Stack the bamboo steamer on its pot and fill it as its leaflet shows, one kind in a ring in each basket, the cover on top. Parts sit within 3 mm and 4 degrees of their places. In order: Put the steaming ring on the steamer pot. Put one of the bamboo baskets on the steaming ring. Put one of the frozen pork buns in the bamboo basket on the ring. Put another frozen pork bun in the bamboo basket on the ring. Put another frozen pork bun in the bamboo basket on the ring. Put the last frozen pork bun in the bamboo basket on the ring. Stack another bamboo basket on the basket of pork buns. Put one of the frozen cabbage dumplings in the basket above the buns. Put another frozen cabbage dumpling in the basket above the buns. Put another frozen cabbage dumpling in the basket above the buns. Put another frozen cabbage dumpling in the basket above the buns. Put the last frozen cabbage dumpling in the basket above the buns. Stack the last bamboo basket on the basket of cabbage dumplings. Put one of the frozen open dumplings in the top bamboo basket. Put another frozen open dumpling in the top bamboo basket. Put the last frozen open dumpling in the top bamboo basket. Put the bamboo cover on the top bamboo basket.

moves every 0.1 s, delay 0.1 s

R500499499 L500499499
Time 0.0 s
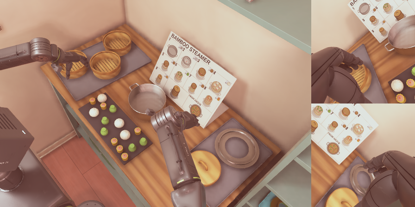C554 R526697365500600500572500569081t513490603i518589604m503590605r489590602l476588586e521651273 L420703440500600500428500431081t513510603i518411604m503410605r489410602l476412586e331676411

B503504499
B511513495
R499500501 B522524490
L499503505 B530533487
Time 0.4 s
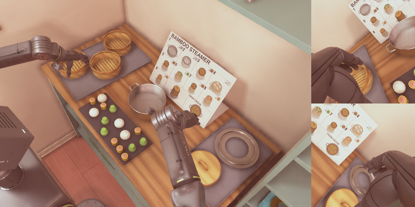C554 R527697368500600501573500568081t513490603i518589604m503590605r489590602l476588586e520651279 L422702445500600500427500432081t513510603i518411604m503410605r489410602l476412586e332676419

B535539485
B536540485
B533536486
B525527489
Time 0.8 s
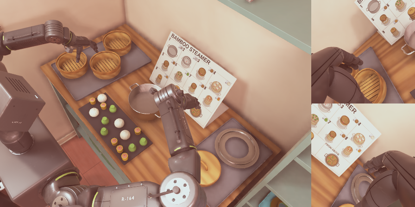C554 R529698387500600499576501565081t513490603i518589604m503590605r489590602l476588586e519651292 L428704467500600499424499435081t513510603i518411604m503410605r489410602l476412586e336676439

B515516493
hold
hold
hold
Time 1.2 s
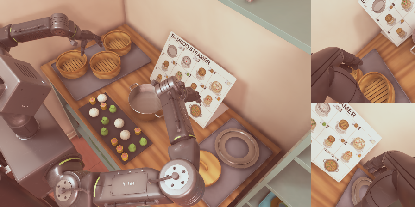C554 R531697391500600500577500564081t513490603i518589604m503590605r489590602l476588586e518651299 L430703473500600500423500436081t513510603i518411604m503410605r489410602l476412586e339676450

hold
hold
hold
hold
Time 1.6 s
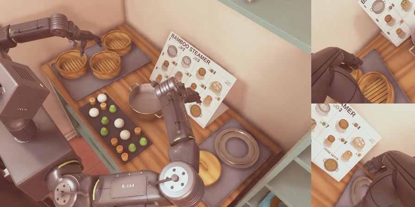C554 R531698392500600500577500564081t513490603i518589604m503590605r489590602l476588586e518651300 L430704474500600499423500436081t513510603i518411604m503410605r489410602l476412586e339676450

hold
hold
R500503498e500504501 L500502498e501502501
R500510500e500510502 L500510500e501509501
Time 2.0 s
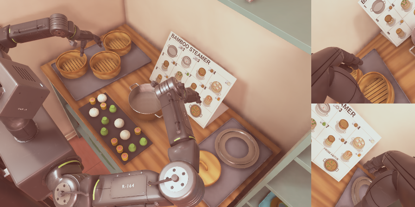C554 R530697391500600500577500564081t513490603i518589604m503590605r489590602l476588586e518651300 L430703473500600500423500436081t513510603i518411604m503410605r489410602l476412586e339676450

R500519500e500519502 L500519500e501518501
R499527499e501526501 L500527499e501525500
R499532498e501530501 L499532498e500528500
R499533498e501531501 L499532498e500529500
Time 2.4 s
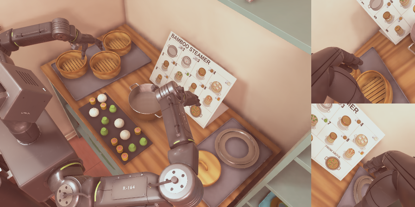C554 R530705391500600500577500564081t513490603i518589604m503590605r489590602l476588586e518658300 L430711473500600500423500436081t513510603i518411604m503410605r489410602l476412586e339683450

R500531499e501531501 L499531499e500529500
R500528499e500530501 L500528499e501528501
R500529499e500530501 L500529499e501529501
R499528499e500530501 L500528499e501529501
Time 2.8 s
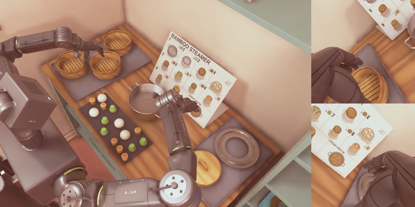C554 R531715391500600500577500564081t513490603i518589604m503590605r489590602l476588586e519667300 L430721473500600500423500436081t513510603i518411604m503410605r489410602l476412586e338693450

R499526498e500529501 L500526498e501528501
R499520498e499525501 L500520498e502525501
hold
R500505499
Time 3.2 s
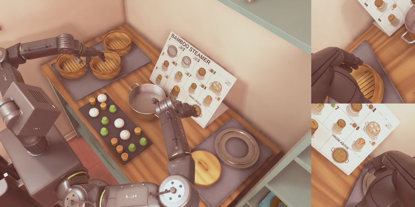C554 R530722391500600500577500564081t513490603i518589604m503590605r489590602l476588586e518674300 L430728473500600500423500436081t513510603i518411604m503410605r489410602l476412586e339699450

L499501499
L499500499
hold
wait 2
L501496502501500500500
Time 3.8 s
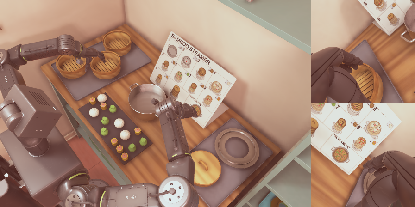C554 R530723391500600500577500564081t513490603i518589604m503590605r489590602l476588586e518676300 L430729473500600500423500436081t513510603i518411604m503410605r489410602l476412586e339701450

L503490508504501500500
L507480517508502499500
L513469527512503498500
L519457535516504497500e520485510
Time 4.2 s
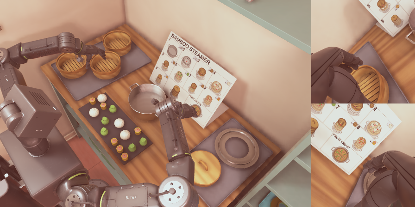C554 R530723391500600500577500564081t513490603i518589604m503590605r489590602l476588586e518676300 L432725477501600504422503437081t513510603i518411604m503410605r489410602l476412586e340700451

L525445541520505496500e527486513
L532436544523507495500e534486515
L538429545524508493500e542489517
L542427545523508492500e547493517
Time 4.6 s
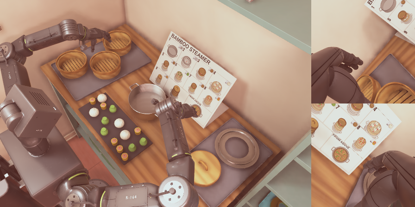C554 R530723391500600500577500564081t513490603i518589604m503590605r489590602l476588586e518676300 L440708491505597525419519444081t513510603i518411604m503410605r489410602l476412586e347695454

L543430544521508490500e552500517
L541439544518507489500e555508516
L537454546513506488500e557517514
L533474550508505488500e558526511
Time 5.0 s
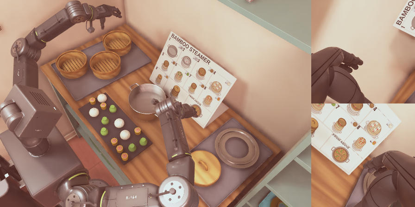C554 R531723391500600500577500564081t513490603i518589604m503590605r489590602l476588586e518676300 L456684507519587545418539459081t513510603i518411604m503410605r489410602l476412586e367695461

L528498554503503489500e559533508
Re500500502 L522524556497501490500e556540503
L516550555492499492500e551544499
L511573550488498494500e545546496
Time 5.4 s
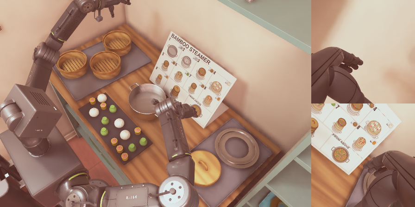C554 R531723391500600500577500564081t513490603i518589604m503590605r489590602l476588586e518676300 L464684522530585544421548462081t513510603i518411604m503410605r489410602l476412586e381702463

L507589541486497497500e537547492
L505597531485497499500e533545490
L503595521485498500500e527539489
L501584512487498501500e520532490
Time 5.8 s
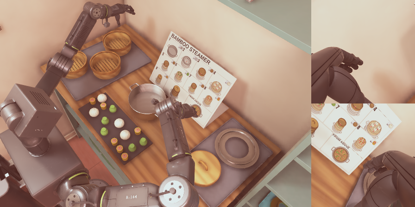C554 R530723391500600500577500564081t513490603i518589604m503590605r489590602l476588586e518676300 L466710535532589531423544453081t513510603i518411604m503410605r489410602l476412586e394716461

L500565505490499501500e514523492
L499542501494499501500
L499522499
hold
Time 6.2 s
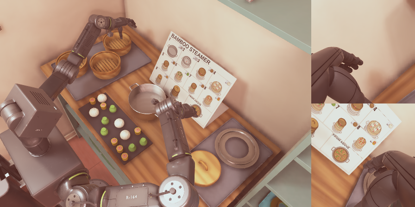C554 R530723391500600500577500564081t513490603i518589604m503590605r489590602l476588586e518676300 L467730538531592522424538448081t513510603i518411604m503410605r489410602l476412586e398725458

hold
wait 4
L499498498
L498498497
hold
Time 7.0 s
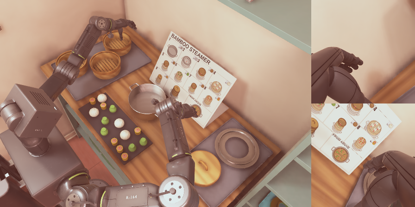C554 R530723391500600500577500564081t513490603i518589604m503590605r489590602l476588586e518676300 L467732538531593521424538448081t513510603i518411604m503410605r489410602l476412586e398726458

hold
hold
L500498498
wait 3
Rr500496501
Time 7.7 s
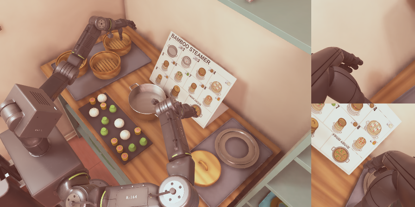C554 R530723391500600500577500564081t513490603i518589604m503590605r489590602l476588586e518676300 L466732537531593521424538448081t513510603i518411604m503410605r489410602l476412586e398726458

Ri501500500m501500500r500476499l501487505
Ri502500500r501450481l504461502
Rm502500500r502452459l506448481
Rr502473457l505462461
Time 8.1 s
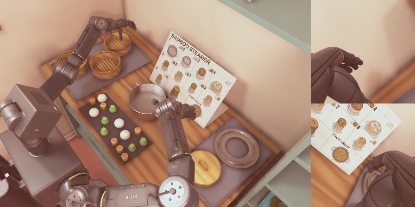C554 R530723391500600500577500564081t513490603i519589604m504590605r490548592l479558591e518676300 L466732537531593521424538448081t513510603i518411604m503410605r489410602l476412586e398726458

Rr501494474l502486467
Rl500500482
Rl500500496
Rr500500499l500500498 B500499502
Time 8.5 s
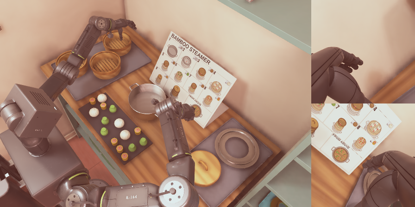C554 R530723391500600500577500564081t513489603i520589604m505590605r491534557l482533552e518676300 L466732537531593521424538448081t513510603i518411604m503410605r489410602l476412586e398726458

Rl500500498 B498495511
B496488525
B494481539
B492475551
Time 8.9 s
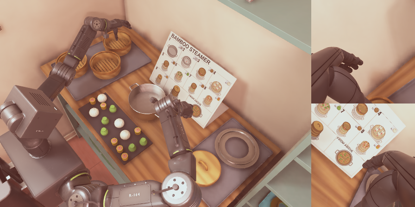C554 R529723395500600500574500568081t513489603i520589604m505590605r491534556l482533550e520676302 L457732537530593523427538444081t513510603i518411604m503410605r489410602l476412586e394726455

B491470561
B490467568
B490466572
B490466572
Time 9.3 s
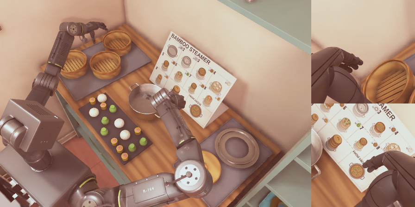C554 R521723405500600500559500580081t513489603i520589604m505590605r491534556l482533550e530676312 L423732531525593528439538431081t513510603i518411604m503410605r489410602l476412586e378726440

B490467568
B491470562
B492474553
B494480541
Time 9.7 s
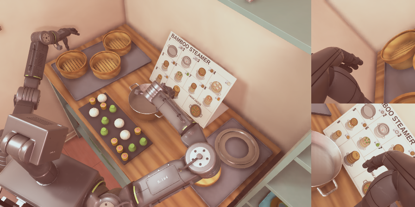C554 R510723414500600500542500591081t513489603i520589604m505590605r491534556l482533550e538676325 L390731519519593533454538420081t513510603i518411604m503410605r489410602l476412586e363726420

B496487527
B498494513
hold
hold
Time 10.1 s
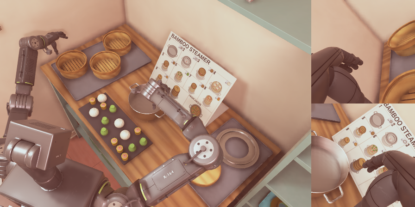C554 R507723418500600500536500593081t513489603i520589604m505590605r491534556l482533550e541676332 L379732513517593534459538417081t513510603i518411604m503410605r489410602l476412586e359726411

hold
hold
hold
hold
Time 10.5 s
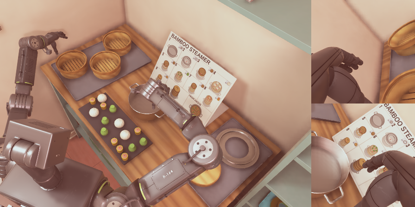C554 R506723417500600500536500593081t513489603i520589604m505590605r491534556l482533550e541676332 L379732513517593534459538417081t513510603i518411604m503410605r489410602l476412586e358726411

R500501499500499501500
R499502500499497502500e503510503
R500505501499494504500e507520503
R502507501498491506500e510528502
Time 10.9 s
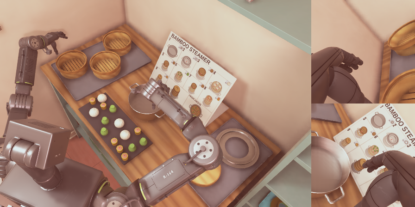C554 R506723418498600499533502594081t513489603i520589604m505590605r491534556l482533550e541678332 L379732513517593534459538417081t513510603i518411604m503410605r489410602l476412586e358726411

R507510501499489508500e514538498
R513513500499488509500e515546496
R523515498500488510500e516553491
R535518494501488510500e516558484
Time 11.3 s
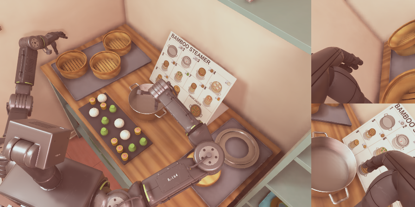C554 R509727418489599497521506598081t513489603i520589604m506590605r491534556l482533550e546691331 L379732513517593534459538417081t513510603i518411604m503410605r489410602l476412586e358726411

R548521489502489509500e516557475
R561524483503491507500e513556467 Le502499501
R572526475504493504500e511550460
R580528467504495501500e508544456
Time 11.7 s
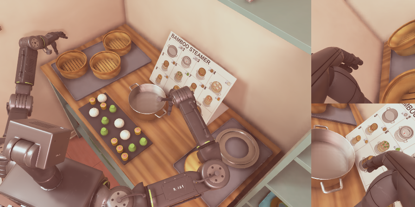C554 R526734414481598498509504599081t513489603i520589604m506590605r491534556l482533550e551709321 L379732513517593534459538417081t513510603i518411604m503410605r489410602l476412586e358726411

R584527459504496497500e505537453
R584525453503497494500e503527454
R580521449502497492500e501519455
R573516448501497490500e500511459
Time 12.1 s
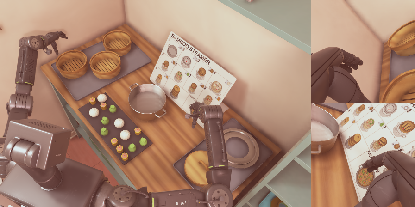C554 R552742401485599501505500600081t513489603i520589604m506590605r491534556l482533550e552719306 L379732513517593534459538417081t513510603i518411604m503410605r489410602l476412586e358726411

R564510451500498489500e499506465
R553506457499498489500e499502473
R541502465499498490500e499500480
R529501474499498492500e499499486
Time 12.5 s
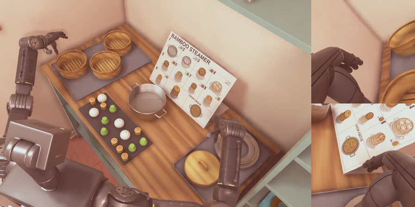C554 R571745387496600501503499600081t513489603i520589604m506590605r491534556l482533550e552720295 L379731513517593534459538417081t513510603i518411604m503410605r489410602l476412586e359726411

R517500483e499500492
hold
hold
R500499498
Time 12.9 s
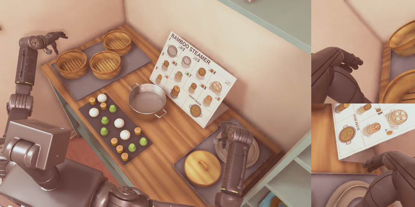C554 R576745383500600500501500600081t513489603i520589604m506590605r491534556l482533550e552719292 L379732513517593534459538417081t513510603i518411604m503410605r489410602l476412586e359726411

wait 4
R498499499
R498499498
hold
hold
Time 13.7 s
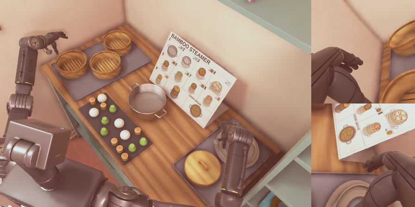C554 R575745383500600500501500600081t513489603i520589604m506590605r491534556l482533550e552719292 L379732513517593534459538417081t513510603i518411604m503410605r489410602l476412586e359726411

hold
R509505507t500502500i500496501m500498500
R520512516t500507501i500490501m500493500e500513529
R531520525t500512501i500486501m500488500e499516543
R537524531t500513501i500489500m500488500e497514554
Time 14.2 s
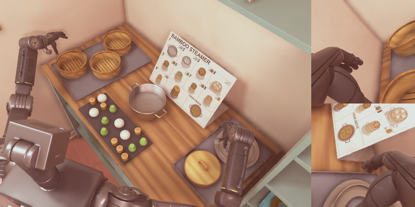C554 R579747385499600500501500600076t513494604i520581606m505585605r491534556l482533550e552722298 L379731513517593534459538417081t513510603i518411604m503410605r489410602l476412586e359726411

R541526534t500506500i500496500m500495500
R541526535t500504500i500498500m500495500
R536523531t500508500i500496500m500496500r500500499
R528519526t500502500i500499500m500498500r500500499
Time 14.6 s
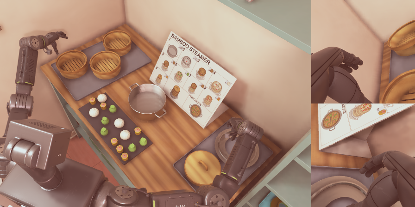C554 R593756396498600500501500600058t513504604i520573606m505575605r491534556l482533550e549725318 L379732513516593534459538417081t513510603i518411604m503410605r489410602l476412586e359726411

R517512517t500506500i500498500m500497500
Rt500498500i500502500m500499500r500500501
Rm499500500
Rm500501500
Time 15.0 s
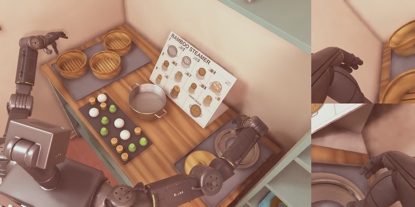C554 R598760401499600500501500600051t513509605i520572606m505572605r491533555l482533550e547722328 L379732513517593534459538417081t513510603i518411604m503410605r489410602l476412586e358726411

hold
Rt500499500
R499501499
R499508499
R499516500499500499500
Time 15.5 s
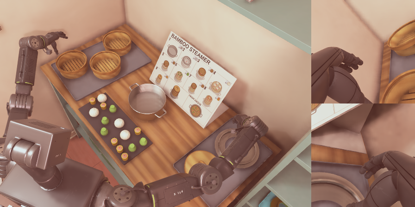C554 R599760402500600500501500600055t513506605i520573606m505573605r492533556l482533550e547722328 L379732513517593534459538417081t513510603i518411604m503410605r489410602l476412586e358726411

R499522500
R499524500
R499522499
R499520499
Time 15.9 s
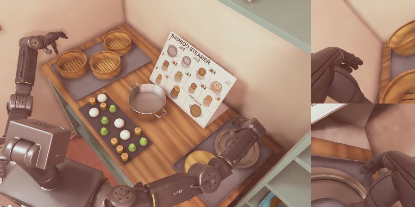C554 R599767402500600499501501600055t513506605i520573606m505573605r492533556l482533550e545724330 L379732513517593534459538417081t513510603i518411604m503410605r489410602l476412586e358726411

R499513499
hold
hold
R498501498
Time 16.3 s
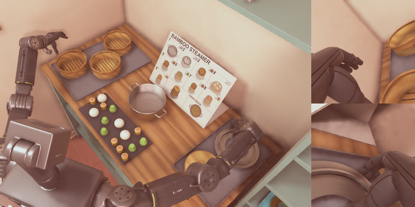C554 R599771402501600499501501600055t513506605i520573606m505573605r492533556l482533550e545725331 L379732513517593534459538417081t513510603i518411604m503410605r489410602l476412586e358726411

hold
hold
hold
Rt500502500i501498500m500497500
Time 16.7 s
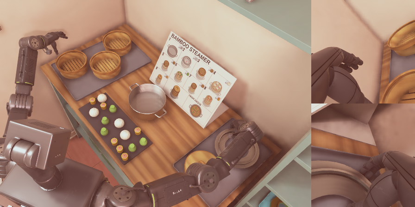C554 R599771402501600500501500600055t513506605i519574605m505573605r492533556l482533550e545725330 L379732513517593534459538417081t513510603i518411604m503410605r489410602l476412586e358726411

Rt500504500i500496500m500495500
Rt500504500
Rt500504500i500495500m500495500
Rt500504500m500495500
Rt500504500m500495500
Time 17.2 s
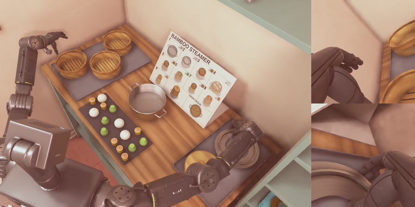C554 R599771402501600500501500600049t513510605i520572605m505570605r492533556l482533550e545726330 L379732513517593534459538417081t513510603i518411604m503410605r489410602l476412586e358726411

Rt500499500i500495500m500495500
Rm500495500
Ri500495500m501500500
Ri500495500m500501500
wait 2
Ri500495500
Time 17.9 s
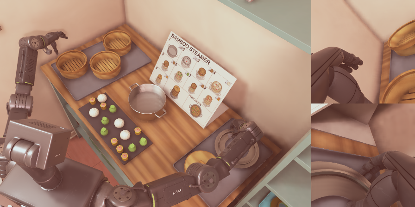C554 R599771402500600500501500600045t513510605i520568606m505567605r492533556l482533550e545726330 L379732513517593534459538417081t513510603i518411604m503410605r489410602l476412586e358726411

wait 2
Ri500498500
Rt500505500m500498500r500500499
Rt501510499i500495499m500496499r500500498l501501498
Rt501511499i499494499m500495499r500500497
Rt500510499i499493499m500494499l501500498
R499499499t500510499i499493500m500493499r500500498l500500498
R498492500r500500498
R496484502m500494499r500500498l500500498
R490483509r500500498l501501498
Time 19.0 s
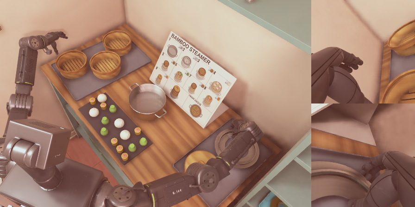C554 R599770402501600499501501600042t513512605i520566606m505565605r492533552l482533546e545725330 L379732513517593534459538417081t513510603i518411604m503410605r489410602l476412586e358726411

R484487516
R479493522t501512498i500494499m500495499r500500498l500501498
R478498524
R482504519
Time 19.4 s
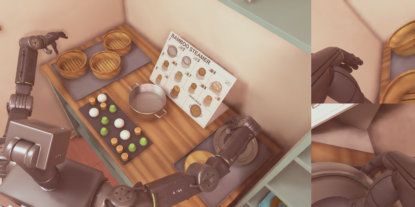C554 R594767407501600499501501600036t511514604i520564605m505562605r492533550l482534544e544725332 L379732513517593534459538417081t513510603i518411604m503410605r489410602l476412586e358726411

R488507512t502511498i499494499m500496499r500501499l500501499
R493507505
Ri499493499m500497500r500501499
R498501499501501500500
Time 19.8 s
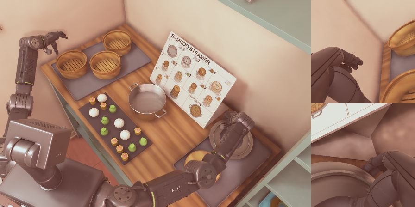C554 R591769412501600499501501600032t512517604i520563605m505559604r492534548l482535543e543727334 L379732513517593534459538417081t513510603i518411604m503410605r489410602l476412586e358726411

hold
Rt503509499m500499500r500501499
hold
Rt502507499i500496499
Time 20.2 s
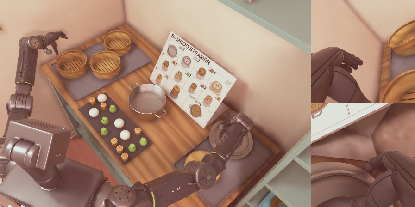C554 R591769412501600500502500600031t512517604i520562605m505558604r492535547l482536543e543727333 L379732513517593534459538417081t513510603i518411604m503410605r489410602l476412586e358726411

R499500499t501502500i500499500m500500501
Rt500499500i500501500m500501500r500499501
Rt500499500i500501500m500502500
Rt500498500i500502500m500503500
Rt500498500i500502500m500504501
Rt500494500i500506500m500510501r500500501l500499501
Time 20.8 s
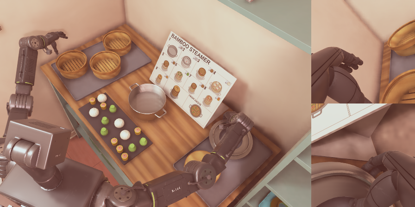C554 R591769412501600500502500600035t511515604i520565605m505558603r492534548l482536543e543727333 L379732513517593534459538417081t513510603i518411604m503410605r489410602l476412586e358726411

Rt501493500i500507500m500515502r500500503l500500502
R499499499i500505500m501517502r500499503l500499503
Rm501516502r500499505l501497503
Rm501513501l501498504
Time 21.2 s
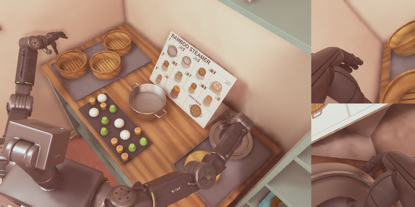C554 R591769412501600500502500600053t512508604i520571605m505575605r492533552l482534546e543727333 L379732513517593534459538417081t513510603i518411604m503410605r489410602l476412586e358726411

Rm500502500r500501503
Rm500495500r500500501l500500502
R499498497504500500500m500493500r500500501
R500498497508499500500l500500501
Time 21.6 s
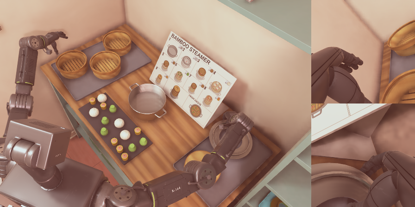C554 R591769412501600500502500600053t512507604i520571605m506574605r492533555l482533549e543727333 L379732513517593534459538417081t513510603i518411604m503410605r489410602l476412586e358726411

R502499495514499500500l500500501
R503499494519499500500
R503499492523500500500
R503498492524500500500
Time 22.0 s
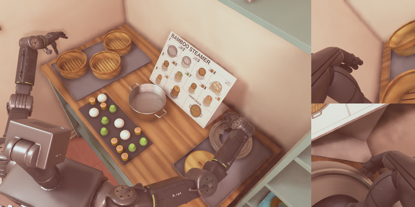C554 R591769412501598518501482598053t512507604i520572605m506572605r492533555l482533550e544733325 L379732513517593534459538417081t513510603i518411604m503410605r489410602l476412586e358726411

R504497492524500500500
R503498493522500500500i499499501e498517480
R503499494518500500500
R502500495513500500500
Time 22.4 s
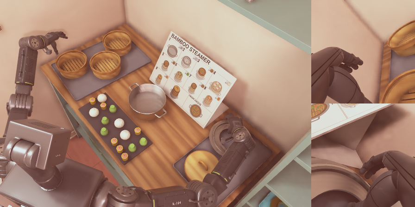C554 R593768410501591541501459591052t513508604i520572606m506572605r492533555l482533550e544739317 L379731513517593534459538417081t513510603i518411604m503410605r489410602l476412586e358726411

Rt499499501
hold
R500502500
Rt498497500
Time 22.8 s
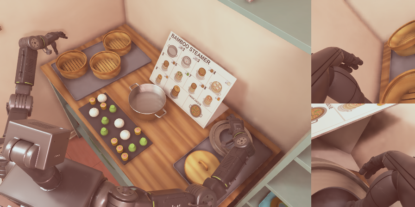C554 R593767410501589546501454589050t514509605i519571606m506572605r492533555l482533550e544740316 L379732513517593534459538417081t513510603i518411604m503410605r489410602l476412586e359726411

Rt497497500
Rt497497500
Rt497501500i500499500m500497501
R499503501501500500500t498503499i500497499m500495500
R499503502m500495500
Rt498504500i500496500m500495500
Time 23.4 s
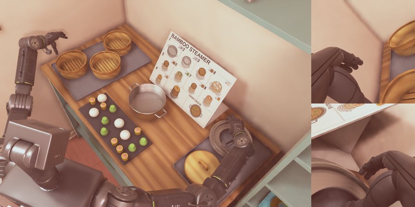C554 R593767410501589546501454589048t514509605i519570606m506569605r492533555l482533550e544740316 L379732513517593534459538417081t513510603i518411604m503410605r489410602l476412586e359726411

Rt499504500i500495500m500495500
Rt499504500i500495500m500495500
Rt500504500i500495500m500495500
Rt500504500i500496500m500495500
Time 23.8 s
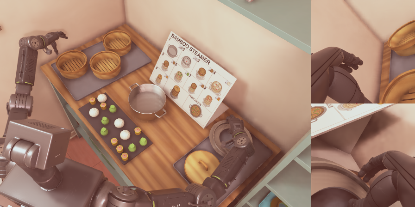C554 R593768410501588547501453588036t512515604i519564605m506562605r492533555l482533550e543740316 L379732513517593534459538417081t513510603i518411604m503410605r489410602l476412586e359726411

Ri500496500m500495500
Rt500504500i501495500m500497500
Rt500504500m499500500
Rt500501500i500501500
Rt500506499i499497499m500495498
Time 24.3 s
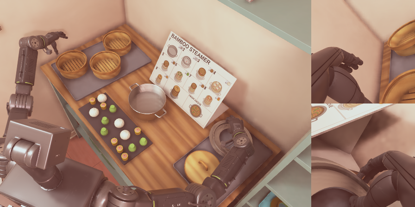C554 R593768411501588547501453588028t513519604i520560605m505559606r492533555l482533550e543741316 L379732513517593534459538417081t513510603i518411604m503410605r489410602l476412586e358726411

Rt501514497i499492498m500490497r500500498l500500498
Rt502520494i499489497m500488495l501500498
Rm500489496r500500497
Rt502520494l501500498
Ri499491498m499489497r500500498
Rr500500498l500500498
hold
R499497499r499500498l500500498
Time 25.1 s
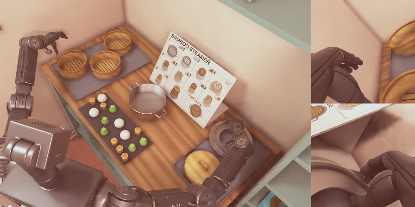C554 R593768410501588548501452588024t513520604i520557605m505557605r492533551l483533546e543741316 L379732513517593534459538417081t513510603i518411604m503410605r489410602l476412586e358726411

hold
hold
Rt501520494r500501498l500501499
hold
hold
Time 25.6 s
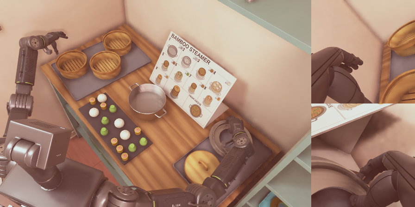C554 R593768411501588548501452588024t513520604i520557605m505557605r492534548l482534544e543741316 L379732513517593534459538417081t513510603i518411604m503410605r489410602l476412586e358726411

R499496498 L499497499
R499490498e500491502 L499491499e502490501
R499480499e500482502 L499481498e502481501
R499471499e501474502 L499472498e502473501
R498466498e501471502 L499468498e502470501
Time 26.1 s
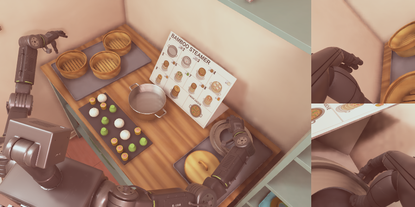C554 R593765411501588548501452588024t513520604i520557605m505557605r492534548l482534544e544737316 L379728513517593534459538417081t513510603i518411604m503410605r489410602l476412586e358722411

R498465498e501470502 L499468498e502468502
R499469499e500470503 L499472499e502470501
R499477499e499474504 L499479499e501475500
R499487499
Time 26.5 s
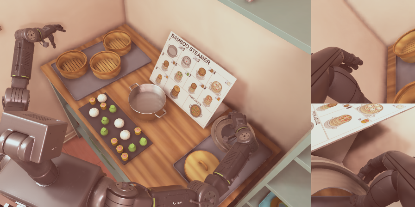C554 R593755410501588548501452588024t513520604i520557605m505557605r492534548l482534544e544728316 L379718513517593534459538417081t513510603i518411604m503410605r489410602l476412586e358713411

R498494499499500500500
hold
hold
hold
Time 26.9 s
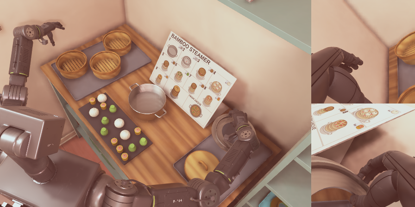C554 R593753411500588547501453588024t513520604i520557605m505557605r492534548l482534544e543726316 L379717513517593534459538417081t513510603i518411604m503410605r489410602l476412586e358711411

R487488488499501500500 L499499498
R473479478498502499500
R455475472498503499500
R440478473498503499500
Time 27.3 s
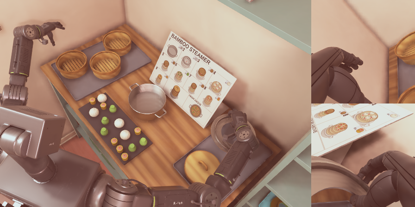C554 R591751408502588547502453588024t513520604i520557605m505557605r492534548l482534544e544726310 L380717514517593534459537417081t513510603i518411604m503410605r489410602l476412586e358711411

R429485484498503499500
R422492496
R420497509498501500500
R422499517
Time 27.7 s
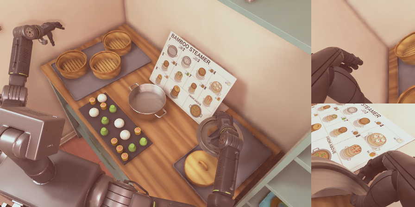C554 R569746402506589545505455589024t513520604i520557605m505557605r492534548l482534544e547720290 L379716513517593534459538417081t513510603i518411604m503410605r489410602l476412586e358711411

R425499523499501500500
R428498527499502500500
R430497530
R431497533
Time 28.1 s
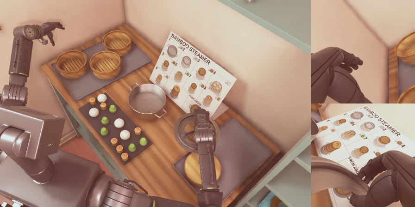C554 R545746410507590543506457590024t513520604i520557605m505557605r492534548l482534544e542731298 L379717513517593534459538417081t513510603i518411604m503410605r489410602l476412586e358711411

R432497535500501499500
R432497536499502499500t500520494i498490497m500490497r500501499l500501499
R433497537
R433497537
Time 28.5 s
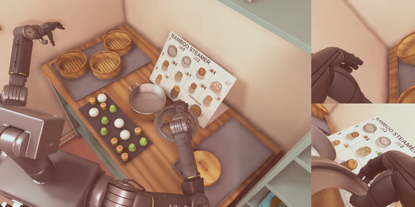C554 R527746420508590543507457590024t513520604i520557605m505557605r492534548l482534543e535740310 L379717513516593534459538417081t513510603i518411604m503410605r489410602l476412586e358711411

R434498538499501500500
R435498538r500501500
R442498534499501499500
R452498528
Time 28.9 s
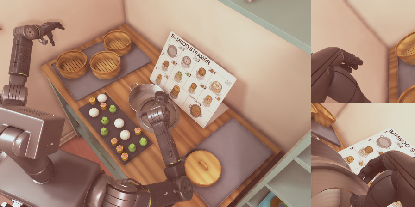C554 R504746434509591541509458590024t512520604i519557605m505557605r492535547l482535543e519747332 L379717513517593534459538417081t513510603i518411604m503410605r489410602l476412586e358711411

R468498517
hold
hold
hold
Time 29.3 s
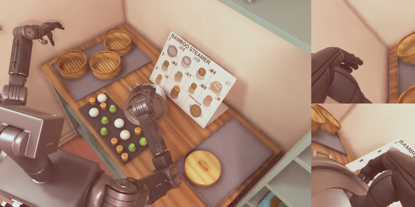C554 R494746440510591541509458590024t512520604i519557605m505557605r492536547l482535543e514748337 L379717513517593534459538417081t513510603i518411604m503410605r489410602l476412586e358711411

hold
hold
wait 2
R502499498
R502500498
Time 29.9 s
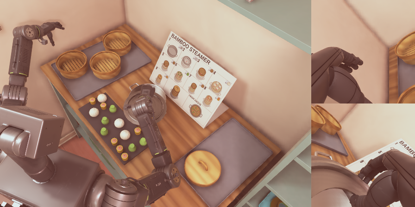C554 R493746441510590541509458590024t512520604i519557605m505557605r492536547l482535543e514748338 L379717513517593534459538417081t513510603i518411604m503410605r489410602l476412586e358711411

R502500498
hold
hold
hold
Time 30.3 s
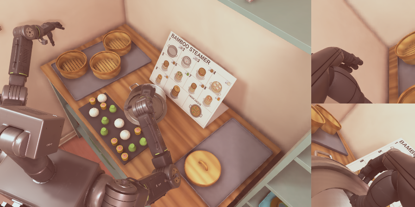C554 R494747441510590541509458590024t512520604i519557605m505557605r492536547l482535543e514748337 L379717513517593534459538417081t513510603i518411604m503410605r489410602l476412586e358711411

R502499510
R503500523
R504501536500501500500
R505503544
R505504545
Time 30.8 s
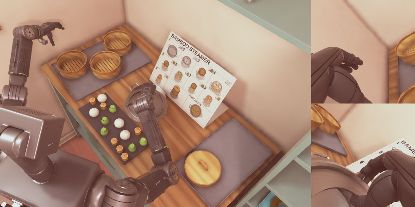C554 R495747446510591541509458590024t512520604i519557605m505557605r492536547l482535543e512746341 L379717513517593534459538417081t513510603i518411604m503410605r489410602l476412586e358711411

R504505541
R503508528
R502510515
R501510505
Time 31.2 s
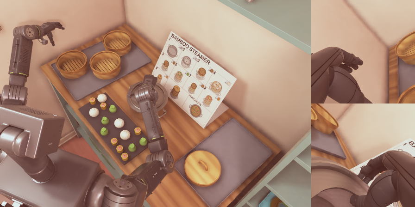C554 R496750460510591541510458590024t512520604i519557605m505557605r492536547l482535543e508741351 L379717514517593534459538417081t513510603i518411604m503410605r489410602l476412586e358711411

R501510501
R501511499
R500510499
R500507498
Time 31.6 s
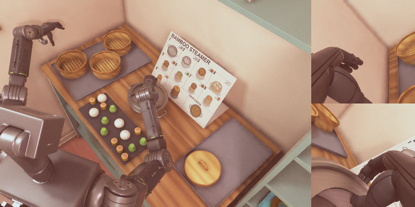C554 R496754462510590542510457590024t512520604i519557605m505557605r492536547l482535543e506742351 L379717513517593534459538417081t513510603i518411604m503410605r489410602l476412586e358711411

hold
hold
hold
hold
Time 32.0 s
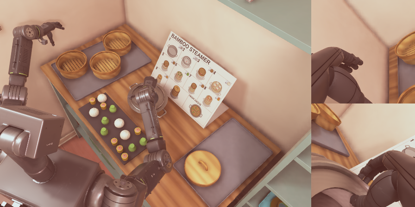C554 R496756462510590542510457590024t512520604i519557605m505557605r492536547l482535543e506742350 L379717513517593534459538417081t513510603i518411604m503410605r489410602l476412586e358711411

R501499499500500500500t500516496i500493499m500493498 Lt500498501i500502501m500503500r500503500l500502501
Rt500505499i500498499m500498499 Lt500492501i500508501m500508500r500508500l500506503
Rt500499500i500501500m500501500 Lt500489501i500512501m500512500r500512500l500508504
Rt500499500m500501500 Lt500488500i500512500m500512500r500512500
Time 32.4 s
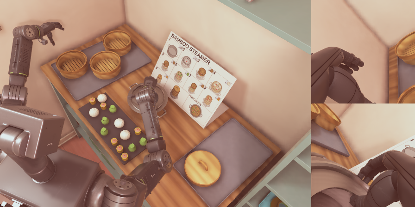C554 R496756462510590542510457590026t512519604i520557605m505557605r492536547l482535543e506742350 L379717513517593534459538417075t513505604i518417606m503416605r490416602l476416588e358711411

Rt500499500i499502500m500502500 Lt500489500i500511500m500512500r500512500l501506503
Rt500499500i500502500m500502500 Lt500488500i500511500m500512500r500512500l501509502
R500499498t500496500i500506500m500507500r500499501l500500501 Lt500493500r500508500l500509501
Rt500489500i500511500m500511500r500498503l501498502 Lt500488499m500502500r500505500l500508500
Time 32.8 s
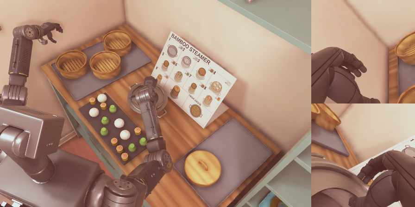C554 R496756462510590542510457590031t513516605i519560605m505560606r492536547l482535543e506742350 L379717513517593534459538417046t513490605i518432606m503432605r490432602l477427592e358711411

Rt500487500i500512500m500513500r500499505l500498504 Lt500499500i500502500m500502500l500499499
Rt500492500l500499503 Lt500497500i500503500m500504500r500503500l500501500
Ri501504500r500500502 Lt501488498i500509499m500506499l500504500
Rr500500502l500500501 Lt500499500i500502500m500502500l500501500
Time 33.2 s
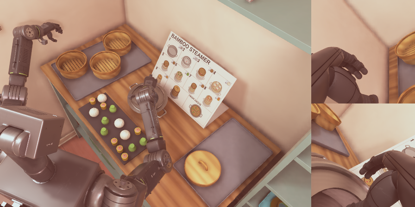C554 R496756462510590542510457590056t512505605i519573605m505574606r492534552l482533547e506742351 L379717513517593534459538417032t513482604i518438605m503437605r490436602l477432592e358711411

R501497499l500500501 L501501498t500502500l500503500
R501484499r500500502l500500501 L499515498
R502470497l501500501e510487506 L497532497
R507460486499500500500r500500502l501500502e519485502 L494549497
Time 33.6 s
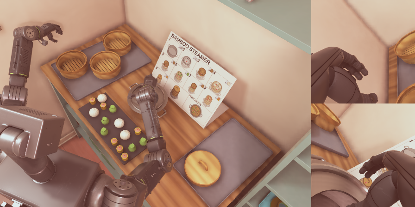C554 R496752462510590542510458590057t512505605i520573605m505574606r492534554l482533548e507741351 L379721513517593534459538417034t513484604i518438606m503437605r490437602l477435592e358713410

R513457473497500501500 L493559496
R521466458495501502500e535492482 L494558496
R528476447494501502500l500500501e539495472 L495550496
R532484439493502503500 L497533496
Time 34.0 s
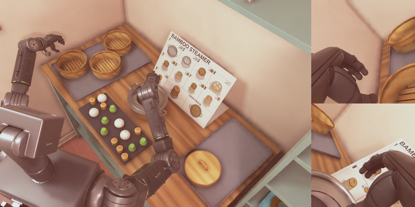C554 R500741454510592539511460591057t512505605i520573605m505574606r492534555l482533549e513739349 L377737513517593534459538417034t513484604i518437606m503437605r490437602l477435592e357720407

R534488436492502503500 L498518497
R534489435492502503500e542491456
R533489435492501502500e549477452
R534489435491501502500e555463447
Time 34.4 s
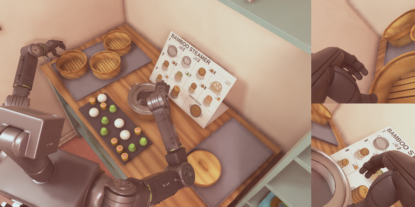C554 R512737431508595531514468594057t512505605i520573605m505574606r492534556l482533550e530736332 L376744513517593534459538417034t513484604i518437606m503437605r490437602l477435592e357723406

R534490435491501503500e555451442
R534490434491502504500e548448439
R533490435491502504500e537451438
R530491441492502503500e526458443
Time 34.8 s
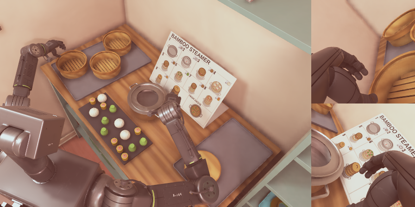C554 R522734411505597523516476596057t512505605i520573605m505574606r492534556l482533550e546722313 L376744513517593534459538417034t513484604i518437606m503437605r490437602l477435592e357723406

R525492451493502503500
R516495467
L500499499
hold
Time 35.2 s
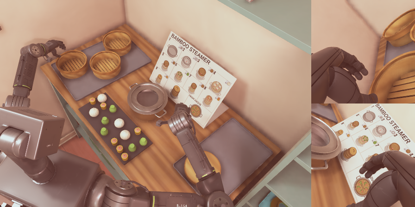C554 R528732399503598518518482597057t512505605i520573605m505574606r492534556l482533550e550713300 L376743512517593534459538417034t513484604i518437606m503437605r490437602l477435592e357723406

hold
hold
hold
hold
B500506493
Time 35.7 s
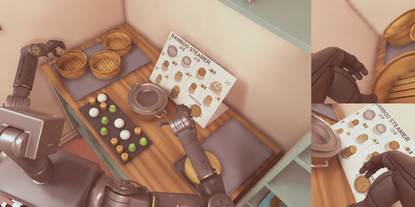C554 R529732398503598517518483597057t512505605i520573605m505574606r492534556l482533550e550712300 L376743513517593534459538417034t513484604i518437606m503437605r490437602l477435592e357723406

B499518480
B499530465
B500541453
B500550443
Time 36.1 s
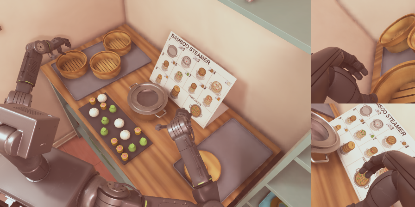C554 R527732391504598517528482594057t512505605i520573605m505574606r492534556l482533550e538712292 L386743520520593532451538421034t513484604i518437606m503437605r490437602l477435592e356723416

B500557435
B500561430
B501562428
B501560429
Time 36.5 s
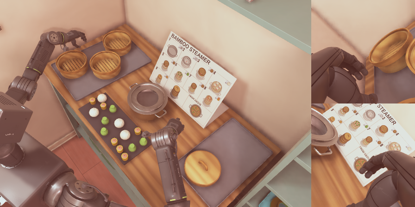C554 R518732378508598516547482587057t512505605i520573605m505574606r492534556l482533550e509712278 L407743533526593527436538433034t513484604i518437606m503437605r490437602l477435592e357723437

B500557434
B500551442
B500542452
B500531464
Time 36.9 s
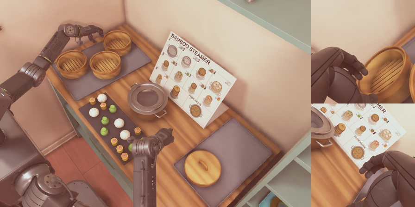C554 R509732369511598514561483577057t512505605i520573605m505574606r492534556l482533550e483712272 L427744541531593522425538445034t513484604i518437606m503437605r490437602l477435592e362723455

B499519477
hold
hold
hold
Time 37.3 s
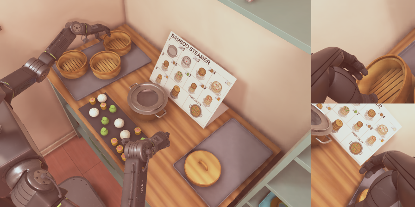C554 R508732366511598513565483574057t512505605i520573605m505574606r492534556l482533550e477712270 L433743542531593521423538449034t513484604i518437606m503437605r490437602l477435592e363723459

hold
L498500501500499500500
hold
R499499499
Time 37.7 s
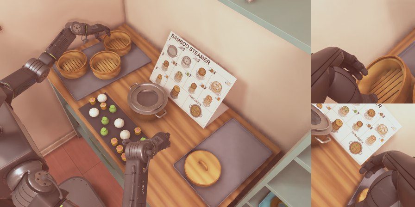C554 R507732367511598513564483574057t512505605i520573605m505574606r492534556l482533550e477712270 L433744542531593521423538448034t513484604i518437606m503437605r490437602l477435592e363723459

hold
hold
hold
hold
L497510500
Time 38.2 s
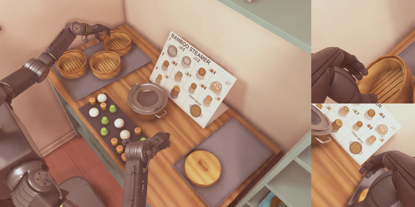C554 R508732366511598513564483574057t512505605i520573605m505574606r492534556l482533550e477712270 L433743542531593521423538448034t513484604i518437606m503437605r490437602l477435592e363723459

L496521500
L495531500500499500500
L495535500
L496534500
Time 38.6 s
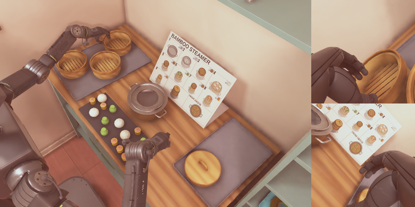C554 R508732366511598513564483574057t512505605i520573605m505574606r492534556l482533550e477712270 L432752542531593521424537447034t513484604i518437606m503437605r490437602l477435592e363725458

L497531500
L498528499
L499524499
L499517498
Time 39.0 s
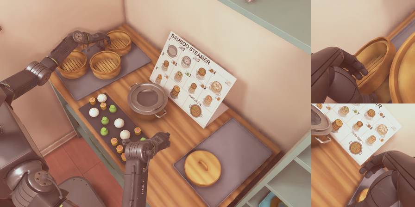C554 R508732366511598513564483574057t512505605i520573605m505574606r492534556l482533550e477712270 L431761543531593521424538447034t513484604i518437606m503437605r490437602l477435592e365726457

hold
hold
L499500499
hold
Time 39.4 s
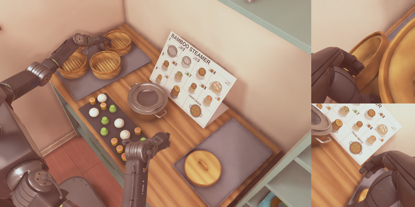C554 R508732366511598513564483574057t512505605i520573605m505574606r492534556l482533550e477712270 L431764543531593521424538447034t513484604i518437606m503437605r490437602l477435592e365726457

hold
Lt500498500i500503500m500503500r500503500l500501500
Lt500496500i500506500m500505500r500505500l500504500
Lm500505500r500505500
Lt500496500i500506500m500505500r500505500l500504500
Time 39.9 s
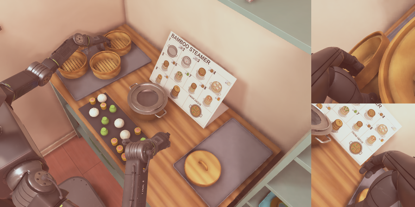C554 R508732366511598513564483574057t512505605i520573605m505574606r492534556l482533550e477712270 L431764543531593522424537447027t513481604i518442606m504442605r490441602l477438592e366726457

Li500506500m500505500r500505500l500504500
Lt500497500i500506500m500505500r500505500l500505500
Lt500497501i500506500m500505500r500505500l500502500
Lt500497500i500506500m500505500r500505500l500499500
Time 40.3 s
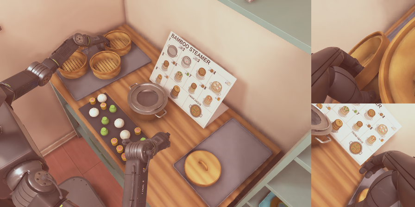C554 R508732366511598513564483574057t512505605i520573605m505574606r492534556l482533550e477712270 L431764543531593522424537447017t513478604i518450606m504448605r490447602l477442592e366726457

Lt500496500i500506500m500505500r500505500
Lt499495500i500507500m500505500r500505500
Lt499495500i500503500m500505500r500506500
Lt500495500i500501499m500505500r500506500
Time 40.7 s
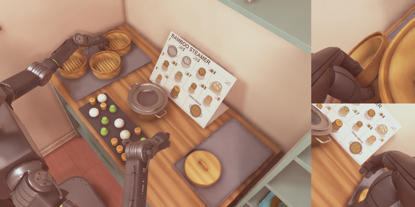C554 R508732366511598513564483574057t512505605i520573605m505574606r492534556l482533550e477712270 L431764543531593522424537447007t513474605i518455606m504454606r490454603l477441592e366726457

Lt501492498i499507498m500502499r500508500l500501500
Lt503477491i499515494m500504497r501505498
Lt505465481i498521490m500507495r501508496l500502499
Lt505462477i496522488m501507495r502508496l500503499
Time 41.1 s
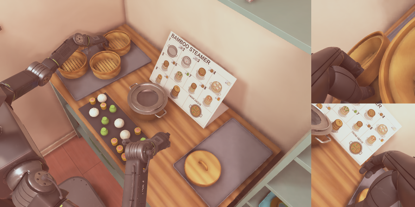C554 R508732366511598513564483574057t512505605i520573605m505574606r492534556l482533550e477712270 L431764543530593521424537447001t514472605i521458605m503457604r489456603l477442592e366726457

Lt505461476i494522488m501509496
Lt504462477i496524487
Li497525486r500506497l501502500
Lr500505497
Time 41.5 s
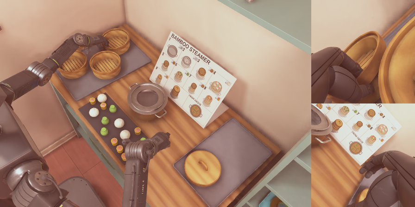C554 R508732366511598513564483574057t512505605i520573605m505574606r492534556l482533550e477712270 L431764543530593521424537447000t515470604i518457606m504459604r490458603l477444591e366726457

hold
hold
R499497499 L499496499
R499492499e501494502 L499491499e501491500
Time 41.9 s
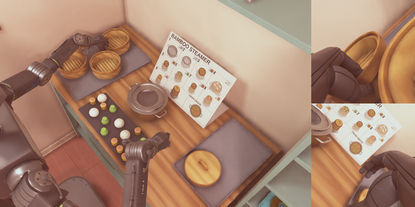C554 R508732366511598513565483574057t512505605i520573605m505574606r492534556l482533550e477712270 L431764543530593521424537447000t514470604i518457606m504459604r489458602l477445591e366726457

R499484499e500485502 L499482499e501483500
R499475499e501478502 L499473498e501476500
R499467499e501473503 L499465498e499473500
R499467499e501473503 L499465498e500472500
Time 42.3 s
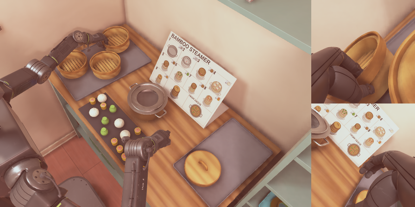C554 R508725366511598513565483574057t512505605i520573605m505574606r492534556l482533550e477706270 L431757543530593521424537447000t514470604i518457606m504459604r489458602l477445591e365720457

R499468499e501473502 L499466498e500471500
R499470499e501472502 L499469498t502462477r501506497l500501500e501471500
R499472499e500473501 L499471498e501471500
R499472499e500473501 L499471498e502471500
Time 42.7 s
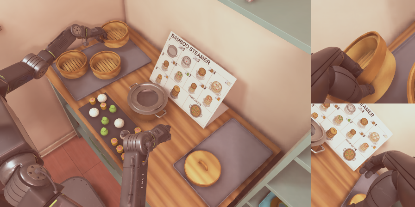C554 R508717367511598513564483574057t512505605i520573605m505574606r492534556l482533550e477699271 L431748543530593521424537447000t514470604i518457606m504459604r489458602l477446591e365714457

R499472498e500473501 L499470498e502470500
R499474499e500473501 L499473498e503470500
R499480499e499477500 L499479498e504473500
Le504482500
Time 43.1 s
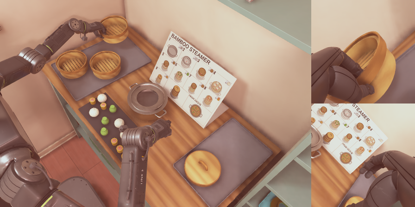C554 R507708366511598513564483574057t512505605i520573605m505574606r492534556l482533550e477688270 L431739543530593521424537447000t514470604i518457606m504459604r489458602l476446591e365702457

hold
hold
hold
hold
Lt501462477r502507497l501501500
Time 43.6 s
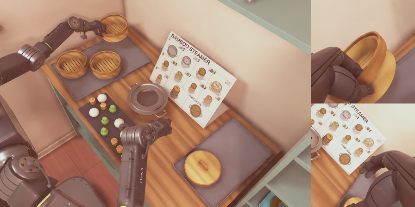C554 R507707367511598513564483574057t512505605i520573605m505574606r492534556l482533550e477686270 L431738543530593521424537447000t514470604i518457606m504459604r489458602l476446591e366700457

Rt500499500i499502500m500497499
Rt500495500i497507500m499483493
Rt500490500i495512500m499469479
Rt500487499i494513499m500470466
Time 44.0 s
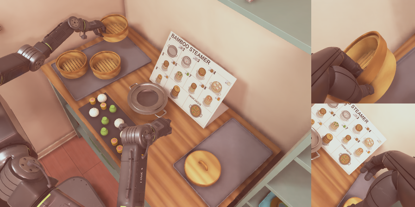C554 R507706367511598513564483574056t512501605i518578606m505562601r492534556l482533550e477686270 L431738543530593521424537447000t514470604i518457606m504459604r489458603l477447591e366700457

Rt500490498i498508498m499482468
Ri498503499
Ri498502499m501498494
Rm501499496
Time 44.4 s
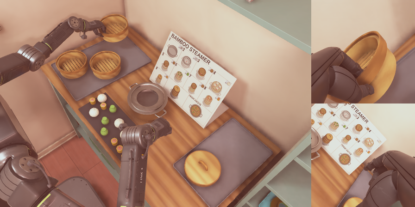C554 R507706367511598513564483574060t512490603i514587604m505537565r492534556l482533550e477686270 L431738543530593521424537447000t514470604i518457606m504459604r489458603l477447591e366700457

hold
Rm500500498
R495506502500498500500t500511502i500494501 L502498491
R487518507498494501500t500516502i500489501 L508498478
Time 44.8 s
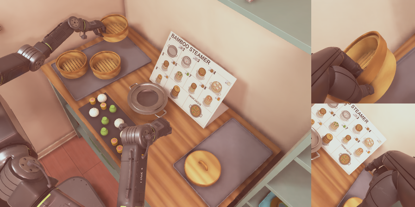C554 R507706367511598513564483574059t512490603i513587605m505536562r492534556l482533550e477686270 L431738543530593521424537447000t514470604i518457606m504459604r489458603l477447591e366700457

R478531513497490502500t500514501i500489500 L516498462500501500500
R471541518496487503500t500504500i500493499 L522498447
R467547521496485503500t500502499i500500499 L527499437499502500500
R465550522496484503500t500503500i500499500 L529499432t501462478i497524487m500507496r502508496l500501500
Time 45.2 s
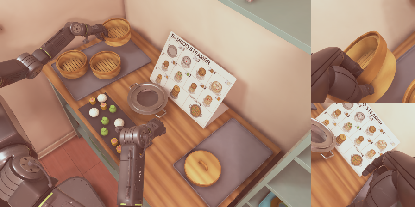C554 R500718372507599511555487583039t512504605i513574605m505536562r492534556l482533550e477692274 L437738529530593521423536448000t514470604i518457606m504459604r489458603l477447591e360712451

R464551523495483503500t500509500i500494500m500500499r500500499l500500499 L529499430498502500500
R464551523495483503500t500501500i500499500m500501500r499500500l500499500 L530499430
R463552523495483502500t500498500m500500501l500500501 L530499431498502500500
R464551524495483502500m500500501l500500501 L530499431
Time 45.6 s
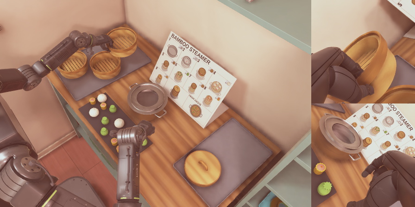C554 R488735379502600506539494592035t512508605i513572605m505537562r491534555l482532550e475702281 L447738507529594519422535448000t513471604i518457606m502459604r490458603l477448591e358721442

R466547522495485501500 L530498431499502501500
R470541519496487501500r501500500 L530499431499502501500
R477531514497490501500 L530499431499502501500
R485518508 L530498431498501501500
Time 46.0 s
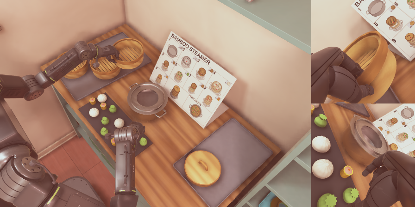C554 R480748386501600501526499597037t512506605i513573605m505537563r492534556l482533551e474708286 L455738488528594518421533449000t513471604i518457606m502459604r490458603l477448591e361726435

L529498431498501501500
L529498432e517507481
L529498432499502501500e514502492
L529498432e514497498
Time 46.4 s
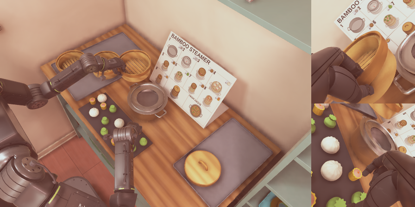C554 R477751387500600500522500598037t512506605i513573605m505537563r492534556l482533551e473710289 L466738464527595516420531449000t513471604i518457606m502459604r490458603l477448591e368731426

L529499432499502500500e516494502
L529499432499502500500e519490505
L527499436499502500500t500462477m502508496r501507496l500501500e522487508
L523499443499502501500e523487506
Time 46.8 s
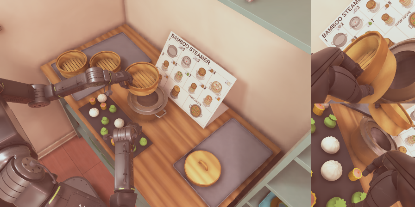C554 R477751387500600500522500598037t512506605i513573605m505537563r492534556l482533551e473710289 L474738445526595514419530450000t513471604i518457606m502459604r490458603l477448591e372729426

L517500458e519490502
L509500475
hold
hold
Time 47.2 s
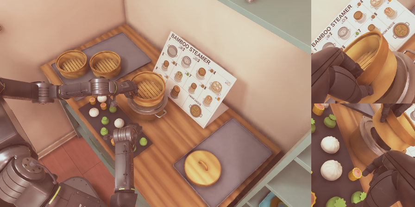C554 R477751387500600500522500598037t512506605i513573605m505537563r492534556l482533551e473710289 L480738432525596514418529451000t512471604i518457606m502459604r490458603l477449591e378726427

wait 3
L499498500500500499500m503509495l500501500
hold
R498499501
hold
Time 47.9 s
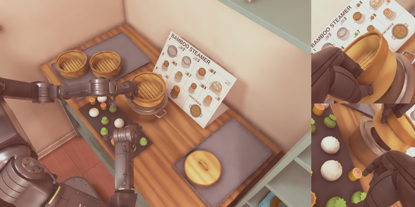C554 R477751387500600500522500598037t512506605i513573605m505537563r492534556l482533551e473710289 L480738432526596513418529451000t512471604i518457606m502459604r490458603l477449591e378726427

hold
hold
hold
L498501499499497499500
L498503499497494499500
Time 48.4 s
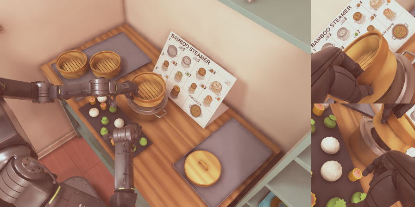C554 R477751387500600500522500598037t512506605i513573605m505537563r492534556l482533551e473710289 L480738432526596513418529451000t512471604i518457606m502459604r490458603l477449591e378726427

L499506499497493499500
L499508500
L499509500
L498509500t502462478m503510494l500502500
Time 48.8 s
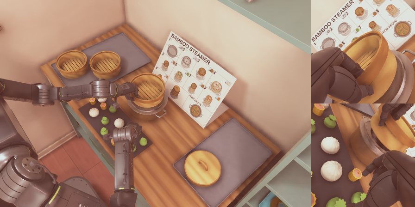C554 R477751387500600500522500598037t512506605i513573605m505537563r492534556l482533551e473710289 L480741431525596512421528445000t512471604i518457606m502459604r490458603l477449591e378727424

L498509500
L498509499
L499509499
L499509499
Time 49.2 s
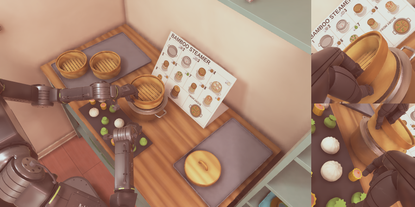C554 R477751387500600500522500598037t512506605i513573605m505537563r492534556l482533551e473710289 L480744431526596512421528445000t512471604i518457606m502459604r490458602l477450592e377728424

L498506500
L497503500
hold
hold
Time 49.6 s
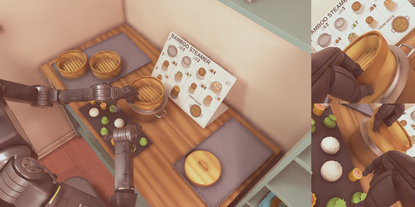C554 R477751387500600500522500598037t512506605i513573605m505537563r492534556l482533551e473710289 L480746431526596512421528445000t512471604i518457606m502459604r490458602l477450592e377728423

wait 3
L498499501
hold
hold
L498499500500500500500t499479492i498512495m502506497r500503498
Lt499500500i500501500m500501500r500501500l500501500
L498499500t500501500i501499500m500499500r500499500l500499500
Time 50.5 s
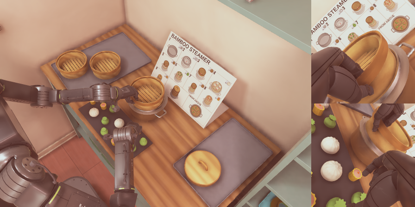C554 R477751387500600500522500598037t512506605i513573605m505537563r492534556l482533551e473710289 L480746431525596511421527445001t512471604i515457606m502459604r490457602l477450592e377728423

Lt501501499i503499500m499498499r500498500l500498500
Lt501500499i501498500m500498499r500498500l500497500
Lt500501500i501497500m499497500r500497500l500496500
Lt500506500i500489500m499491500r500488501l500492500
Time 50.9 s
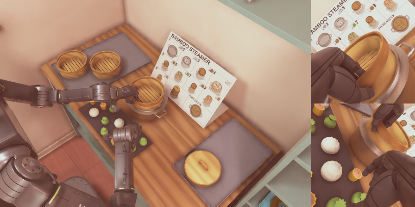C554 R477751387500600500522500598037t512506605i513573605m505537563r492534556l482533551e473710289 L480746432525596512421528445006t512474604i518455606m502456604r490455603l477447592e377728423

Lt500511500i500484500m500486501r499486500l500490500
Lm501486501r500490500l500490500
Lt500504500m501490501r500496499l500495500
Lm502495500r500495499l500499500
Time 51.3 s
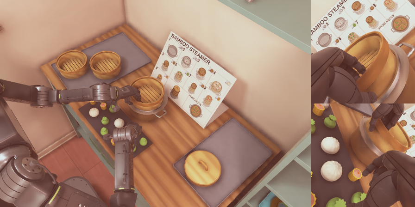C554 R477751387500600500522500598037t512506605i513573605m505537563r492534556l482533551e473710289 L480746432525596512421528445031t512484604i518440606m502442605r489442603l477436592e377728423

Lt500499500
Lr500497500
hold
L499491500
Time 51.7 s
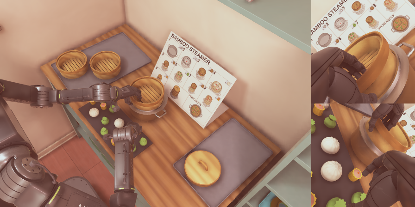C554 R477751387500600500522500598037t512506605i513573605m505537563r492534556l482533551e473710289 L480746432525596512421528445032t512483604i518438606m503438605r489438602l477436592e377728423

L499476500
R493501506 L494462503e507490513
R483505518 L486453509500500501500e502483527
R475508528 L472459518500501502500e489483535
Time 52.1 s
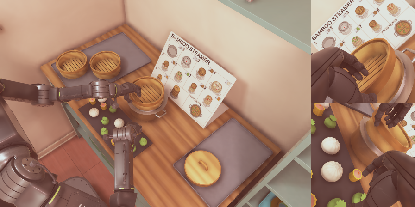C554 R476751388500600500522500598037t512506605i513573605m505537563r492534556l482533551e473711290 L479739432526596512421528445032t512483604i518438606m503438605r489438602l477436592e378727425

R471510534 L457473528499501503500e470488536
R474508529 L446488535499502503500e455493533
R482505518 L440496539499502503500
R490501508 L437500540499502504500
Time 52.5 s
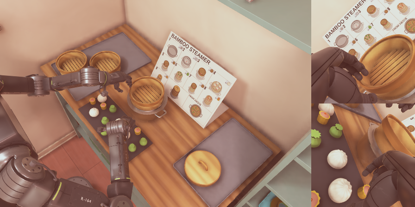C554 R468755398500600500522500598037t512506605i513573605m505537563r492534556l482533551e470717300 L464731442523597511420525446032t512483604i518438606m503438605r489438602l477436592e366723438

L437501540499502504500
L437502540500502504500
L438502540500503504500
L437502541500503504500
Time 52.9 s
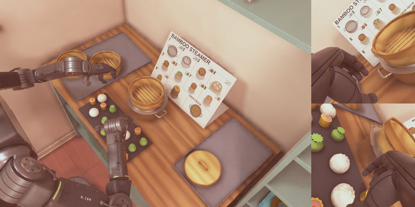C554 R467755399500600500522500598037t512506605i513573605m505537563r492534556l482533551e469717301 L445731455520598510417522448032t512483604i518438606m503438605r489438602l477436592e346720445

L437502541500503504500
L441502538499502504500
L448501533500502504500
L461500524
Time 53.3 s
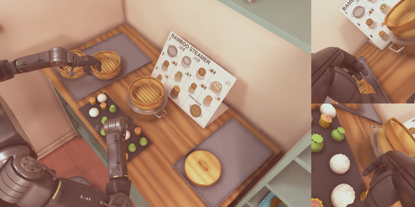C554 R467755399500600500522500598037t512506605i513573605m505537563r492534556l482533551e469717301 L426732468516598509415518450032t512483604i518438606m503438605r489438602l477436592e325710449

L477499514
L490499506500500501500
hold
hold
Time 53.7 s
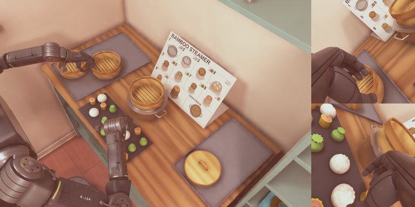C554 R467755399500600500522500598037t512506605i513573605m505537563r492534556l482533551e470717301 L420732471515599508415517451032t512483604i518438606m503438605r489438602l477436592e320705450

L499499499
hold
hold
R500500499
R501500498 L500500498
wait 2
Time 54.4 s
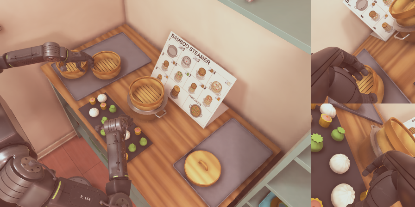C554 R467755399500600500522500598037t512506605i513573605m505537563r492534556l482533551e470717301 L420732472515599508415517451032t512483604i518438606m503438605r489438602l477436592e320705450

hold
hold
R499510499 L500499499
R499520499
R499527499499500500500
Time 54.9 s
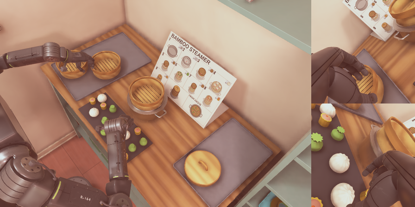C554 R467756399500600500522500598037t512506605i513573605m505537563r492534556l482533551e469718301 L420732471515599508415517451032t512483604i518438606m503438605r489438602l477436592e320705450

R500527499
R500525499
R499523499
R499516499
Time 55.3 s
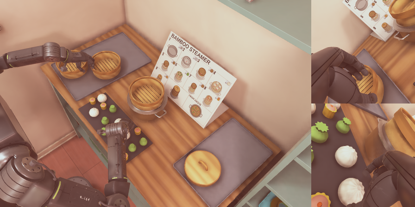C554 R467765399500600499522501598037t512506605i513573605m505537563r492534556l482533551e467720301 L420732471515599508415517451032t512483604i518438606m503438605r489438602l477436592e320705450

hold
hold
hold
hold
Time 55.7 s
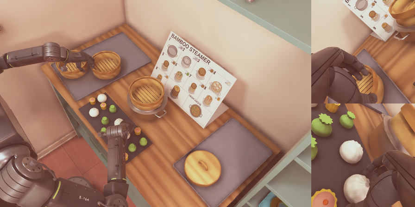C554 R467768399500600499522501598037t512506605i513573605m505537563r492534556l482533551e466721301 L420732471515599508415517451032t512483604i518438606m503438605r489438602l477436592e320705450

hold
Lt500503501i499496501m500503499r500501500
Lt500511501i498487501m500516489r500511494l501505499
Lt500520500i496479499m501522475r501525480l503519492
Lt500523498i496479497m502518467r502526464l506531475
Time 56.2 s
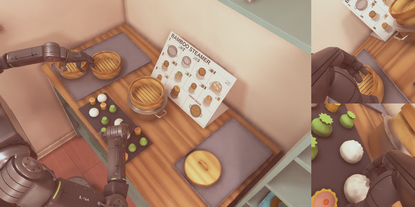C554 R467768399500600499522501598037t512506605i513573605m505537563r492534556l482533551e466721301 L420732471515599508415517451041t512494605i516425607m504455592r491452594l478445590e320705450

Li497486497m501509474r500514464l504523463
Ll502509469
Lm500502494r501500492l500501486
Lm500500495
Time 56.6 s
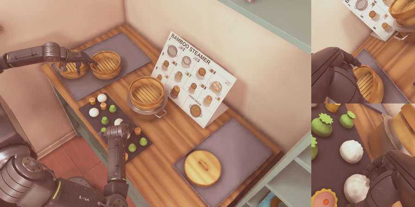C554 R467768399500600499522501598037t512506605i513573605m505537563r492534556l482533551e466721301 L420732471515599508415517451060t512510603i513411604m505464566r491466558l482468552e320705450

Lr500500498l500500498
Lr500499497
R500500499t500504500i500495500 L500503492500502501500t500491501i500510501r500500498
R500501499501499499500t500509500 L502510480499507502500t500485501i500515501r500500499
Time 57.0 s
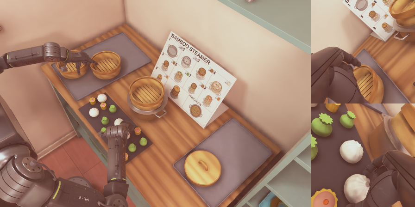C554 R467768399500600499522501598036t512506605i513572605m505537563r492534556l482533551e466721301 L420733471515599508414517451056t512508604i513414605m505463562r492466556l482468550e320705450

Rt500504500i500495500 L505518465498512504500t500493502i500506502
R500501499t500503500i500495500 L507524453498516505500t500499500i500502500
R500500499501500500500t500501500i500497500m500500499l500500499 L508528446498518506500t500497500i500503500
Rt501507499i501493499m500500498r500500498l500500498 L509531443498519506500t500499499i500501499
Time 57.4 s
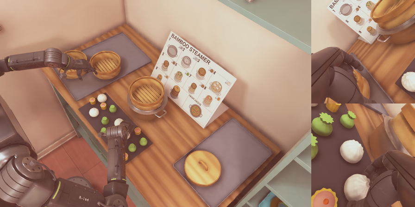C554 R467768399501600500521500598029t512511605i512568605m505537563r492534556l482533550e466721301 L422739459511599505407512464043t512499605i513424606m505463562r492466556l482468550e321709448

R500500499t501513498i501488498m500500497l501500498 L509531442497520507500t500497500i500503500
Rt501513498i501487498m500500497r500500497l501500498 L509531441498520507500t500499500i500499500
R500493499t501515498i501486498m500500497l501500498 L508529444498519507500t500495500i500505500r500500499l500500499
R500479499m500500497r499500498 L507526451499517506500t500500499i500501500r500500499l501500500
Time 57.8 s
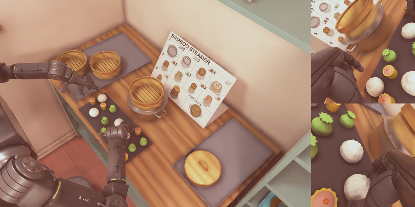C554 R468768399500600500522499598027t513512604i512567605m505537559r492534553l483533548e466721301 L425750440504600501401504484039t512496605i513425606m505463562r492466555l482468550e326715445

R501462503r499500498l500500498 L505519462499513504500t500499500i500501500
R502448510m500500497r500500498l500500498e517484514 L503511477t500494500i500507500m500500499l500500499
R505440520 Lt500497500i500502500m501500500l500499500
R508439529500499500500m500500498r500500498l500501498 Lt500501500i500499500m500500501r500500501
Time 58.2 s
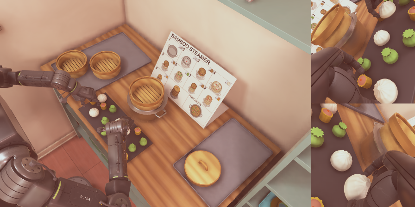C554 R469755401501600501522499598027t513512604i512567605m505537555r492534550l482533545e470717304 L426755431500600500400500495032t512492604i513431606m505463562r492466555l482467549e330718443

R511441537m500500498r500500498e521475544 Lt500503500i500496500m500500501l500500501
R513443542500498500500e525464548 L499500499
R514449547e523458551
R517460553500498500500t500514498m500501499r500501499l500501499e514462555
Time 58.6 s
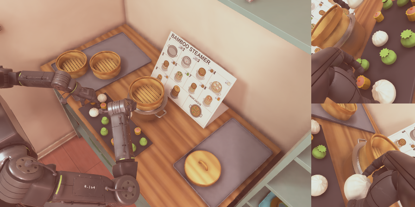C554 R473737414500600500520500598027t513512604i512567605m505537554r492534549l482534544e477708318 L426755431500600500400500496037t512495605i513427606m505463563r492466556l482467550e330718443

R519473559
R520484564
R519492563501499499500
R517496556501498499500r499501499
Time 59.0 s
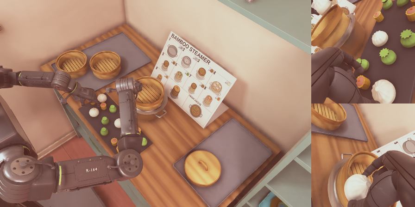C554 R479730434500600500519500598028t512512604i512567605m505538553r492535548l482535543e477699337 L426755431500600500400500496037t512495605i513427606m505463563r492466556l482467550e329718443

R513498542
R508499525
hold
hold
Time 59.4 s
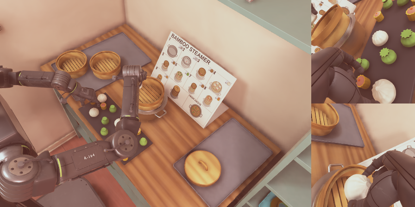C554 R482730445500600500517500599028t512512604i512567605m505538553r491535547l482535543e473695348 L426755431500600500400500496037t512495605i513427606m505463563r492466556l482467550e329718443

hold
hold
hold
R499510499 L500509499500501500500
R499521499500501500500 L500519499
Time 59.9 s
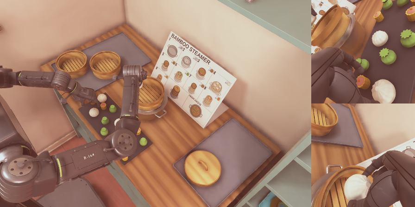C554 R483730445501600500517500599028t512512604i512567605m505538553r491535547l482535543e473696348 L426755431500600500400500496037t512495605i513427606m505463563r492466556l482467550e329718443

R499531499 L500526499
R499535499 L500528499
R499535499 L499526499
R499532498 L499523499
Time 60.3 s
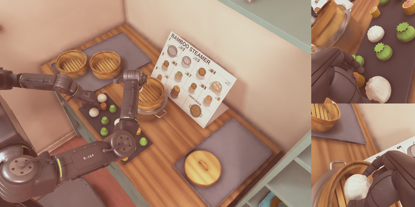C554 R483738445500600500518500598028t512512604i512567605m505538553r491535547l482535543e471699348 L426762431500600500400500497037t512495605i513427606m505463563r492466556l482467550e329720442

R500527498 L499516498
R500521498
R500514498
hold
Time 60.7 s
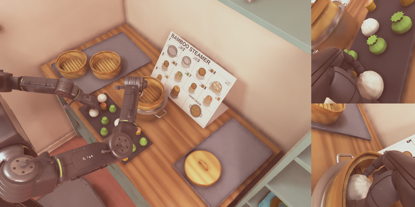C554 R483748445500600500518500598028t512512604i512567605m505538553r491535547l482535543e468702348 L426768431500600500400500496037t512495605i513427606m505463563r492466556l482467550e329721440

hold
hold
Rt501511499i501489499 L500500499t500497500i500501500
R499499499t500504500i500496500 L500501500t500495500i500507500
Rt500499500i500501500 Lt500495500i500509500
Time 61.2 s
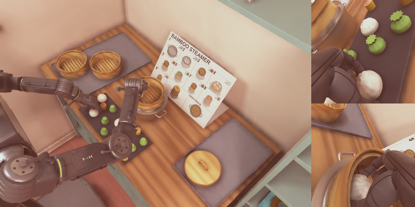C554 R483749445500600500518500598028t512512604i512567605m505538553r491535547l482535543e468703348 L426768431500600500400500496035t512493605i513428606m505463563r492466556l482467550e329721440

Rt500499500i500501500 Lt500496500i500504500
Rt500498500i500502500 L500500499t500501500
Rt500498500i500502500 Lt500496500i500505499m500500499r500500499l500500499
Rt500495500i500505500m500500501r500500501l500500501 Lt501490499i501511498m500500497r500500497l501500498
R500497498t501496500i501504500m500499505r500498503l500499503 L500497499t501486499i501514498
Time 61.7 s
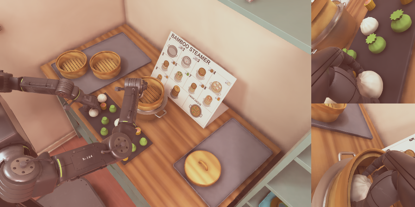C554 R483749445500600500518500598034t512508605i512571605m505538553r491535547l482535543e468703348 L426769431500600500400500496029t513490605i513435605m505463561r492466555l482467549e329721440

R500484498m500498506r500499505 L500485499m500500497r500500497l501500498
R500469497m500499506r500499503l501499504 L501471500t501485498i502514498m500500497l501500498
R502454492500501500500m500500504l501499503e515482494 L507457505r500500498
R505447483501503500500m500501503r500500502l501499503 L515450512m500500497r500500498l500500498
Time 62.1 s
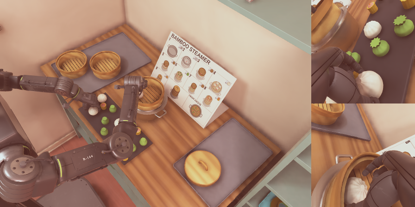C554 R483742445501600500518500598037t512505605i513573605m505536560r491534552l482533548e470700347 L427762432500600500400500496028t513489605i513435605m505463558r492466552l483467547e329720442

R510458465502506500500 L526449520
R516474448503510500500m500500501 L535451524m500500498r500500498l500500498
R520489435503512500500r500500502l500500501 L543454524500501501500m500500498r500500498e549484522
R521496429504513500500 L548456521e554478523
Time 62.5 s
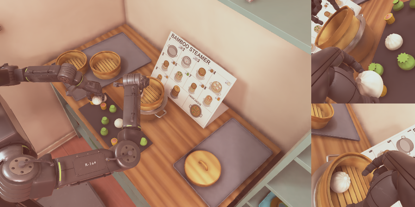C554 R487731432501600503527496596037t513505605i513573605m505537562r491534554l482532550e478700334 L437747439500600500400500497028t513489605i513435605m505463555r492467549l482467545e341716448

R521499427504513499500 L552458514501502500500e557471524
R521501426504513499500 L555461508m500499499r500499499l500499499e559466521
R521501426503513499500 L559468501e562471511
R521501426503514499500 L562475495500501499500e564474503
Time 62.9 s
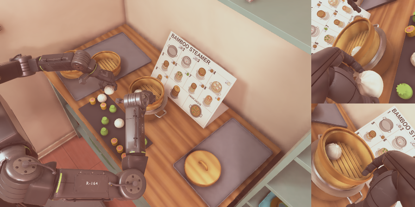C554 R494731410504600508540491591037t513505605i513573605m505537562r491534555l482532550e481703310 L454735443499600500400499498028t513489605i513435605m505462553r492466548l482466544e359707454

R521501427503514498500 L564483489e565477495
R521501427503514498500 L566489485m500500499r500499499l500499499e565481486
R521502427503513498500 L566493482501501499500
R520502429503513498500 L564496480
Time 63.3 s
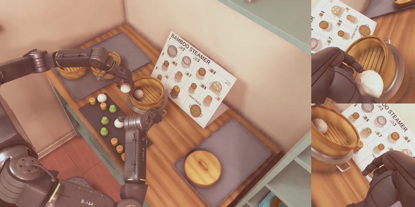C554 R501732387507599511553487583037t513505605i513573605m505537562r491534555l482532550e479699287 L475730439499600499400499499028t513489605i513435605m505462553r492465547l482465543e379701451

R518501436503512498500 L557498481
R514500446502510498500 L547499483r499499499
R509500464 L530500488
hold
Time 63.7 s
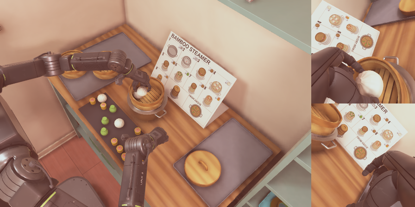C554 R506732369510599513562483576037t513505605i513573605m505537562r491534555l482532550e475692270 L491730433499600500400499500028t513489605i513435605m505462552r491464547l482465543e395697443

R500499493
R499499498500501500500 L500500500
hold
hold
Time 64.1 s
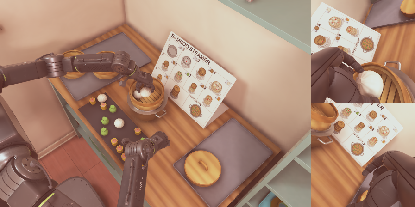C554 R507732367511599513563483576037t513505605i513573605m505537562r491534555l482532550e474691269 L493730433500600500400500500028t513489605i513435605m505462552r491464547l482465543e396697442

hold
hold
hold
R498499501 L498499501
R497499502 L498499502
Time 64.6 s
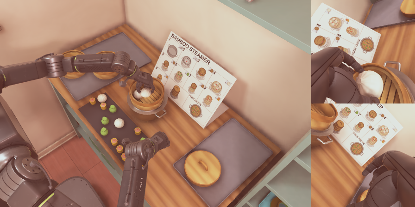C554 R507732367511599513563483575037t513505605i513573605m505537562r491534555l482532550e474691269 L493730433500600500400500500028t513489605i513435605m505462552r491464547l482465543e396697441

hold
hold
hold
Lt502486498i500514497
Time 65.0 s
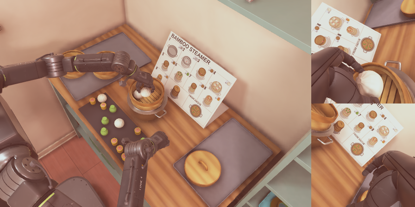C554 R507732367511599513563483575037t513505605i513573605m505537562r491534555l482532550e474691269 L493730433500600500400500500028t513489605i513435605m505462552r491464547l482465543e396697442

hold
hold
L497510500
L497520500
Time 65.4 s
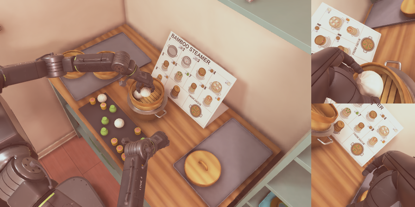C554 R507732367511599513563483575037t513505605i513573605m505537562r491534555l482532550e474691269 L493730433500600500400500500028t514490605i512435605m505462552r491464547l482465543e396697442

L497530500
L498535500499501499500
L498535500
L498532500t499485498i502513498
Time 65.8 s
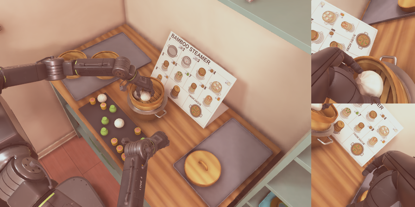C554 R507732367511599513563483575037t513505605i513573605m505537562r491534555l482532550e474691269 L493739433500600500400500500028t514490605i512435605m505462552r491464547l482465543e395700440

L498527500500500500500
L498521500
L498513500
L498506500
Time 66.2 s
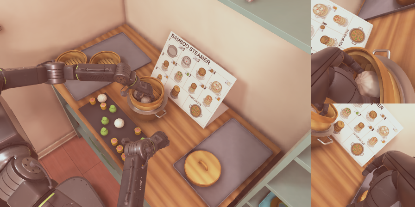C554 R507732367511599513563483575037t513505605i513573605m505537562r491534555l482532550e474691269 L493748433500600500400500501028t513489605i512435605m505462552r491464547l482465543e395704438

hold
hold
hold
Lt500489499i501511499
Lt500496500i500504500
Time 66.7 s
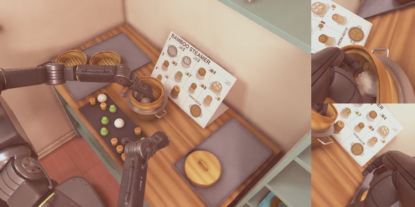C554 R507732367511599513563483575037t513505605i513573605m505537562r491534555l482532550e474691269 L493749433500600500400500501028t513489605i512435605m505462552r491464547l482465543e394704438

Lt500501500i500499500
Lt500501500
Lt500502500i500498500
Lt500502500i500498500
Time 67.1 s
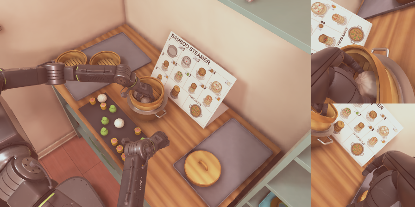C554 R507732367511599513563483575037t513505605i513573605m505537562r491534555l482532550e474691269 L493749433500600500400500501031t512491605i512433605m505462552r491464547l482465543e394704438

Lt500505500i500494500m500500502r500501501l500500501
Lt500503500m500501505r500502503l501502502
Lr500501505l500502504
Lm500500505l500501503
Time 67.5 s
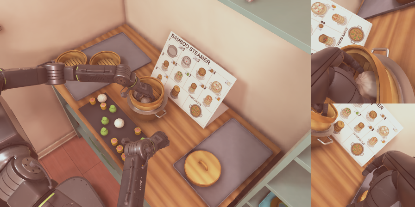C554 R507732367511599513563483575037t513505605i513573605m505537562r491534555l482532550e474691269 L493749433500600500400500501037t512495605i512427605m505463556r491466550l482467545e394704438

L499497500m500500505r500500502l500500502
L499484500m500500504r500500502l501500501
L497468500t500499500m500500503l501500501
L491453502501501500500i501500500r500500502l500500501e496483516
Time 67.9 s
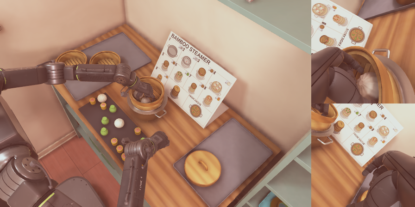C554 R507732367511599513563483575037t513505605i513573605m505537562r491534555l482532550e474691269 L493747433500600500400500501037t512495605i512427605m505463561r491466552l482467547e395704438

L482447505503503500500r500500502l500500501e489482522
L464459511506506500500l500500501e473489529
L447476516508509500500r500500502l500500501e456497533
L435490520509511500500l500500501
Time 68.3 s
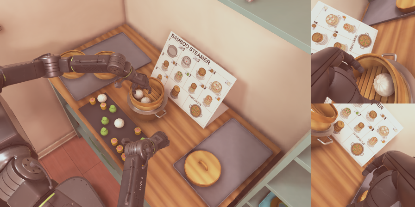C554 R507732367511599513563483575037t513505605i513573605m505537562r491534555l482532550e474691269 L484732436501600505400501505037t512494605i513427605m505463562r491466555l482467549e387699447

R498499500 L429498521510512499500l501500501
L428504522510512499500
L429511521510512499500
L433523519509511500500
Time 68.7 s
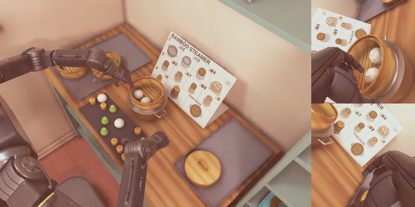C554 R507732367511599513563483575037t513505605i513573605m505537562r491534555l482532550e474691269 L465732443504599515401501516037t512494605i513427605m505463562r491466556l482467550e372700455

L437535518509510499500
L441544517508510499500
L444548516507509499500
L451545514506508499500
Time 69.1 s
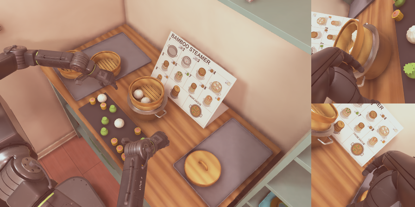C554 R507732367511599513563483575037t513505605i513573605m505537562r491534555l482532550e474691269 L444744450508597525404501529037t512494605i513427605m505463562r491466556l482467550e345701458

L459539511506507499500
L472526507
hold
hold
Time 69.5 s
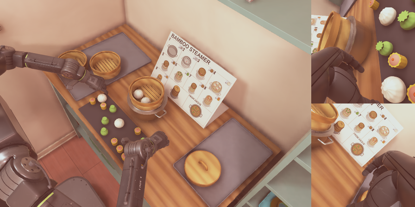C554 R506732368511599513563483575037t513505605i513573605m505537562r491534555l482532550e474691269 L434754453511595529406500534037t512494605i513427605m505463562r491466556l482467550e335701458

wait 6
L500499499
hold
hold
hold
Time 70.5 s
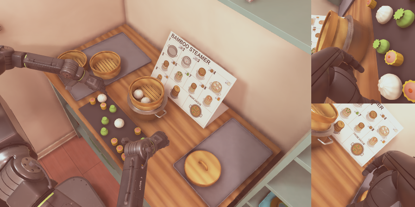C554 R507732368511599513563483575037t513505605i513573605m505537562r491534555l482532550e474691269 L434755453511595529406500534037t512494605i513427605m505463562r491466556l482467550e335701458

L499509499
L499519499
L499526499
L499527499
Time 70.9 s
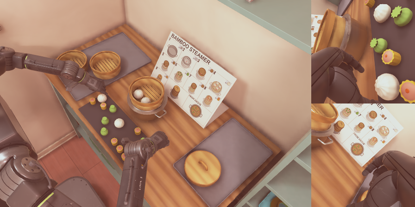C554 R507732367511599513563483575037t513505605i513573605m505537562r491534555l482532550e474691269 L434758453511595529406500534037t512494605i513427605m505463562r491466556l482467550e335702457

L498526500
L499523500
L499516499
hold
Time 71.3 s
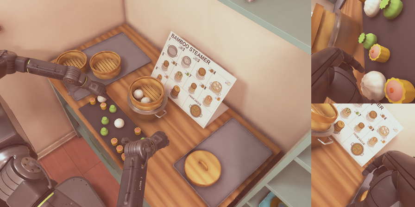C554 R507732368511599513563483575037t513505605i513573605m505537562r491534555l482532550e474691269 L434767453511595529406500534037t512494605i513427605m505463562r491466556l482467550e336706455

hold
hold
hold
R487504512497496499500 L499501500499500500500t500498500i500503500
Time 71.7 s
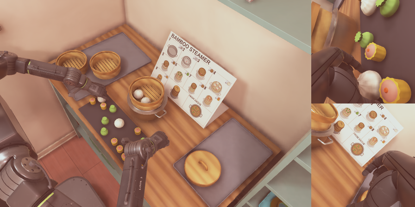C554 R507732367511599513563483575037t513505605i513573605m505537562r491534555l482532550e474691269 L434768453511595529406500534037t512494605i513427605m505463562r491466556l482467550e336706455

R474508524495492498500 Lt500493500i500505500
R462512537493488496500e508526536 L499501500t500496500i500505500
R456514544492485495500 Lt500496500i500505500
R452515547492484495500 L499500500t500497500i500505500
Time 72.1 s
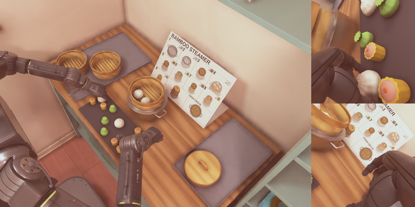C554 R499735375512599509556486581037t513505605i513573605m505537562r491534555l482532550e476695275 L434768453511595529406500534030t513490605i513432605m505463562r491466556l482467550e336706455

R450516548491483494500 Lt500501500i500501500
R449516548491483494500 Lt500495500i500505500m500500499r500500499
R449516548492483494500 L499497500t501489499i501510499m500500497r500500497l500500498
R449516548492483493500 L499485499t501486498i501513498
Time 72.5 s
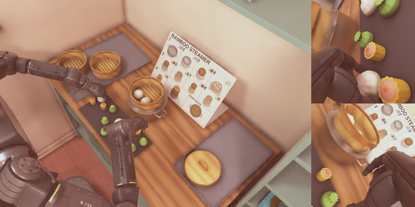C554 R482741392518598501538492592037t513505605i513573605m505537562r491534555l482532550e477707296 L434768453511595528406500534028t512489605i513433606m505463561r491466555l482467549e336706455

R449517548493483493500 L501470499m500500497
R450519546493483492500e489515557 L508455499t501485498i501515498m500500497r500500498l501500498e505483510
R452523544494483493500e487513554 L519447500r500500498
R459525537495485493500e486511544 L532445500500499500500m500500497r500500498l501500498
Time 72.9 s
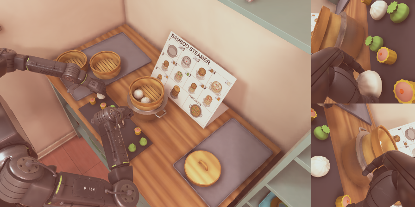C554 R469746406525597497522497598037t513505605i513573605m505537562r491534555l482532550e475712310 L435759453511595529406500534027t513488605i513434605m505463558r492466552l483467547e336704456

R468527529497488495500 L541446500r500500498l500500498
R480519518 L547448500500498500500
R489511508 L551450499500498500500m500500498r500500498l500499498
L555455499500498500500
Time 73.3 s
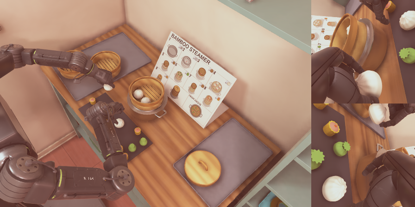C554 R459754415531595497510500600037t513505605i513573605m505537562r491534555l482532550e470716323 L450741454510595528405500533027t513488605i513434606m505463555r492466550l482467544e350700459

L559462499501497500500
L564473500m500499499r500499499l500499499
R500500499500500500500 L567482500501497499500
L569490500500497499500
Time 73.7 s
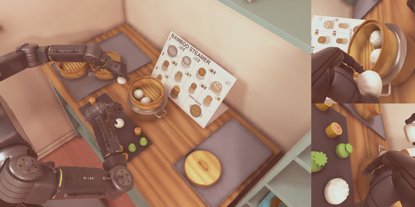C554 R459755415531595497509500600037t513505605i513573605m505537562r491534555l482532550e470716323 L467731454509595529405500530028t513488605i513434606m505462553r492466548l482466543e365698458

L569494500501497499500
L562497500501497499500r500499499
L551498499
L533499499
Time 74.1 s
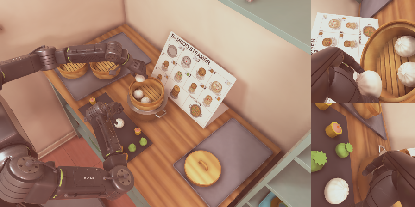C554 R459755415531595497509500600037t513505605i513573605m505537562r491534555l482532550e470716323 L488730455508596528404500527028t513488605i513434606m505462553r492465548l482465543e387694450

R499499499 L517500499501499499500
hold
hold
hold
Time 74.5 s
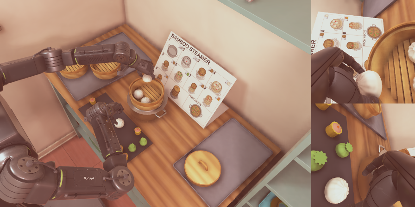C554 R459755415531595497509500600037t513505605i513573605m505537562r491534555l482532550e470716323 L495730455508595529404500526028t513488605i513434606m505462553r492465547l482465543e395692445

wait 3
R500499499
hold
hold
R500510499 L499509499
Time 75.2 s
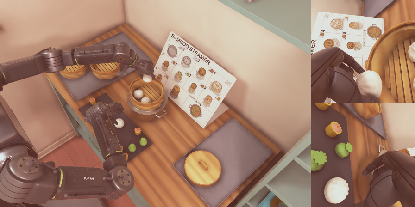C554 R459755415531595497509500600037t513505605i513573605m505537562r491534555l482532550e470716322 L495730455508595529404500526028t513488605i513434606m505462553r492465547l482465543e395692445

R500520499 L499520499501500500500
R499527499 L499530499
R499527499 L499535499
R499526499 L498535499
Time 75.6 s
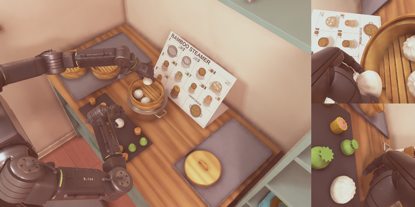C554 R459762415531595497509500600037t513505605i513573605m505537562r491534555l482532550e468718322 L495738455508595530404500526028t513488605i513434606m505462553r492465547l482465543e395695443

R499523499 L499532499
R499516499 L499527499t500485498r499499499
L499521499
L498513499
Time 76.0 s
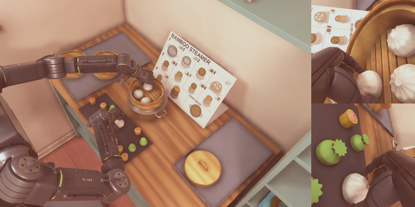C554 R459768415531595497509500600037t513505605i513573605m505537562r491534555l482532550e466720321 L495747455508595530404500526028t512488605i513434606m505462553r491464547l482465543e396699440

hold
hold
hold
R499501499t500502500i500496500 Lt500489499i501511499
R498501500501499499500t500508500i500494500 L499499499t500496500i500504500
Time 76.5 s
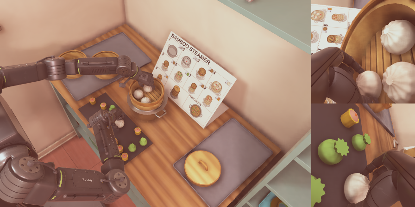C554 R459768415531595497509500600037t513505605i513573605m505537562r491534555l482532550e466720321 L495749455508595530404500526028t512488605i512434606m505462553r491464547l482465543e396699440

R498501500t500509500i500494500 Lt500501500i500499500
Rt500504500i500495500 Lt500501500i500499500
R499500499500500500500t500499500i500498500 Lt500502500i500498500
Rt500504500i500493500m500500499l500500499 Lt500502500i500498500
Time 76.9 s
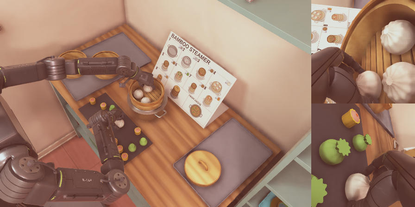C554 R459768415531595498508499600029t513511605i513568605m505537562r491534555l482532550e466721321 L495749455508595530404500526030t511490605i512432606m505462553r491464547l482465543e396699440

Rt501511499i501489499m500500497r500500498l501500498 Lt500505500i500494500m500500501r500501501l500500501
R499497499t501514498i501487498 L499496499t501504500m500501504l501502502
R499486499m500500497r500500498l501500498 L499484499t501502500i500497500m500502506r500502505l500501503e500492505
R500470500t501515498i501486498m500500497r500500498l501500498 L498470500m500501506r500501503e498487510
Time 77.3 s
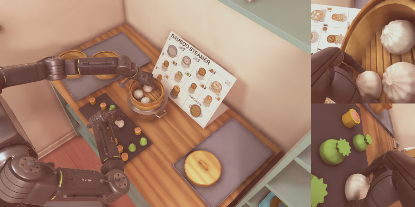C554 R459768415531595498509500600028t513511605i513566605m505537560r491534554l483532548e466721321 L495749455508595530404500526037t512494605i512427606m505462555r491465548l482466543e396699440

R499452500r500500498e515483506 L493455502499498499500m500500505r500501506l500501505e493484516
R500439500m500500497r500500498l500500498 L485449507498496499500e486484521
R505432503 L470459515496492497500
R511430508m500500498r500500498l500500498e526461517 L454476524494488495500m500500501
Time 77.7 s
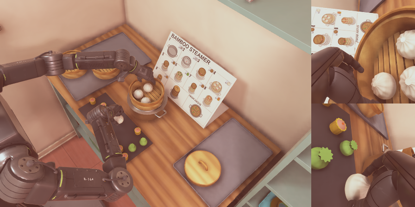C554 R459754415531595498509499600027t513512605i513566605m505537556r492534551l483533546e471715323 L493735456508595529403501524037t512495605i512427606m505463562r491466554l482468549e391695447

R521433514e532446521 L443492531492484493500
R530439520m500501498r500501498l500501498e534434522 L438502535491483492500l501500501
R542454526e528435520 L436508535491482492500
R551469531e518448519 L436512535492483492500
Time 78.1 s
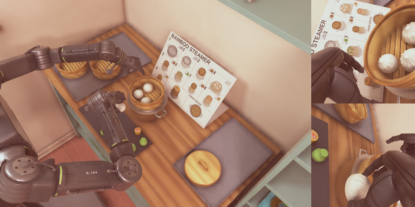C554 R466734420531595498508500600028t513512605i513566605m505537554r492534549l482533544e481697329 L476732465511597523401510507037t512495605i512427606m505463562r491466555l482468550e371699456

R557483534 L436515534493483491500
R560493536r500501499l500501499 L436516534494483491500
R562499537 L436517533494483491500
R561502537 L436517533494484491500
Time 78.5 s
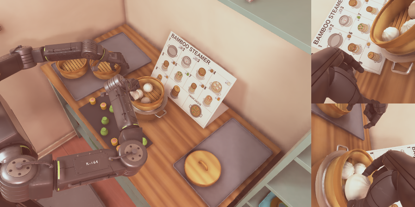C554 R484728431531595497509501600028t513512605i513566605m505538553r492535548l482534543e482688336 L456737477517597518403520487037t512495605i512427606m505463562r491466555l482468550e349702458

R556504533 L437518533495484490500
R547504527 L438518533496484490500
R531503517 L438517532497484490500
L439516531497485490500
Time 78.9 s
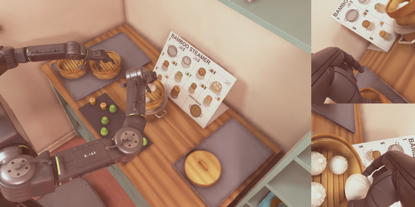C554 R500729441530595497509501600028t513512605i513566605m505538553r492535548l482534543e479686344 L439742486524596516408528471037t512495605i512427606m505463562r491466555l482468550e334701457

L445515527498487491500
L453513523499489492500
L469508515499492495500
hold
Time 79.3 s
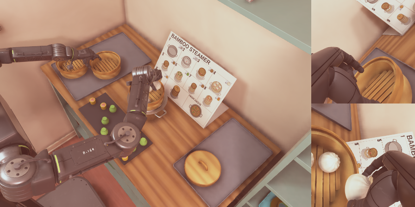C554 R504730443531595498509500600028t513512605i513566605m505538553r492535548l482534543e477686347 L420748497532593518418537456037t512495605i512427606m505463562r491466555l482468550e318698454

L494501502500498499500
hold
hold
hold
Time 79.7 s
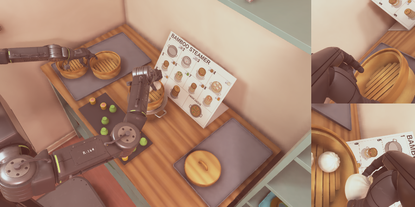C554 R504730443531595498509500600028t513512605i513566605m505538553r492535548l482534543e477686347 L418748498533593519420538454037t512495605i512427606m505463562r491466555l482468550e317698453

hold
hold
hold
R500499498 L500499497
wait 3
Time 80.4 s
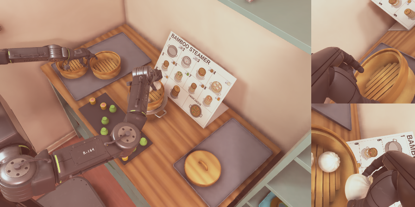C554 R504730443531595498509500600028t513512605i513566605m505538553r492535548l482534543e477686347 L418748498533593519420538454037t512495605i512427606m505463562r491466555l482468550e317698453

hold
Lt500502500i501498500m500500503r500500501
Lt500506500i502493500m499499517r500502510l501501504
Lt500512499i504488499m498481535r499490535l500499521
Lt500513499i504488499m499454537r497465545l497479538
Lt500510499i503492499m499455523r498443532l493451532
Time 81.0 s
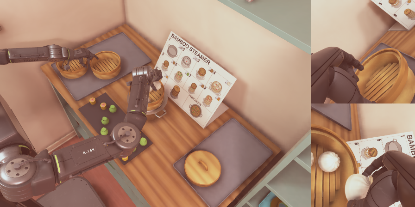C554 R504730443531595498509500600028t513512605i513566605m505538553r492535548l482534543e477686347 L418748498533593519420538454055t512503604i515417605m504454592r491464581l483469565e317698453

Li502496499m500467506l494452514
Lm500485500r501481500l497469497
Lr500493498l500486494
Lr500496499
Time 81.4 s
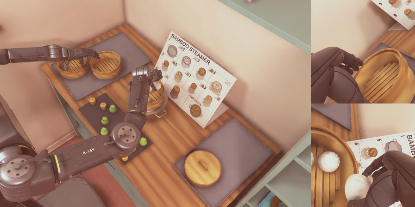C554 R504730443531595498509500600028t513512605i513566605m505538553r492535548l482534543e477686347 L418748498533593519420538454081t512510603i518412605m503413606r489414603l476419589e317698453

hold
Ll500499500
hold
hold
R500510498 Lt500491501i500504500m500504499r500505500l500503502
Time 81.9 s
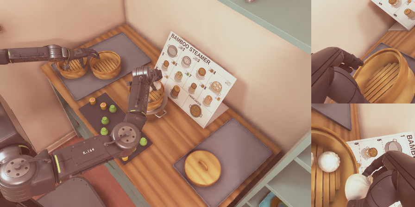C554 R504730443531595498509500600028t513512605i513566605m505538553r492535548l482534543e477686347 L418748498533593519420538454081t512510603i518413605m503410606r489410602l477412586e317698453

R500520497 Lt500486501i500510500m500510499r500510500l500507504
R499531497 Lt500485501i500510500m500512500r500512500l500508504
R499535498 Lt500488500i500507499m500513500r500512500l500510504
R499535498t500514498r500501499l500501500e491512506 Lt500487500i500508499m500513500r500512500l500511502
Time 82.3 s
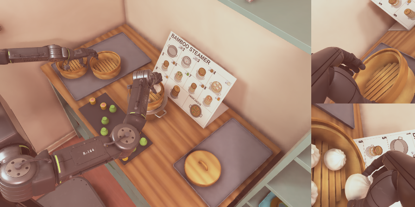C554 R504738443531595497509500600028t513512605i513566605m505538553r492535548l482534543e476689348 L418748498533593519420538454057t512494605i518424605m503424605r489423602l476422591e317698453

R500532498 L500501498t500494500i500511500m500512500r500512500l500510501
R500526498 L501511499t500494500i500511500m500505500r500507500
R499521498 L501522499i500505500m500505500r500505500l500505500
R499513498 L501528499t500499500i500501500m500501500r500503500
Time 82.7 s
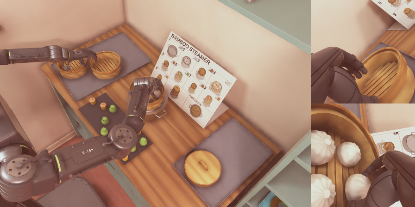C554 R504747443531595497508500600028t512512605i513566605m505538553r492536547l482535542e473693349 L418751498533593518420538453038t512486605i518436605m503434605r489435602l476432592e318700452

L500530499t501494499i500502500m500503500
L500528499t501500500i500501500m500500501
R499500498 L500526498t500495500i500504500m500502500
L500517498t500501500i500501500m500501500
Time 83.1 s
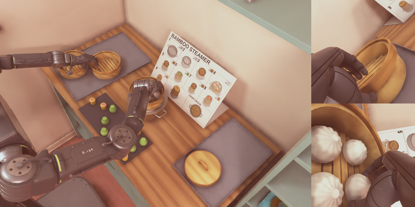C554 R504749443531595498509500600028t512512605i513566605m505538553r492536547l482535542e473693349 L418761498533593518420538454033t513483604i518438605m503436606r489436602l477435592e320705450

L500509498
Li500499500
Li500499500
hold
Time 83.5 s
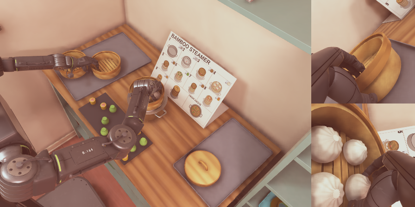C554 R504749443531595498509500600028t512512605i513566605m505538553r492536547l482535542e473693349 L418763498533593519420538454034t513484604i518438605m503437605r489437602l477435592e321706450

hold
Rt501507499i501493499 Lt500496500i500505500m500505500r500505500l500505500
Rt501500500i500499500
Rt500499500i500501500 Lt500496500i500505500m500505500r500505500l500505500
Rt500499500i500502500 Lt500497500i500505500m500505500r500505500l500505500
Rt500498500i500502500 Lt500497500i500505500m500505500r500506500l500505500
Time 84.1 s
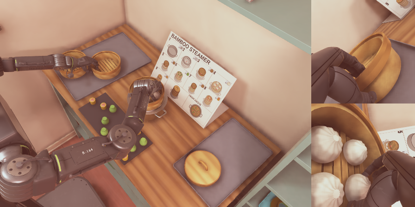C554 R504749443531595498509500600031t512510605i513568605m505538553r492536547l482535542e473693349 L418763498533593519420538454024t513480604i518443605m504443605r489442602l476440592e321706450

Rt500498500i500503500 Lt500497500i500506500m500505500r500506500l501505500
Rt500496500i500504500m500499503r500499503l500499503 Lt500497500i500506500m500505500r500506500l501505500
Rm500499506l500499502 Lt500496500i500506500m500505500r500506500l501500500
Ri500502500m500499506r500498506l501498504 Li500506500m500505500r500506500l500499500
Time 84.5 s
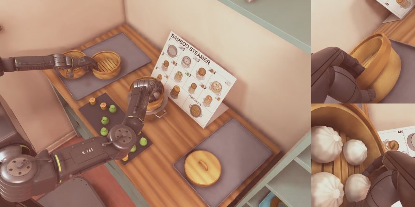C554 R504749443531595498509500600035t512507605i513572605m505537555r492535548l481535544e473693349 L418763498533593519420538454014t513476604i518450606m504449605r489450602l477446592e321706450

Rm500500505l500499502 Lt499496500i500506500m500505500r500506500
Rm500500504r500500503l501498503 Lt499496500i500506499m500505499r500505500
Rr500500502l501499502 Lt499500500i500504499m500503500r500501499
Rl501499502 Lt502485495i499509496m500503498r501504498l500501500
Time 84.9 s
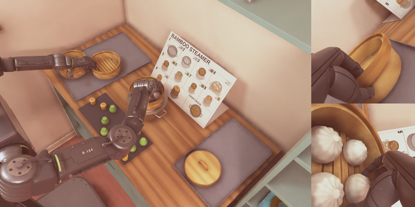C554 R504749443531595498509500600037t512505605i513573605m505536561r492534553l482533547e473693349 L418763498533593519420538454006t513474605i518456606m504455605r489455603l477445592e321706450

Rr500500502 Lt504471486i499515492m500506496r501505498l500502500
Rl500500501 Lt506462478i498520489m501508495r501506497
Lt505465479r501506497l500502500
Lt504466480i499522488m500508495l500502500
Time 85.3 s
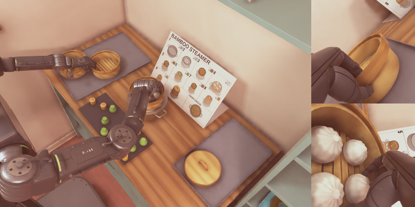C554 R504749443531595498509500600037t512505605i513573605m505536562r492534555l482532549e473693349 L418764498532593518420537453000t514469603i517457605m504457604r490457602l477446592e321706450

Rl500501501 Lr500504498l500502499
Ll501502499
Lm502507496
hold
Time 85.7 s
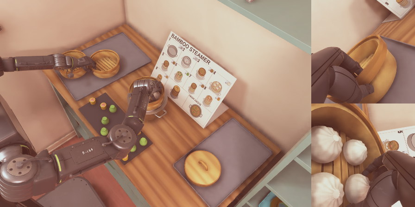C554 R504749443531595498509500600037t512505605i513573605m505536562r492534556l482533550e473693349 L418764498532593518420537453000t514469603i518457605m502458603r489457601l477449591e321706450

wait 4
L500498499
hold
hold
hold
L499497498t502467480
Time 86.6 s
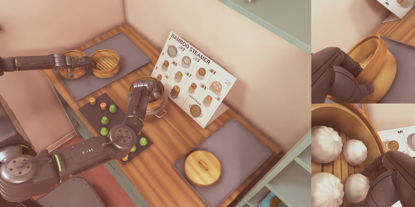C554 R504749443531595498509500600037t512505605i513573605m505536562r492534556l482533550e473693349 L418763498532593518420537453000t515469603i518457605m504458603r489457601l477449591e321706450

R500494498e499494503 L499493498e501494502
R500486498e499486503 L499485498e501486502
R500477498e499478502 L500477498e501478502
R499473498e498474502 L499473498e502474501
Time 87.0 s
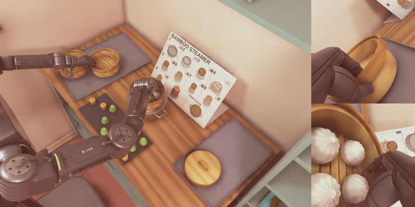C554 R504747443531595497509500600037t512505605i513573605m505536562r492534556l482533550e473692349 L418761498532593518420537453000t514469603i518457605m504458603r489457601l477449591e321705450

R499474498e498475503 L499474498e502475500
R499482498 L499481498t501467481r501504499e502483500
Le502492500
L500495499
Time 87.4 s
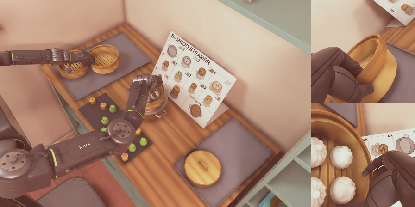C554 R504740443531595498509500600037t512505605i513573605m505536562r492534556l482533550e473684349 L418754498532593518420537453000t514469603i518457605m504457603r489457602l477449591e321696450

L500497499501500500500
hold
hold
hold
R498485495500500501500t500503500i500496500 L500483498
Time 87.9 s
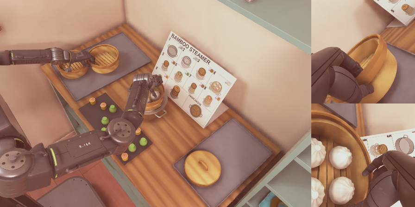C554 R504740443531595498509500600037t512505605i513573605m505536562r492534556l482533550e473684349 L418754498532593519420537454000t514469603i518457605m504457603r490457602l477449591e321696450

R496473490t500504500i500495500 L501469497
R490471474500500504500t500504500i500495500 L509457489501501499500t500467481i498523487r501505498
R482479457501500506500t500504500 L518454477
R477489443501500508500t501508499i501491499m500500499r500500499l500500499 L529458466
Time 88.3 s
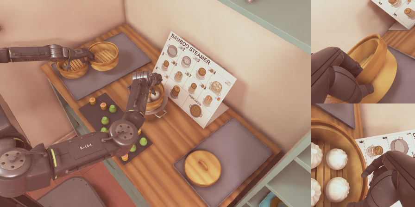C554 R502733439529596498509500600031t512509605i513568605m505536562r492534556l482533550e478682341 L419745497532593519420537454000t514469603i517457605m504457603r490457602l477449591e319693452

R474495436500501509500t500501500i500499500m500501500r500499500l500499500 L537464457500502500500
R473501434500500510500t500499500i500502500m500500501l500499500e516505436 L542469453
R473506434500500511500t500498500m500500501l500500501 L543472452500502500500
R473514436500500511500l500501500 L543474451500502499500
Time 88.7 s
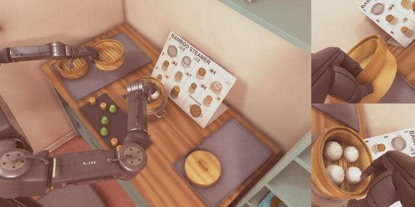C554 R494731420521598499509499600027t513512604i513566605m505537563r492533556l482532550e484684320 L431734484532593518419537455000t514469603i517457605m504457603r490457602l477449591e325698451

R473521438500500510500 L544475450500502499500
R474529441500500509500 L545478449500502499500
R476535443500500509500 L546481449500502499500e549520492
R477540446500500509500 L546485449500502499500
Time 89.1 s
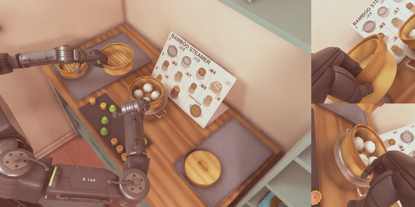C554 R486738402511599500509499600028t513512604i513567605m505537563r492533556l482533550e483687302 L445727469533593517418537457000t514469603i517457605m504457603r490457602l477449591e338705449

R478541448500500509500 L546489448500502499500
R479538454500500507500 L546493448500502500500
R482531461500500506500 L546496447500503500500
R488520474 L547497447
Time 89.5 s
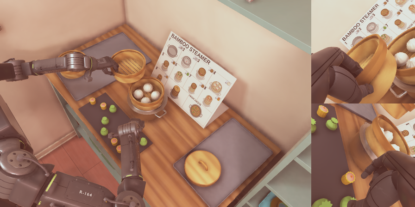C554 R479751386503600500510500600028t513512604i513567605m505537563r492533556l482533550e480690289 L460724453533593516417537458000t514469603i517457605m504457603r490457602l477449591e355711443

R493510486 L546498448500502499500
L541498454500502499500e547505477
R498501498 L533498462
L521498474t500468482m500507497r501505497
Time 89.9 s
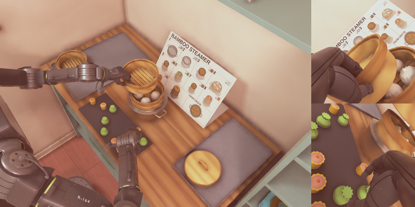C554 R477755381500600500509500600028t513512604i513567605m505537563r492533556l482533550e479690286 L475724437533593515416536460000t514469603i517457605m504457604r490457602l477449591e370714436

hold
hold
hold
L499499500
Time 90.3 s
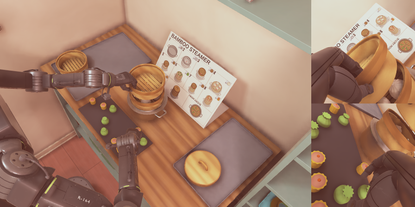C554 R477755381500600500509500600028t513512604i513567605m505537563r492533556l482533550e479690286 L479724432533593515416536460000t513469603i517457605m504458604r490457602l477449591e373714434

Lt500468482r500504498
hold
hold
L498499500
R498499501 L497500501500500500500
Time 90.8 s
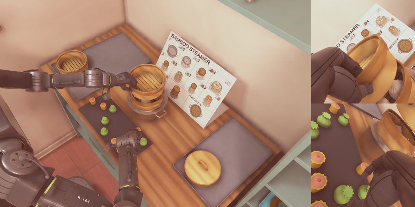C554 R477755381500600500509500600028t513512604i513567605m505537563r492533556l482533550e479690286 L479724432533593515416537460000t513469603i517457605m504458604r490457602l477449591e374714434

hold
hold
hold
hold
R498510500 L498504500
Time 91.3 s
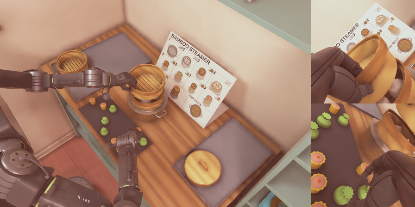C554 R477755382500600500509500600028t513512604i513567605m505537563r492533556l482533550e479690287 L479725433533593515416536460000t513469603i517457605m504458604r490457602l477449591e373714434

R498520501 L497510500500499500500
R498526501500499500500 L497514500
R499527501 L497514500
R499526500 L498514500500499499500
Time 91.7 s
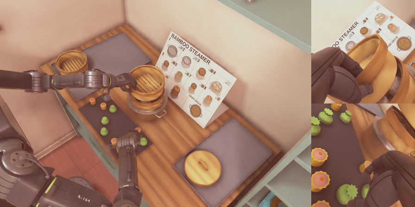C554 R477761382500600500509500600028t513512604i513567605m505537563r492533556l482533550e478693288 L478728433532593515416536460000t513469603i517457605m504458604r490457602l477449591e372715433

R498523500 L499512499
R498516500 L499509499
hold
L499502500
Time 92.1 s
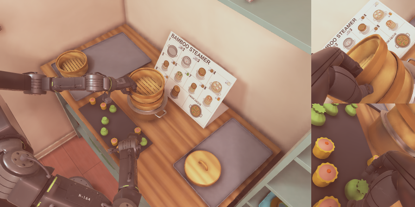C554 R477768382499600500509500600028t513512604i513567605m505537563r492533556l482533550e476696290 L478732433533593515416536459000t513469603i517457605m504458604r490457602l477449591e371716432

R499500500 L499500500
hold
hold
L499498499499501499500
hold
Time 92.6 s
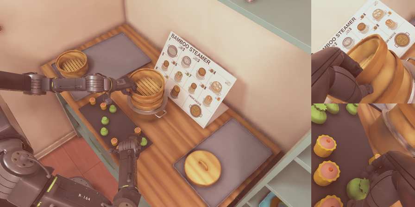C554 R477768382500600500509500600028t513512604i513567605m505537563r492533556l482533550e476696290 L478732433533593515416536459000t513469603i517457605m504458604r490457602l477449591e371716431

L499498500
hold
hold
hold
R499500500t500505500i500495500 L499499500500500500500t499483493i499512495m500504498r500502499
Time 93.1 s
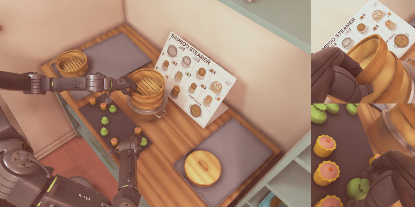C554 R477768382500600500509500600028t513512604i513567605m505537563r492533556l482533550e476696290 L479732433533593513416536459000t513469603i517457605m504458604r490457602l477449591e371716432

R499501499500501499500 Lt501500500i500501500m500501500r500501500
Rt500505500i500495500 Lt500501500i501499500m500499500r500499500l500499500
Rt500504500i500496500 Lt500501500i501499500m500498500r500498500l500498500
Rt500504500i500499500 Lt499501499i500498499m500497499r500497500l500497500
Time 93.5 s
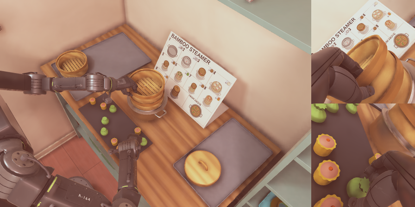C554 R477768382500600500509500600021t513516604i513562605m505537563r492533556l482533550e476696290 L479732433533593513416535459004t514472604i517455606m504457605r490456602l477449591e371716432

R499500500i500496500m500500499 Li500497500m500497500r500497500l500496500
Rt501508499i501491499m500500497r500500498l500500498 Lt499507500i500489500m500490501r500493499l500491501
R499498500t501512497i502486497 Lt500512501i501485500m500486501r500489500l500487501
R499484500i501488497m500500497r500500497l501500498e506490499 Lt500510501m499487501l500491500
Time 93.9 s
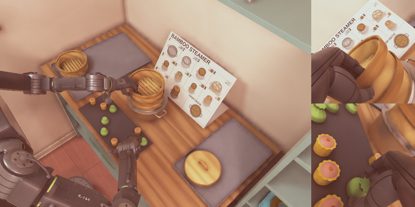C554 R477768382500600500509500600019t513517604i513561605m505537560r492533554l482533549e476696290 L479732433533593513416536459021t513479604i517445605m504446605r490448602l477438592e371716432

R499468502t501514497i501486497m500500497l501501498 L499497499t500504501r500490501
R500451511500498500500r500500498 L498485499r500493500l500501500
R500442521500496500500t500513498i501488498m500500497r500500498l500500498 L497470500l500502500
R501439533500494500500t501514497i502486497r500500498l500500498 L492457501499501502500
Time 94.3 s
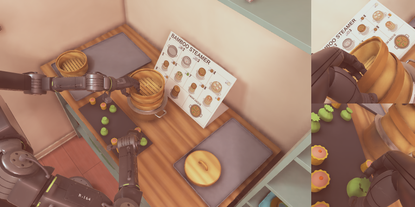C554 R477759384501600500509500600019t513518604i513560605m505537557r492533552l483534547e478693289 L479730432533593513416536459032t513483605i518439605m503439605r490439602l477435592e372716432

R502439541500492500500m500500497r500500498 L484453503497502505500e506482520
R503440545499492501500t501509499i501490498r500500498l500500498 L469467505496505511500
R502440547499492501500t500506499i500494498m500501498r500501498 L455488507494507516500e481481531
R502440548500492500500m500501500l500501499 L449513507494508518500e469479536
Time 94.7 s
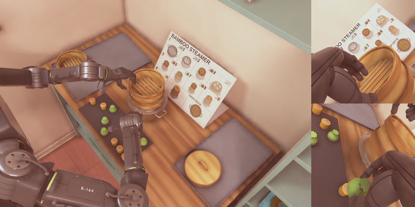C554 R479740396500600500501500600019t513517605i513560606m505537554r492533549l482534544e483687297 L473718433527596510413529461032t513483605i518438605m503439605r490438602l477436592e373712437

R502442549500491500500i501494499r499502500 L450533507494507517500e464474538
R503447553500490500500m500500501l500500501 L458549506495506515500e465479529
R504454557501490500500t501507499i501493499 L465559505496505513500e469490516
R504468564501489500500t501509498i501491498 L472566504496504511500e475502503
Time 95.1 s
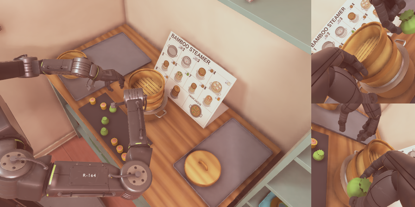C554 R480720415500600499490501599020t513517604i513561605m505537554r491535549l482534544e486679318 L457731435509600503406510467032t513483605i518438605m503439605r490438602l477436592e360704449

R505482567501488499500t501510498i501490498m500500499r500501499l500500499 L476567503497503509500e479509496
R504491563501489499500t501511498i501488498r500501498 L482560502498502506500e485513490
R503496554501491499500t501513497i501487497l500501499 L486550501499502504500e490514488
R501498536501494499500t501514497i501486497m500500499l500501499 L492533499
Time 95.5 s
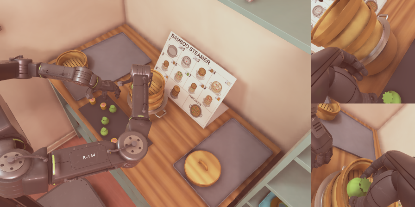C554 R482716435500600499477501597019t513518604i513560605m505537554r491536548l482535544e482675339 L451750436501600499405501470032t513483605i518438605m503439605r490438602l477436592e354708447

hold
L498506498
hold
Rt501510498i502490498
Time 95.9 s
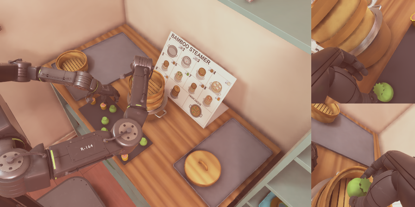C554 R482716440500600500475500597019t513518604i512560605m505537553r491536547l481535543e479675345 L450755436500600499404500470032t513483605i518438605m503439605r490438602l477436592e353709445

R500500499t500506499i501494499
Rm500500501r500500501l501499501
Rm500500502
Rr500499501
R500499498 L500499499
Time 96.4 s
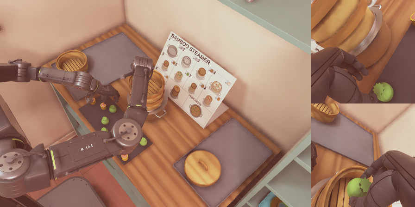C554 R482716440500600500475500597020t513517604i512561605m505537555r492535548l482534544e479675345 L450755436500600499404500470032t513483605i518438605m503439605r490438602l477436592e353709445

L500499498
R500499498
R500499498
L500499499
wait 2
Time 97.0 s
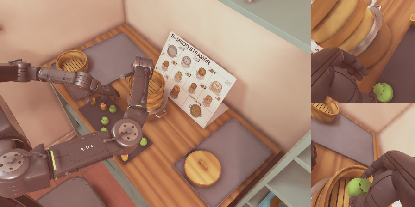C554 R483716440500600500475500597020t513517604i512561605m505537555r492535549l482534544e479675344 L450755436500600499404500470032t513483605i518438605m503439605r490438602l477436592e353709445

Lt500501500i500499500
Lt500507501i499492502m500507496r500505498l500501500
Lt500516501i497482501m501521481r501518489l502513497
Lt500523499i496477498m501522468r502527472l505528484
Lt500520498i496482497m501514466r502521460l505527469
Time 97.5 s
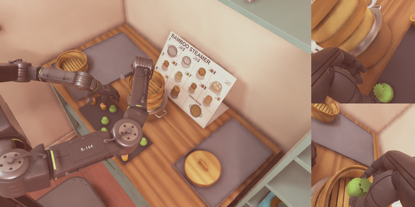C554 R483716440500600500475500597020t513517604i512561605m505537555r492535549l482534544e479675344 L450755436500600499404500470045t513498606i515421606m504459586r490457588l480452587e353709445

Li498490498m500505479r501508469l502515467
Li499497499m501502492r500501484
Lm500500496l500500491
Lt500501500r500500498
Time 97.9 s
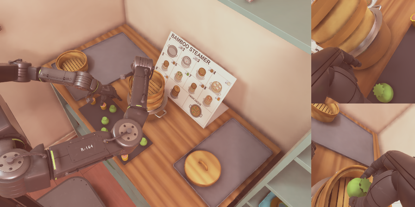C554 R483716440500600500475500597020t513517604i512561605m505537555r492535549l482534544e479675344 L450755436500600499404500470059t513510603i513413605m505464564r491467557l482467553e353709445

hold
Lr500500499l501500498
R499505498 Lt500495501i500506500l501500498
R499515498 Lt500489501i500512500l500500498
R498525498 Lt500488501i500512500
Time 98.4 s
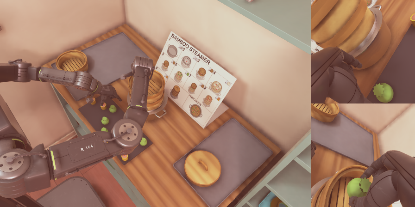C554 R483717440500600500475500597020t513517604i512561605m505537555r492535549l482534544e479675344 L450755436500600499404500470054t513507604i513418605m505463563r491466556l482467551e353709445

R498533499 Lt500488500i500512500
R499535499 Lt500488500i500507500
R499534499 Lt500495500i500505500
R499530499 Lt500496500
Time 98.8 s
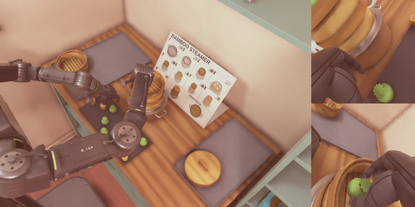C554 R483728440500600500475500597020t513517604i512561605m505537555r492535549l482534544e477681345 L450755436500600499404500470031t513491605i513432605m505463563r491466556l482468550e353709445

R499525498 Lt500498500
R499517498500500500500t499506499i501493499m500500501r500500501l500500501 L499505499t500501500i500502500
R499510498 L499515499501499501500t500496500i500507500m500500499r500500499l501500499
L499523499t500498500i499500500r500499500l501500500
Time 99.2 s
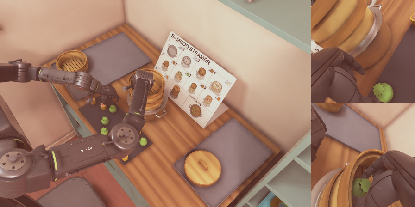C554 R483735440500600500475500597020t512517604i512561605m505537555r492535549l482534545e475684345 L450756436500600500405500470028t513490605i513435605m505463562r491467555l482468550e353710445

L500527498
L499527499i500497500
L499526499m500500501
Rt501508499i501492499 L499520499
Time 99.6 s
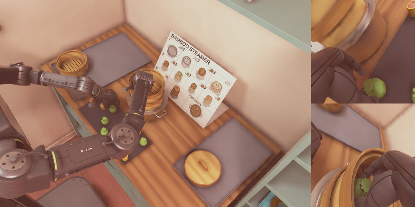C554 R483735440500600500475500597020t512517604i513561605m505537556r492535549l482534545e475684345 L450765436499600500405499470027t513488605i513433605m505463562r492466556l482467550e354712442

Rt501510498i501490498m500500499r500500499l500500499 Lr500501500
Rt501511498i502489498m500500498r500501498
Rt501512498i502488497l500501499
Rt502514498i502487497m500500498l500501499
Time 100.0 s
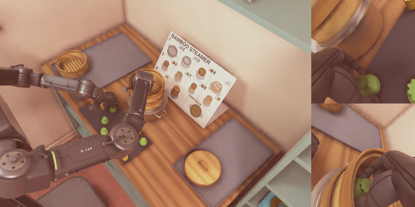C554 R483735440500600500475500597019t512517604i513560605m505538554r492536548l482534544e475684345 L450768436499600500405500470027t513488605i513433605m505463563r492467556l482467550e354713441

Rt501514497i501486497 L500500499
Rr500500499
Rt501507499i501493499 Lt500495500i500505500
R499499499t500499500i501500500m500500501r500500501 L500501500500501499500
Rt500499500i500501500r500500501 Lt500495500i500505500
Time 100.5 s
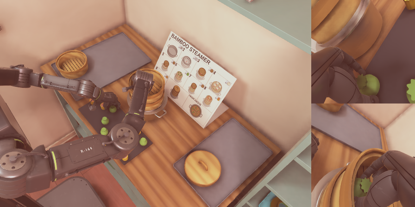C554 R483735440500600500475500597020t512517604i513561606m505538553r492536547l481535543e475684345 L450768436500600500405500470022t513485605i513437605m505463563r492467556l482467550e354713441

Rt500498500i500501500 Lt500496500i500505500
Rt500498500i500502500 Lt499500500
Rt500497500i500503500 Lt500497499m500500499
Rt501496500i500504500m500499503r500499502l500500502 Lt501491498i501508498m500500498r500499498l500500498
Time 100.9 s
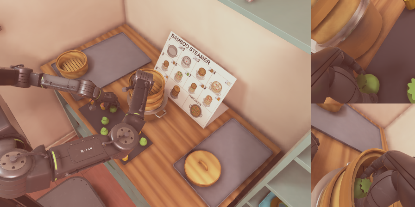C554 R482735440500600500475500597024t511514604i513564606m505538554r492536548l481535543e475684345 L450769436500600500404500470020t513484605i513439606m505463562r492467556l482467550e354713441

Rt501497500m500500505r500499504l501498504 Lt501485497i501512497m500500497r500500497
R500491499i500502500m500500505r500500503l500499502 L499492499i501512497l501500498
R500476499m500500505r500500503l501499504 L499478499t501486497i501513497m500500497r500500498l501500498
R500460495e511481494 L500459499r500500498
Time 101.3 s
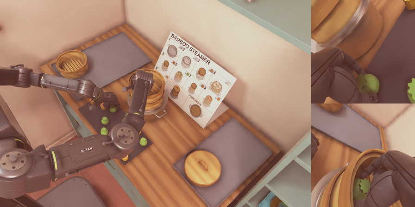C554 R483733440500600500475500597028t512511604i513566606m505537560r492535552l482534547e475683345 L450767436500600500404500470018t513482604i513440605m505463559r492467553l483467548e353713442

R500448488501502499500m500500502l501499502e518475485 L500443499m500500497r500500498l500500498
R502452472501505496500m500500501r500500502l500500501e524477468 L503433499
R505467453502509492500l500500501e526487448 L509429498500501500500m500500497r500500498l500500498
R506485437502512490500l500500501e524494434 L515427497500502501500e525475518
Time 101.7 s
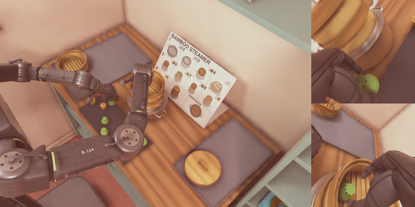C554 R483719434504600501479500598028t512511604i513567606m505537562r492535554l482533549e482677336 L451748437501600500404501470018t513482604i512440605m505463556r492467551l482467546e355708446

R507498428502513488500r500499501 L519427496m501500498r500500498l500499498e532465523
R507512429501513489500 L525429496500503501500e538455526
R506529436501512490500 L531434496500503500500m500499498r500499499e543446525
R504545446500510491500 L542446496500504500500e549444517
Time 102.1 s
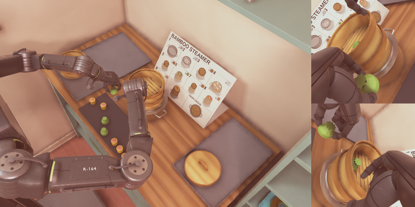C554 R487721412517598502493500600028t512511604i513567606m505537562r492534555l482533550e487677314 L459726435500600500404500473018t513482604i512440605m506463554r492466549l482466544e365696454

R503556454500509492500 L554463495500504500500e555448506
R503562459500508493500 L564479495500505500500r500499499l500499499e560460492
R503564461500507494500 L570489494500506500500
R502561464499506494500 L568494494500506499500
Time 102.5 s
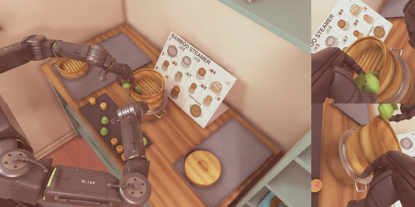C554 R488739398525597500503499600028t512511604i513567606m505537562r492534555l482533550e484685302 L477717434499600500402499478018t513482604i512440605m505462552r492465548l482466543e384682453

R502554468499506494500 L560497494500505499500
R500540476 L544498495r499499499l500499500
R499524485 L526499497501502498500
hold
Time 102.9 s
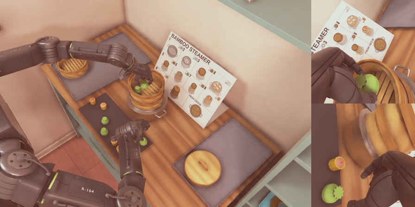C554 R489754390530595498508500600028t512511604i513567606m505537562r492534555l482533550e481691296 L494716432499600500402499483018t513482604i512440605m505462552r491464547l482465543e397678445

hold
hold
hold
hold
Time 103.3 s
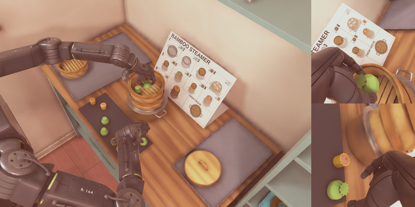C554 R489755389530595498508500600028t512511604i513567606m505537562r492534555l482533550e480691295 L495716432500600500401500483018t513482604i512440605m505462552r491464547l482465543e398678444

hold
hold
R498499501 L497500501
hold
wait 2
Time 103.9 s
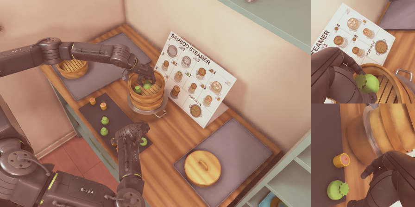C554 R489755389530595498508500600028t512511604i513567606m505537562r492534555l482533550e480692296 L495716432500600500401500483018t513482604i512440605m505462552r491464547l482465543e398678444

hold
R499509500500501499500 L498510499
R498519500 L498520499
R498526500500501499500 L498530499
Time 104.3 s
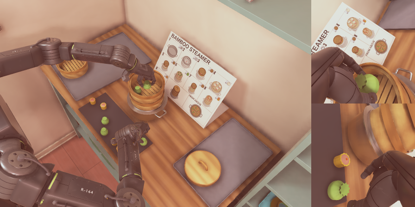C554 R489757390531595497509500600028t512511604i513567606m505537562r492534555l482533550e480693296 L495719432500600500401500483018t513482604i512440605m505462552r491464547l482465543e397680444

R498527500 L498534499500500500500
R499526500 L498535499
R499523500 L498532499t500486497r500499500
R498516500 L498527500
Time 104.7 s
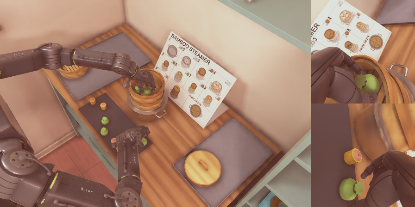C554 R489765390531595497509500600028t512511604i513567606m505537562r492534555l482533550e478696297 L495728432500600500401500483018t513482604i512440605m505462552r491464547l482465543e397684442

L498521500
L498513500
L498507500500500500500
hold
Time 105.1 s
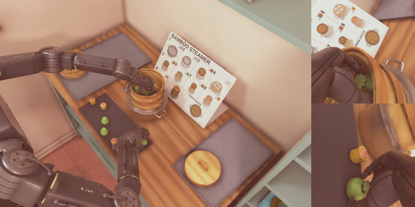C554 R489768390531595497509500600028t512511604i513567606m505537562r492534555l482533550e477698298 L494735432500600500401500483018t512482604i512440605m505462552r491464547l482464543e397687441

hold
hold
R499501500t500505500i499495500 Lt500493499i501507499
Lt501500500i500501500
R499501499t500505500i500494500 Lt500501500i500499500
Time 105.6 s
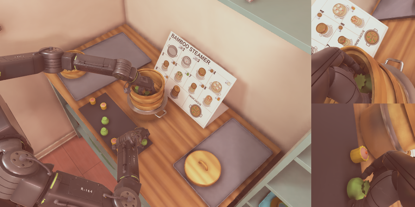C554 R489768390531595497509500600023t512515605i512563606m505537562r492534555l482533550e477698298 L494735432500600500401500483020t512483604i512439605m505462552r491464547l482464543e397687440

Rt500504500i500495500 Lt500501500i500499500
Rt500504500i500498500 Lt500502500i500498500
R499500500t500503499i500495499 Lt500503500i500497500
Rt501508499i502490498m500500499r500500499l500500499 Lt500505500i500495500m500501504r500502502l500502502
R499497500t501512497i502485496m500500497r500500497l500500498 L499496500t500503500i500497500m500500505r500501502l500501502
R499483500t501513497 L499483500m500500505r500502505l501502504e502490504
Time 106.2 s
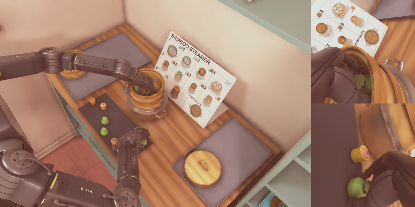C554 R489769390531595497509500600019t512517604i513560605m505537561r492534555l482533549e477698298 L494736432500600500401500483026t512488604i512434605m505463555r491465548l481466544e397687440

R501466501t501515497i501486497m500500497r500500498l501500498 L498468499t501501500m500500505r500500504
R510450504m500500497r500500498l501501498e515474498 L491453497501501500500m500501504r500500503l500500501
R519441509500499500500r500500498e518468502 L482447495503503501500m500501503r500500502l500500501
R528437515500498500500t501514497m500500497r500500498l500500498e519465508 L464458490508507501500m500500502l500500501
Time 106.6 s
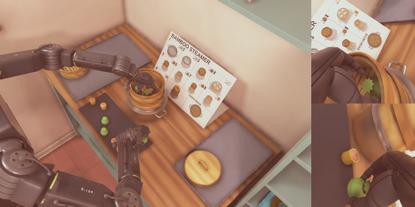C554 R491758390531595497509500600019t513517604i512560605m505537557r492534552l483534547e480692297 L494726432500600501401500483028t513489604i512433605m505463561r491465552l482467547e396682444

R532437521e518466514 L446476485512511501500r500500502
R532437527500498500500m500500498r500500498l500500498 L434497481514514502500l500500501
R529437533500498500500 L430512480515515502500l500500501
R523439540500497500500m500501498r500501498l500501498 L433528480514514501500r500500501l500500501
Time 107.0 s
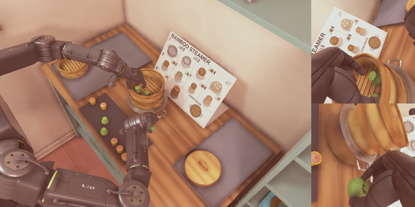C554 R500741396531595498507500600019t513517604i512559605m505537555r492534550l482534545e485684300 L481718428500599512400501493028t513489604i512433605m505463562r491466554l482467548e388681451

R517443547500497500500 L438540482513513501500l501500501
R509452555500497500500 L444550483511512501500r500501501
R503461563 L449556484510511500500l501500501e465523502
R497472569501498499500r499501499l500501500 L452560485510510500500l500500501e466524499
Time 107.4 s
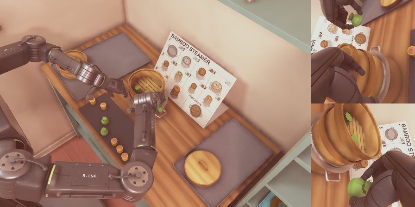C554 R507722412531595499504500600019t513517604i512559605m505538553r492535548l482535543e487675318 L460731423503596528400501509028t513489604i512433605m505463562r492466556l482467549e371688456

R493482571501498499500 L454560486509509499500e468524496
R491490566501498499500 L459555487508508499500
R490494556501498499500 L465546489507507499500
R492497537 L476530492
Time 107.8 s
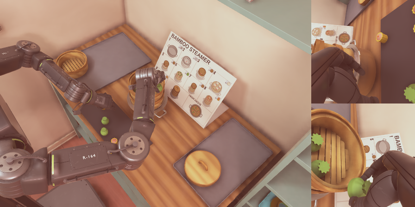C554 R506717432530595499502500600019t513517604i512559605m505538553r491536547l482535543e484673335 L447747420507593536402500518028t513489604i512433605m505463562r492467556l482467550e364694455

R495499519 L487516494
hold
hold
hold
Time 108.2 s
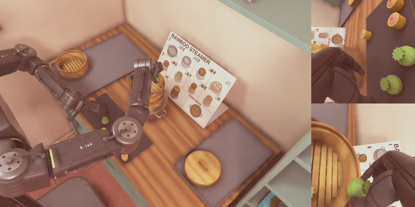C554 R504716441531595500501500600019t513517604i512559605m505538553r491536547l482535543e480672344 L442755418509592539402500521028t513489604i512433605m505463562r492467556l482467550e359698454

L499500499
hold
hold
hold
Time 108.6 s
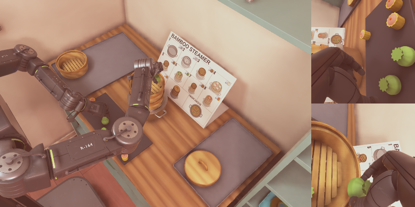C554 R504716441531595500501499600019t513517604i512559605m505538553r491536547l482535543e480673344 L442755418509592539402500521028t513489604i512433605m505463562r492467556l482467550e359698454

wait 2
R499510498 L500509499501501500500
R499521498499499501500 L500519499
R499531498 L500526499
R500534498t500514497e493513505 L500528499
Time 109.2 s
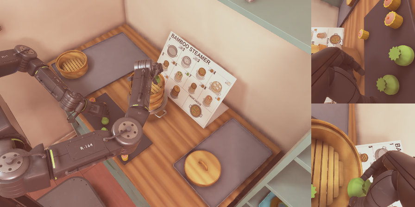C554 R504719441531595500501500600019t513517604i512559605m505538553r491536547l482535543e479674344 L442757418509591540402500522028t513489604i512433605m505463562r492467556l482467550e359699453

R500535498500500500500e493513505 L500526499
R499532498 L499523499
R498527498 L499516499
R499521498
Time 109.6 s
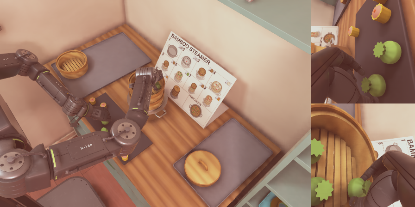C554 R505731441530595500500500600019t512517604i512560605m505538553r491536547l482535543e477679346 L442767418509591540402500522028t513489604i512433605m505463562r492467556l482467550e359703450

R499512499
hold
R499502499
hold
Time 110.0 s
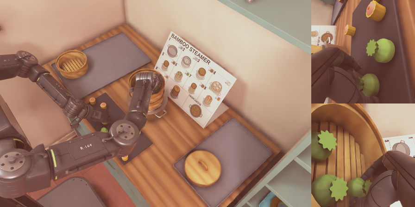C554 R505735441530595500500500600019t512517604i512560605m505538553r491536547l482535543e476681346 L442768418509591540403500522028t513489604i512433605m505463562r492467556l482467550e359703450

hold
hold
hold
L500499499
hold
L501499499
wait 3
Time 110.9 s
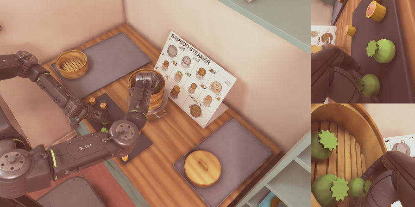C554 R505735441530595500500500600019t512517604i512560605m505538553r491536547l482535543e476681346 L442768418509591540403500522028t513489604i512433605m505463562r492467556l482467550e359703450

Rt500510498i502489497 L498500499t500497500i500503500
Rt500503499i501496499 L498501499t500495500i500505500
Rt500499500i500501500 Lt500495500i500505500
Rt500499500 L498501499t500495500i500505500
Rt500499500i499502500 Lt500496500i500505500
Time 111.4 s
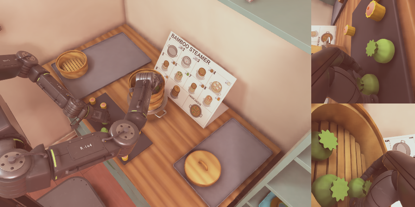C554 R505735441530595500500500600022t512515604i512561605m505538553r491536547l482535543e476681346 L442769418509591540403500522021t513484605i512438605m505463562r492467556l482467550e359703450

Rt500498500i500502500 Lt500500499i500501500
Rt500495500i500507500m500500501r500499501l500499501 Lt500495499i501506499m500500499r500500499l500500499
R499496499t501496500i501506500m500499505r500498503l500500502 L499497500t501490498i502511497m500500497r500500497l500500498
R499484499t501498500i501503500m500498506r500499505l500499503 L500483502t501487498i502514497l501500498
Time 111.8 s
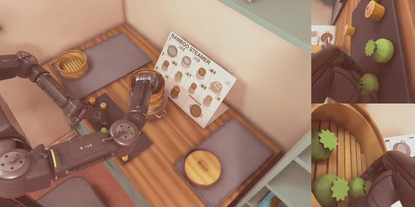C554 R505735441530595500500500600028t512511604i512567605m505537555r491534548l481535544e476681346 L442769418509591540403500522019t513483604i513440605m505463561r492467555l482467549e359703450

R499469498m500499506l501498505 L502466506m500500497r500500497l501500498e502483513
R497454493500501501500m500500505r500500502 L507452516t501486497m500500497l501500498e503472519
R493447485500503503500r500500502l500500501 L512444527r500500498e503465523
R485457469500507506500l500500502 L517440535m500500497r500500498l500500498e503461523
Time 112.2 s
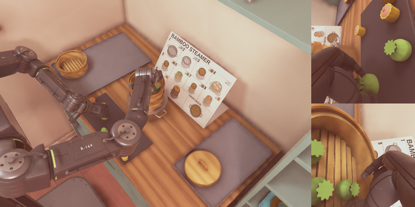C554 R504726440530595500501500600028t512511604i513567605m505536561r491534552l482533548e478678345 L443759421509591540403500522018t513483604i513440605m505463557r492467552l483467547e359699453

R477474453500512510500r500500502 L519438538500501500500e503458522
R469489442501515513500 L521437538m500500498r500500498l500500498
R464497439502517514500r500500502 L523437538m500500498r500500498
R458506442502517515500 L527439537
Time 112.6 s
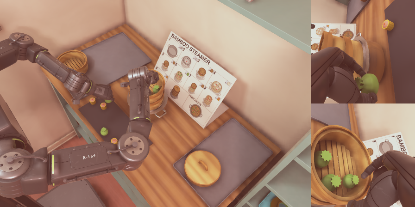C554 R495717425519598498515499599028t512511604i513567605m505537562r491534555l482533550e486675327 L450737435509591540403500523018t513483604i513440605m505463554r492467549l482467544e360684461

R453515448502517515500e504514454 L532442537500501500500
R449525456503516514500e498520463 L542450536m500499499r500499499l500499499
R447533464503515513500 L551459534
R446540472503514512500 L560471529501501499500
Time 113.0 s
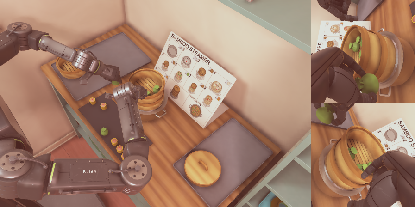C554 R480724410504600500533499594028t512511604i513567605m505537562r491534556l482533550e486681314 L462721446509591539403500524019t513482604i513440605m505462553r492466548l482466544e367674463

R446544478504513512500 L567481523501501499500
R445547483504512511500 L571490515
R445547487504512510500 L572495510501501499500r500499499l500499499
R444547490504512509500 L566497504
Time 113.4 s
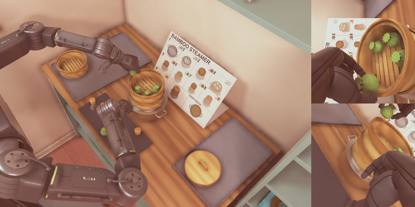C554 R463738404492600504546500589028t512511604i513567605m505537562r491534556l482533550e481693310 L485716453510591539403499525019t513482604i513440605m505462553r492466548l482466543e385671456

R444545493505511508500e474540501 L556498501501501499500
R449541495505510507500 L537499499e537494472
R455534496504508506500 L519500499t502487498r499499500e521497483
R469522498503505504500
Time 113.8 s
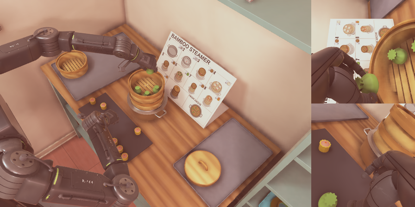C554 R447752403485598510556500583028t512511604i513567605m505537562r491534556l482533550e472705310 L499716453510591539403499526019t513483604i513440605m505462553r492465547l482465542e398669447

hold
hold
hold
R499500499
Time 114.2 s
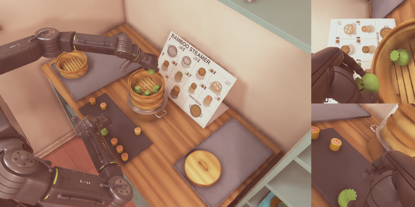C554 R442755403483598512558500582028t512511604i513567605m505537562r491534556l482533550e470708310 L500716453511591540403500526019t514483605i513440605m505462553r491464547l482465542e399669446

hold
hold
hold
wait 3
R500510500 L498509500
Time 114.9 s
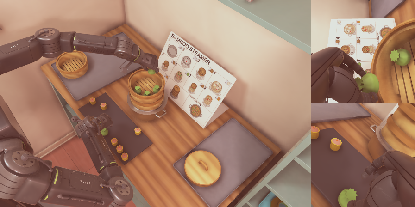C554 R442755403483598512557500582028t512511604i513567605m505537562r491534556l482533550e470708310 L500716453511591540403500526019t514483605i513440605m505462553r491464547l482465542e399670446

R500519500 L499520500499501500500
R499526500 L499530500
R499527500 L499535500
R499526499 L499534499
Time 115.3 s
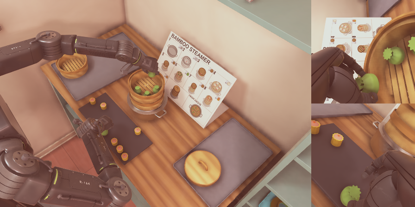C554 R443761403483598512557500582028t512511604i513567605m505537562r491534556l482533550e469709310 L500723454511591539404500527019t514483605i513440605m505462553r491464547l482465542e399672445

R499523499 L498532499
R499516499 L498526499
R499509499 L498521499
L498513499
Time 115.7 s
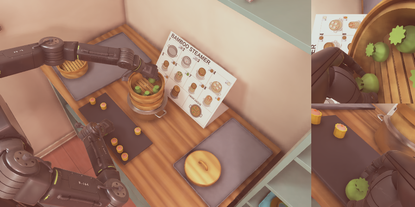C554 R443768403483598512557500582028t512511604i513567605m505537562r491534556l482533550e466712309 L500733454511591539404500527019t514483605i513440605m505462553r491464547l482465542e400678442

hold
hold
hold
hold
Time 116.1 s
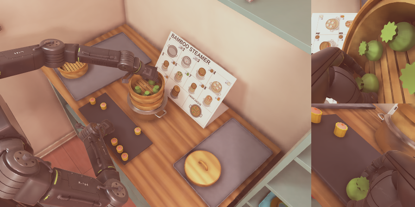C554 R443768403483598512557500582028t512511604i513567605m505537562r491534556l482533550e466712309 L500735454511591539404500527019t514483605i513440605m505462553r491464547l482465542e400679442

R499500500500501501500t500505500i500495500 Lt500493499i501507499
R499501500 Lt501500500i500501500
Rt500505500i500495500 Lt500501500i500499500
Rt500504500i500494500 Lt500502500i500499500
Rt500504500 Lt500502500i500498500
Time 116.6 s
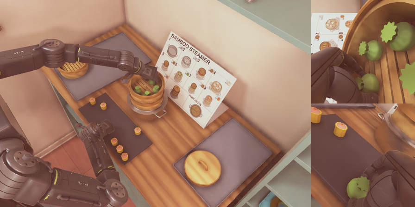C554 R443768403482598512558500581020t512516604i513561606m505536562r491534556l482533550e465712309 L500735454511591539404500527022t514485605i513438606m505462553r491464547l482465542e400679442

Rt500501500i500497500 Lt500503500i500497500
Rt501507499i501493498m500500499r500500499l501500499 Lt500504500i500495500m500501503r500500502l500501503
R499497499t501512498i502488497m500500497r500500497l501500498 L499497499t499503500m500500505r500501503
R500485500t501514497i502487496 L499484499m500500505r501502504l501502505
R502469503t501515497i501487497m500500497r500500498l500500498e512489506 L498469500m500500505r500501505l500500503
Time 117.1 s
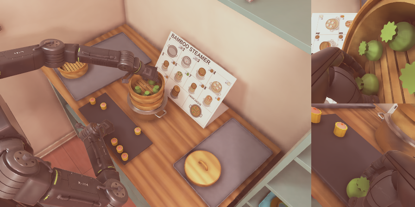C554 R443768403482598512558500581019t513517604i513560605m506537560r491534554l482533549e466712309 L500735454511591539404500527028t513488605i513433606m505463557r491465550l481466545e400679442

R509455511500502500500i501487497m500500497r500500498l500500498e516484513 L492454502499498500500m500501504l500500502e492477517
R516447520500504500500r500500498e518481520 L483448504498497499500m500501503r500499503l500500501e483474524
R522443526500505500500m500500497r500500498l501500498e517479526 L466458511496493498500m500500502r500500502l500500501
R524442530500506500500e515478529 L449475517494490497500
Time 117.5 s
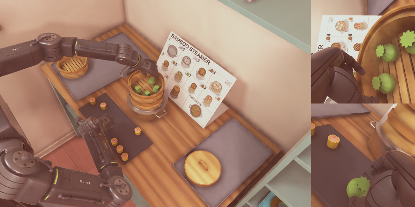C554 R446755407483598513560500580019t512517604i513560605m506537557r491534551l482533547e471707314 L498722454511592538403501525028t513489605i513433606m505464561r492466554l481466548e395672449

R525442531500506500500m500500498r500500498l500500498e514477531 L436491522493488496500l501500501
R525442532500506500500e516469534 L430499523493487496500
R526443532500506499500m500501498r500501498l500501498e521457536 L428505524493487495500
R528445533500507499500e524445537 L428509523492487495500
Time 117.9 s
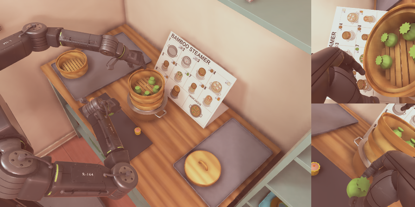C554 R455737417483598514566501576019t512517604i513560605m506537554r492534549l482533544e476698324 L479718461511594533401507512028t513489605i513433606m505463562r491466555l482467549e374672461

R532449536500508500500e522437538 L429513523493487495500l500501501
R535454539500508500500e516435538 L430516522493487495500
R539463543500509500500r500501499l500501499e506444539 L430518522493487495500
R542472546500510499500e496460540 L430519522493488495500
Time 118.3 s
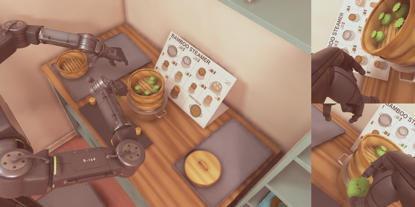C554 R463723427485598514571501571019t512517604i513560605m506538553r492535548l482534543e481683333 L460721468512595529401513499028t513489605i513433606m505463562r491466555l482467550e357674465

R544483549501511499500e487476542 L430520522494488494500
R544490550501511499500e480485544 L430520522495488494500
R540495545501510500500 L431520522495488494500
R534498537501508500500 L431520521495488494500
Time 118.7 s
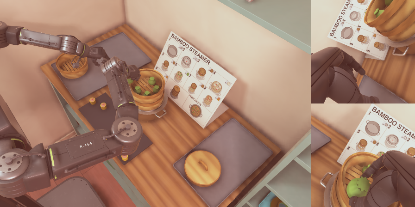C554 R479716445486598516579501562019t512517604i513560605m506538553r492535547l482535543e477671349 L435728476515596524403520483028t513489605i513433606m505463562r491466555l482467550e330673463

R523499523 L431520521495488493500
R512500511501503499500 L431520520496489493500
L432520521496489493500
L432520520496489493500
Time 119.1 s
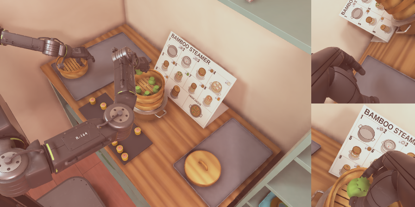C554 R486716453487598517582501557019t512517604i513560605m506538553r492535547l482535543e473671355 L416734483520596521408525471028t513489605i513433606m505463562r491466555l482467550e317670460

L434520520497489493500
L435520519497489494500
L436520518497490494500
R500500498 L437520518497491494500
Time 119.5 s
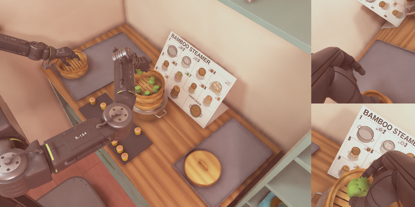C554 R486716453488598517582501557019t512517604i513560605m506538553r492535547l482535543e473671355 L396741490525595521415531459028t513489605i513433606m505463562r491466555l482467550e306664455

L441518516497492493500
L447516514498493494500
L461511509498495495500
L477506504
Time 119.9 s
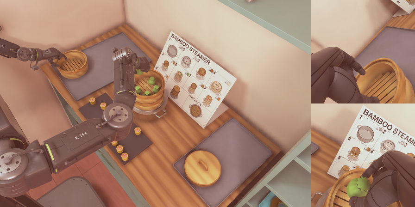C554 R486716453488598517582500557019t512517604i513560605m506538553r492535547l482535543e473671355 L375747497529593521422536449028t513489605i513433606m505463562r491466555l482467550e302658453

hold
hold
hold
hold
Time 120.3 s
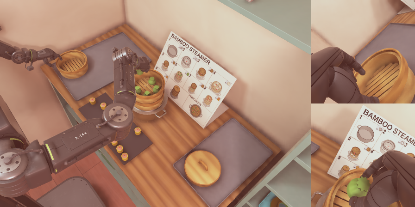C554 R486716453488598517582501557019t512517604i513560605m506538553r492535547l482535543e473671355 L371749498531593521424537447028t513489605i513433606m505463562r491466555l482467550e302658452

hold
Lt500501500i500498500m500500501
Lt500506501i501492501m499499512r500500503l501500501
Lt500513500i503487500m499489529r499498524l502503512
Lt500518499i504482499m498464539r497474544l499490534
Lt500515498i502487498m499455528r497447540l494462538
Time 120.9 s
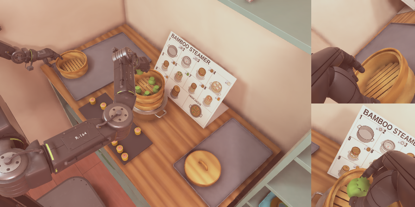C554 R486716453488598517582500557019t512517604i513560605m506538553r492535547l482535543e473671355 L371749498531593521424537447045t513498605i515422606m504458585r491467572l484470559e302658452

Lt500509498i502492498m499462512r499448520l493445520
Lm500479501r500471502l494457501
Lm500490500r501489498l500481495
Ll501495498
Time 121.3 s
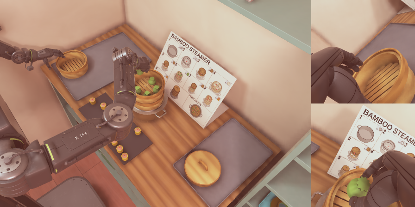C554 R486716453488598517582500557019t512517604i513560605m506538553r492535547l482535543e473671355 L371749498531593521424537447081t513510603i517411604m503413605r489413603l476416588e302658452

Ll501498499
Ll500498499
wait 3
Ll500499500
R500503498 Lt500491501i500509501m500505499r500504500l500502501
R501513498 Lt500485501i500515501m500510499r500510500l500507504
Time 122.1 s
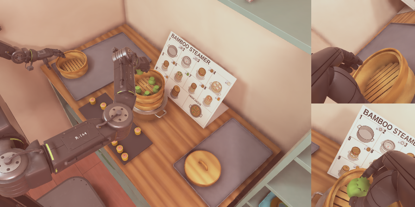C554 R486716453488598517582500557019t512517604i513560605m506538553r492535547l482535543e473671355 L371749498531593521424537447081t513508604i517414604m503412605r490411602l477413586e302658452

R501523498500499499500 L500503499t500485501i500515501m500512500r500512500l500510505
R501532498 L501514499501499500500t500487500i500514500m500513500r500511500l500511504
R500535498 L501525499t500487500i500512500m500513500r500512500l500511502
R499534498 L501530498t500494500i500505500m500512500r500512500l500511501
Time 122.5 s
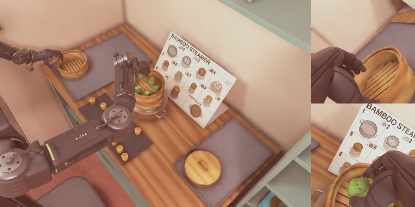C554 R487724453488598517582500557019t512517604i513560605m506538553r492535547l482535543e472674355 L371751498531593521424537447050t513492605i517431605m503426605r490425602l477426592e302659453

R499530498 L501530499t500495500i500504500m500505500r500510500l500504500
R499525498 L500528499t500497500m500505500r500505500l500503500
R500519497 L500523499t500498500i500501500m500501500r500503500l500502500
L500515498t500501500i500501500l500499500
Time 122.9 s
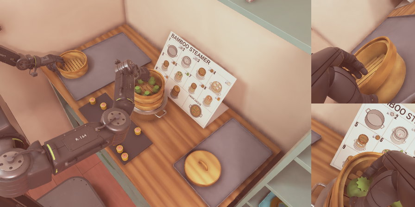C554 R486733453488598517582500557019t512517604i513560605m506538553r492535547l482535543e470679356 L371761499531593522424538447036t513485605i517437605m503435605r490436602l477433592e304667453

R500505498 Lt500499500i500501500m500501500l500501500
Lt500493499i500504500m500502500
Lt500499500i500499500m500499500
Li500499500m500501500
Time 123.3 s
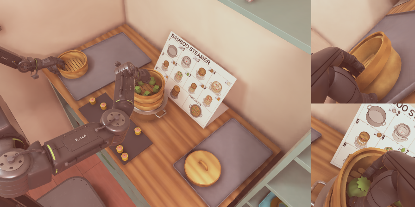C554 R486735453488598517582500557019t512517604i513560605m506538553r492535547l482535543e469681356 L371764498531593522424538447031t513482604i517439605m503436605r490437602l477435592e305671453

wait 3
L501499498
hold
hold
L501498498
hold
hold
L500499499
Rt502512498i501489498r500501499 Lt500498500i500501500m500501500r500502500
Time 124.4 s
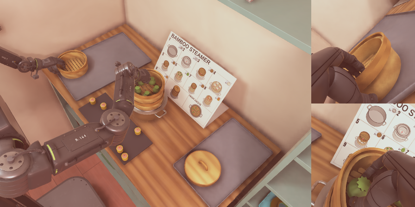C554 R486735453488598517582500557019t512518604i513560605m506538553r492535547l482535543e469681356 L372763498531593522424538447034t513484605i517437605m503437605r490437602l477435592e305671453

Rt501505499i501495499r500501500 Lt500495500i500504500m500504500r500505500l500504500
Rt500499500i500501500r500499500 Li500504500m500504500r500505500
Rr500499500 Lt500495500i500505500m500504500r500505500l500504500
Rt500498500i500501500 Lt500496500i500504500m500504500r500505500l500504500
Rt500498500i500502500 Lt500496500i500504500m500504500r500505500l500505500
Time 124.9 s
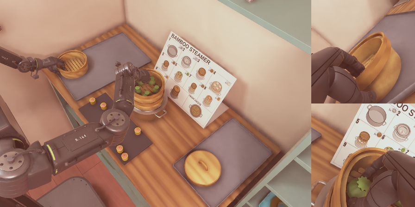C554 R486735453488598517582500557022t513516604i513562605m506538553r492535547l482535542e469681356 L372764498531593522424538447023t513478605i517442605m503442605r490443602l477439592e305671453

Rt500496500i500505500r500500501 Lt500496500i500505500m500504500r500506500l500505500
Rm500499504r500500503l500500502 Lt500496500i500505500m500504500r500506500l500506500
Rm500500505r500499503l500499503 Lt500496500i500505500m500504500r500506500l500506500
Rm500500505r500499505l501498505 Lt500495500i500505500m500505500r500506500l501501500
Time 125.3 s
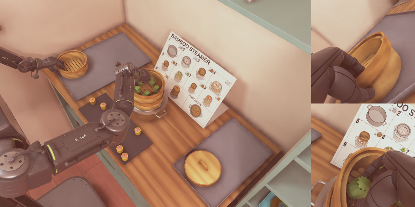C554 R486735453488598517582500557027t512513604i513566605m506537554r492535548l482535543e469681356 L372764498531593522424538447015t513474605i517447605m503446605r490449602l476445592e305671453

Rm500500505l500499503 Lt499500500i500505500m500505500r500506500
Rm500499504r500500504 Li500505500m500505500
Rr500500502l500500501 Lt500501499i500505500m500505500r500501499
Rm500500502r500500502l501499503 Li500505500m500505500
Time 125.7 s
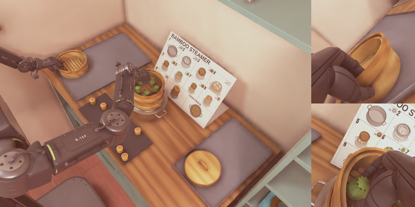C554 R486735453488598517582500557028t512512604i513567605m506536561r492534554l482534547e469681356 L372763498531593522424538447008t513474605i517454606m503453605r490455603l477446592e305671453

Rl500500501 Lt500495499m500501500r500502499l500501499
Rl500500501 Lt502479493i499510495m500503498r500503499l500502499
Rl500500501 Lt504466484i499518490m500506495r501504498
Lt505461478i499520488m501508495r501506497
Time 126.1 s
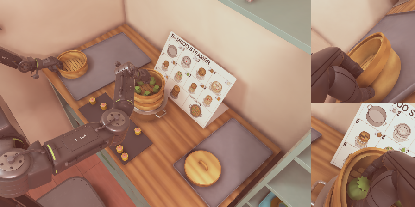C554 R486735453488598517582500557028t512512604i513567605m506537563r492534555l482533549e469681356 L372764498530593522424537447002t513472604i517457605m503457604r489456602l477447591e305671453

Lt505464479m501507496l500502500
Lt504466480i499522488m501508496l500501500
Li499523487l500501500
Lt502466480l500501500
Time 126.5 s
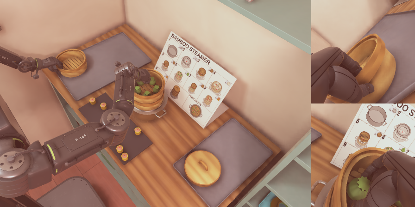C554 R486735453488598517582500557028t512512604i513567605m506537563r492534555l482533550e469681356 L372764498530593522424537447000t515469603i517456605m505457604r490457602l477448591e305671453

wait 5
R500499497
hold
hold
R500499498
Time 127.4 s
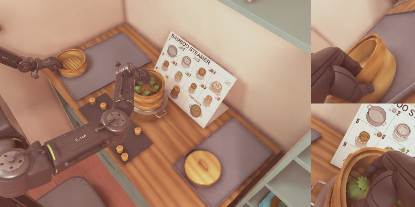C554 R486735453488598517582500557028t512512604i513567605m506537563r492534555l482533550e469681356 L372764498530593522424537447000t515469604i517456605m506458604r490457602l477449591e305671453

hold
Lt501466480m498508495l500501500
L500498498
R500495498e499493502 L500494498e502496501
R500487498e499485502 L500486498e502489501
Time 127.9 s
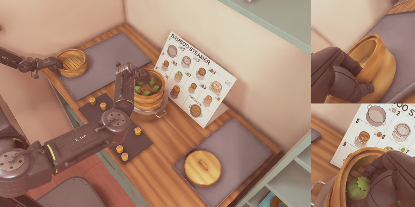C554 R487735453488598517582500557028t512512604i513567605m506537563r492534555l482533550e469680356 L372764498530593521424537447000t515469604i517456605m503458603r490457601l477450591e305670453

R500478498e499477502 L500477498e501480501
R500472498e499473502 L500472498t500466480m501507496r501505497l500501500e501475500
R499472498e498472502 L500472498e501475500
R499478498e498478502 L500477498e501480500
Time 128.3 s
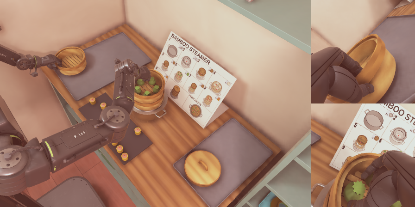C554 R487730453488598517582500557028t512512604i513567605m506537563r492534555l482533550e469675356 L372758498530593522424537447000t515469604i517456605m503458603r490457601l477450591e306665453

hold
R500494498 Lr501504498l501502500
hold
hold
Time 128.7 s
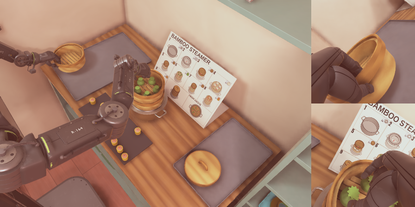C554 R486725453488598517582500557028t512512604i513567605m506537563r492534555l482533550e469670356 L372753498530593522424537447000t514469604i517456605m504458603r490457601l477450592e306660453

L500498498501500499500
hold
hold
R498485494t500501500 L511491491
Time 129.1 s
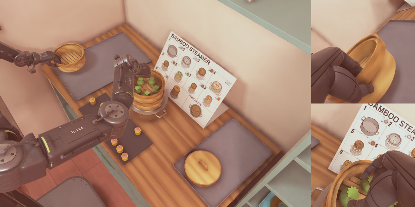C554 R487725453488598517582500557028t512512604i513567605m506537563r492534555l482533550e469669356 L372753498531593522424538447000t514469604i517456605m504458603r491457601l477451592e306660453

R496473487500498500500t501509499i501491499m500500499r500500499l500500499 L524483484501501500500
R491473470501493500500t500502500i500498500m499500500r499500500l501500500 L539474475t499467480l500502499
R486482451500488500500t500508499i500492499m500500499 L548468468500502500500
R482491437500485501500t499498500i499502500m500500501r500500501l500500501e534499439 L554465464500502500500
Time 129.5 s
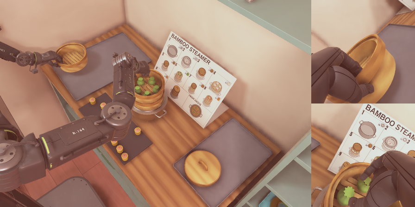C554 R485719448488598517580499560021t513516604i513562605m505537562r491534555l482533550e476668347 L380748494531593522424538447000t514469604i517456605m504458603r491457601l477451591e306658454

R479497430500484501500e530500435 L556463462
R477505429500484501500e524501434 L557464462500502500500
R477512430499484501500 L557464463500503500500
R477520433499484501500m500500499 L557464463
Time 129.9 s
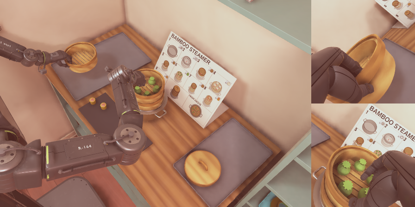C554 R479718427486598515569498572023t512515604i512563605m505537563r492534556l482533550e485668326 L398737483531593522423538448000t514469603i517456605m504458603r491457601l477451591e308659455

R479528436499484501500 L556464463500503501500
R480536439499485501500 L557464462
R481542441499486501500 L557464462500503500500
R482546444500487501500 L557465461500503500500t498467481r500503499e542520512
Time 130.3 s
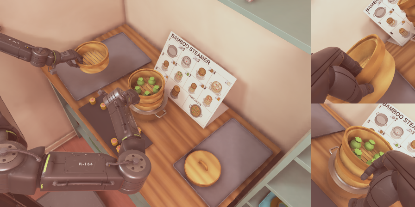C554 R472727408484598512556499583023t512515604i512564605m505537562r492534556l482533550e486672308 L416726471531593521422537450000t514469603i517456605m504458603r491457601l477451591e316665458

R482549446500487501500 L557466462
R483550448500487501500e492509462 L558469461500502500500
R483549449499488501500 L559472461500502500500
R485544454500489501500 L561477460500503500500
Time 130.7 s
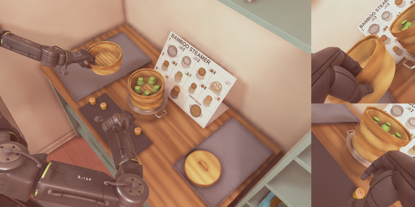C554 R468740393482598510545499589023t512515604i512564605m505537562r492534556l482533550e484675298 L432718461531593519421537451000t514469604i517456605m504458603r490457601l477451591e328670461

R487537461500491501500 L562482459
R491524474 L563487459e574519492
R494513485 L563490459500502500500
L563493459
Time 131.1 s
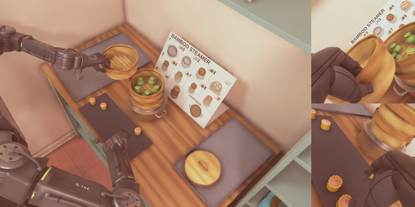C554 R464753381480598508536499593023t512515604i512564605m505537562r492534556l482533550e481677290 L452712449531593518419536453000t514469604i517456605m504458603r490457601l477451591e349677461

L562496459500502499500
L556497463501502499500
L547498468501502499500e552503478
R499499500 L531498478e535499485
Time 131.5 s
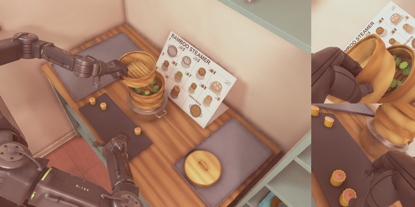C554 R463754379480598508535500594023t512515604i512564605m505537562r492534556l482533550e480677289 L472711436530594517418535454000t514469604i517456605m504458603r490457602l477451591e372681454

Le519498492
hold
hold
hold
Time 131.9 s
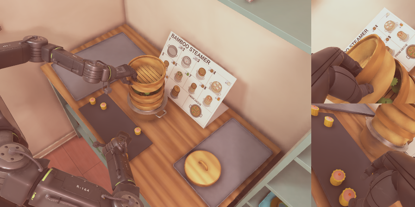C554 R463754379480598508535500594023t512515604i512564605m505537562r492534556l482533550e480677289 L480710431531594518418535456000t514469604i517456605m504458603r490457602l477451591e380681450

hold
hold
hold
L498499501
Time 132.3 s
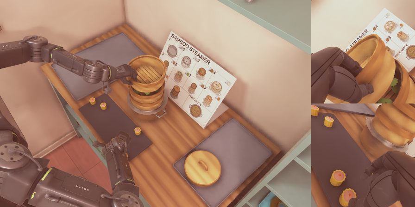C554 R463754379480598508535500594023t512515604i512564605m505537562r492534556l482533550e480677289 L480710431531593517418536456000t514469604i517456605m504458603r490457602l477451591e380681450

R498499501 L497499501
L497499501
hold
L498499500500500500500
hold
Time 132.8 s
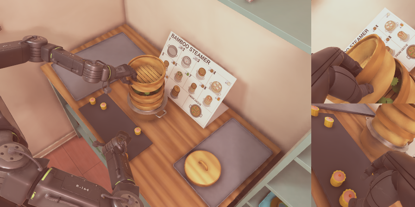C554 R463754380480598508535500594023t512515604i512564605m505537562r492534556l482533550e481677289 L479711431531594517418535455000t514469604i517456605m504458603r490457602l477451591e380681450

Lt497467481i498523487r500504498l501502499
hold
R498505500 L499502500
R498515500499499499500 L498508500500499499500
R498523500 L498512500499498499500
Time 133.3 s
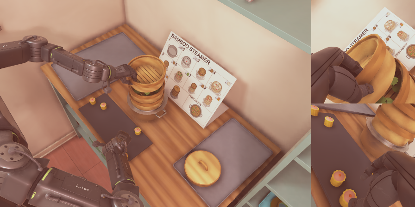C554 R463756380480598508535500594023t512515604i512564605m505537562r492534556l482533550e480678290 L480711431531594517418535455000t513469604i518456605m504458603r490457601l478451591e380681450

R498527499 L498514500l500501500
R498526500 L499514500500499500500
R499525499 L499514500
R499520499 L499511499
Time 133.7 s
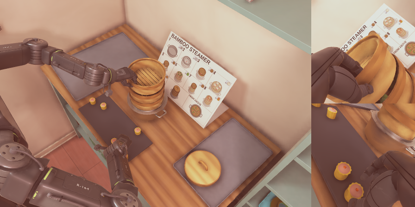C554 R463764380480598507534500594023t512515604i512564605m505537562r492534556l482533550e478683292 L480716431530594517418535454000t513469604i518456605m504458604r490457602l478450591e379684449

L499507499
R499505500 L499503499
hold
hold
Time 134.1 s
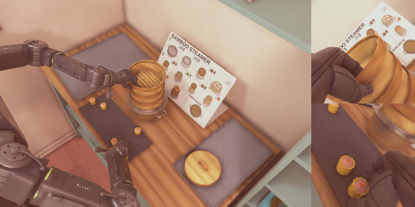C554 R463768380481598507534500594023t512515604i512564605m505537562r492534556l482533550e477685292 L480719431530594517418535454000t513469604i518456605m504458604r490457602l478450591e379685448

Lm500507497r501505498l499502499
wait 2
R499500499t500505500i500495500 Lt498482493i499512495m501503498r500502499l500501500
Rt500507500i500493500 Lt501500500i500501500m501500500r499500500l501500500
R499501499t501505500i501496500r500500499l500500499 Lt500501500i500499500m500499500r500499500l500499500
Rt501500500i500499500 Lt499501500i500499500m500498500r500498500l500498500
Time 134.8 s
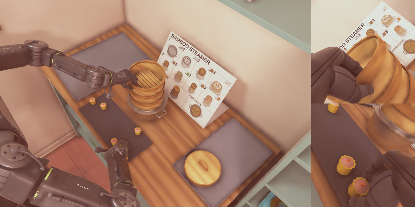C554 R463768379481598507534500594017t512518604i512560605m505536562r492534556l482533550e477685292 L480718431530594517418535454002t514470604i518455606m504457604r489457602l478450591e379685448

R498500500t500501500i500498500 Lt499501499i500498499m500497499r500497500l500497500
Rt501507499i501492499m500500499r500500499l500500499 Lt499501499i500498499r500497500l500497500
Rt501512497i502488497m500500497r500500497l501500498 L499500500t499507500i500489500m500490501r500492500l499492500
R499497500t501512497i502488497 Lt499512500i500485500m500486501r500488500l500489501
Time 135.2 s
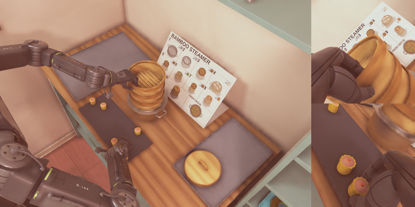C554 R463768379481598507534500594014t513520604i513557605m505536561r492534554l482533549e477685292 L480718431531594517418535454008t513473604i518452605m504454603r489453602l478447591e379685448

R499484500t501513497i501487497m500500497l501500498 Lt499509500i500488500m500487501l500490501
R500468501m500500497r500500498l500500498e510481497 L498497499r500491500l500496500
R501452508r500500498e515473500 L498484499t500501500i500499500
R504443517m500500497r500500498l500500498e518469507 L497469500m499498500
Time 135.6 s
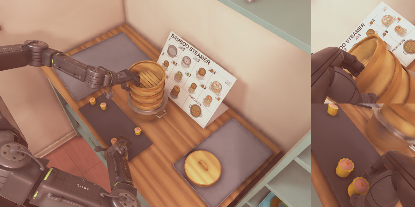C554 R463762380481598507534500594014t513521604i513557605m505537557r492534551l482533546e479681291 L480718431530594517418535454032t512483604i518438605m504440605r489440602l477437592e379684448

R506440527 L490457503500501502500
R508439535m500500498r500500498l500501498 L480454506501503504500
R509440540 L464469510502507508500e477476523
R509440542m500501498r500501498 L450491514503510512500e463480525
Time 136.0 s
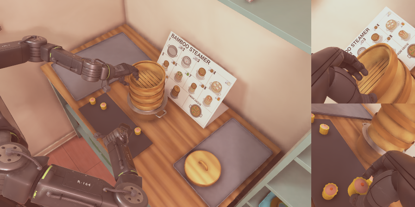C554 R466744388481598507535500594013t513521604i512557605m505537554r492534549l482534544e485672297 L476706432529594517417533455032t512483604i518439605m503438605r489438602l477437592e377678453

R509440542 L442514516504511514500e453487523
R509440542 L440530517504512514500e449493518
R510441543 L444542515504511513500e450498513
R511442544i502487496r499501499l500501499 L448550514504511512500
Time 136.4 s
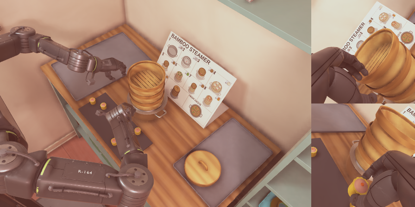C554 R469725402481598507534500594014t513521604i512557605m505538553r492535548l482534544e489662307 L459710437518597519408523467032t512483604i518439605m503438605r489438602l477437592e362675460

R512444546 L451554512504510511500
R513447548 L453556512504510510500
R514457554 L454557511505510510500
R515467559e491484555 L454557511505510510500
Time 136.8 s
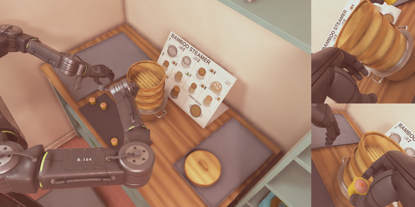C554 R474708417481598507534501594014t513521604i512556605m505538553r491535547l482535543e489655320 L444727442509597522403514479032t512483604i518439605m503438605r489438602l477437592e348677461

R516480564e485490561 L454557511506510509500
R517489566 L455556511506510509500
R516495561 L460551510505509508500
R513498551 L466543507504507507500
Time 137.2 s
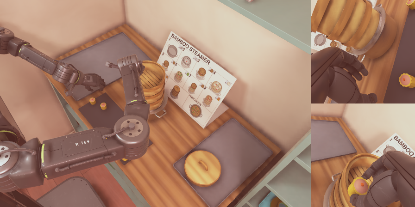C554 R479702437480598506534501594014t513521604i512556605m505538553r491535547l482535543e484652340 L430745446502596528401505490032t512483604i518439605m503438605r489438602l477437592e339678459

R509500533 L477528504503505505500
R505500517 L487515501
L495505499
hold
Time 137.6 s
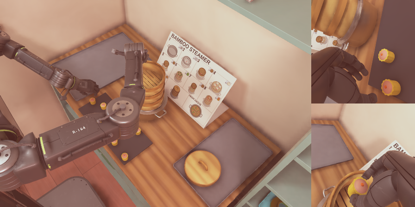C554 R482701449480598506534501594014t513521604i512556605m505538553r491535547l482535543e479653348 L422754448499595530400500496032t512483604i518439605m503438605r489438602l477437592e336679458

hold
hold
hold
hold
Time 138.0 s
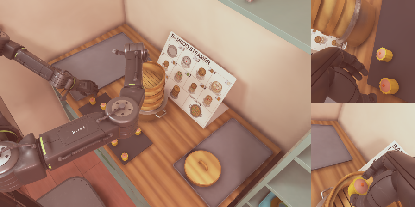C554 R482701449481598507534500594014t513521604i512556605m505538553r491535547l482535543e479653348 L422754448499595531400500496032t512483604i518439605m503438605r489438602l477437592e336679458

R500499497 L500499498
Rt499513497r500501500 L501499498
hold
hold
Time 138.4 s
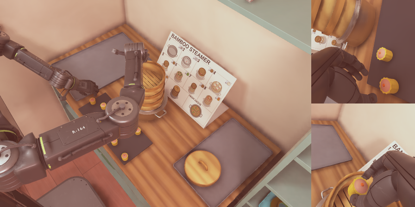C554 R482702449481598507534500594014t512521604i512556605m505538553r491536547l482535543e479653348 L422754448499595531400500496032t512483604i518439605m503438605r489438602l477437592e336679458

hold
hold
Lt500503501i499496501m501504499
Rt502513497i502488497 L500499498t500511502i498487502m501516489r500510496l501505499
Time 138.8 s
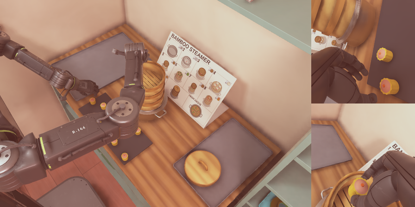C554 R482702449481598507534500594014t511521604i512556605m505538553r491536547l482535543e479653348 L422754448499595531400500496032t512483604i518438605m503438605r489438602l477437592e337679458

Lt500520501i496478500m501522475r501522482l503520492
Lt500522498i496479497m501519464r502525466l505530474
Lt500516498i497487497r502516464l504522465
Lm501502485r501506477l502509472
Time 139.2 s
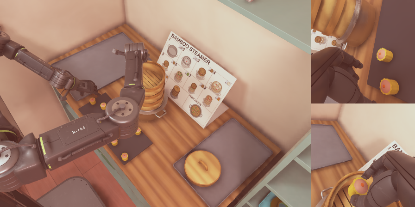C554 R482701448481598507534500594014t512521604i513557605m505538553r491536547l482535543e479653348 L423754448499595531400500496056t512507604i513415605m505463569r491466568l482467566e337679458

Lm501500494l500501485
Ll500500494
R499501498 Lt500494501i500503501r500499496l500499497
R500510498 Lt500488501i500509501
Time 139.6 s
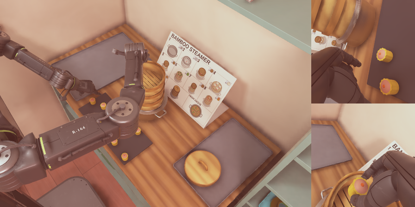C554 R482702448481598507534500594014t512521604i513557605m505538553r491536547l482535543e479653348 L423754448499595531400500496058t512509604i513412604m505463563r492467558l482468551e337679458

R500521497 Lt500485501i500512501
R500530497 Lt500488500i500512500
R500535498 Lt500489500i500511500
R500535498 Lt500494500i500512500
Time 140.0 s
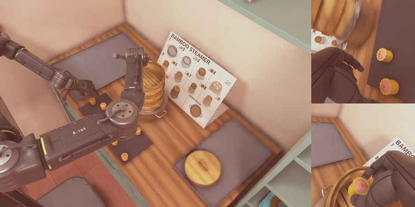C554 R483708448481598507534500594014t512521604i513557605m505538553r491536547l482535543e479656348 L423754448499595531400500496036t512494605i513426605m505463563r492466556l482467550e337679458

R499532498e494515504 Lt500495500i500505500
R499527498 Lt500497500i500504500e503498502
R499521498501500500500 L499501499t500497500i500502500
R499513498 L499509499t500501500i500501500
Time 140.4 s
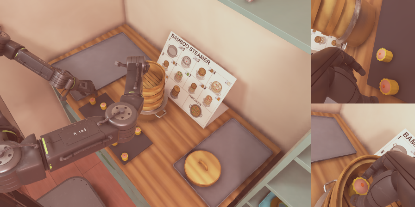C554 R482719448481598507534500594014t512521604i513557605m505538553r491536547l482535543e477662349 L422754448499595531400500496025t512487605i513435605m505463563r492466556l482467550e337679459

Rt503513497 L499519498t500495499i500506499m500500499r500500499l500500499
R500502498 L499525498t501498500i500501500r500501500l500501500
L500526498t500496500i500503500r500500499
L499525499t500501500i500498500r500500501
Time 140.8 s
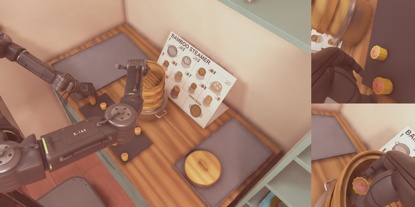C554 R483721448481598507534500594014t514521604i513557605m505538553r491536547l482535543e477663349 L422760448498595531400500496021t513485604i513438605m506463562r492466555l482467550e338681458

L500522498t500501500m500500501r500499500
L500516499l500499500
hold
L500503499
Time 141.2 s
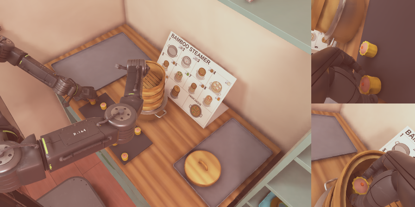C554 R483721448481598507534500594014t514521604i513557605m505538553r491536547l482535543e477663349 L422767448499595530400500496022t513485604i513437605m506463563r492466555l482467550e339686455

Lr500501500
Rt500513497
hold
Rt500510498i501491498 Lt500497500i500502500
Rt500503499i500497499 L500501499501500500500t500495500i500504500
Rt500499500i500501500 Li500504500
Rt500499500i500501500 L500501499t500496500i500504500
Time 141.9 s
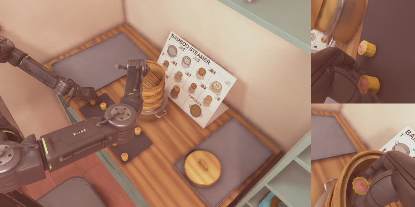C554 R483721448481598507534500594015t514520604i513557605m505538553r491536547l482535543e477663349 L422768448499595531400500496019t513483604i513439605m506463563r492467555l482467550e339686455

Rt500498500i500502500 Lt500496500i500504500
Rt500498500i500502500 Lt500499500i500504500
Rt500496500i500504500m500500501r500499501l500500501 Lt500497499i500503499m500500499
Ri500504500m500499505r500500503l500500502 Lt501492498i501507498m500500498r500499498l501500498
R499496498t499498500m500500505r500500504l500499502 L499497498t501486497i502512497m500500497r500500497
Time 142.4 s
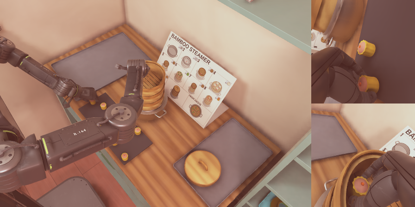C554 R483721448481598507534500594021t514516604i512562605m505537553r491536548l481535543e476663349 L422768448499595531400500496015t513480604i513442605m506463562r492467555l482467550e339686455

R499485498m500500505r500499502l501498504 L500485498t501487497m500500497l501500498
R499470497m500500505r500498504 L503469499t501487497i501512497m500500497r500500498l500500498
R499455493499499499500l500500502 L512454500500501500500i501513497m500500497r500500498l500500498e504478513
R497449485499497497500r500499504l500500501 L522445501r500500498l500500498e511475515
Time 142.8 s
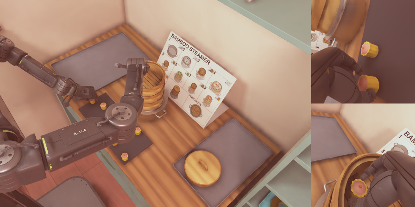C554 R482716448481598507534500594023t513515604i512563605m505537561r491534552l482533547e478660348 L423763448499595531400500496013t513478604i513443605m506463558r492466552l482467547e339683457

R493458467498492493500m500500501r500500502l500500501 L531441503500502500500m500500497r500500498l500500498e519475515
R490474450497488489500l501499502 L536440503500502500500e523477513
R488488436496485487500l500500501 L539440503500503500500m500500498r500500498l500499498e527478511
R486498430496484486500l500500501 L540440502m500500498e529477510
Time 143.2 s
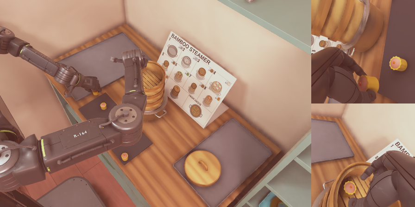C554 R481704441487599505528499596023t513515604i512564605m505537562r491534555l482533549e483653341 L431747449499595531400500497013t513479604i513443605m506463555r492467550l482467545e343677461

R486508430496484486500 L540440503500502500500
R485519433497484486500 L540441503500502500500m500499498r500499499l500499499
R486531438498485487500 L541441504500503500500
R487542443498486488500e504513457 L543442505
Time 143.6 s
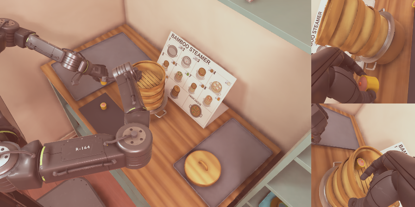C554 R477707417504600501510499600023t513515604i512564605m505537562r491534555l482533550e490652319 L446726450500595531400500500013t513479604i513443605m506462553r492466548l482465543e355668464

R488548446499487488500e501516461 L545444504500503500500
R489551449499488489500e498521464 L548448505501503500500r499499499
R488552449500488489500e496523463 L553456505501503499500
R488552450500488489500e493527463 L559466506501503499500
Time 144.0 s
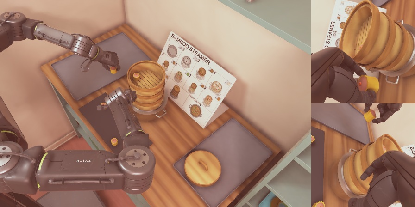C554 R475720402516599501497499600023t513515604i512564605m505537562r491534555l482533550e490656309 L458711452500595531400500503014t513479604i513443605m506462552r492465548l482465543e364663464

R488552450501488489500e491526463 L564477506500503499500
R488552450501488490500 L565487507500504499500
R489552450502488490500 L560493506
R489551451502489490500 L550497505501503499500
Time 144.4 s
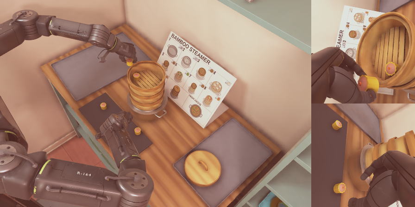C554 R472738385529596505483500598023t513515604i512564605m505537562r491534555l482533550e486666294 L481702454502595531400499507014t513479604i513443605m506462552r491465547l482465543e385658457

R490546456502490490500 L533498503
R491538463501491492500 L517499502
R493525475501494494500
R495513487
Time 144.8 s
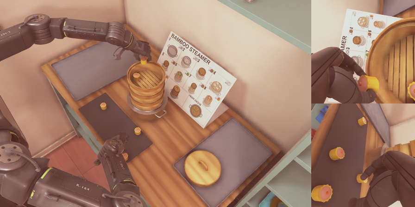C554 R470751373537592511473500596023t513515604i512564605m505537562r491534555l482533550e482672286 L491701455502595531400499509014t513479604i513443605m506462552r491465547l482465543e392658452

hold
hold
hold
hold
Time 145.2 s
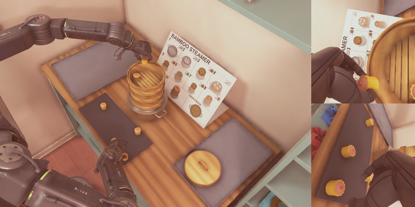C554 R469755370539591512470500596023t513515604i512564605m505537562r491534555l482533550e480674283 L492702456503595532400500509014t513479604i513443605m506462552r491465547l482465543e393658451

hold
hold
R498499500 L497499500
R498499501 L497499501
hold
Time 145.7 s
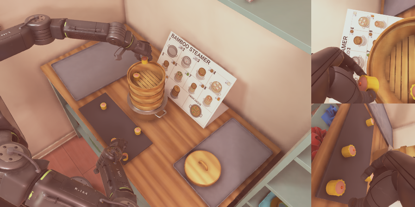C554 R469755370539591512470500596023t513515604i512564605m505537562r491534555l482533550e480674283 L492702456503595532400500509014t513479604i513443605m506462552r491465547l482465543e393658452

L497499500
hold
hold
hold
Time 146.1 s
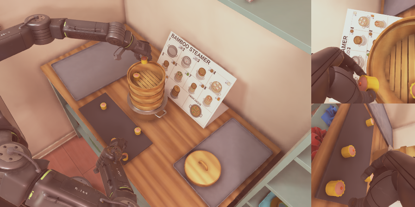C554 R469754370539591512470500596023t513515604i512564605m505537562r491534555l482533550e480674284 L491702456503595532400500509014t513479604i513443605m506462552r491465547l482465543e392658452

hold
R498510500 L499510500499500500500
R498519500 L499521500
R498526500 L499531500
R499527500 L499535500
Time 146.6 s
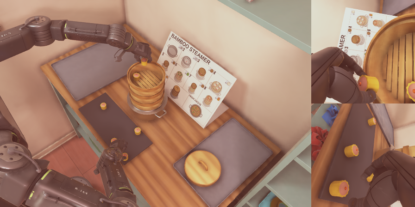C554 R468759370539591512470500596023t513515604i512564605m505537562r491534555l482533550e480677285 L492707456503595531400500509014t513479604i513443605m506462552r491465547l482465543e393660451

R499525500 L498535500e504513494
R498523500 L498532500e503512494
R498516499 L498526500500500500500
L498520499
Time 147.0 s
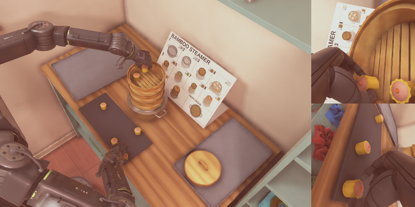C554 R468767370539591512471500596023t513515604i512564605m505537562r491534555l482533550e478681286 L492717456503595531400500509014t513479604i513443605m506462552r491465547l482465543e393665449

L498513499
hold
hold
hold
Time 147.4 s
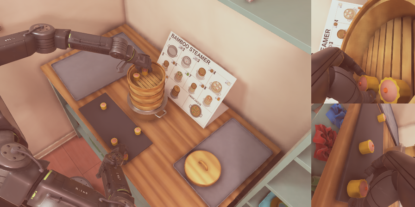C554 R468768370539591512470500596023t513515604i512564605m505537562r491534555l482533550e477682286 L492721456503595531400500509014t513479604i513443605m506462552r491465547l482465543e394666449

hold
R499500500t500505500i500495500 Lt500494499i501506499
R499501500500499501500 Lt500501500i500501500
Rt500505500i500495500 Li500499500
Rt500504500i500495500 Lt500501500i500498500
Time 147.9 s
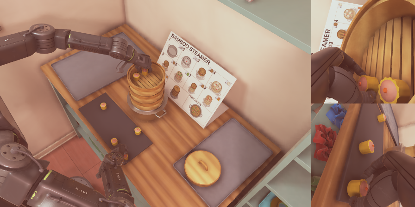C554 R468768370539591512470500595018t513518604i513560605m506537562r491534555l482533550e477682286 L492721456503595531400500509015t513480604i513442605m506462552r491465547l482465543e394666449

R499500500500500500500t500501500i500495500 Lt500501500i500498500
Rt500504499i501496499 Lt500503500i500497500
Rt501509498i502492498m500500498r500500498l501500498 Lt500504500i500496500m500501504r500501503l500501502
R499497500t501512497i502489497m500500497 L499497500m500502506
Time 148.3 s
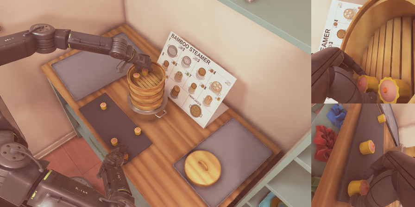C554 R468768370538592512470500595014t513520604i513557605m506537562r491534555l482533549e477682286 L492721456503595531400500509020t512483604i512438606m506463553r491465548l482465544e394666449

R500484502r500500497 L499484500m500501507r501502504l501502505
R501468505t501513497i501488497m500500497l501500498e511479502 L498469499m500500505r500500505l500500503
R505454516r500500498 L492454498498498500500m500500504r500500504l500500503
R510446527i501487496m500500497r500500498l500500498 L483449496496495500500r500499503
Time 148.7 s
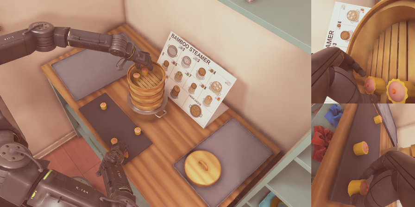C554 R469761372538592512470500595013t513521604i513557605m506537558r492534552l483533547e480677287 L491713456503595530400500508022t512485604i512436606m506464561r492466554l482466548e393663450

R513443535t501513497r500500498l500500498 L469459493492490500500
R515441540500499500500m500500497r500500498 L456476489488486500500r500500501
R515441541r500500498l500501498 L447489487485482500500l501500501
R515441542e517460533 L442497486484481499500e454505521
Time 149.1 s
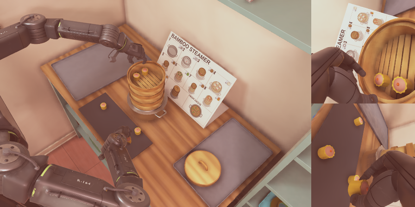C554 R474743384538592513470500595013t513521604i513557605m506537554r492533549l482533544e486666294 L480704452500598520400501495022t512485604i512436606m506464562r492466555l482466549e383660457

R515441542m500501498r500501498 L441503485484480498500e451507519
R516441543500499500500 L441511485484480498500l500501501
R517442544 L445527486485482498500
R518444545 L450542487486484498500
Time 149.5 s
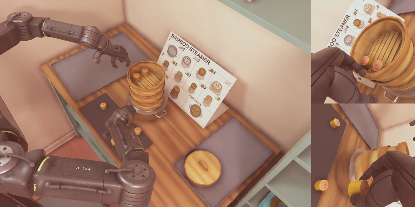C554 R480724397538592513469500595014t513521604i512556605m506538553r492534548l482534543e490653304 L462706448500600504403501474022t512485604i512436606m506464562r492466555l482467550e367663463

R518446547500499499500 L457555488488486497500
R519449550 L463562489490488497500
R521455554 L466566490492489497500
R523462558500499500500 L468567490492490497500e472529490
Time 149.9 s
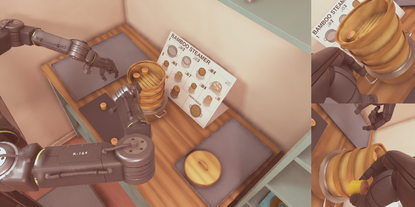C554 R485710411538592513468500595014t513521604i512556605m506538553r492534548l482534543e491644313 L452722445503600493408500462022t512485604i512436606m506464562r492466555l482467550e357671463

R524473561 L468567491493490497500e474528489
R525483564501499500500 L468566491493490496500e475527487
R526491566 L471560491494491496500
R526496566501499499500 L475550492495492497500
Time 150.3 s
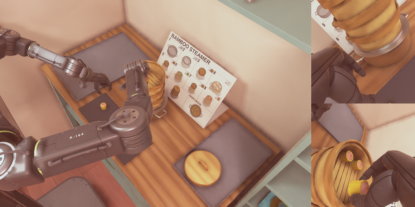C554 R495702433538592513467501594014t513521604i512556605m506538553r492534548l482534543e486639335 L441746442509598485413500451022t512485604i512436606m506464562r492466555l482467550e347682458

R524498560 L483533494496495498500
R519500549 L491518496498497499500
R512501531
hold
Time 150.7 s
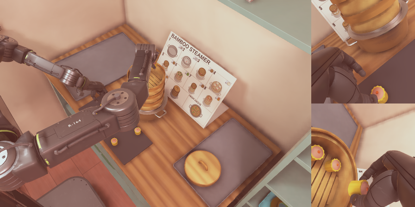C554 R502701451538592513466501594014t513521604i512556605m506538553r492534548l482534543e477647352 L437754441511598482415500447022t512485604i512436606m506464562r492466555l482467550e343686456

hold
R501501499501500500500
hold
hold
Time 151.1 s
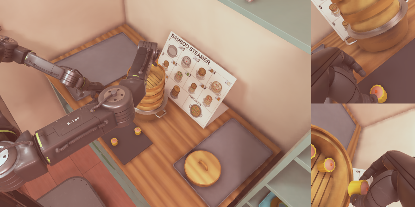C554 R502701452538592514466500594014t513521604i512556605m506538553r492534548l482534543e476648354 L437754440511598482416500446022t512485604i512436606m506464562r492466555l482467550e343686456

hold
hold
hold
R499499496 L500499498
R499499495 L501499498
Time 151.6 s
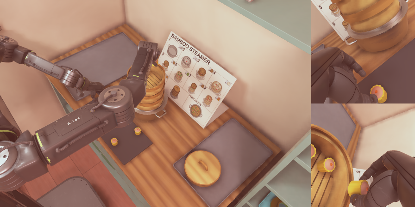C554 R502702452538592514466500594014t513521604i512556605m506538553r492534548l482534543e476648354 L437754440511598482416500446022t512485604i512436606m506464562r492466555l482467550e343686456

hold
L501499498
hold
hold
hold
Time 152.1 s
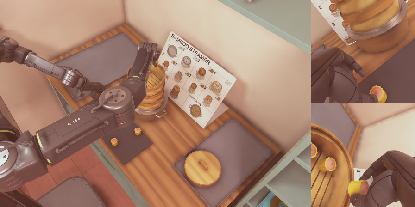C554 R502702452538592514466500594014t513521604i512556605m506538553r492534548l482534543e476648354 L437754440511598482416500446022t512485604i512436606m506464562r492466555l482467550e344686455

R499510498 L499509499
R498521498500500499500 L499519499
R498531498 L499526499
R499534498 L499527500
R499534498 L499526499
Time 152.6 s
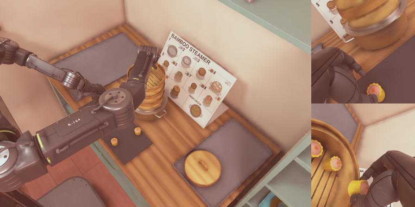C554 R502707452538591514466500594014t513521604i512556605m506538553r492534548l482534543e475651354 L437759440511598482415500447022t512485604i512436606m506464562r492466555l482467550e344688454

R499531498e490519507 L499523499
R498526498e491516508 L499516499
R498521497e493513508
R499513498
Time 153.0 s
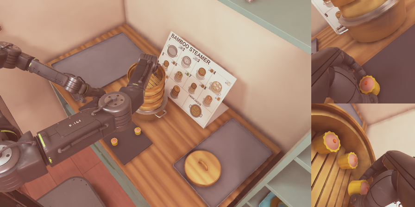C554 R502718452538591514466500594014t513521604i512556605m506538553r492534548l482534543e473658356 L437767440511598482415500447022t512485604i512436606m506464562r492466555l482467550e346692451

hold
hold
hold
hold
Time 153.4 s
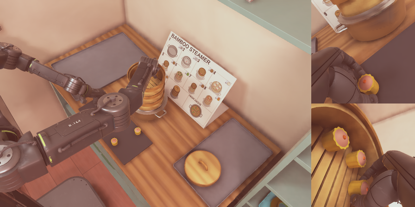C554 R502721452538591514466500594014t513521604i512556605m506538553r492534548l482534543e472659357 L437767440511598482416500447022t512485604i512436606m506464562r492466555l482467550e346692451

Rt501507499i501494499r500501500 L500500498t500495500i500506500
Rt501500500i500499500r500500499 L500501498
Rt500499500i500501500r500499500 Lt500495500i500506500
Rt500499500i500501500r500499500 Lt500496500i500505500
Rt500498500i500502500 Lt500499499i500503499
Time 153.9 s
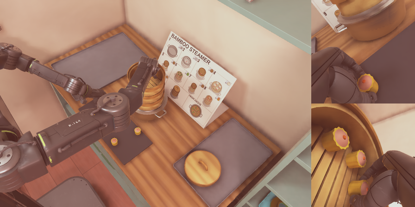C554 R502721452538591514466500594017t513519605i512559605m506538553r492534548l482534543e472659357 L437768440511598482416500447015t512480605i512442606m506464562r492466555l482467550e346693451

Rt500497500i500503500 Lt501494499i501508498m500500499r500500499l500500499
Rt500496500i500504500m500499504r500500502l500500502 Lt501488497i502512496m500500497r500500497l501500498
R499497497m500500505r500501504l500499503 L499497499t501486497i502513497
R499485497i500502500m500500505r500500504l500499502 L500483499i502513497m500500497l501500498
R499471497m500500505l500499504 L503466499500499501500m500500497r500500498l501500498e501484511
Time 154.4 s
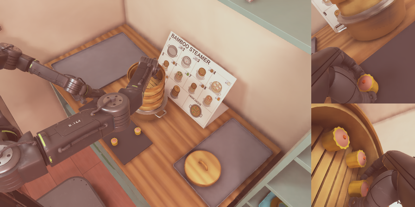C554 R502721452538591514466500594022t513515605i512563605m506537557r492534551l482533546e472659357 L437768440511598482416500446013t513480604i513444605m506464559r492466553l483467548e345692451

R498454497m500499504r500500502 L510450498500498501500r500500498e505479515
R497444493500499501500m500499503r500500502 L518439498500496500500m500500497r500500498l500500498e511478515
R492450478498497505500l501500501 L523434498500495500500
R485464461496495509500r500500502l501500501 L527431498500495500500m500500497r500500498l500500498
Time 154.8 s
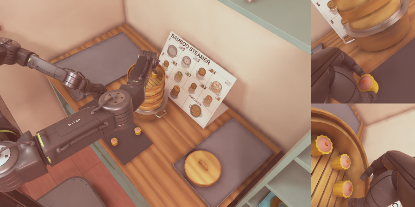C554 R502707451538591514466500594023t513515605i512563605m506536561r492534553l482533549e477649352 L441752440512598483417500444013t512480604i513444605m506464556r492467551l483467546e347686456

R480480446495494513500 L529430498500495500500
R477491437494493514500e527490445 L530430497500494500500
R475498433493492515500m500500501e523496444 L530431497500494500500m500499499r500499498l500499499
R474501433493491515500e519500446 L531432498500494500500
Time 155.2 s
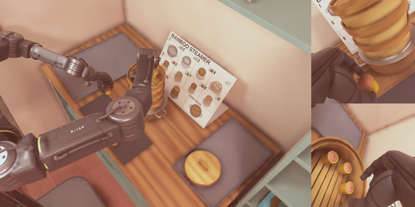C554 R496701435526596511460500592023t513515605i512563605m506536562r492534555l482532550e486644335 L450731440513598483421500439013t512480604i513444605m506464553r492467549l482467545e355680459

R474507434492491516500e514506450 L534433499500493500500e542472506
R475514438492492515500e510510455 L537437499500492500500e548460506
R479530448493493513500e506518466 L546446498500491500500e555452502
R484545460494495510500 L554458498500489500500e562450494
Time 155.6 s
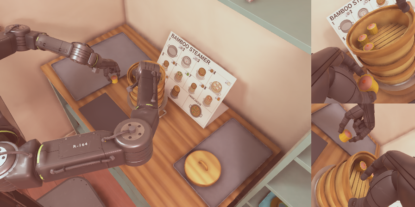C554 R487704415511599506452500588023t513515605i512563605m506536563r492534555l482532550e490646320 L461710440514598484426500433014t512480604i513444605m506463553r492466548l482466544e369669460

R488559472496496507500 L563473499501487500500e568452483
R491565480497497505500 L568485500501486500500e570462472
R493568486498498503500 L571492500501485500500e571475460
R494569488498499502500 L571496500501485499500e567487451
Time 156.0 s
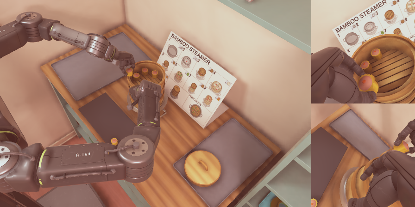C554 R484719407503600502448500585023t513515605i512563605m506536563r492534555l482532550e490653317 L479702440515598485434499425014t512480604i513444605m506463553r492466548l482466544e385658457

R494569490499499502500 L565497499501486499500
R495568490499499501500 L554498499501488499500
R495560493 L535499498501492499500
R496549495 Lt502486496m500499500r499499499l500499499
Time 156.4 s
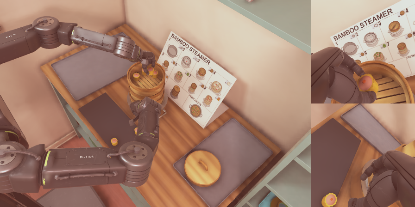C554 R483744403500600500447500585023t513515605i512563605m506536563r492534555l482532550e486669319 L502701440516598488448498415014t512480604i513444605m506463553r492466548l482466544e408654438

R497532498500500500500
L499500501
hold
hold
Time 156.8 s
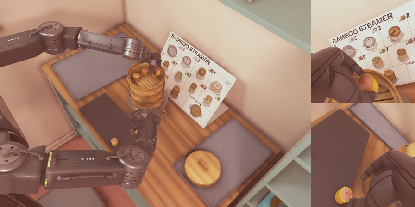C554 R482754403499600500447500585023t513515605i512563605m506536563r492534555l482532550e484675321 L505701440517598489450499414014t513479604i513444606m506462553r491465547l482465543e409654435

hold
R498499499
hold
hold
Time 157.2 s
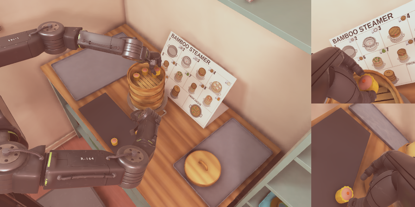C554 R482754403500600500447500585023t513515605i512563605m506536563r492534555l482532550e484675321 L505701440517598489450499414014t513479604i513444606m506462553r491465547l482465543e410654435

hold
hold
R499499501 L497499500
R498499502 L496499501
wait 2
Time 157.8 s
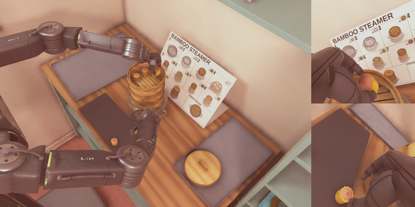C554 R482754403500600500447500585023t513515605i512563605m506536563r492534555l482532550e484675321 L505701440517598489450499414014t513479604i513444606m506462553r491465547l482465543e409654436

hold
hold
R499509500 L498510500
R500519500500500499500e493511510 L498521500500500499500
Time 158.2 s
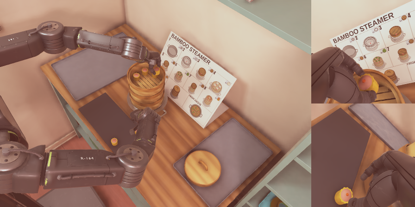C554 R482755403500600500447500585023t513515605i512563605m506536563r492534555l482532550e483675321 L505702440517598489450499414014t513479604i513443606m506462553r491465547l482465543e409655436

R500526500 L498531500
R500526500 L498535500
R499525499 L498535500
R499522499 L498533499
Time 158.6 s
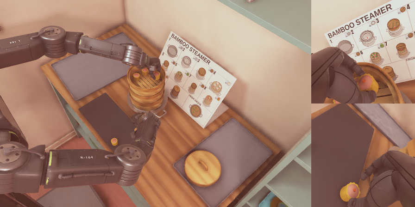C554 R483762403500600500447500585023t513515605i512563605m506536563r492534555l482532550e481679324 L505711440518598489450500414014t513479604i513443606m506462553r491465547l482465543e409659435

R498516499 L498527499
L497521499t501487497r500499500
L498513500
hold
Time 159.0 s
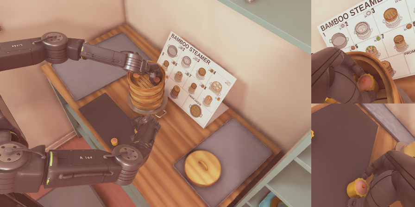C554 R482767403500600500447500585023t513515605i512563605m506536563r492534555l482532550e478683325 L505720440518598489450500414014t513479604i513444606m506462553r491464547l482465543e409664432

L498502500
hold
hold
R499500500t500505500i500495500 Lt500493499i501507498
R499501500500499500500 L498499500t500501500i500501500
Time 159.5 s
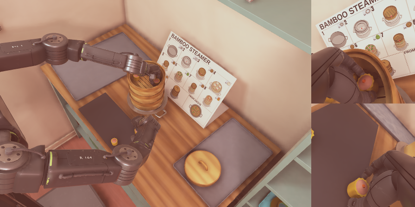C554 R482767403500600500447500585022t513515605i512563605m506536563r492534555l482532550e478683326 L505721440518598489450500414014t513479604i513444606m506462553r491464547l482465543e409665432

Rt500505500i500495500 Li500499500
Rt500505500i500494500 Lt500501500i500498500
Rt500500499i500497500 Lt500502500i500498500
Rt500505499i501495499m500500499 Lt500503500i500497500
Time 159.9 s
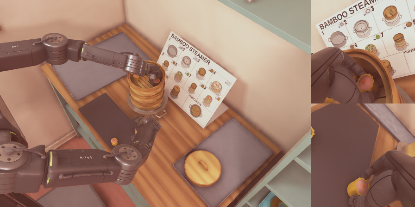C554 R482768403500600500446500584015t513520605i512558606m506536563r492534555l482532550e478683326 L505721440518598489450500414017t513481604i513442606m506462553r491464547l482465543e409665432

Rt501510497i502490497m500500498r500500498l500500498 Lt500505500i500495500m500501503r500500502l500500502
R498497499t501514497i502487496m500500497 L498497500t500502500m500502506r500501503l500501503
R498485499r500500498 L498485500m500502506r500502506l500502505
R499470499t501514497m500500497r500500498l501500498 L497470499m499500505e501483507
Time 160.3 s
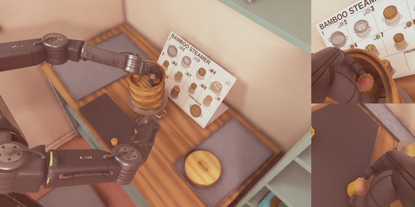C554 R482768403500600500446500584014t513520604i513556605m506536560r492534553l482533548e479683325 L505721440518598489450500414022t513485604i513437606m506464557r491465550l482466545e409664432

R500453499r500500498e518469487 L492455498501502500500m499499504r500500503l500500502
R503442497m500500497r500500498l501500498e520462484 L483449496501505501500r500500502l501500501
R513438491e519462481 L466459492502511502500r500500502l501500501
R525440484m500500497r499500498l500500498e516466478 L449475487502516504500
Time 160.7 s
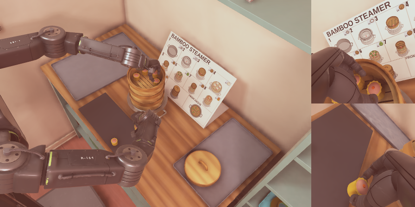C554 R483753403501600500446500584013t513521604i513556605m506536557r492534551l483533546e485672320 L502708439518598490447501415022t513485604i513436606m505463562r491466554l482467549e405657440

R534443480 L437488482503521505500l500500501
R538444481500499500500m500500498r500500498 L433497476503523505500
R536441487500498500500 L436501470503524505500e458492532
R531439495 L440507464504524505500e466488524
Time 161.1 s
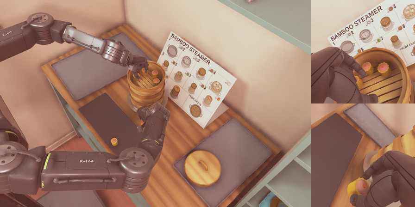C554 R494736397501600500446500584013t513521604i513556605m506536554r492534549l483533544e488663312 L484703434512599491430502428023t513485604i513436606m505463562r491466555l482467550e391655454

R521437509m500501499r500501499l500501499 L448517458504524505500e477493515
R509439522499499501500 L454529455503522505500e485506508
R496443536 L464541455503520504500e494518501
R486450545499499500500 L471550458502518503500e501525495
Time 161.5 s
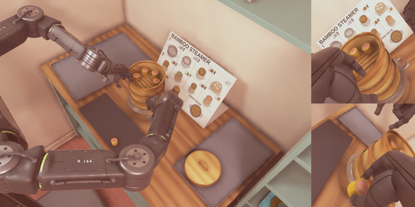C554 R501716400500600500444500583014t513521604i513556605m506537553r492534548l482533544e490654316 L468709421506600493415502448023t513485604i513436606m505463562r491466555l482467550e385655457

R478458552r499501499l500501500 L477556459502516503500e506528491
R473467556500499499500 L480558460502514502500
R469478559 L483558460503513501500
R467487559501499500500e480496559 L485558459503513501500
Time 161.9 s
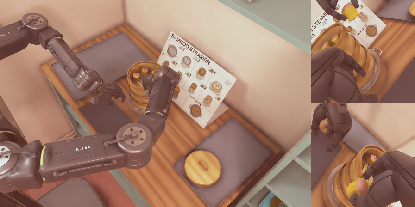C554 R495703417500600499443501582014t513521604i513556605m506537553r491535547l482534543e487649331 L461727409502600496407500463023t513485604i513436606m505463562r491466555l482467550e387665454

R468494554501499500500 L486558458503513501500
R472497546 L487557459502512501500
R481498531 L490551462502511500500
L492542467502509500500
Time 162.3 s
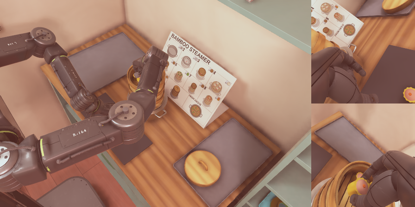C554 R486701434500600499443501582014t513521604i513556605m506537553r491535547l482534543e481649346 L457745396500600499403500476023t513485604i513436606m505463562r491466555l482467550e390677446

R495499505 L494528477
hold
hold
L498502498500501500500
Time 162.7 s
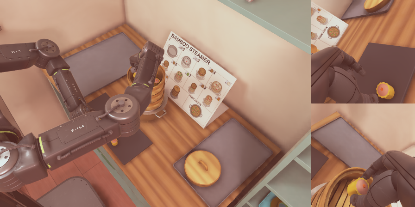C554 R484701436500600500443500582014t513521604i513556605m506537553r491535547l482534543e480649348 L456754389500600500402500482023t513485604i513436606m505463562r491466555l482467550e391682442

hold
L499499500
hold
hold
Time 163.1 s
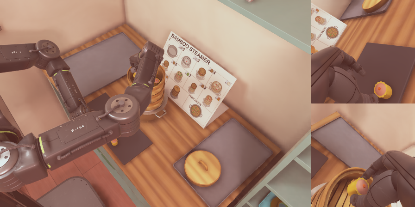C554 R484701437500600500443500582014t513521604i513556605m506537553r491535547l482534543e480649348 L455754389500600500401500483023t513485604i513436606m505463562r491466555l482467550e391682442

hold
L500500499
R499499498
L500500499
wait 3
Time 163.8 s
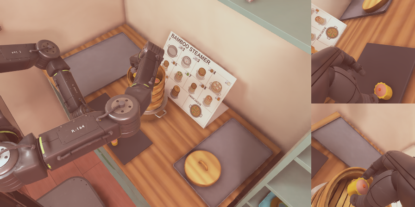C554 R484701436500600500443500582014t513521604i513556605m506537553r491535547l482534543e480649347 L456754389500600500401500483023t513485604i513436606m505463562r491466555l482467550e391682442

R498510499 L499509499
R498521500 L500519499
R498531500 L500526499499500500500
R498536499 L500527500
R498535499 L499525500e498512491
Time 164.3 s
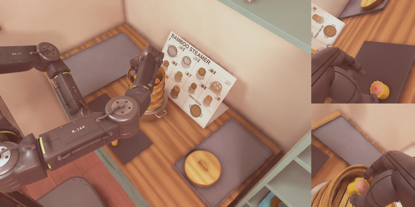C554 R484708436500600500443500582014t513521604i513556605m506537553r491535547l482534543e479654348 L456760389500600500401500483023t513485604i513436606m505463562r491466555l482467550e391686440

R498532499 L498522500e499510491
R498527499 L499515499e500506493
R498522498 Le500504496
R499514498
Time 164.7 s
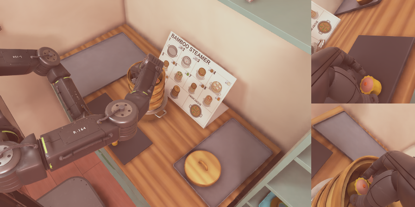C554 R484717436500600500443500582014t513521604i513556605m506537553r491535547l482534543e478658350 L456766389500600499401500483023t513485604i513436606m505463562r491466555l482467550e390688438

hold
hold
hold
Rt501510498i501491498r500501500l500501499 L498501500t500497500i500504500
Rt501503499i501497499l500501500 L498501500501499500500t500495500i500506500
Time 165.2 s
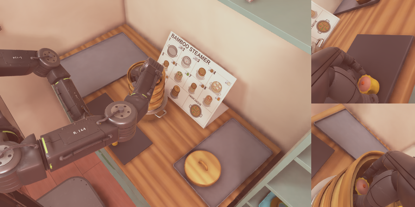C554 R484721436500600500443500582014t513521604i513557605m506537553r491535547l482535543e477660350 L456767389500600499401500483022t513485604i513436606m505463562r491466555l482467550e390689438

Rt500499500i500501500r500499500l500499500 Li500506500
Rt500499500i500501500r500499500l500499500 Lt500496500i500506500
Rt500498500i500502500 L499500500t500496500i500505500
Rt500498500i500502500 Lt500498500i500505499
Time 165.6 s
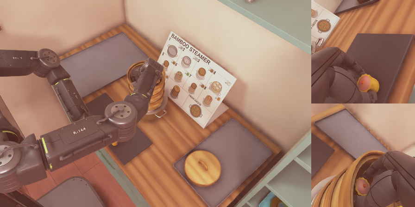C554 R484721436500600500443500582018t513518604i513559605m506537553r491535547l481534543e477661350 L456768389500600500402500482015t513480605i513442606m505463562r491466555l482467550e390689437

Rt500496500i500504500m500500501r500500501l501500501 Lt500493498i501509497m500500499r500500499l501500499
R498496499i500504500m500499505l501499503 L499497500t501487497i502514496m500500497r500500497l501500498
R498483499m500499506r500499505 L500484501t501486496
R499468499500501500500m499499506r500499504l500499505e506481497 L502467503t501485496m500500497l501500498e504481513
R504454494501503501500m499500504e511473490 L509451509i501513496m500500497r500500498l501500498e506470519
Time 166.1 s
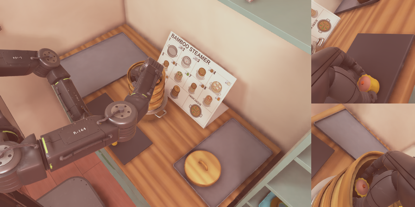C554 R484718436500600500443500582022t513515604i513563605m506536558r492534551l482533546e478658349 L456765389500600500402500482014t513480604i514444605m505463559r492466553l482467548e390687439

R509449488501506501500m500500503r500500502l500500503 L515441516t501487497r500500498e507462522
R519460476503512502500 L520436522m500500497r500500498l500500498e507457522
R529477465504518502500r500500502 L522434524e506454521
R536492457505522503500r500500502 L523434525m500500498r500500498l500500498e505455518
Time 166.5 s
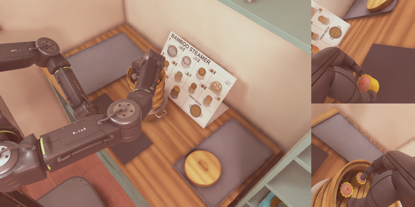C554 R488705432500600502450498586023t513515604i513563605m505536562r492534553l482533549e484650339 L461748395500600500402500482014t513480604i513444605m505463556r492466551l483467545e392675446

R539501454506523503500 L524433525m500500498r500500498l500499498e504454516
R539507453506524503500r500500501 L524434526e502455514
R539511453506524502500 L524433527e502456511
R539516454506524502500 L524434527m500499499r500499499l500499499e501456509
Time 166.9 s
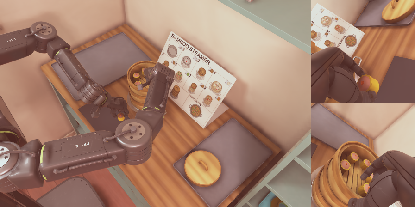C554 R499705420498600508470492595023t513515604i513563605m506536562r492534555l482533550e489649325 L468729402500600500402500482014t513480604i513444605m505463554r492466549l482466544e393664450

R539520454506525501500 L525435529e501460506
R539524454506525500500 L528440532e502463503
R538527453506525500500 L533448537e503470500
R538530453507524500500 L539465543t501486496r500499499e509482494
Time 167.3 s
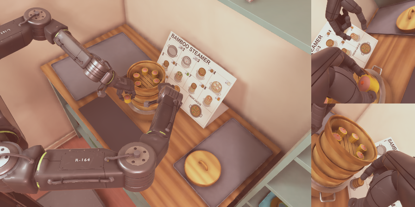C554 R512711406500599515497485599023t513515604i513563605m506536562r492534555l482533550e490650309 L476709411500600500402500482014t513480604i513444605m505462553r492465548l482465543e393651452

R538532454507524499500 L543481548e515494489
R539534454506524498500 L541494547500500499500e515503487
R538534455506524498500 L535500541e516507486
R536532457505523497500e498502489 L523501528
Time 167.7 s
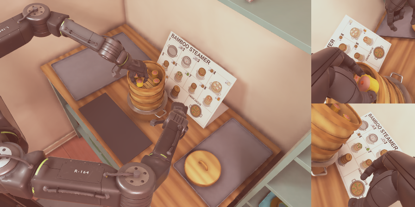C554 R527722390506597522526477594023t513515604i513563605m506536562r492534555l482533550e489654296 L491701427499600500402499483014t513479604i513444605m505462553r492465547l482465543e398647449

R531531461505521498500e495517486
R530529462505521497500e489535480
R532530460505522497500e483552477
R537532456505524496500e478558479
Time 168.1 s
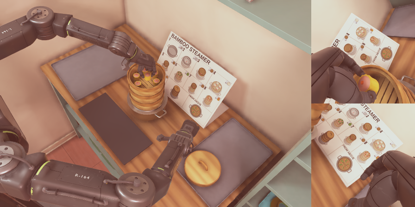C554 R538732377513596525547472584023t513515604i513563605m506536562r492534555l482533550e486662290 L496701432500600500402500483014t513479604i513444605m505462553r492465547l482465543e400647447

R540533453505525495500e476558486
R539533454504525495500
R534530458503522495500 L498500501
R525524467502518496500
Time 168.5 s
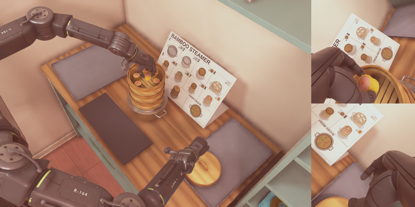C554 R550742364524594525565465568023t513515604i513563605m506536562r492534555l482533550e479678287 L496701432500600500402500482014t513479604i513444605m505462553r492465547l482465543e400648447

hold
hold
R501502496
hold
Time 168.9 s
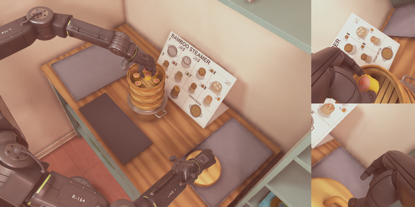C554 R555747358529593524572463559023t513515604i513563605m506536562r492534555l482533550e477683287 L496701432500600500402500482014t513479604i513444605m505462553r492465547l482465543e400648447

hold
hold
hold
R498498501
R497498502 L497499500
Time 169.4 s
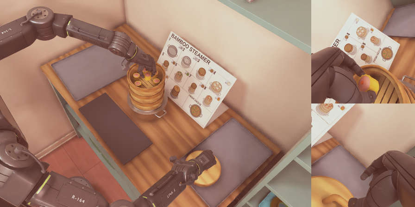C554 R556748357529593523572463559023t513515604i513563605m506536562r492534555l482533550e476684287 L496701432500600500402500482014t513479604i513444605m505462553r492465547l482465543e400648447

hold
hold
hold
hold
R498508500500501500500t500501500i500498500 L498510500
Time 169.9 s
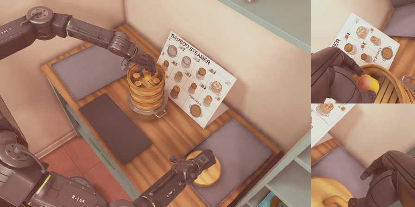C554 R555747358529593523572463559023t513515604i513563605m506536562r492534555l482533550e476684287 L496701432500600500402500482014t513479604i513444605m505462553r492465547l482465543e399648447

R498517500t500505500i500495500 L499521500500501500500
R498523500t500502500i500498500 L499531500
R498525500500501500500t500502500i500498500 L499535500
R498523500t501507499i501493499m500501499r500500499l501500499 L498535500
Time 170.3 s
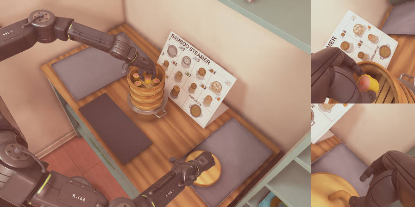C554 R556754358529593523573463558018t513518604i513560605m506536562r492534555l482533550e475688291 L496710432500600500401500483014t513479604i513444605m505462553r492465547l482465543e400652446

R497521500t500501500i500498500m500501500r500500501l501500500 L498532500
R497514500t500506499i500494499m500500499r500500499 L498527500
Rt499498501i499503501m500500501r500500501l500500501 L498521499
L498513500
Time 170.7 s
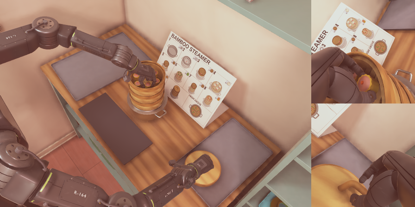C554 R555759358529593523573463557011t513522604i513555605m506537561r492534555l482533550e474690294 L496718432500600500401500483014t513479604i513444605m505462553r492465547l482465543e401657445

hold
Rt500499500 L498502500
hold
hold
Rt500506500i500493500 Lt500493499i501507499
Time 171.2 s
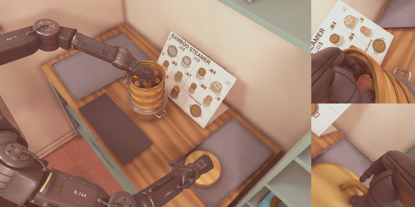C554 R555760358529593523573463557016t512519605i512559606m506537562r492534556l482533550e474690295 L496721432500600500401500483014t513479604i513444605m505462553r492465547l482465543e401659445

Lt500501500i500501500
Rt500506500i501492500 Li500499500
Rt500505500i501492500 Lt500501500i500499500
Rt500505500i501493500 Lt500502500i500498500
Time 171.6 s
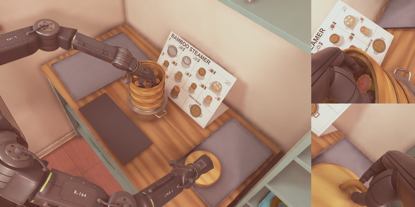C554 R556760358529593523573463557005t513526605i513550606m506537562r492534556l482533550e474690295 L496721432500600500401500483017t513481604i512442606m505462553r492465547l482465543e401659445

Rt500505500i501492499 Lt500503500i500497500
Rt500505500 Lt500504500i500495500m500501504r500500502l500500502
Rt500503499i500497499 Lt500502500m500502506r500501503l500501503
Rt500506498i501493498m500500499r500500499l500500499 Lm500501506r500501506l500502505
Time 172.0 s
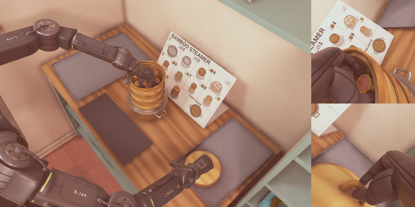C554 R556760358529593523573463557000t513530605i514546606m506537562r492534556l482533550e474690295 L496721432500600500401500483022t512485604i512437606m505463556r492465549l482466544e401659445

Rt500507497i501492497m500500497r500500497l500500498 Lm500500505l500501503
R497490501i501492497 L498491500m500500504l500500503
R496476503m500500497r500500497l501500498 L498477500m500500502r500500502e502487502
R491462509t501507498i501495498m500500497l501500498 L494461502500499500500m500500501r500501502l501500502e496477508
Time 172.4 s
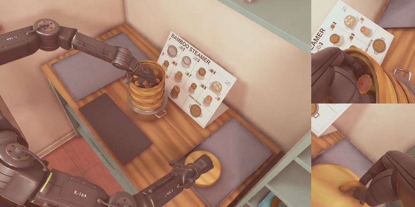C554 R555758358529593523573463557000t512530604i514543605m506537559r492534553l482533548e474690293 L496719432500600500401500483022t512485604i512436606m505464562r492466554l482467548e401657445

R483451520 L488449504e491470513
R476446529m500500498r500501498l500500498 L475452511500497499500
R472444535 L458467520500495498500
R470445539 L445483527501493497500m500500501
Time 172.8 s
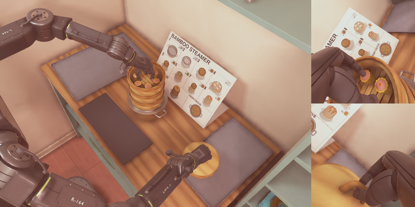C554 R551744364529593523573463557000t512530604i514543605m506537557r492534551l482533546e474688288 L492706434501600501402501481022t512485604i512436606m505464562r492467555l482467549e398650449

R470446540e505494503 L437494532501492496500
R470446540501501500500e507494508 L434500533501491496500
R470446539 L433506532501491496500
R470446539t502507498r500501499l500501499 L434513531501492497500e436507521
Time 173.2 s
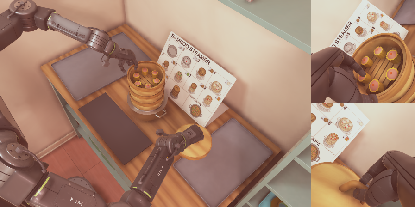C554 R542728377530593523573463557000t512530604i514543605m506537556r492534550l482533545e475687287 L473704444505600502404506473022t512485604i512436606m505464562r492467555l482467550e380648460

R469447539 L435521530501492497500e436509516
R469448540 L437528530501492497500e438511511
R468449541 L439533529501492497500
R468451543 L440535528501492497500
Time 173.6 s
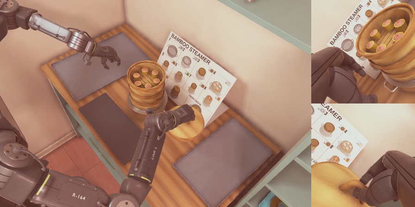C554 R533711389530593523574462556000t513531604i514543605m506537556r492535549l482534545e477685293 L454710454509599504407510464022t512485604i512436606m505464562r492467555l482467550e360651466

R467452543 L441536527501493497500
R466456545 L442537527501493497500
R464461547 L442537527501493497500
R461470550500501500500e500495556 L446535525502493497500
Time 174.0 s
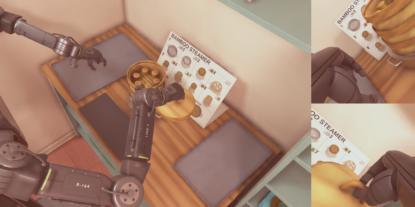C554 R521695406530593523574462556000t513531604i514543605m506537556r492535549l482534545e480684309 L434723464513599506411515456022t512485604i512436606m505464562r492467555l482467550e337657466

R459479553e495496558 L452531522502493498500
R458488555e490497559 L464523516
R458495556e485498559 L478514509
R458499556e481498558
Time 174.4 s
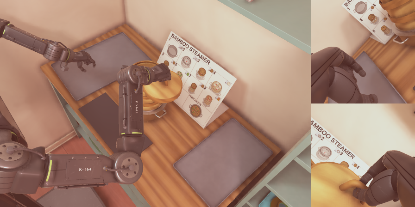C554 R509691423530593523574463556000t513531604i514543605m506537556r492535549l482534545e478683328 L421731471515599509414517451022t512485604i512436606m505464562r492467555l482467550e327659464

R458501556e478496557
R461503551e477495552 L499500499
R467505542
R476506529
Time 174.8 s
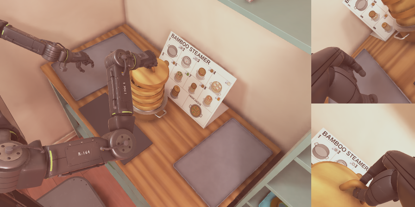C554 R497692441530593522574463556000t513531604i514543605m506537556r492535549l482534545e471682344 L420732472514599509414517451022t512485604i512436606m505464562r492467555l482467550e327659463

R486504515
hold
hold
hold
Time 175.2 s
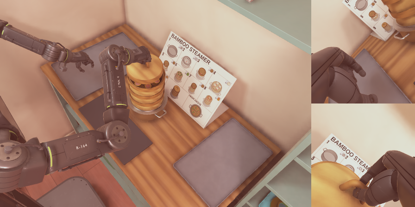C554 R493693445530593523574463556000t513531604i514543605m506537556r492535549l482534545e468682348 L420732471514599509414517451022t512485604i512436606m505464562r492467555l482467550e327659463

R499499498500501500500
L499499499
hold
hold
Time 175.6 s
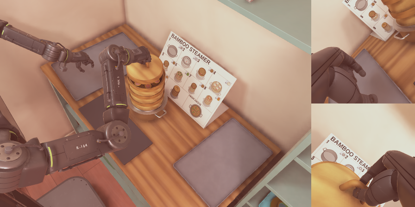C554 R493693445530593522575463555000t513531604i514543605m506537556r492535549l482534545e468682348 L420732471514599509414517451022t512485604i512436606m505464562r492467555l482467550e327659463

Rt502507498
R501499498
R502499497 L501499497
R502499496 L502499497
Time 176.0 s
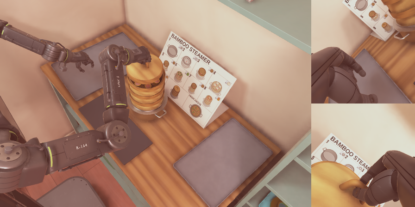C554 R493693445530593522575463555000t514531604i514543605m506537556r492535549l482534545e468682348 L420732471514599509414517451022t512485604i512436606m505464562r492467555l482467550e327658463

hold
hold
L500499498
hold
hold
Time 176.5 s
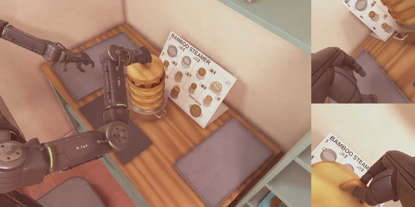C554 R494693444530593522575463555000t514531604i514543605m506537556r492535549l482534545e468682348 L421732471514599509414517451022t512485604i512436606m505464562r492467555l482467550e327659464

R501502499498499499500
R502506499496498498500
R502509499
R501510499
R500511498
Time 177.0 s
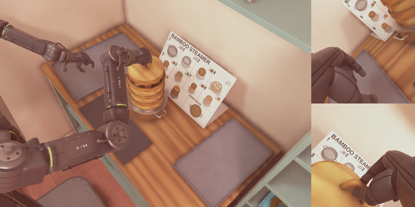C554 R494695444531593520573463557000t514531604i514543605m506537556r492535549l482534545e468682348 L421732471514599509414517451022t512485604i512436606m505464562r492467555l482467550e327659464

R500512498
R500512498
R500511498
R499508498
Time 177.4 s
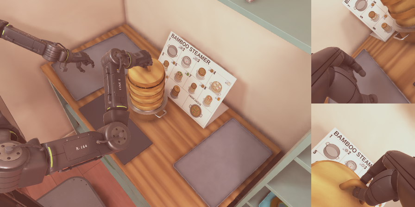C554 R495699444531593519573464558000t514531604i514543605m506537556r492535549l482534545e468684347 L421732471514599509414517451022t512485604i512436606m505464562r492467555l482467550e327659464

R499504499
hold
hold
hold
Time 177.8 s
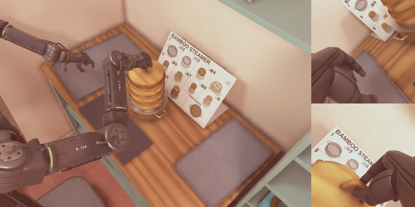C554 R494701445531593519573463558000t514531604i514543605m506537556r492535549l482534545e467685347 L421732471514599509414517451022t512485604i512436606m505464562r492467555l482467550e327659464

Rt500503499i500498499
Rt500499500i500499500
Ri500501500
Rt500498500i500502500
R499500498t500498500i500502500
Rt500497500i499503500
Rt500492500i499511500m500500502r500500502l500500501
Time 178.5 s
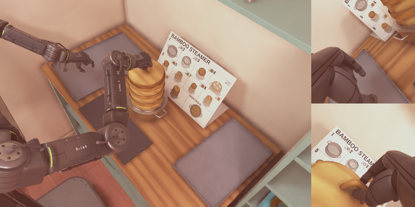C554 R494701445531593519573463558000t514529604i514545605m506537556r492535549l482534545e467685347 L421732471514599509414517451022t512485604i512436606m505464562r492467555l482467550e327659464

Rt500490500i499513500m500500504r500499504l500499503
R500499498t499492500i499511500m500500504
Rt499492500m500499503r500499503l500500502
Rt499493501m500500502l500500501
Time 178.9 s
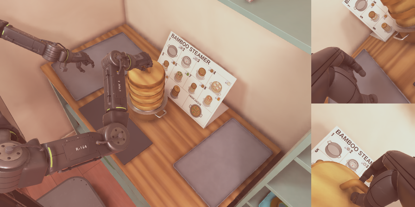C554 R494701445531593519573463558013t513523604i513558605m506537560r492534553l482533547e467685347 L421732471514599509414517451022t512485604i512436606m505464562r492467555l482467550e327659464

Rt499493501r500500502l500500501
R500493498t499493501l500500501
R500482498t499493501m499500501l501500502
R503468495t499494501
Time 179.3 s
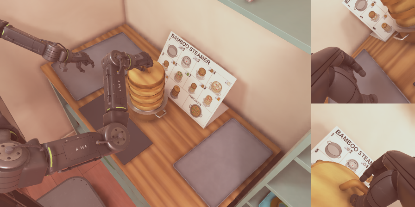C554 R494700444531593519573464558018t512517604i513559605m506537562r492534555l482533549e467684348 L421732471514599509414517451022t512485604i512436606m505464562r492467555l482467550e327659464

R507458490t500501500e515480499
R516460479t500504500e524475487
R527473467e528481473
R536487458e526490462
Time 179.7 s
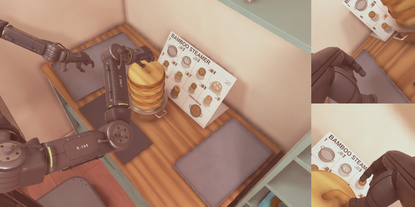C554 R497689441531593520573463558019t512517605i513559605m505536562r492534555l482533550e474678344 L421732471514599509414517451022t512485604i512436606m505464562r492467555l482467550e327659464

R541496453e523497456
R542501451
R541506451
R538509455
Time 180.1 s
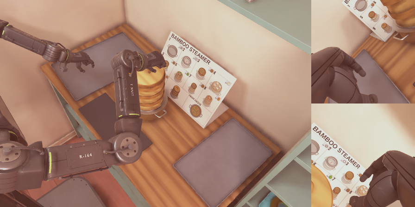C554 R508687429531593520573463558017t512518605i513559605m505536562r492534555l483533550e479677333 L421732471514599509414517451022t512485604i512436606m505464562r492467555l482467550e327659464

R533511461
R524509471
R514506482
hold
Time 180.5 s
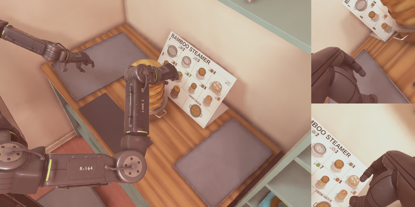C554 R520691416531593520573463558017t512518605i513559605m505536562r492534555l483533550e482679320 L421732471514599509414517451022t512485604i512436606m505464562r492467555l482467550e327659464

hold
R500499498
hold
hold
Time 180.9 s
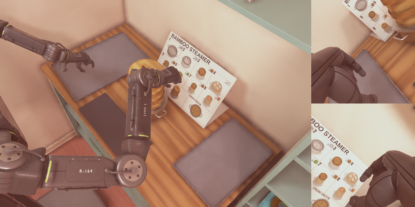C554 R521691415531593519573463558017t512518605i513559605m505536562r492534555l483533550e482679319 L421732471514599509414517451022t512485604i512436606m505464562r492467555l482467550e327659464

hold
hold
hold
hold
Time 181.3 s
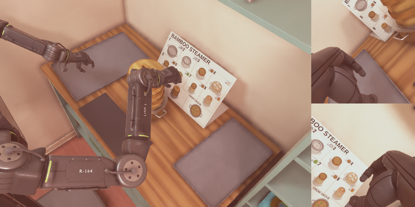C554 R521691414531593519573463558017t512518605i513559605m505536562r492534555l483533550e482679319 L421732471514599509414517451022t512485604i512436606m505464562r492467555l482467550e327659464

hold
hold
hold
hold
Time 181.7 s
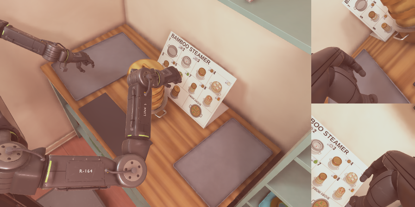C554 R521691414531593519573463558017t512518605i513559605m505536562r492534555l483533550e482679319 L421732471514599509414517451022t512485604i512436606m505464562r492467555l482467550e327659464

done
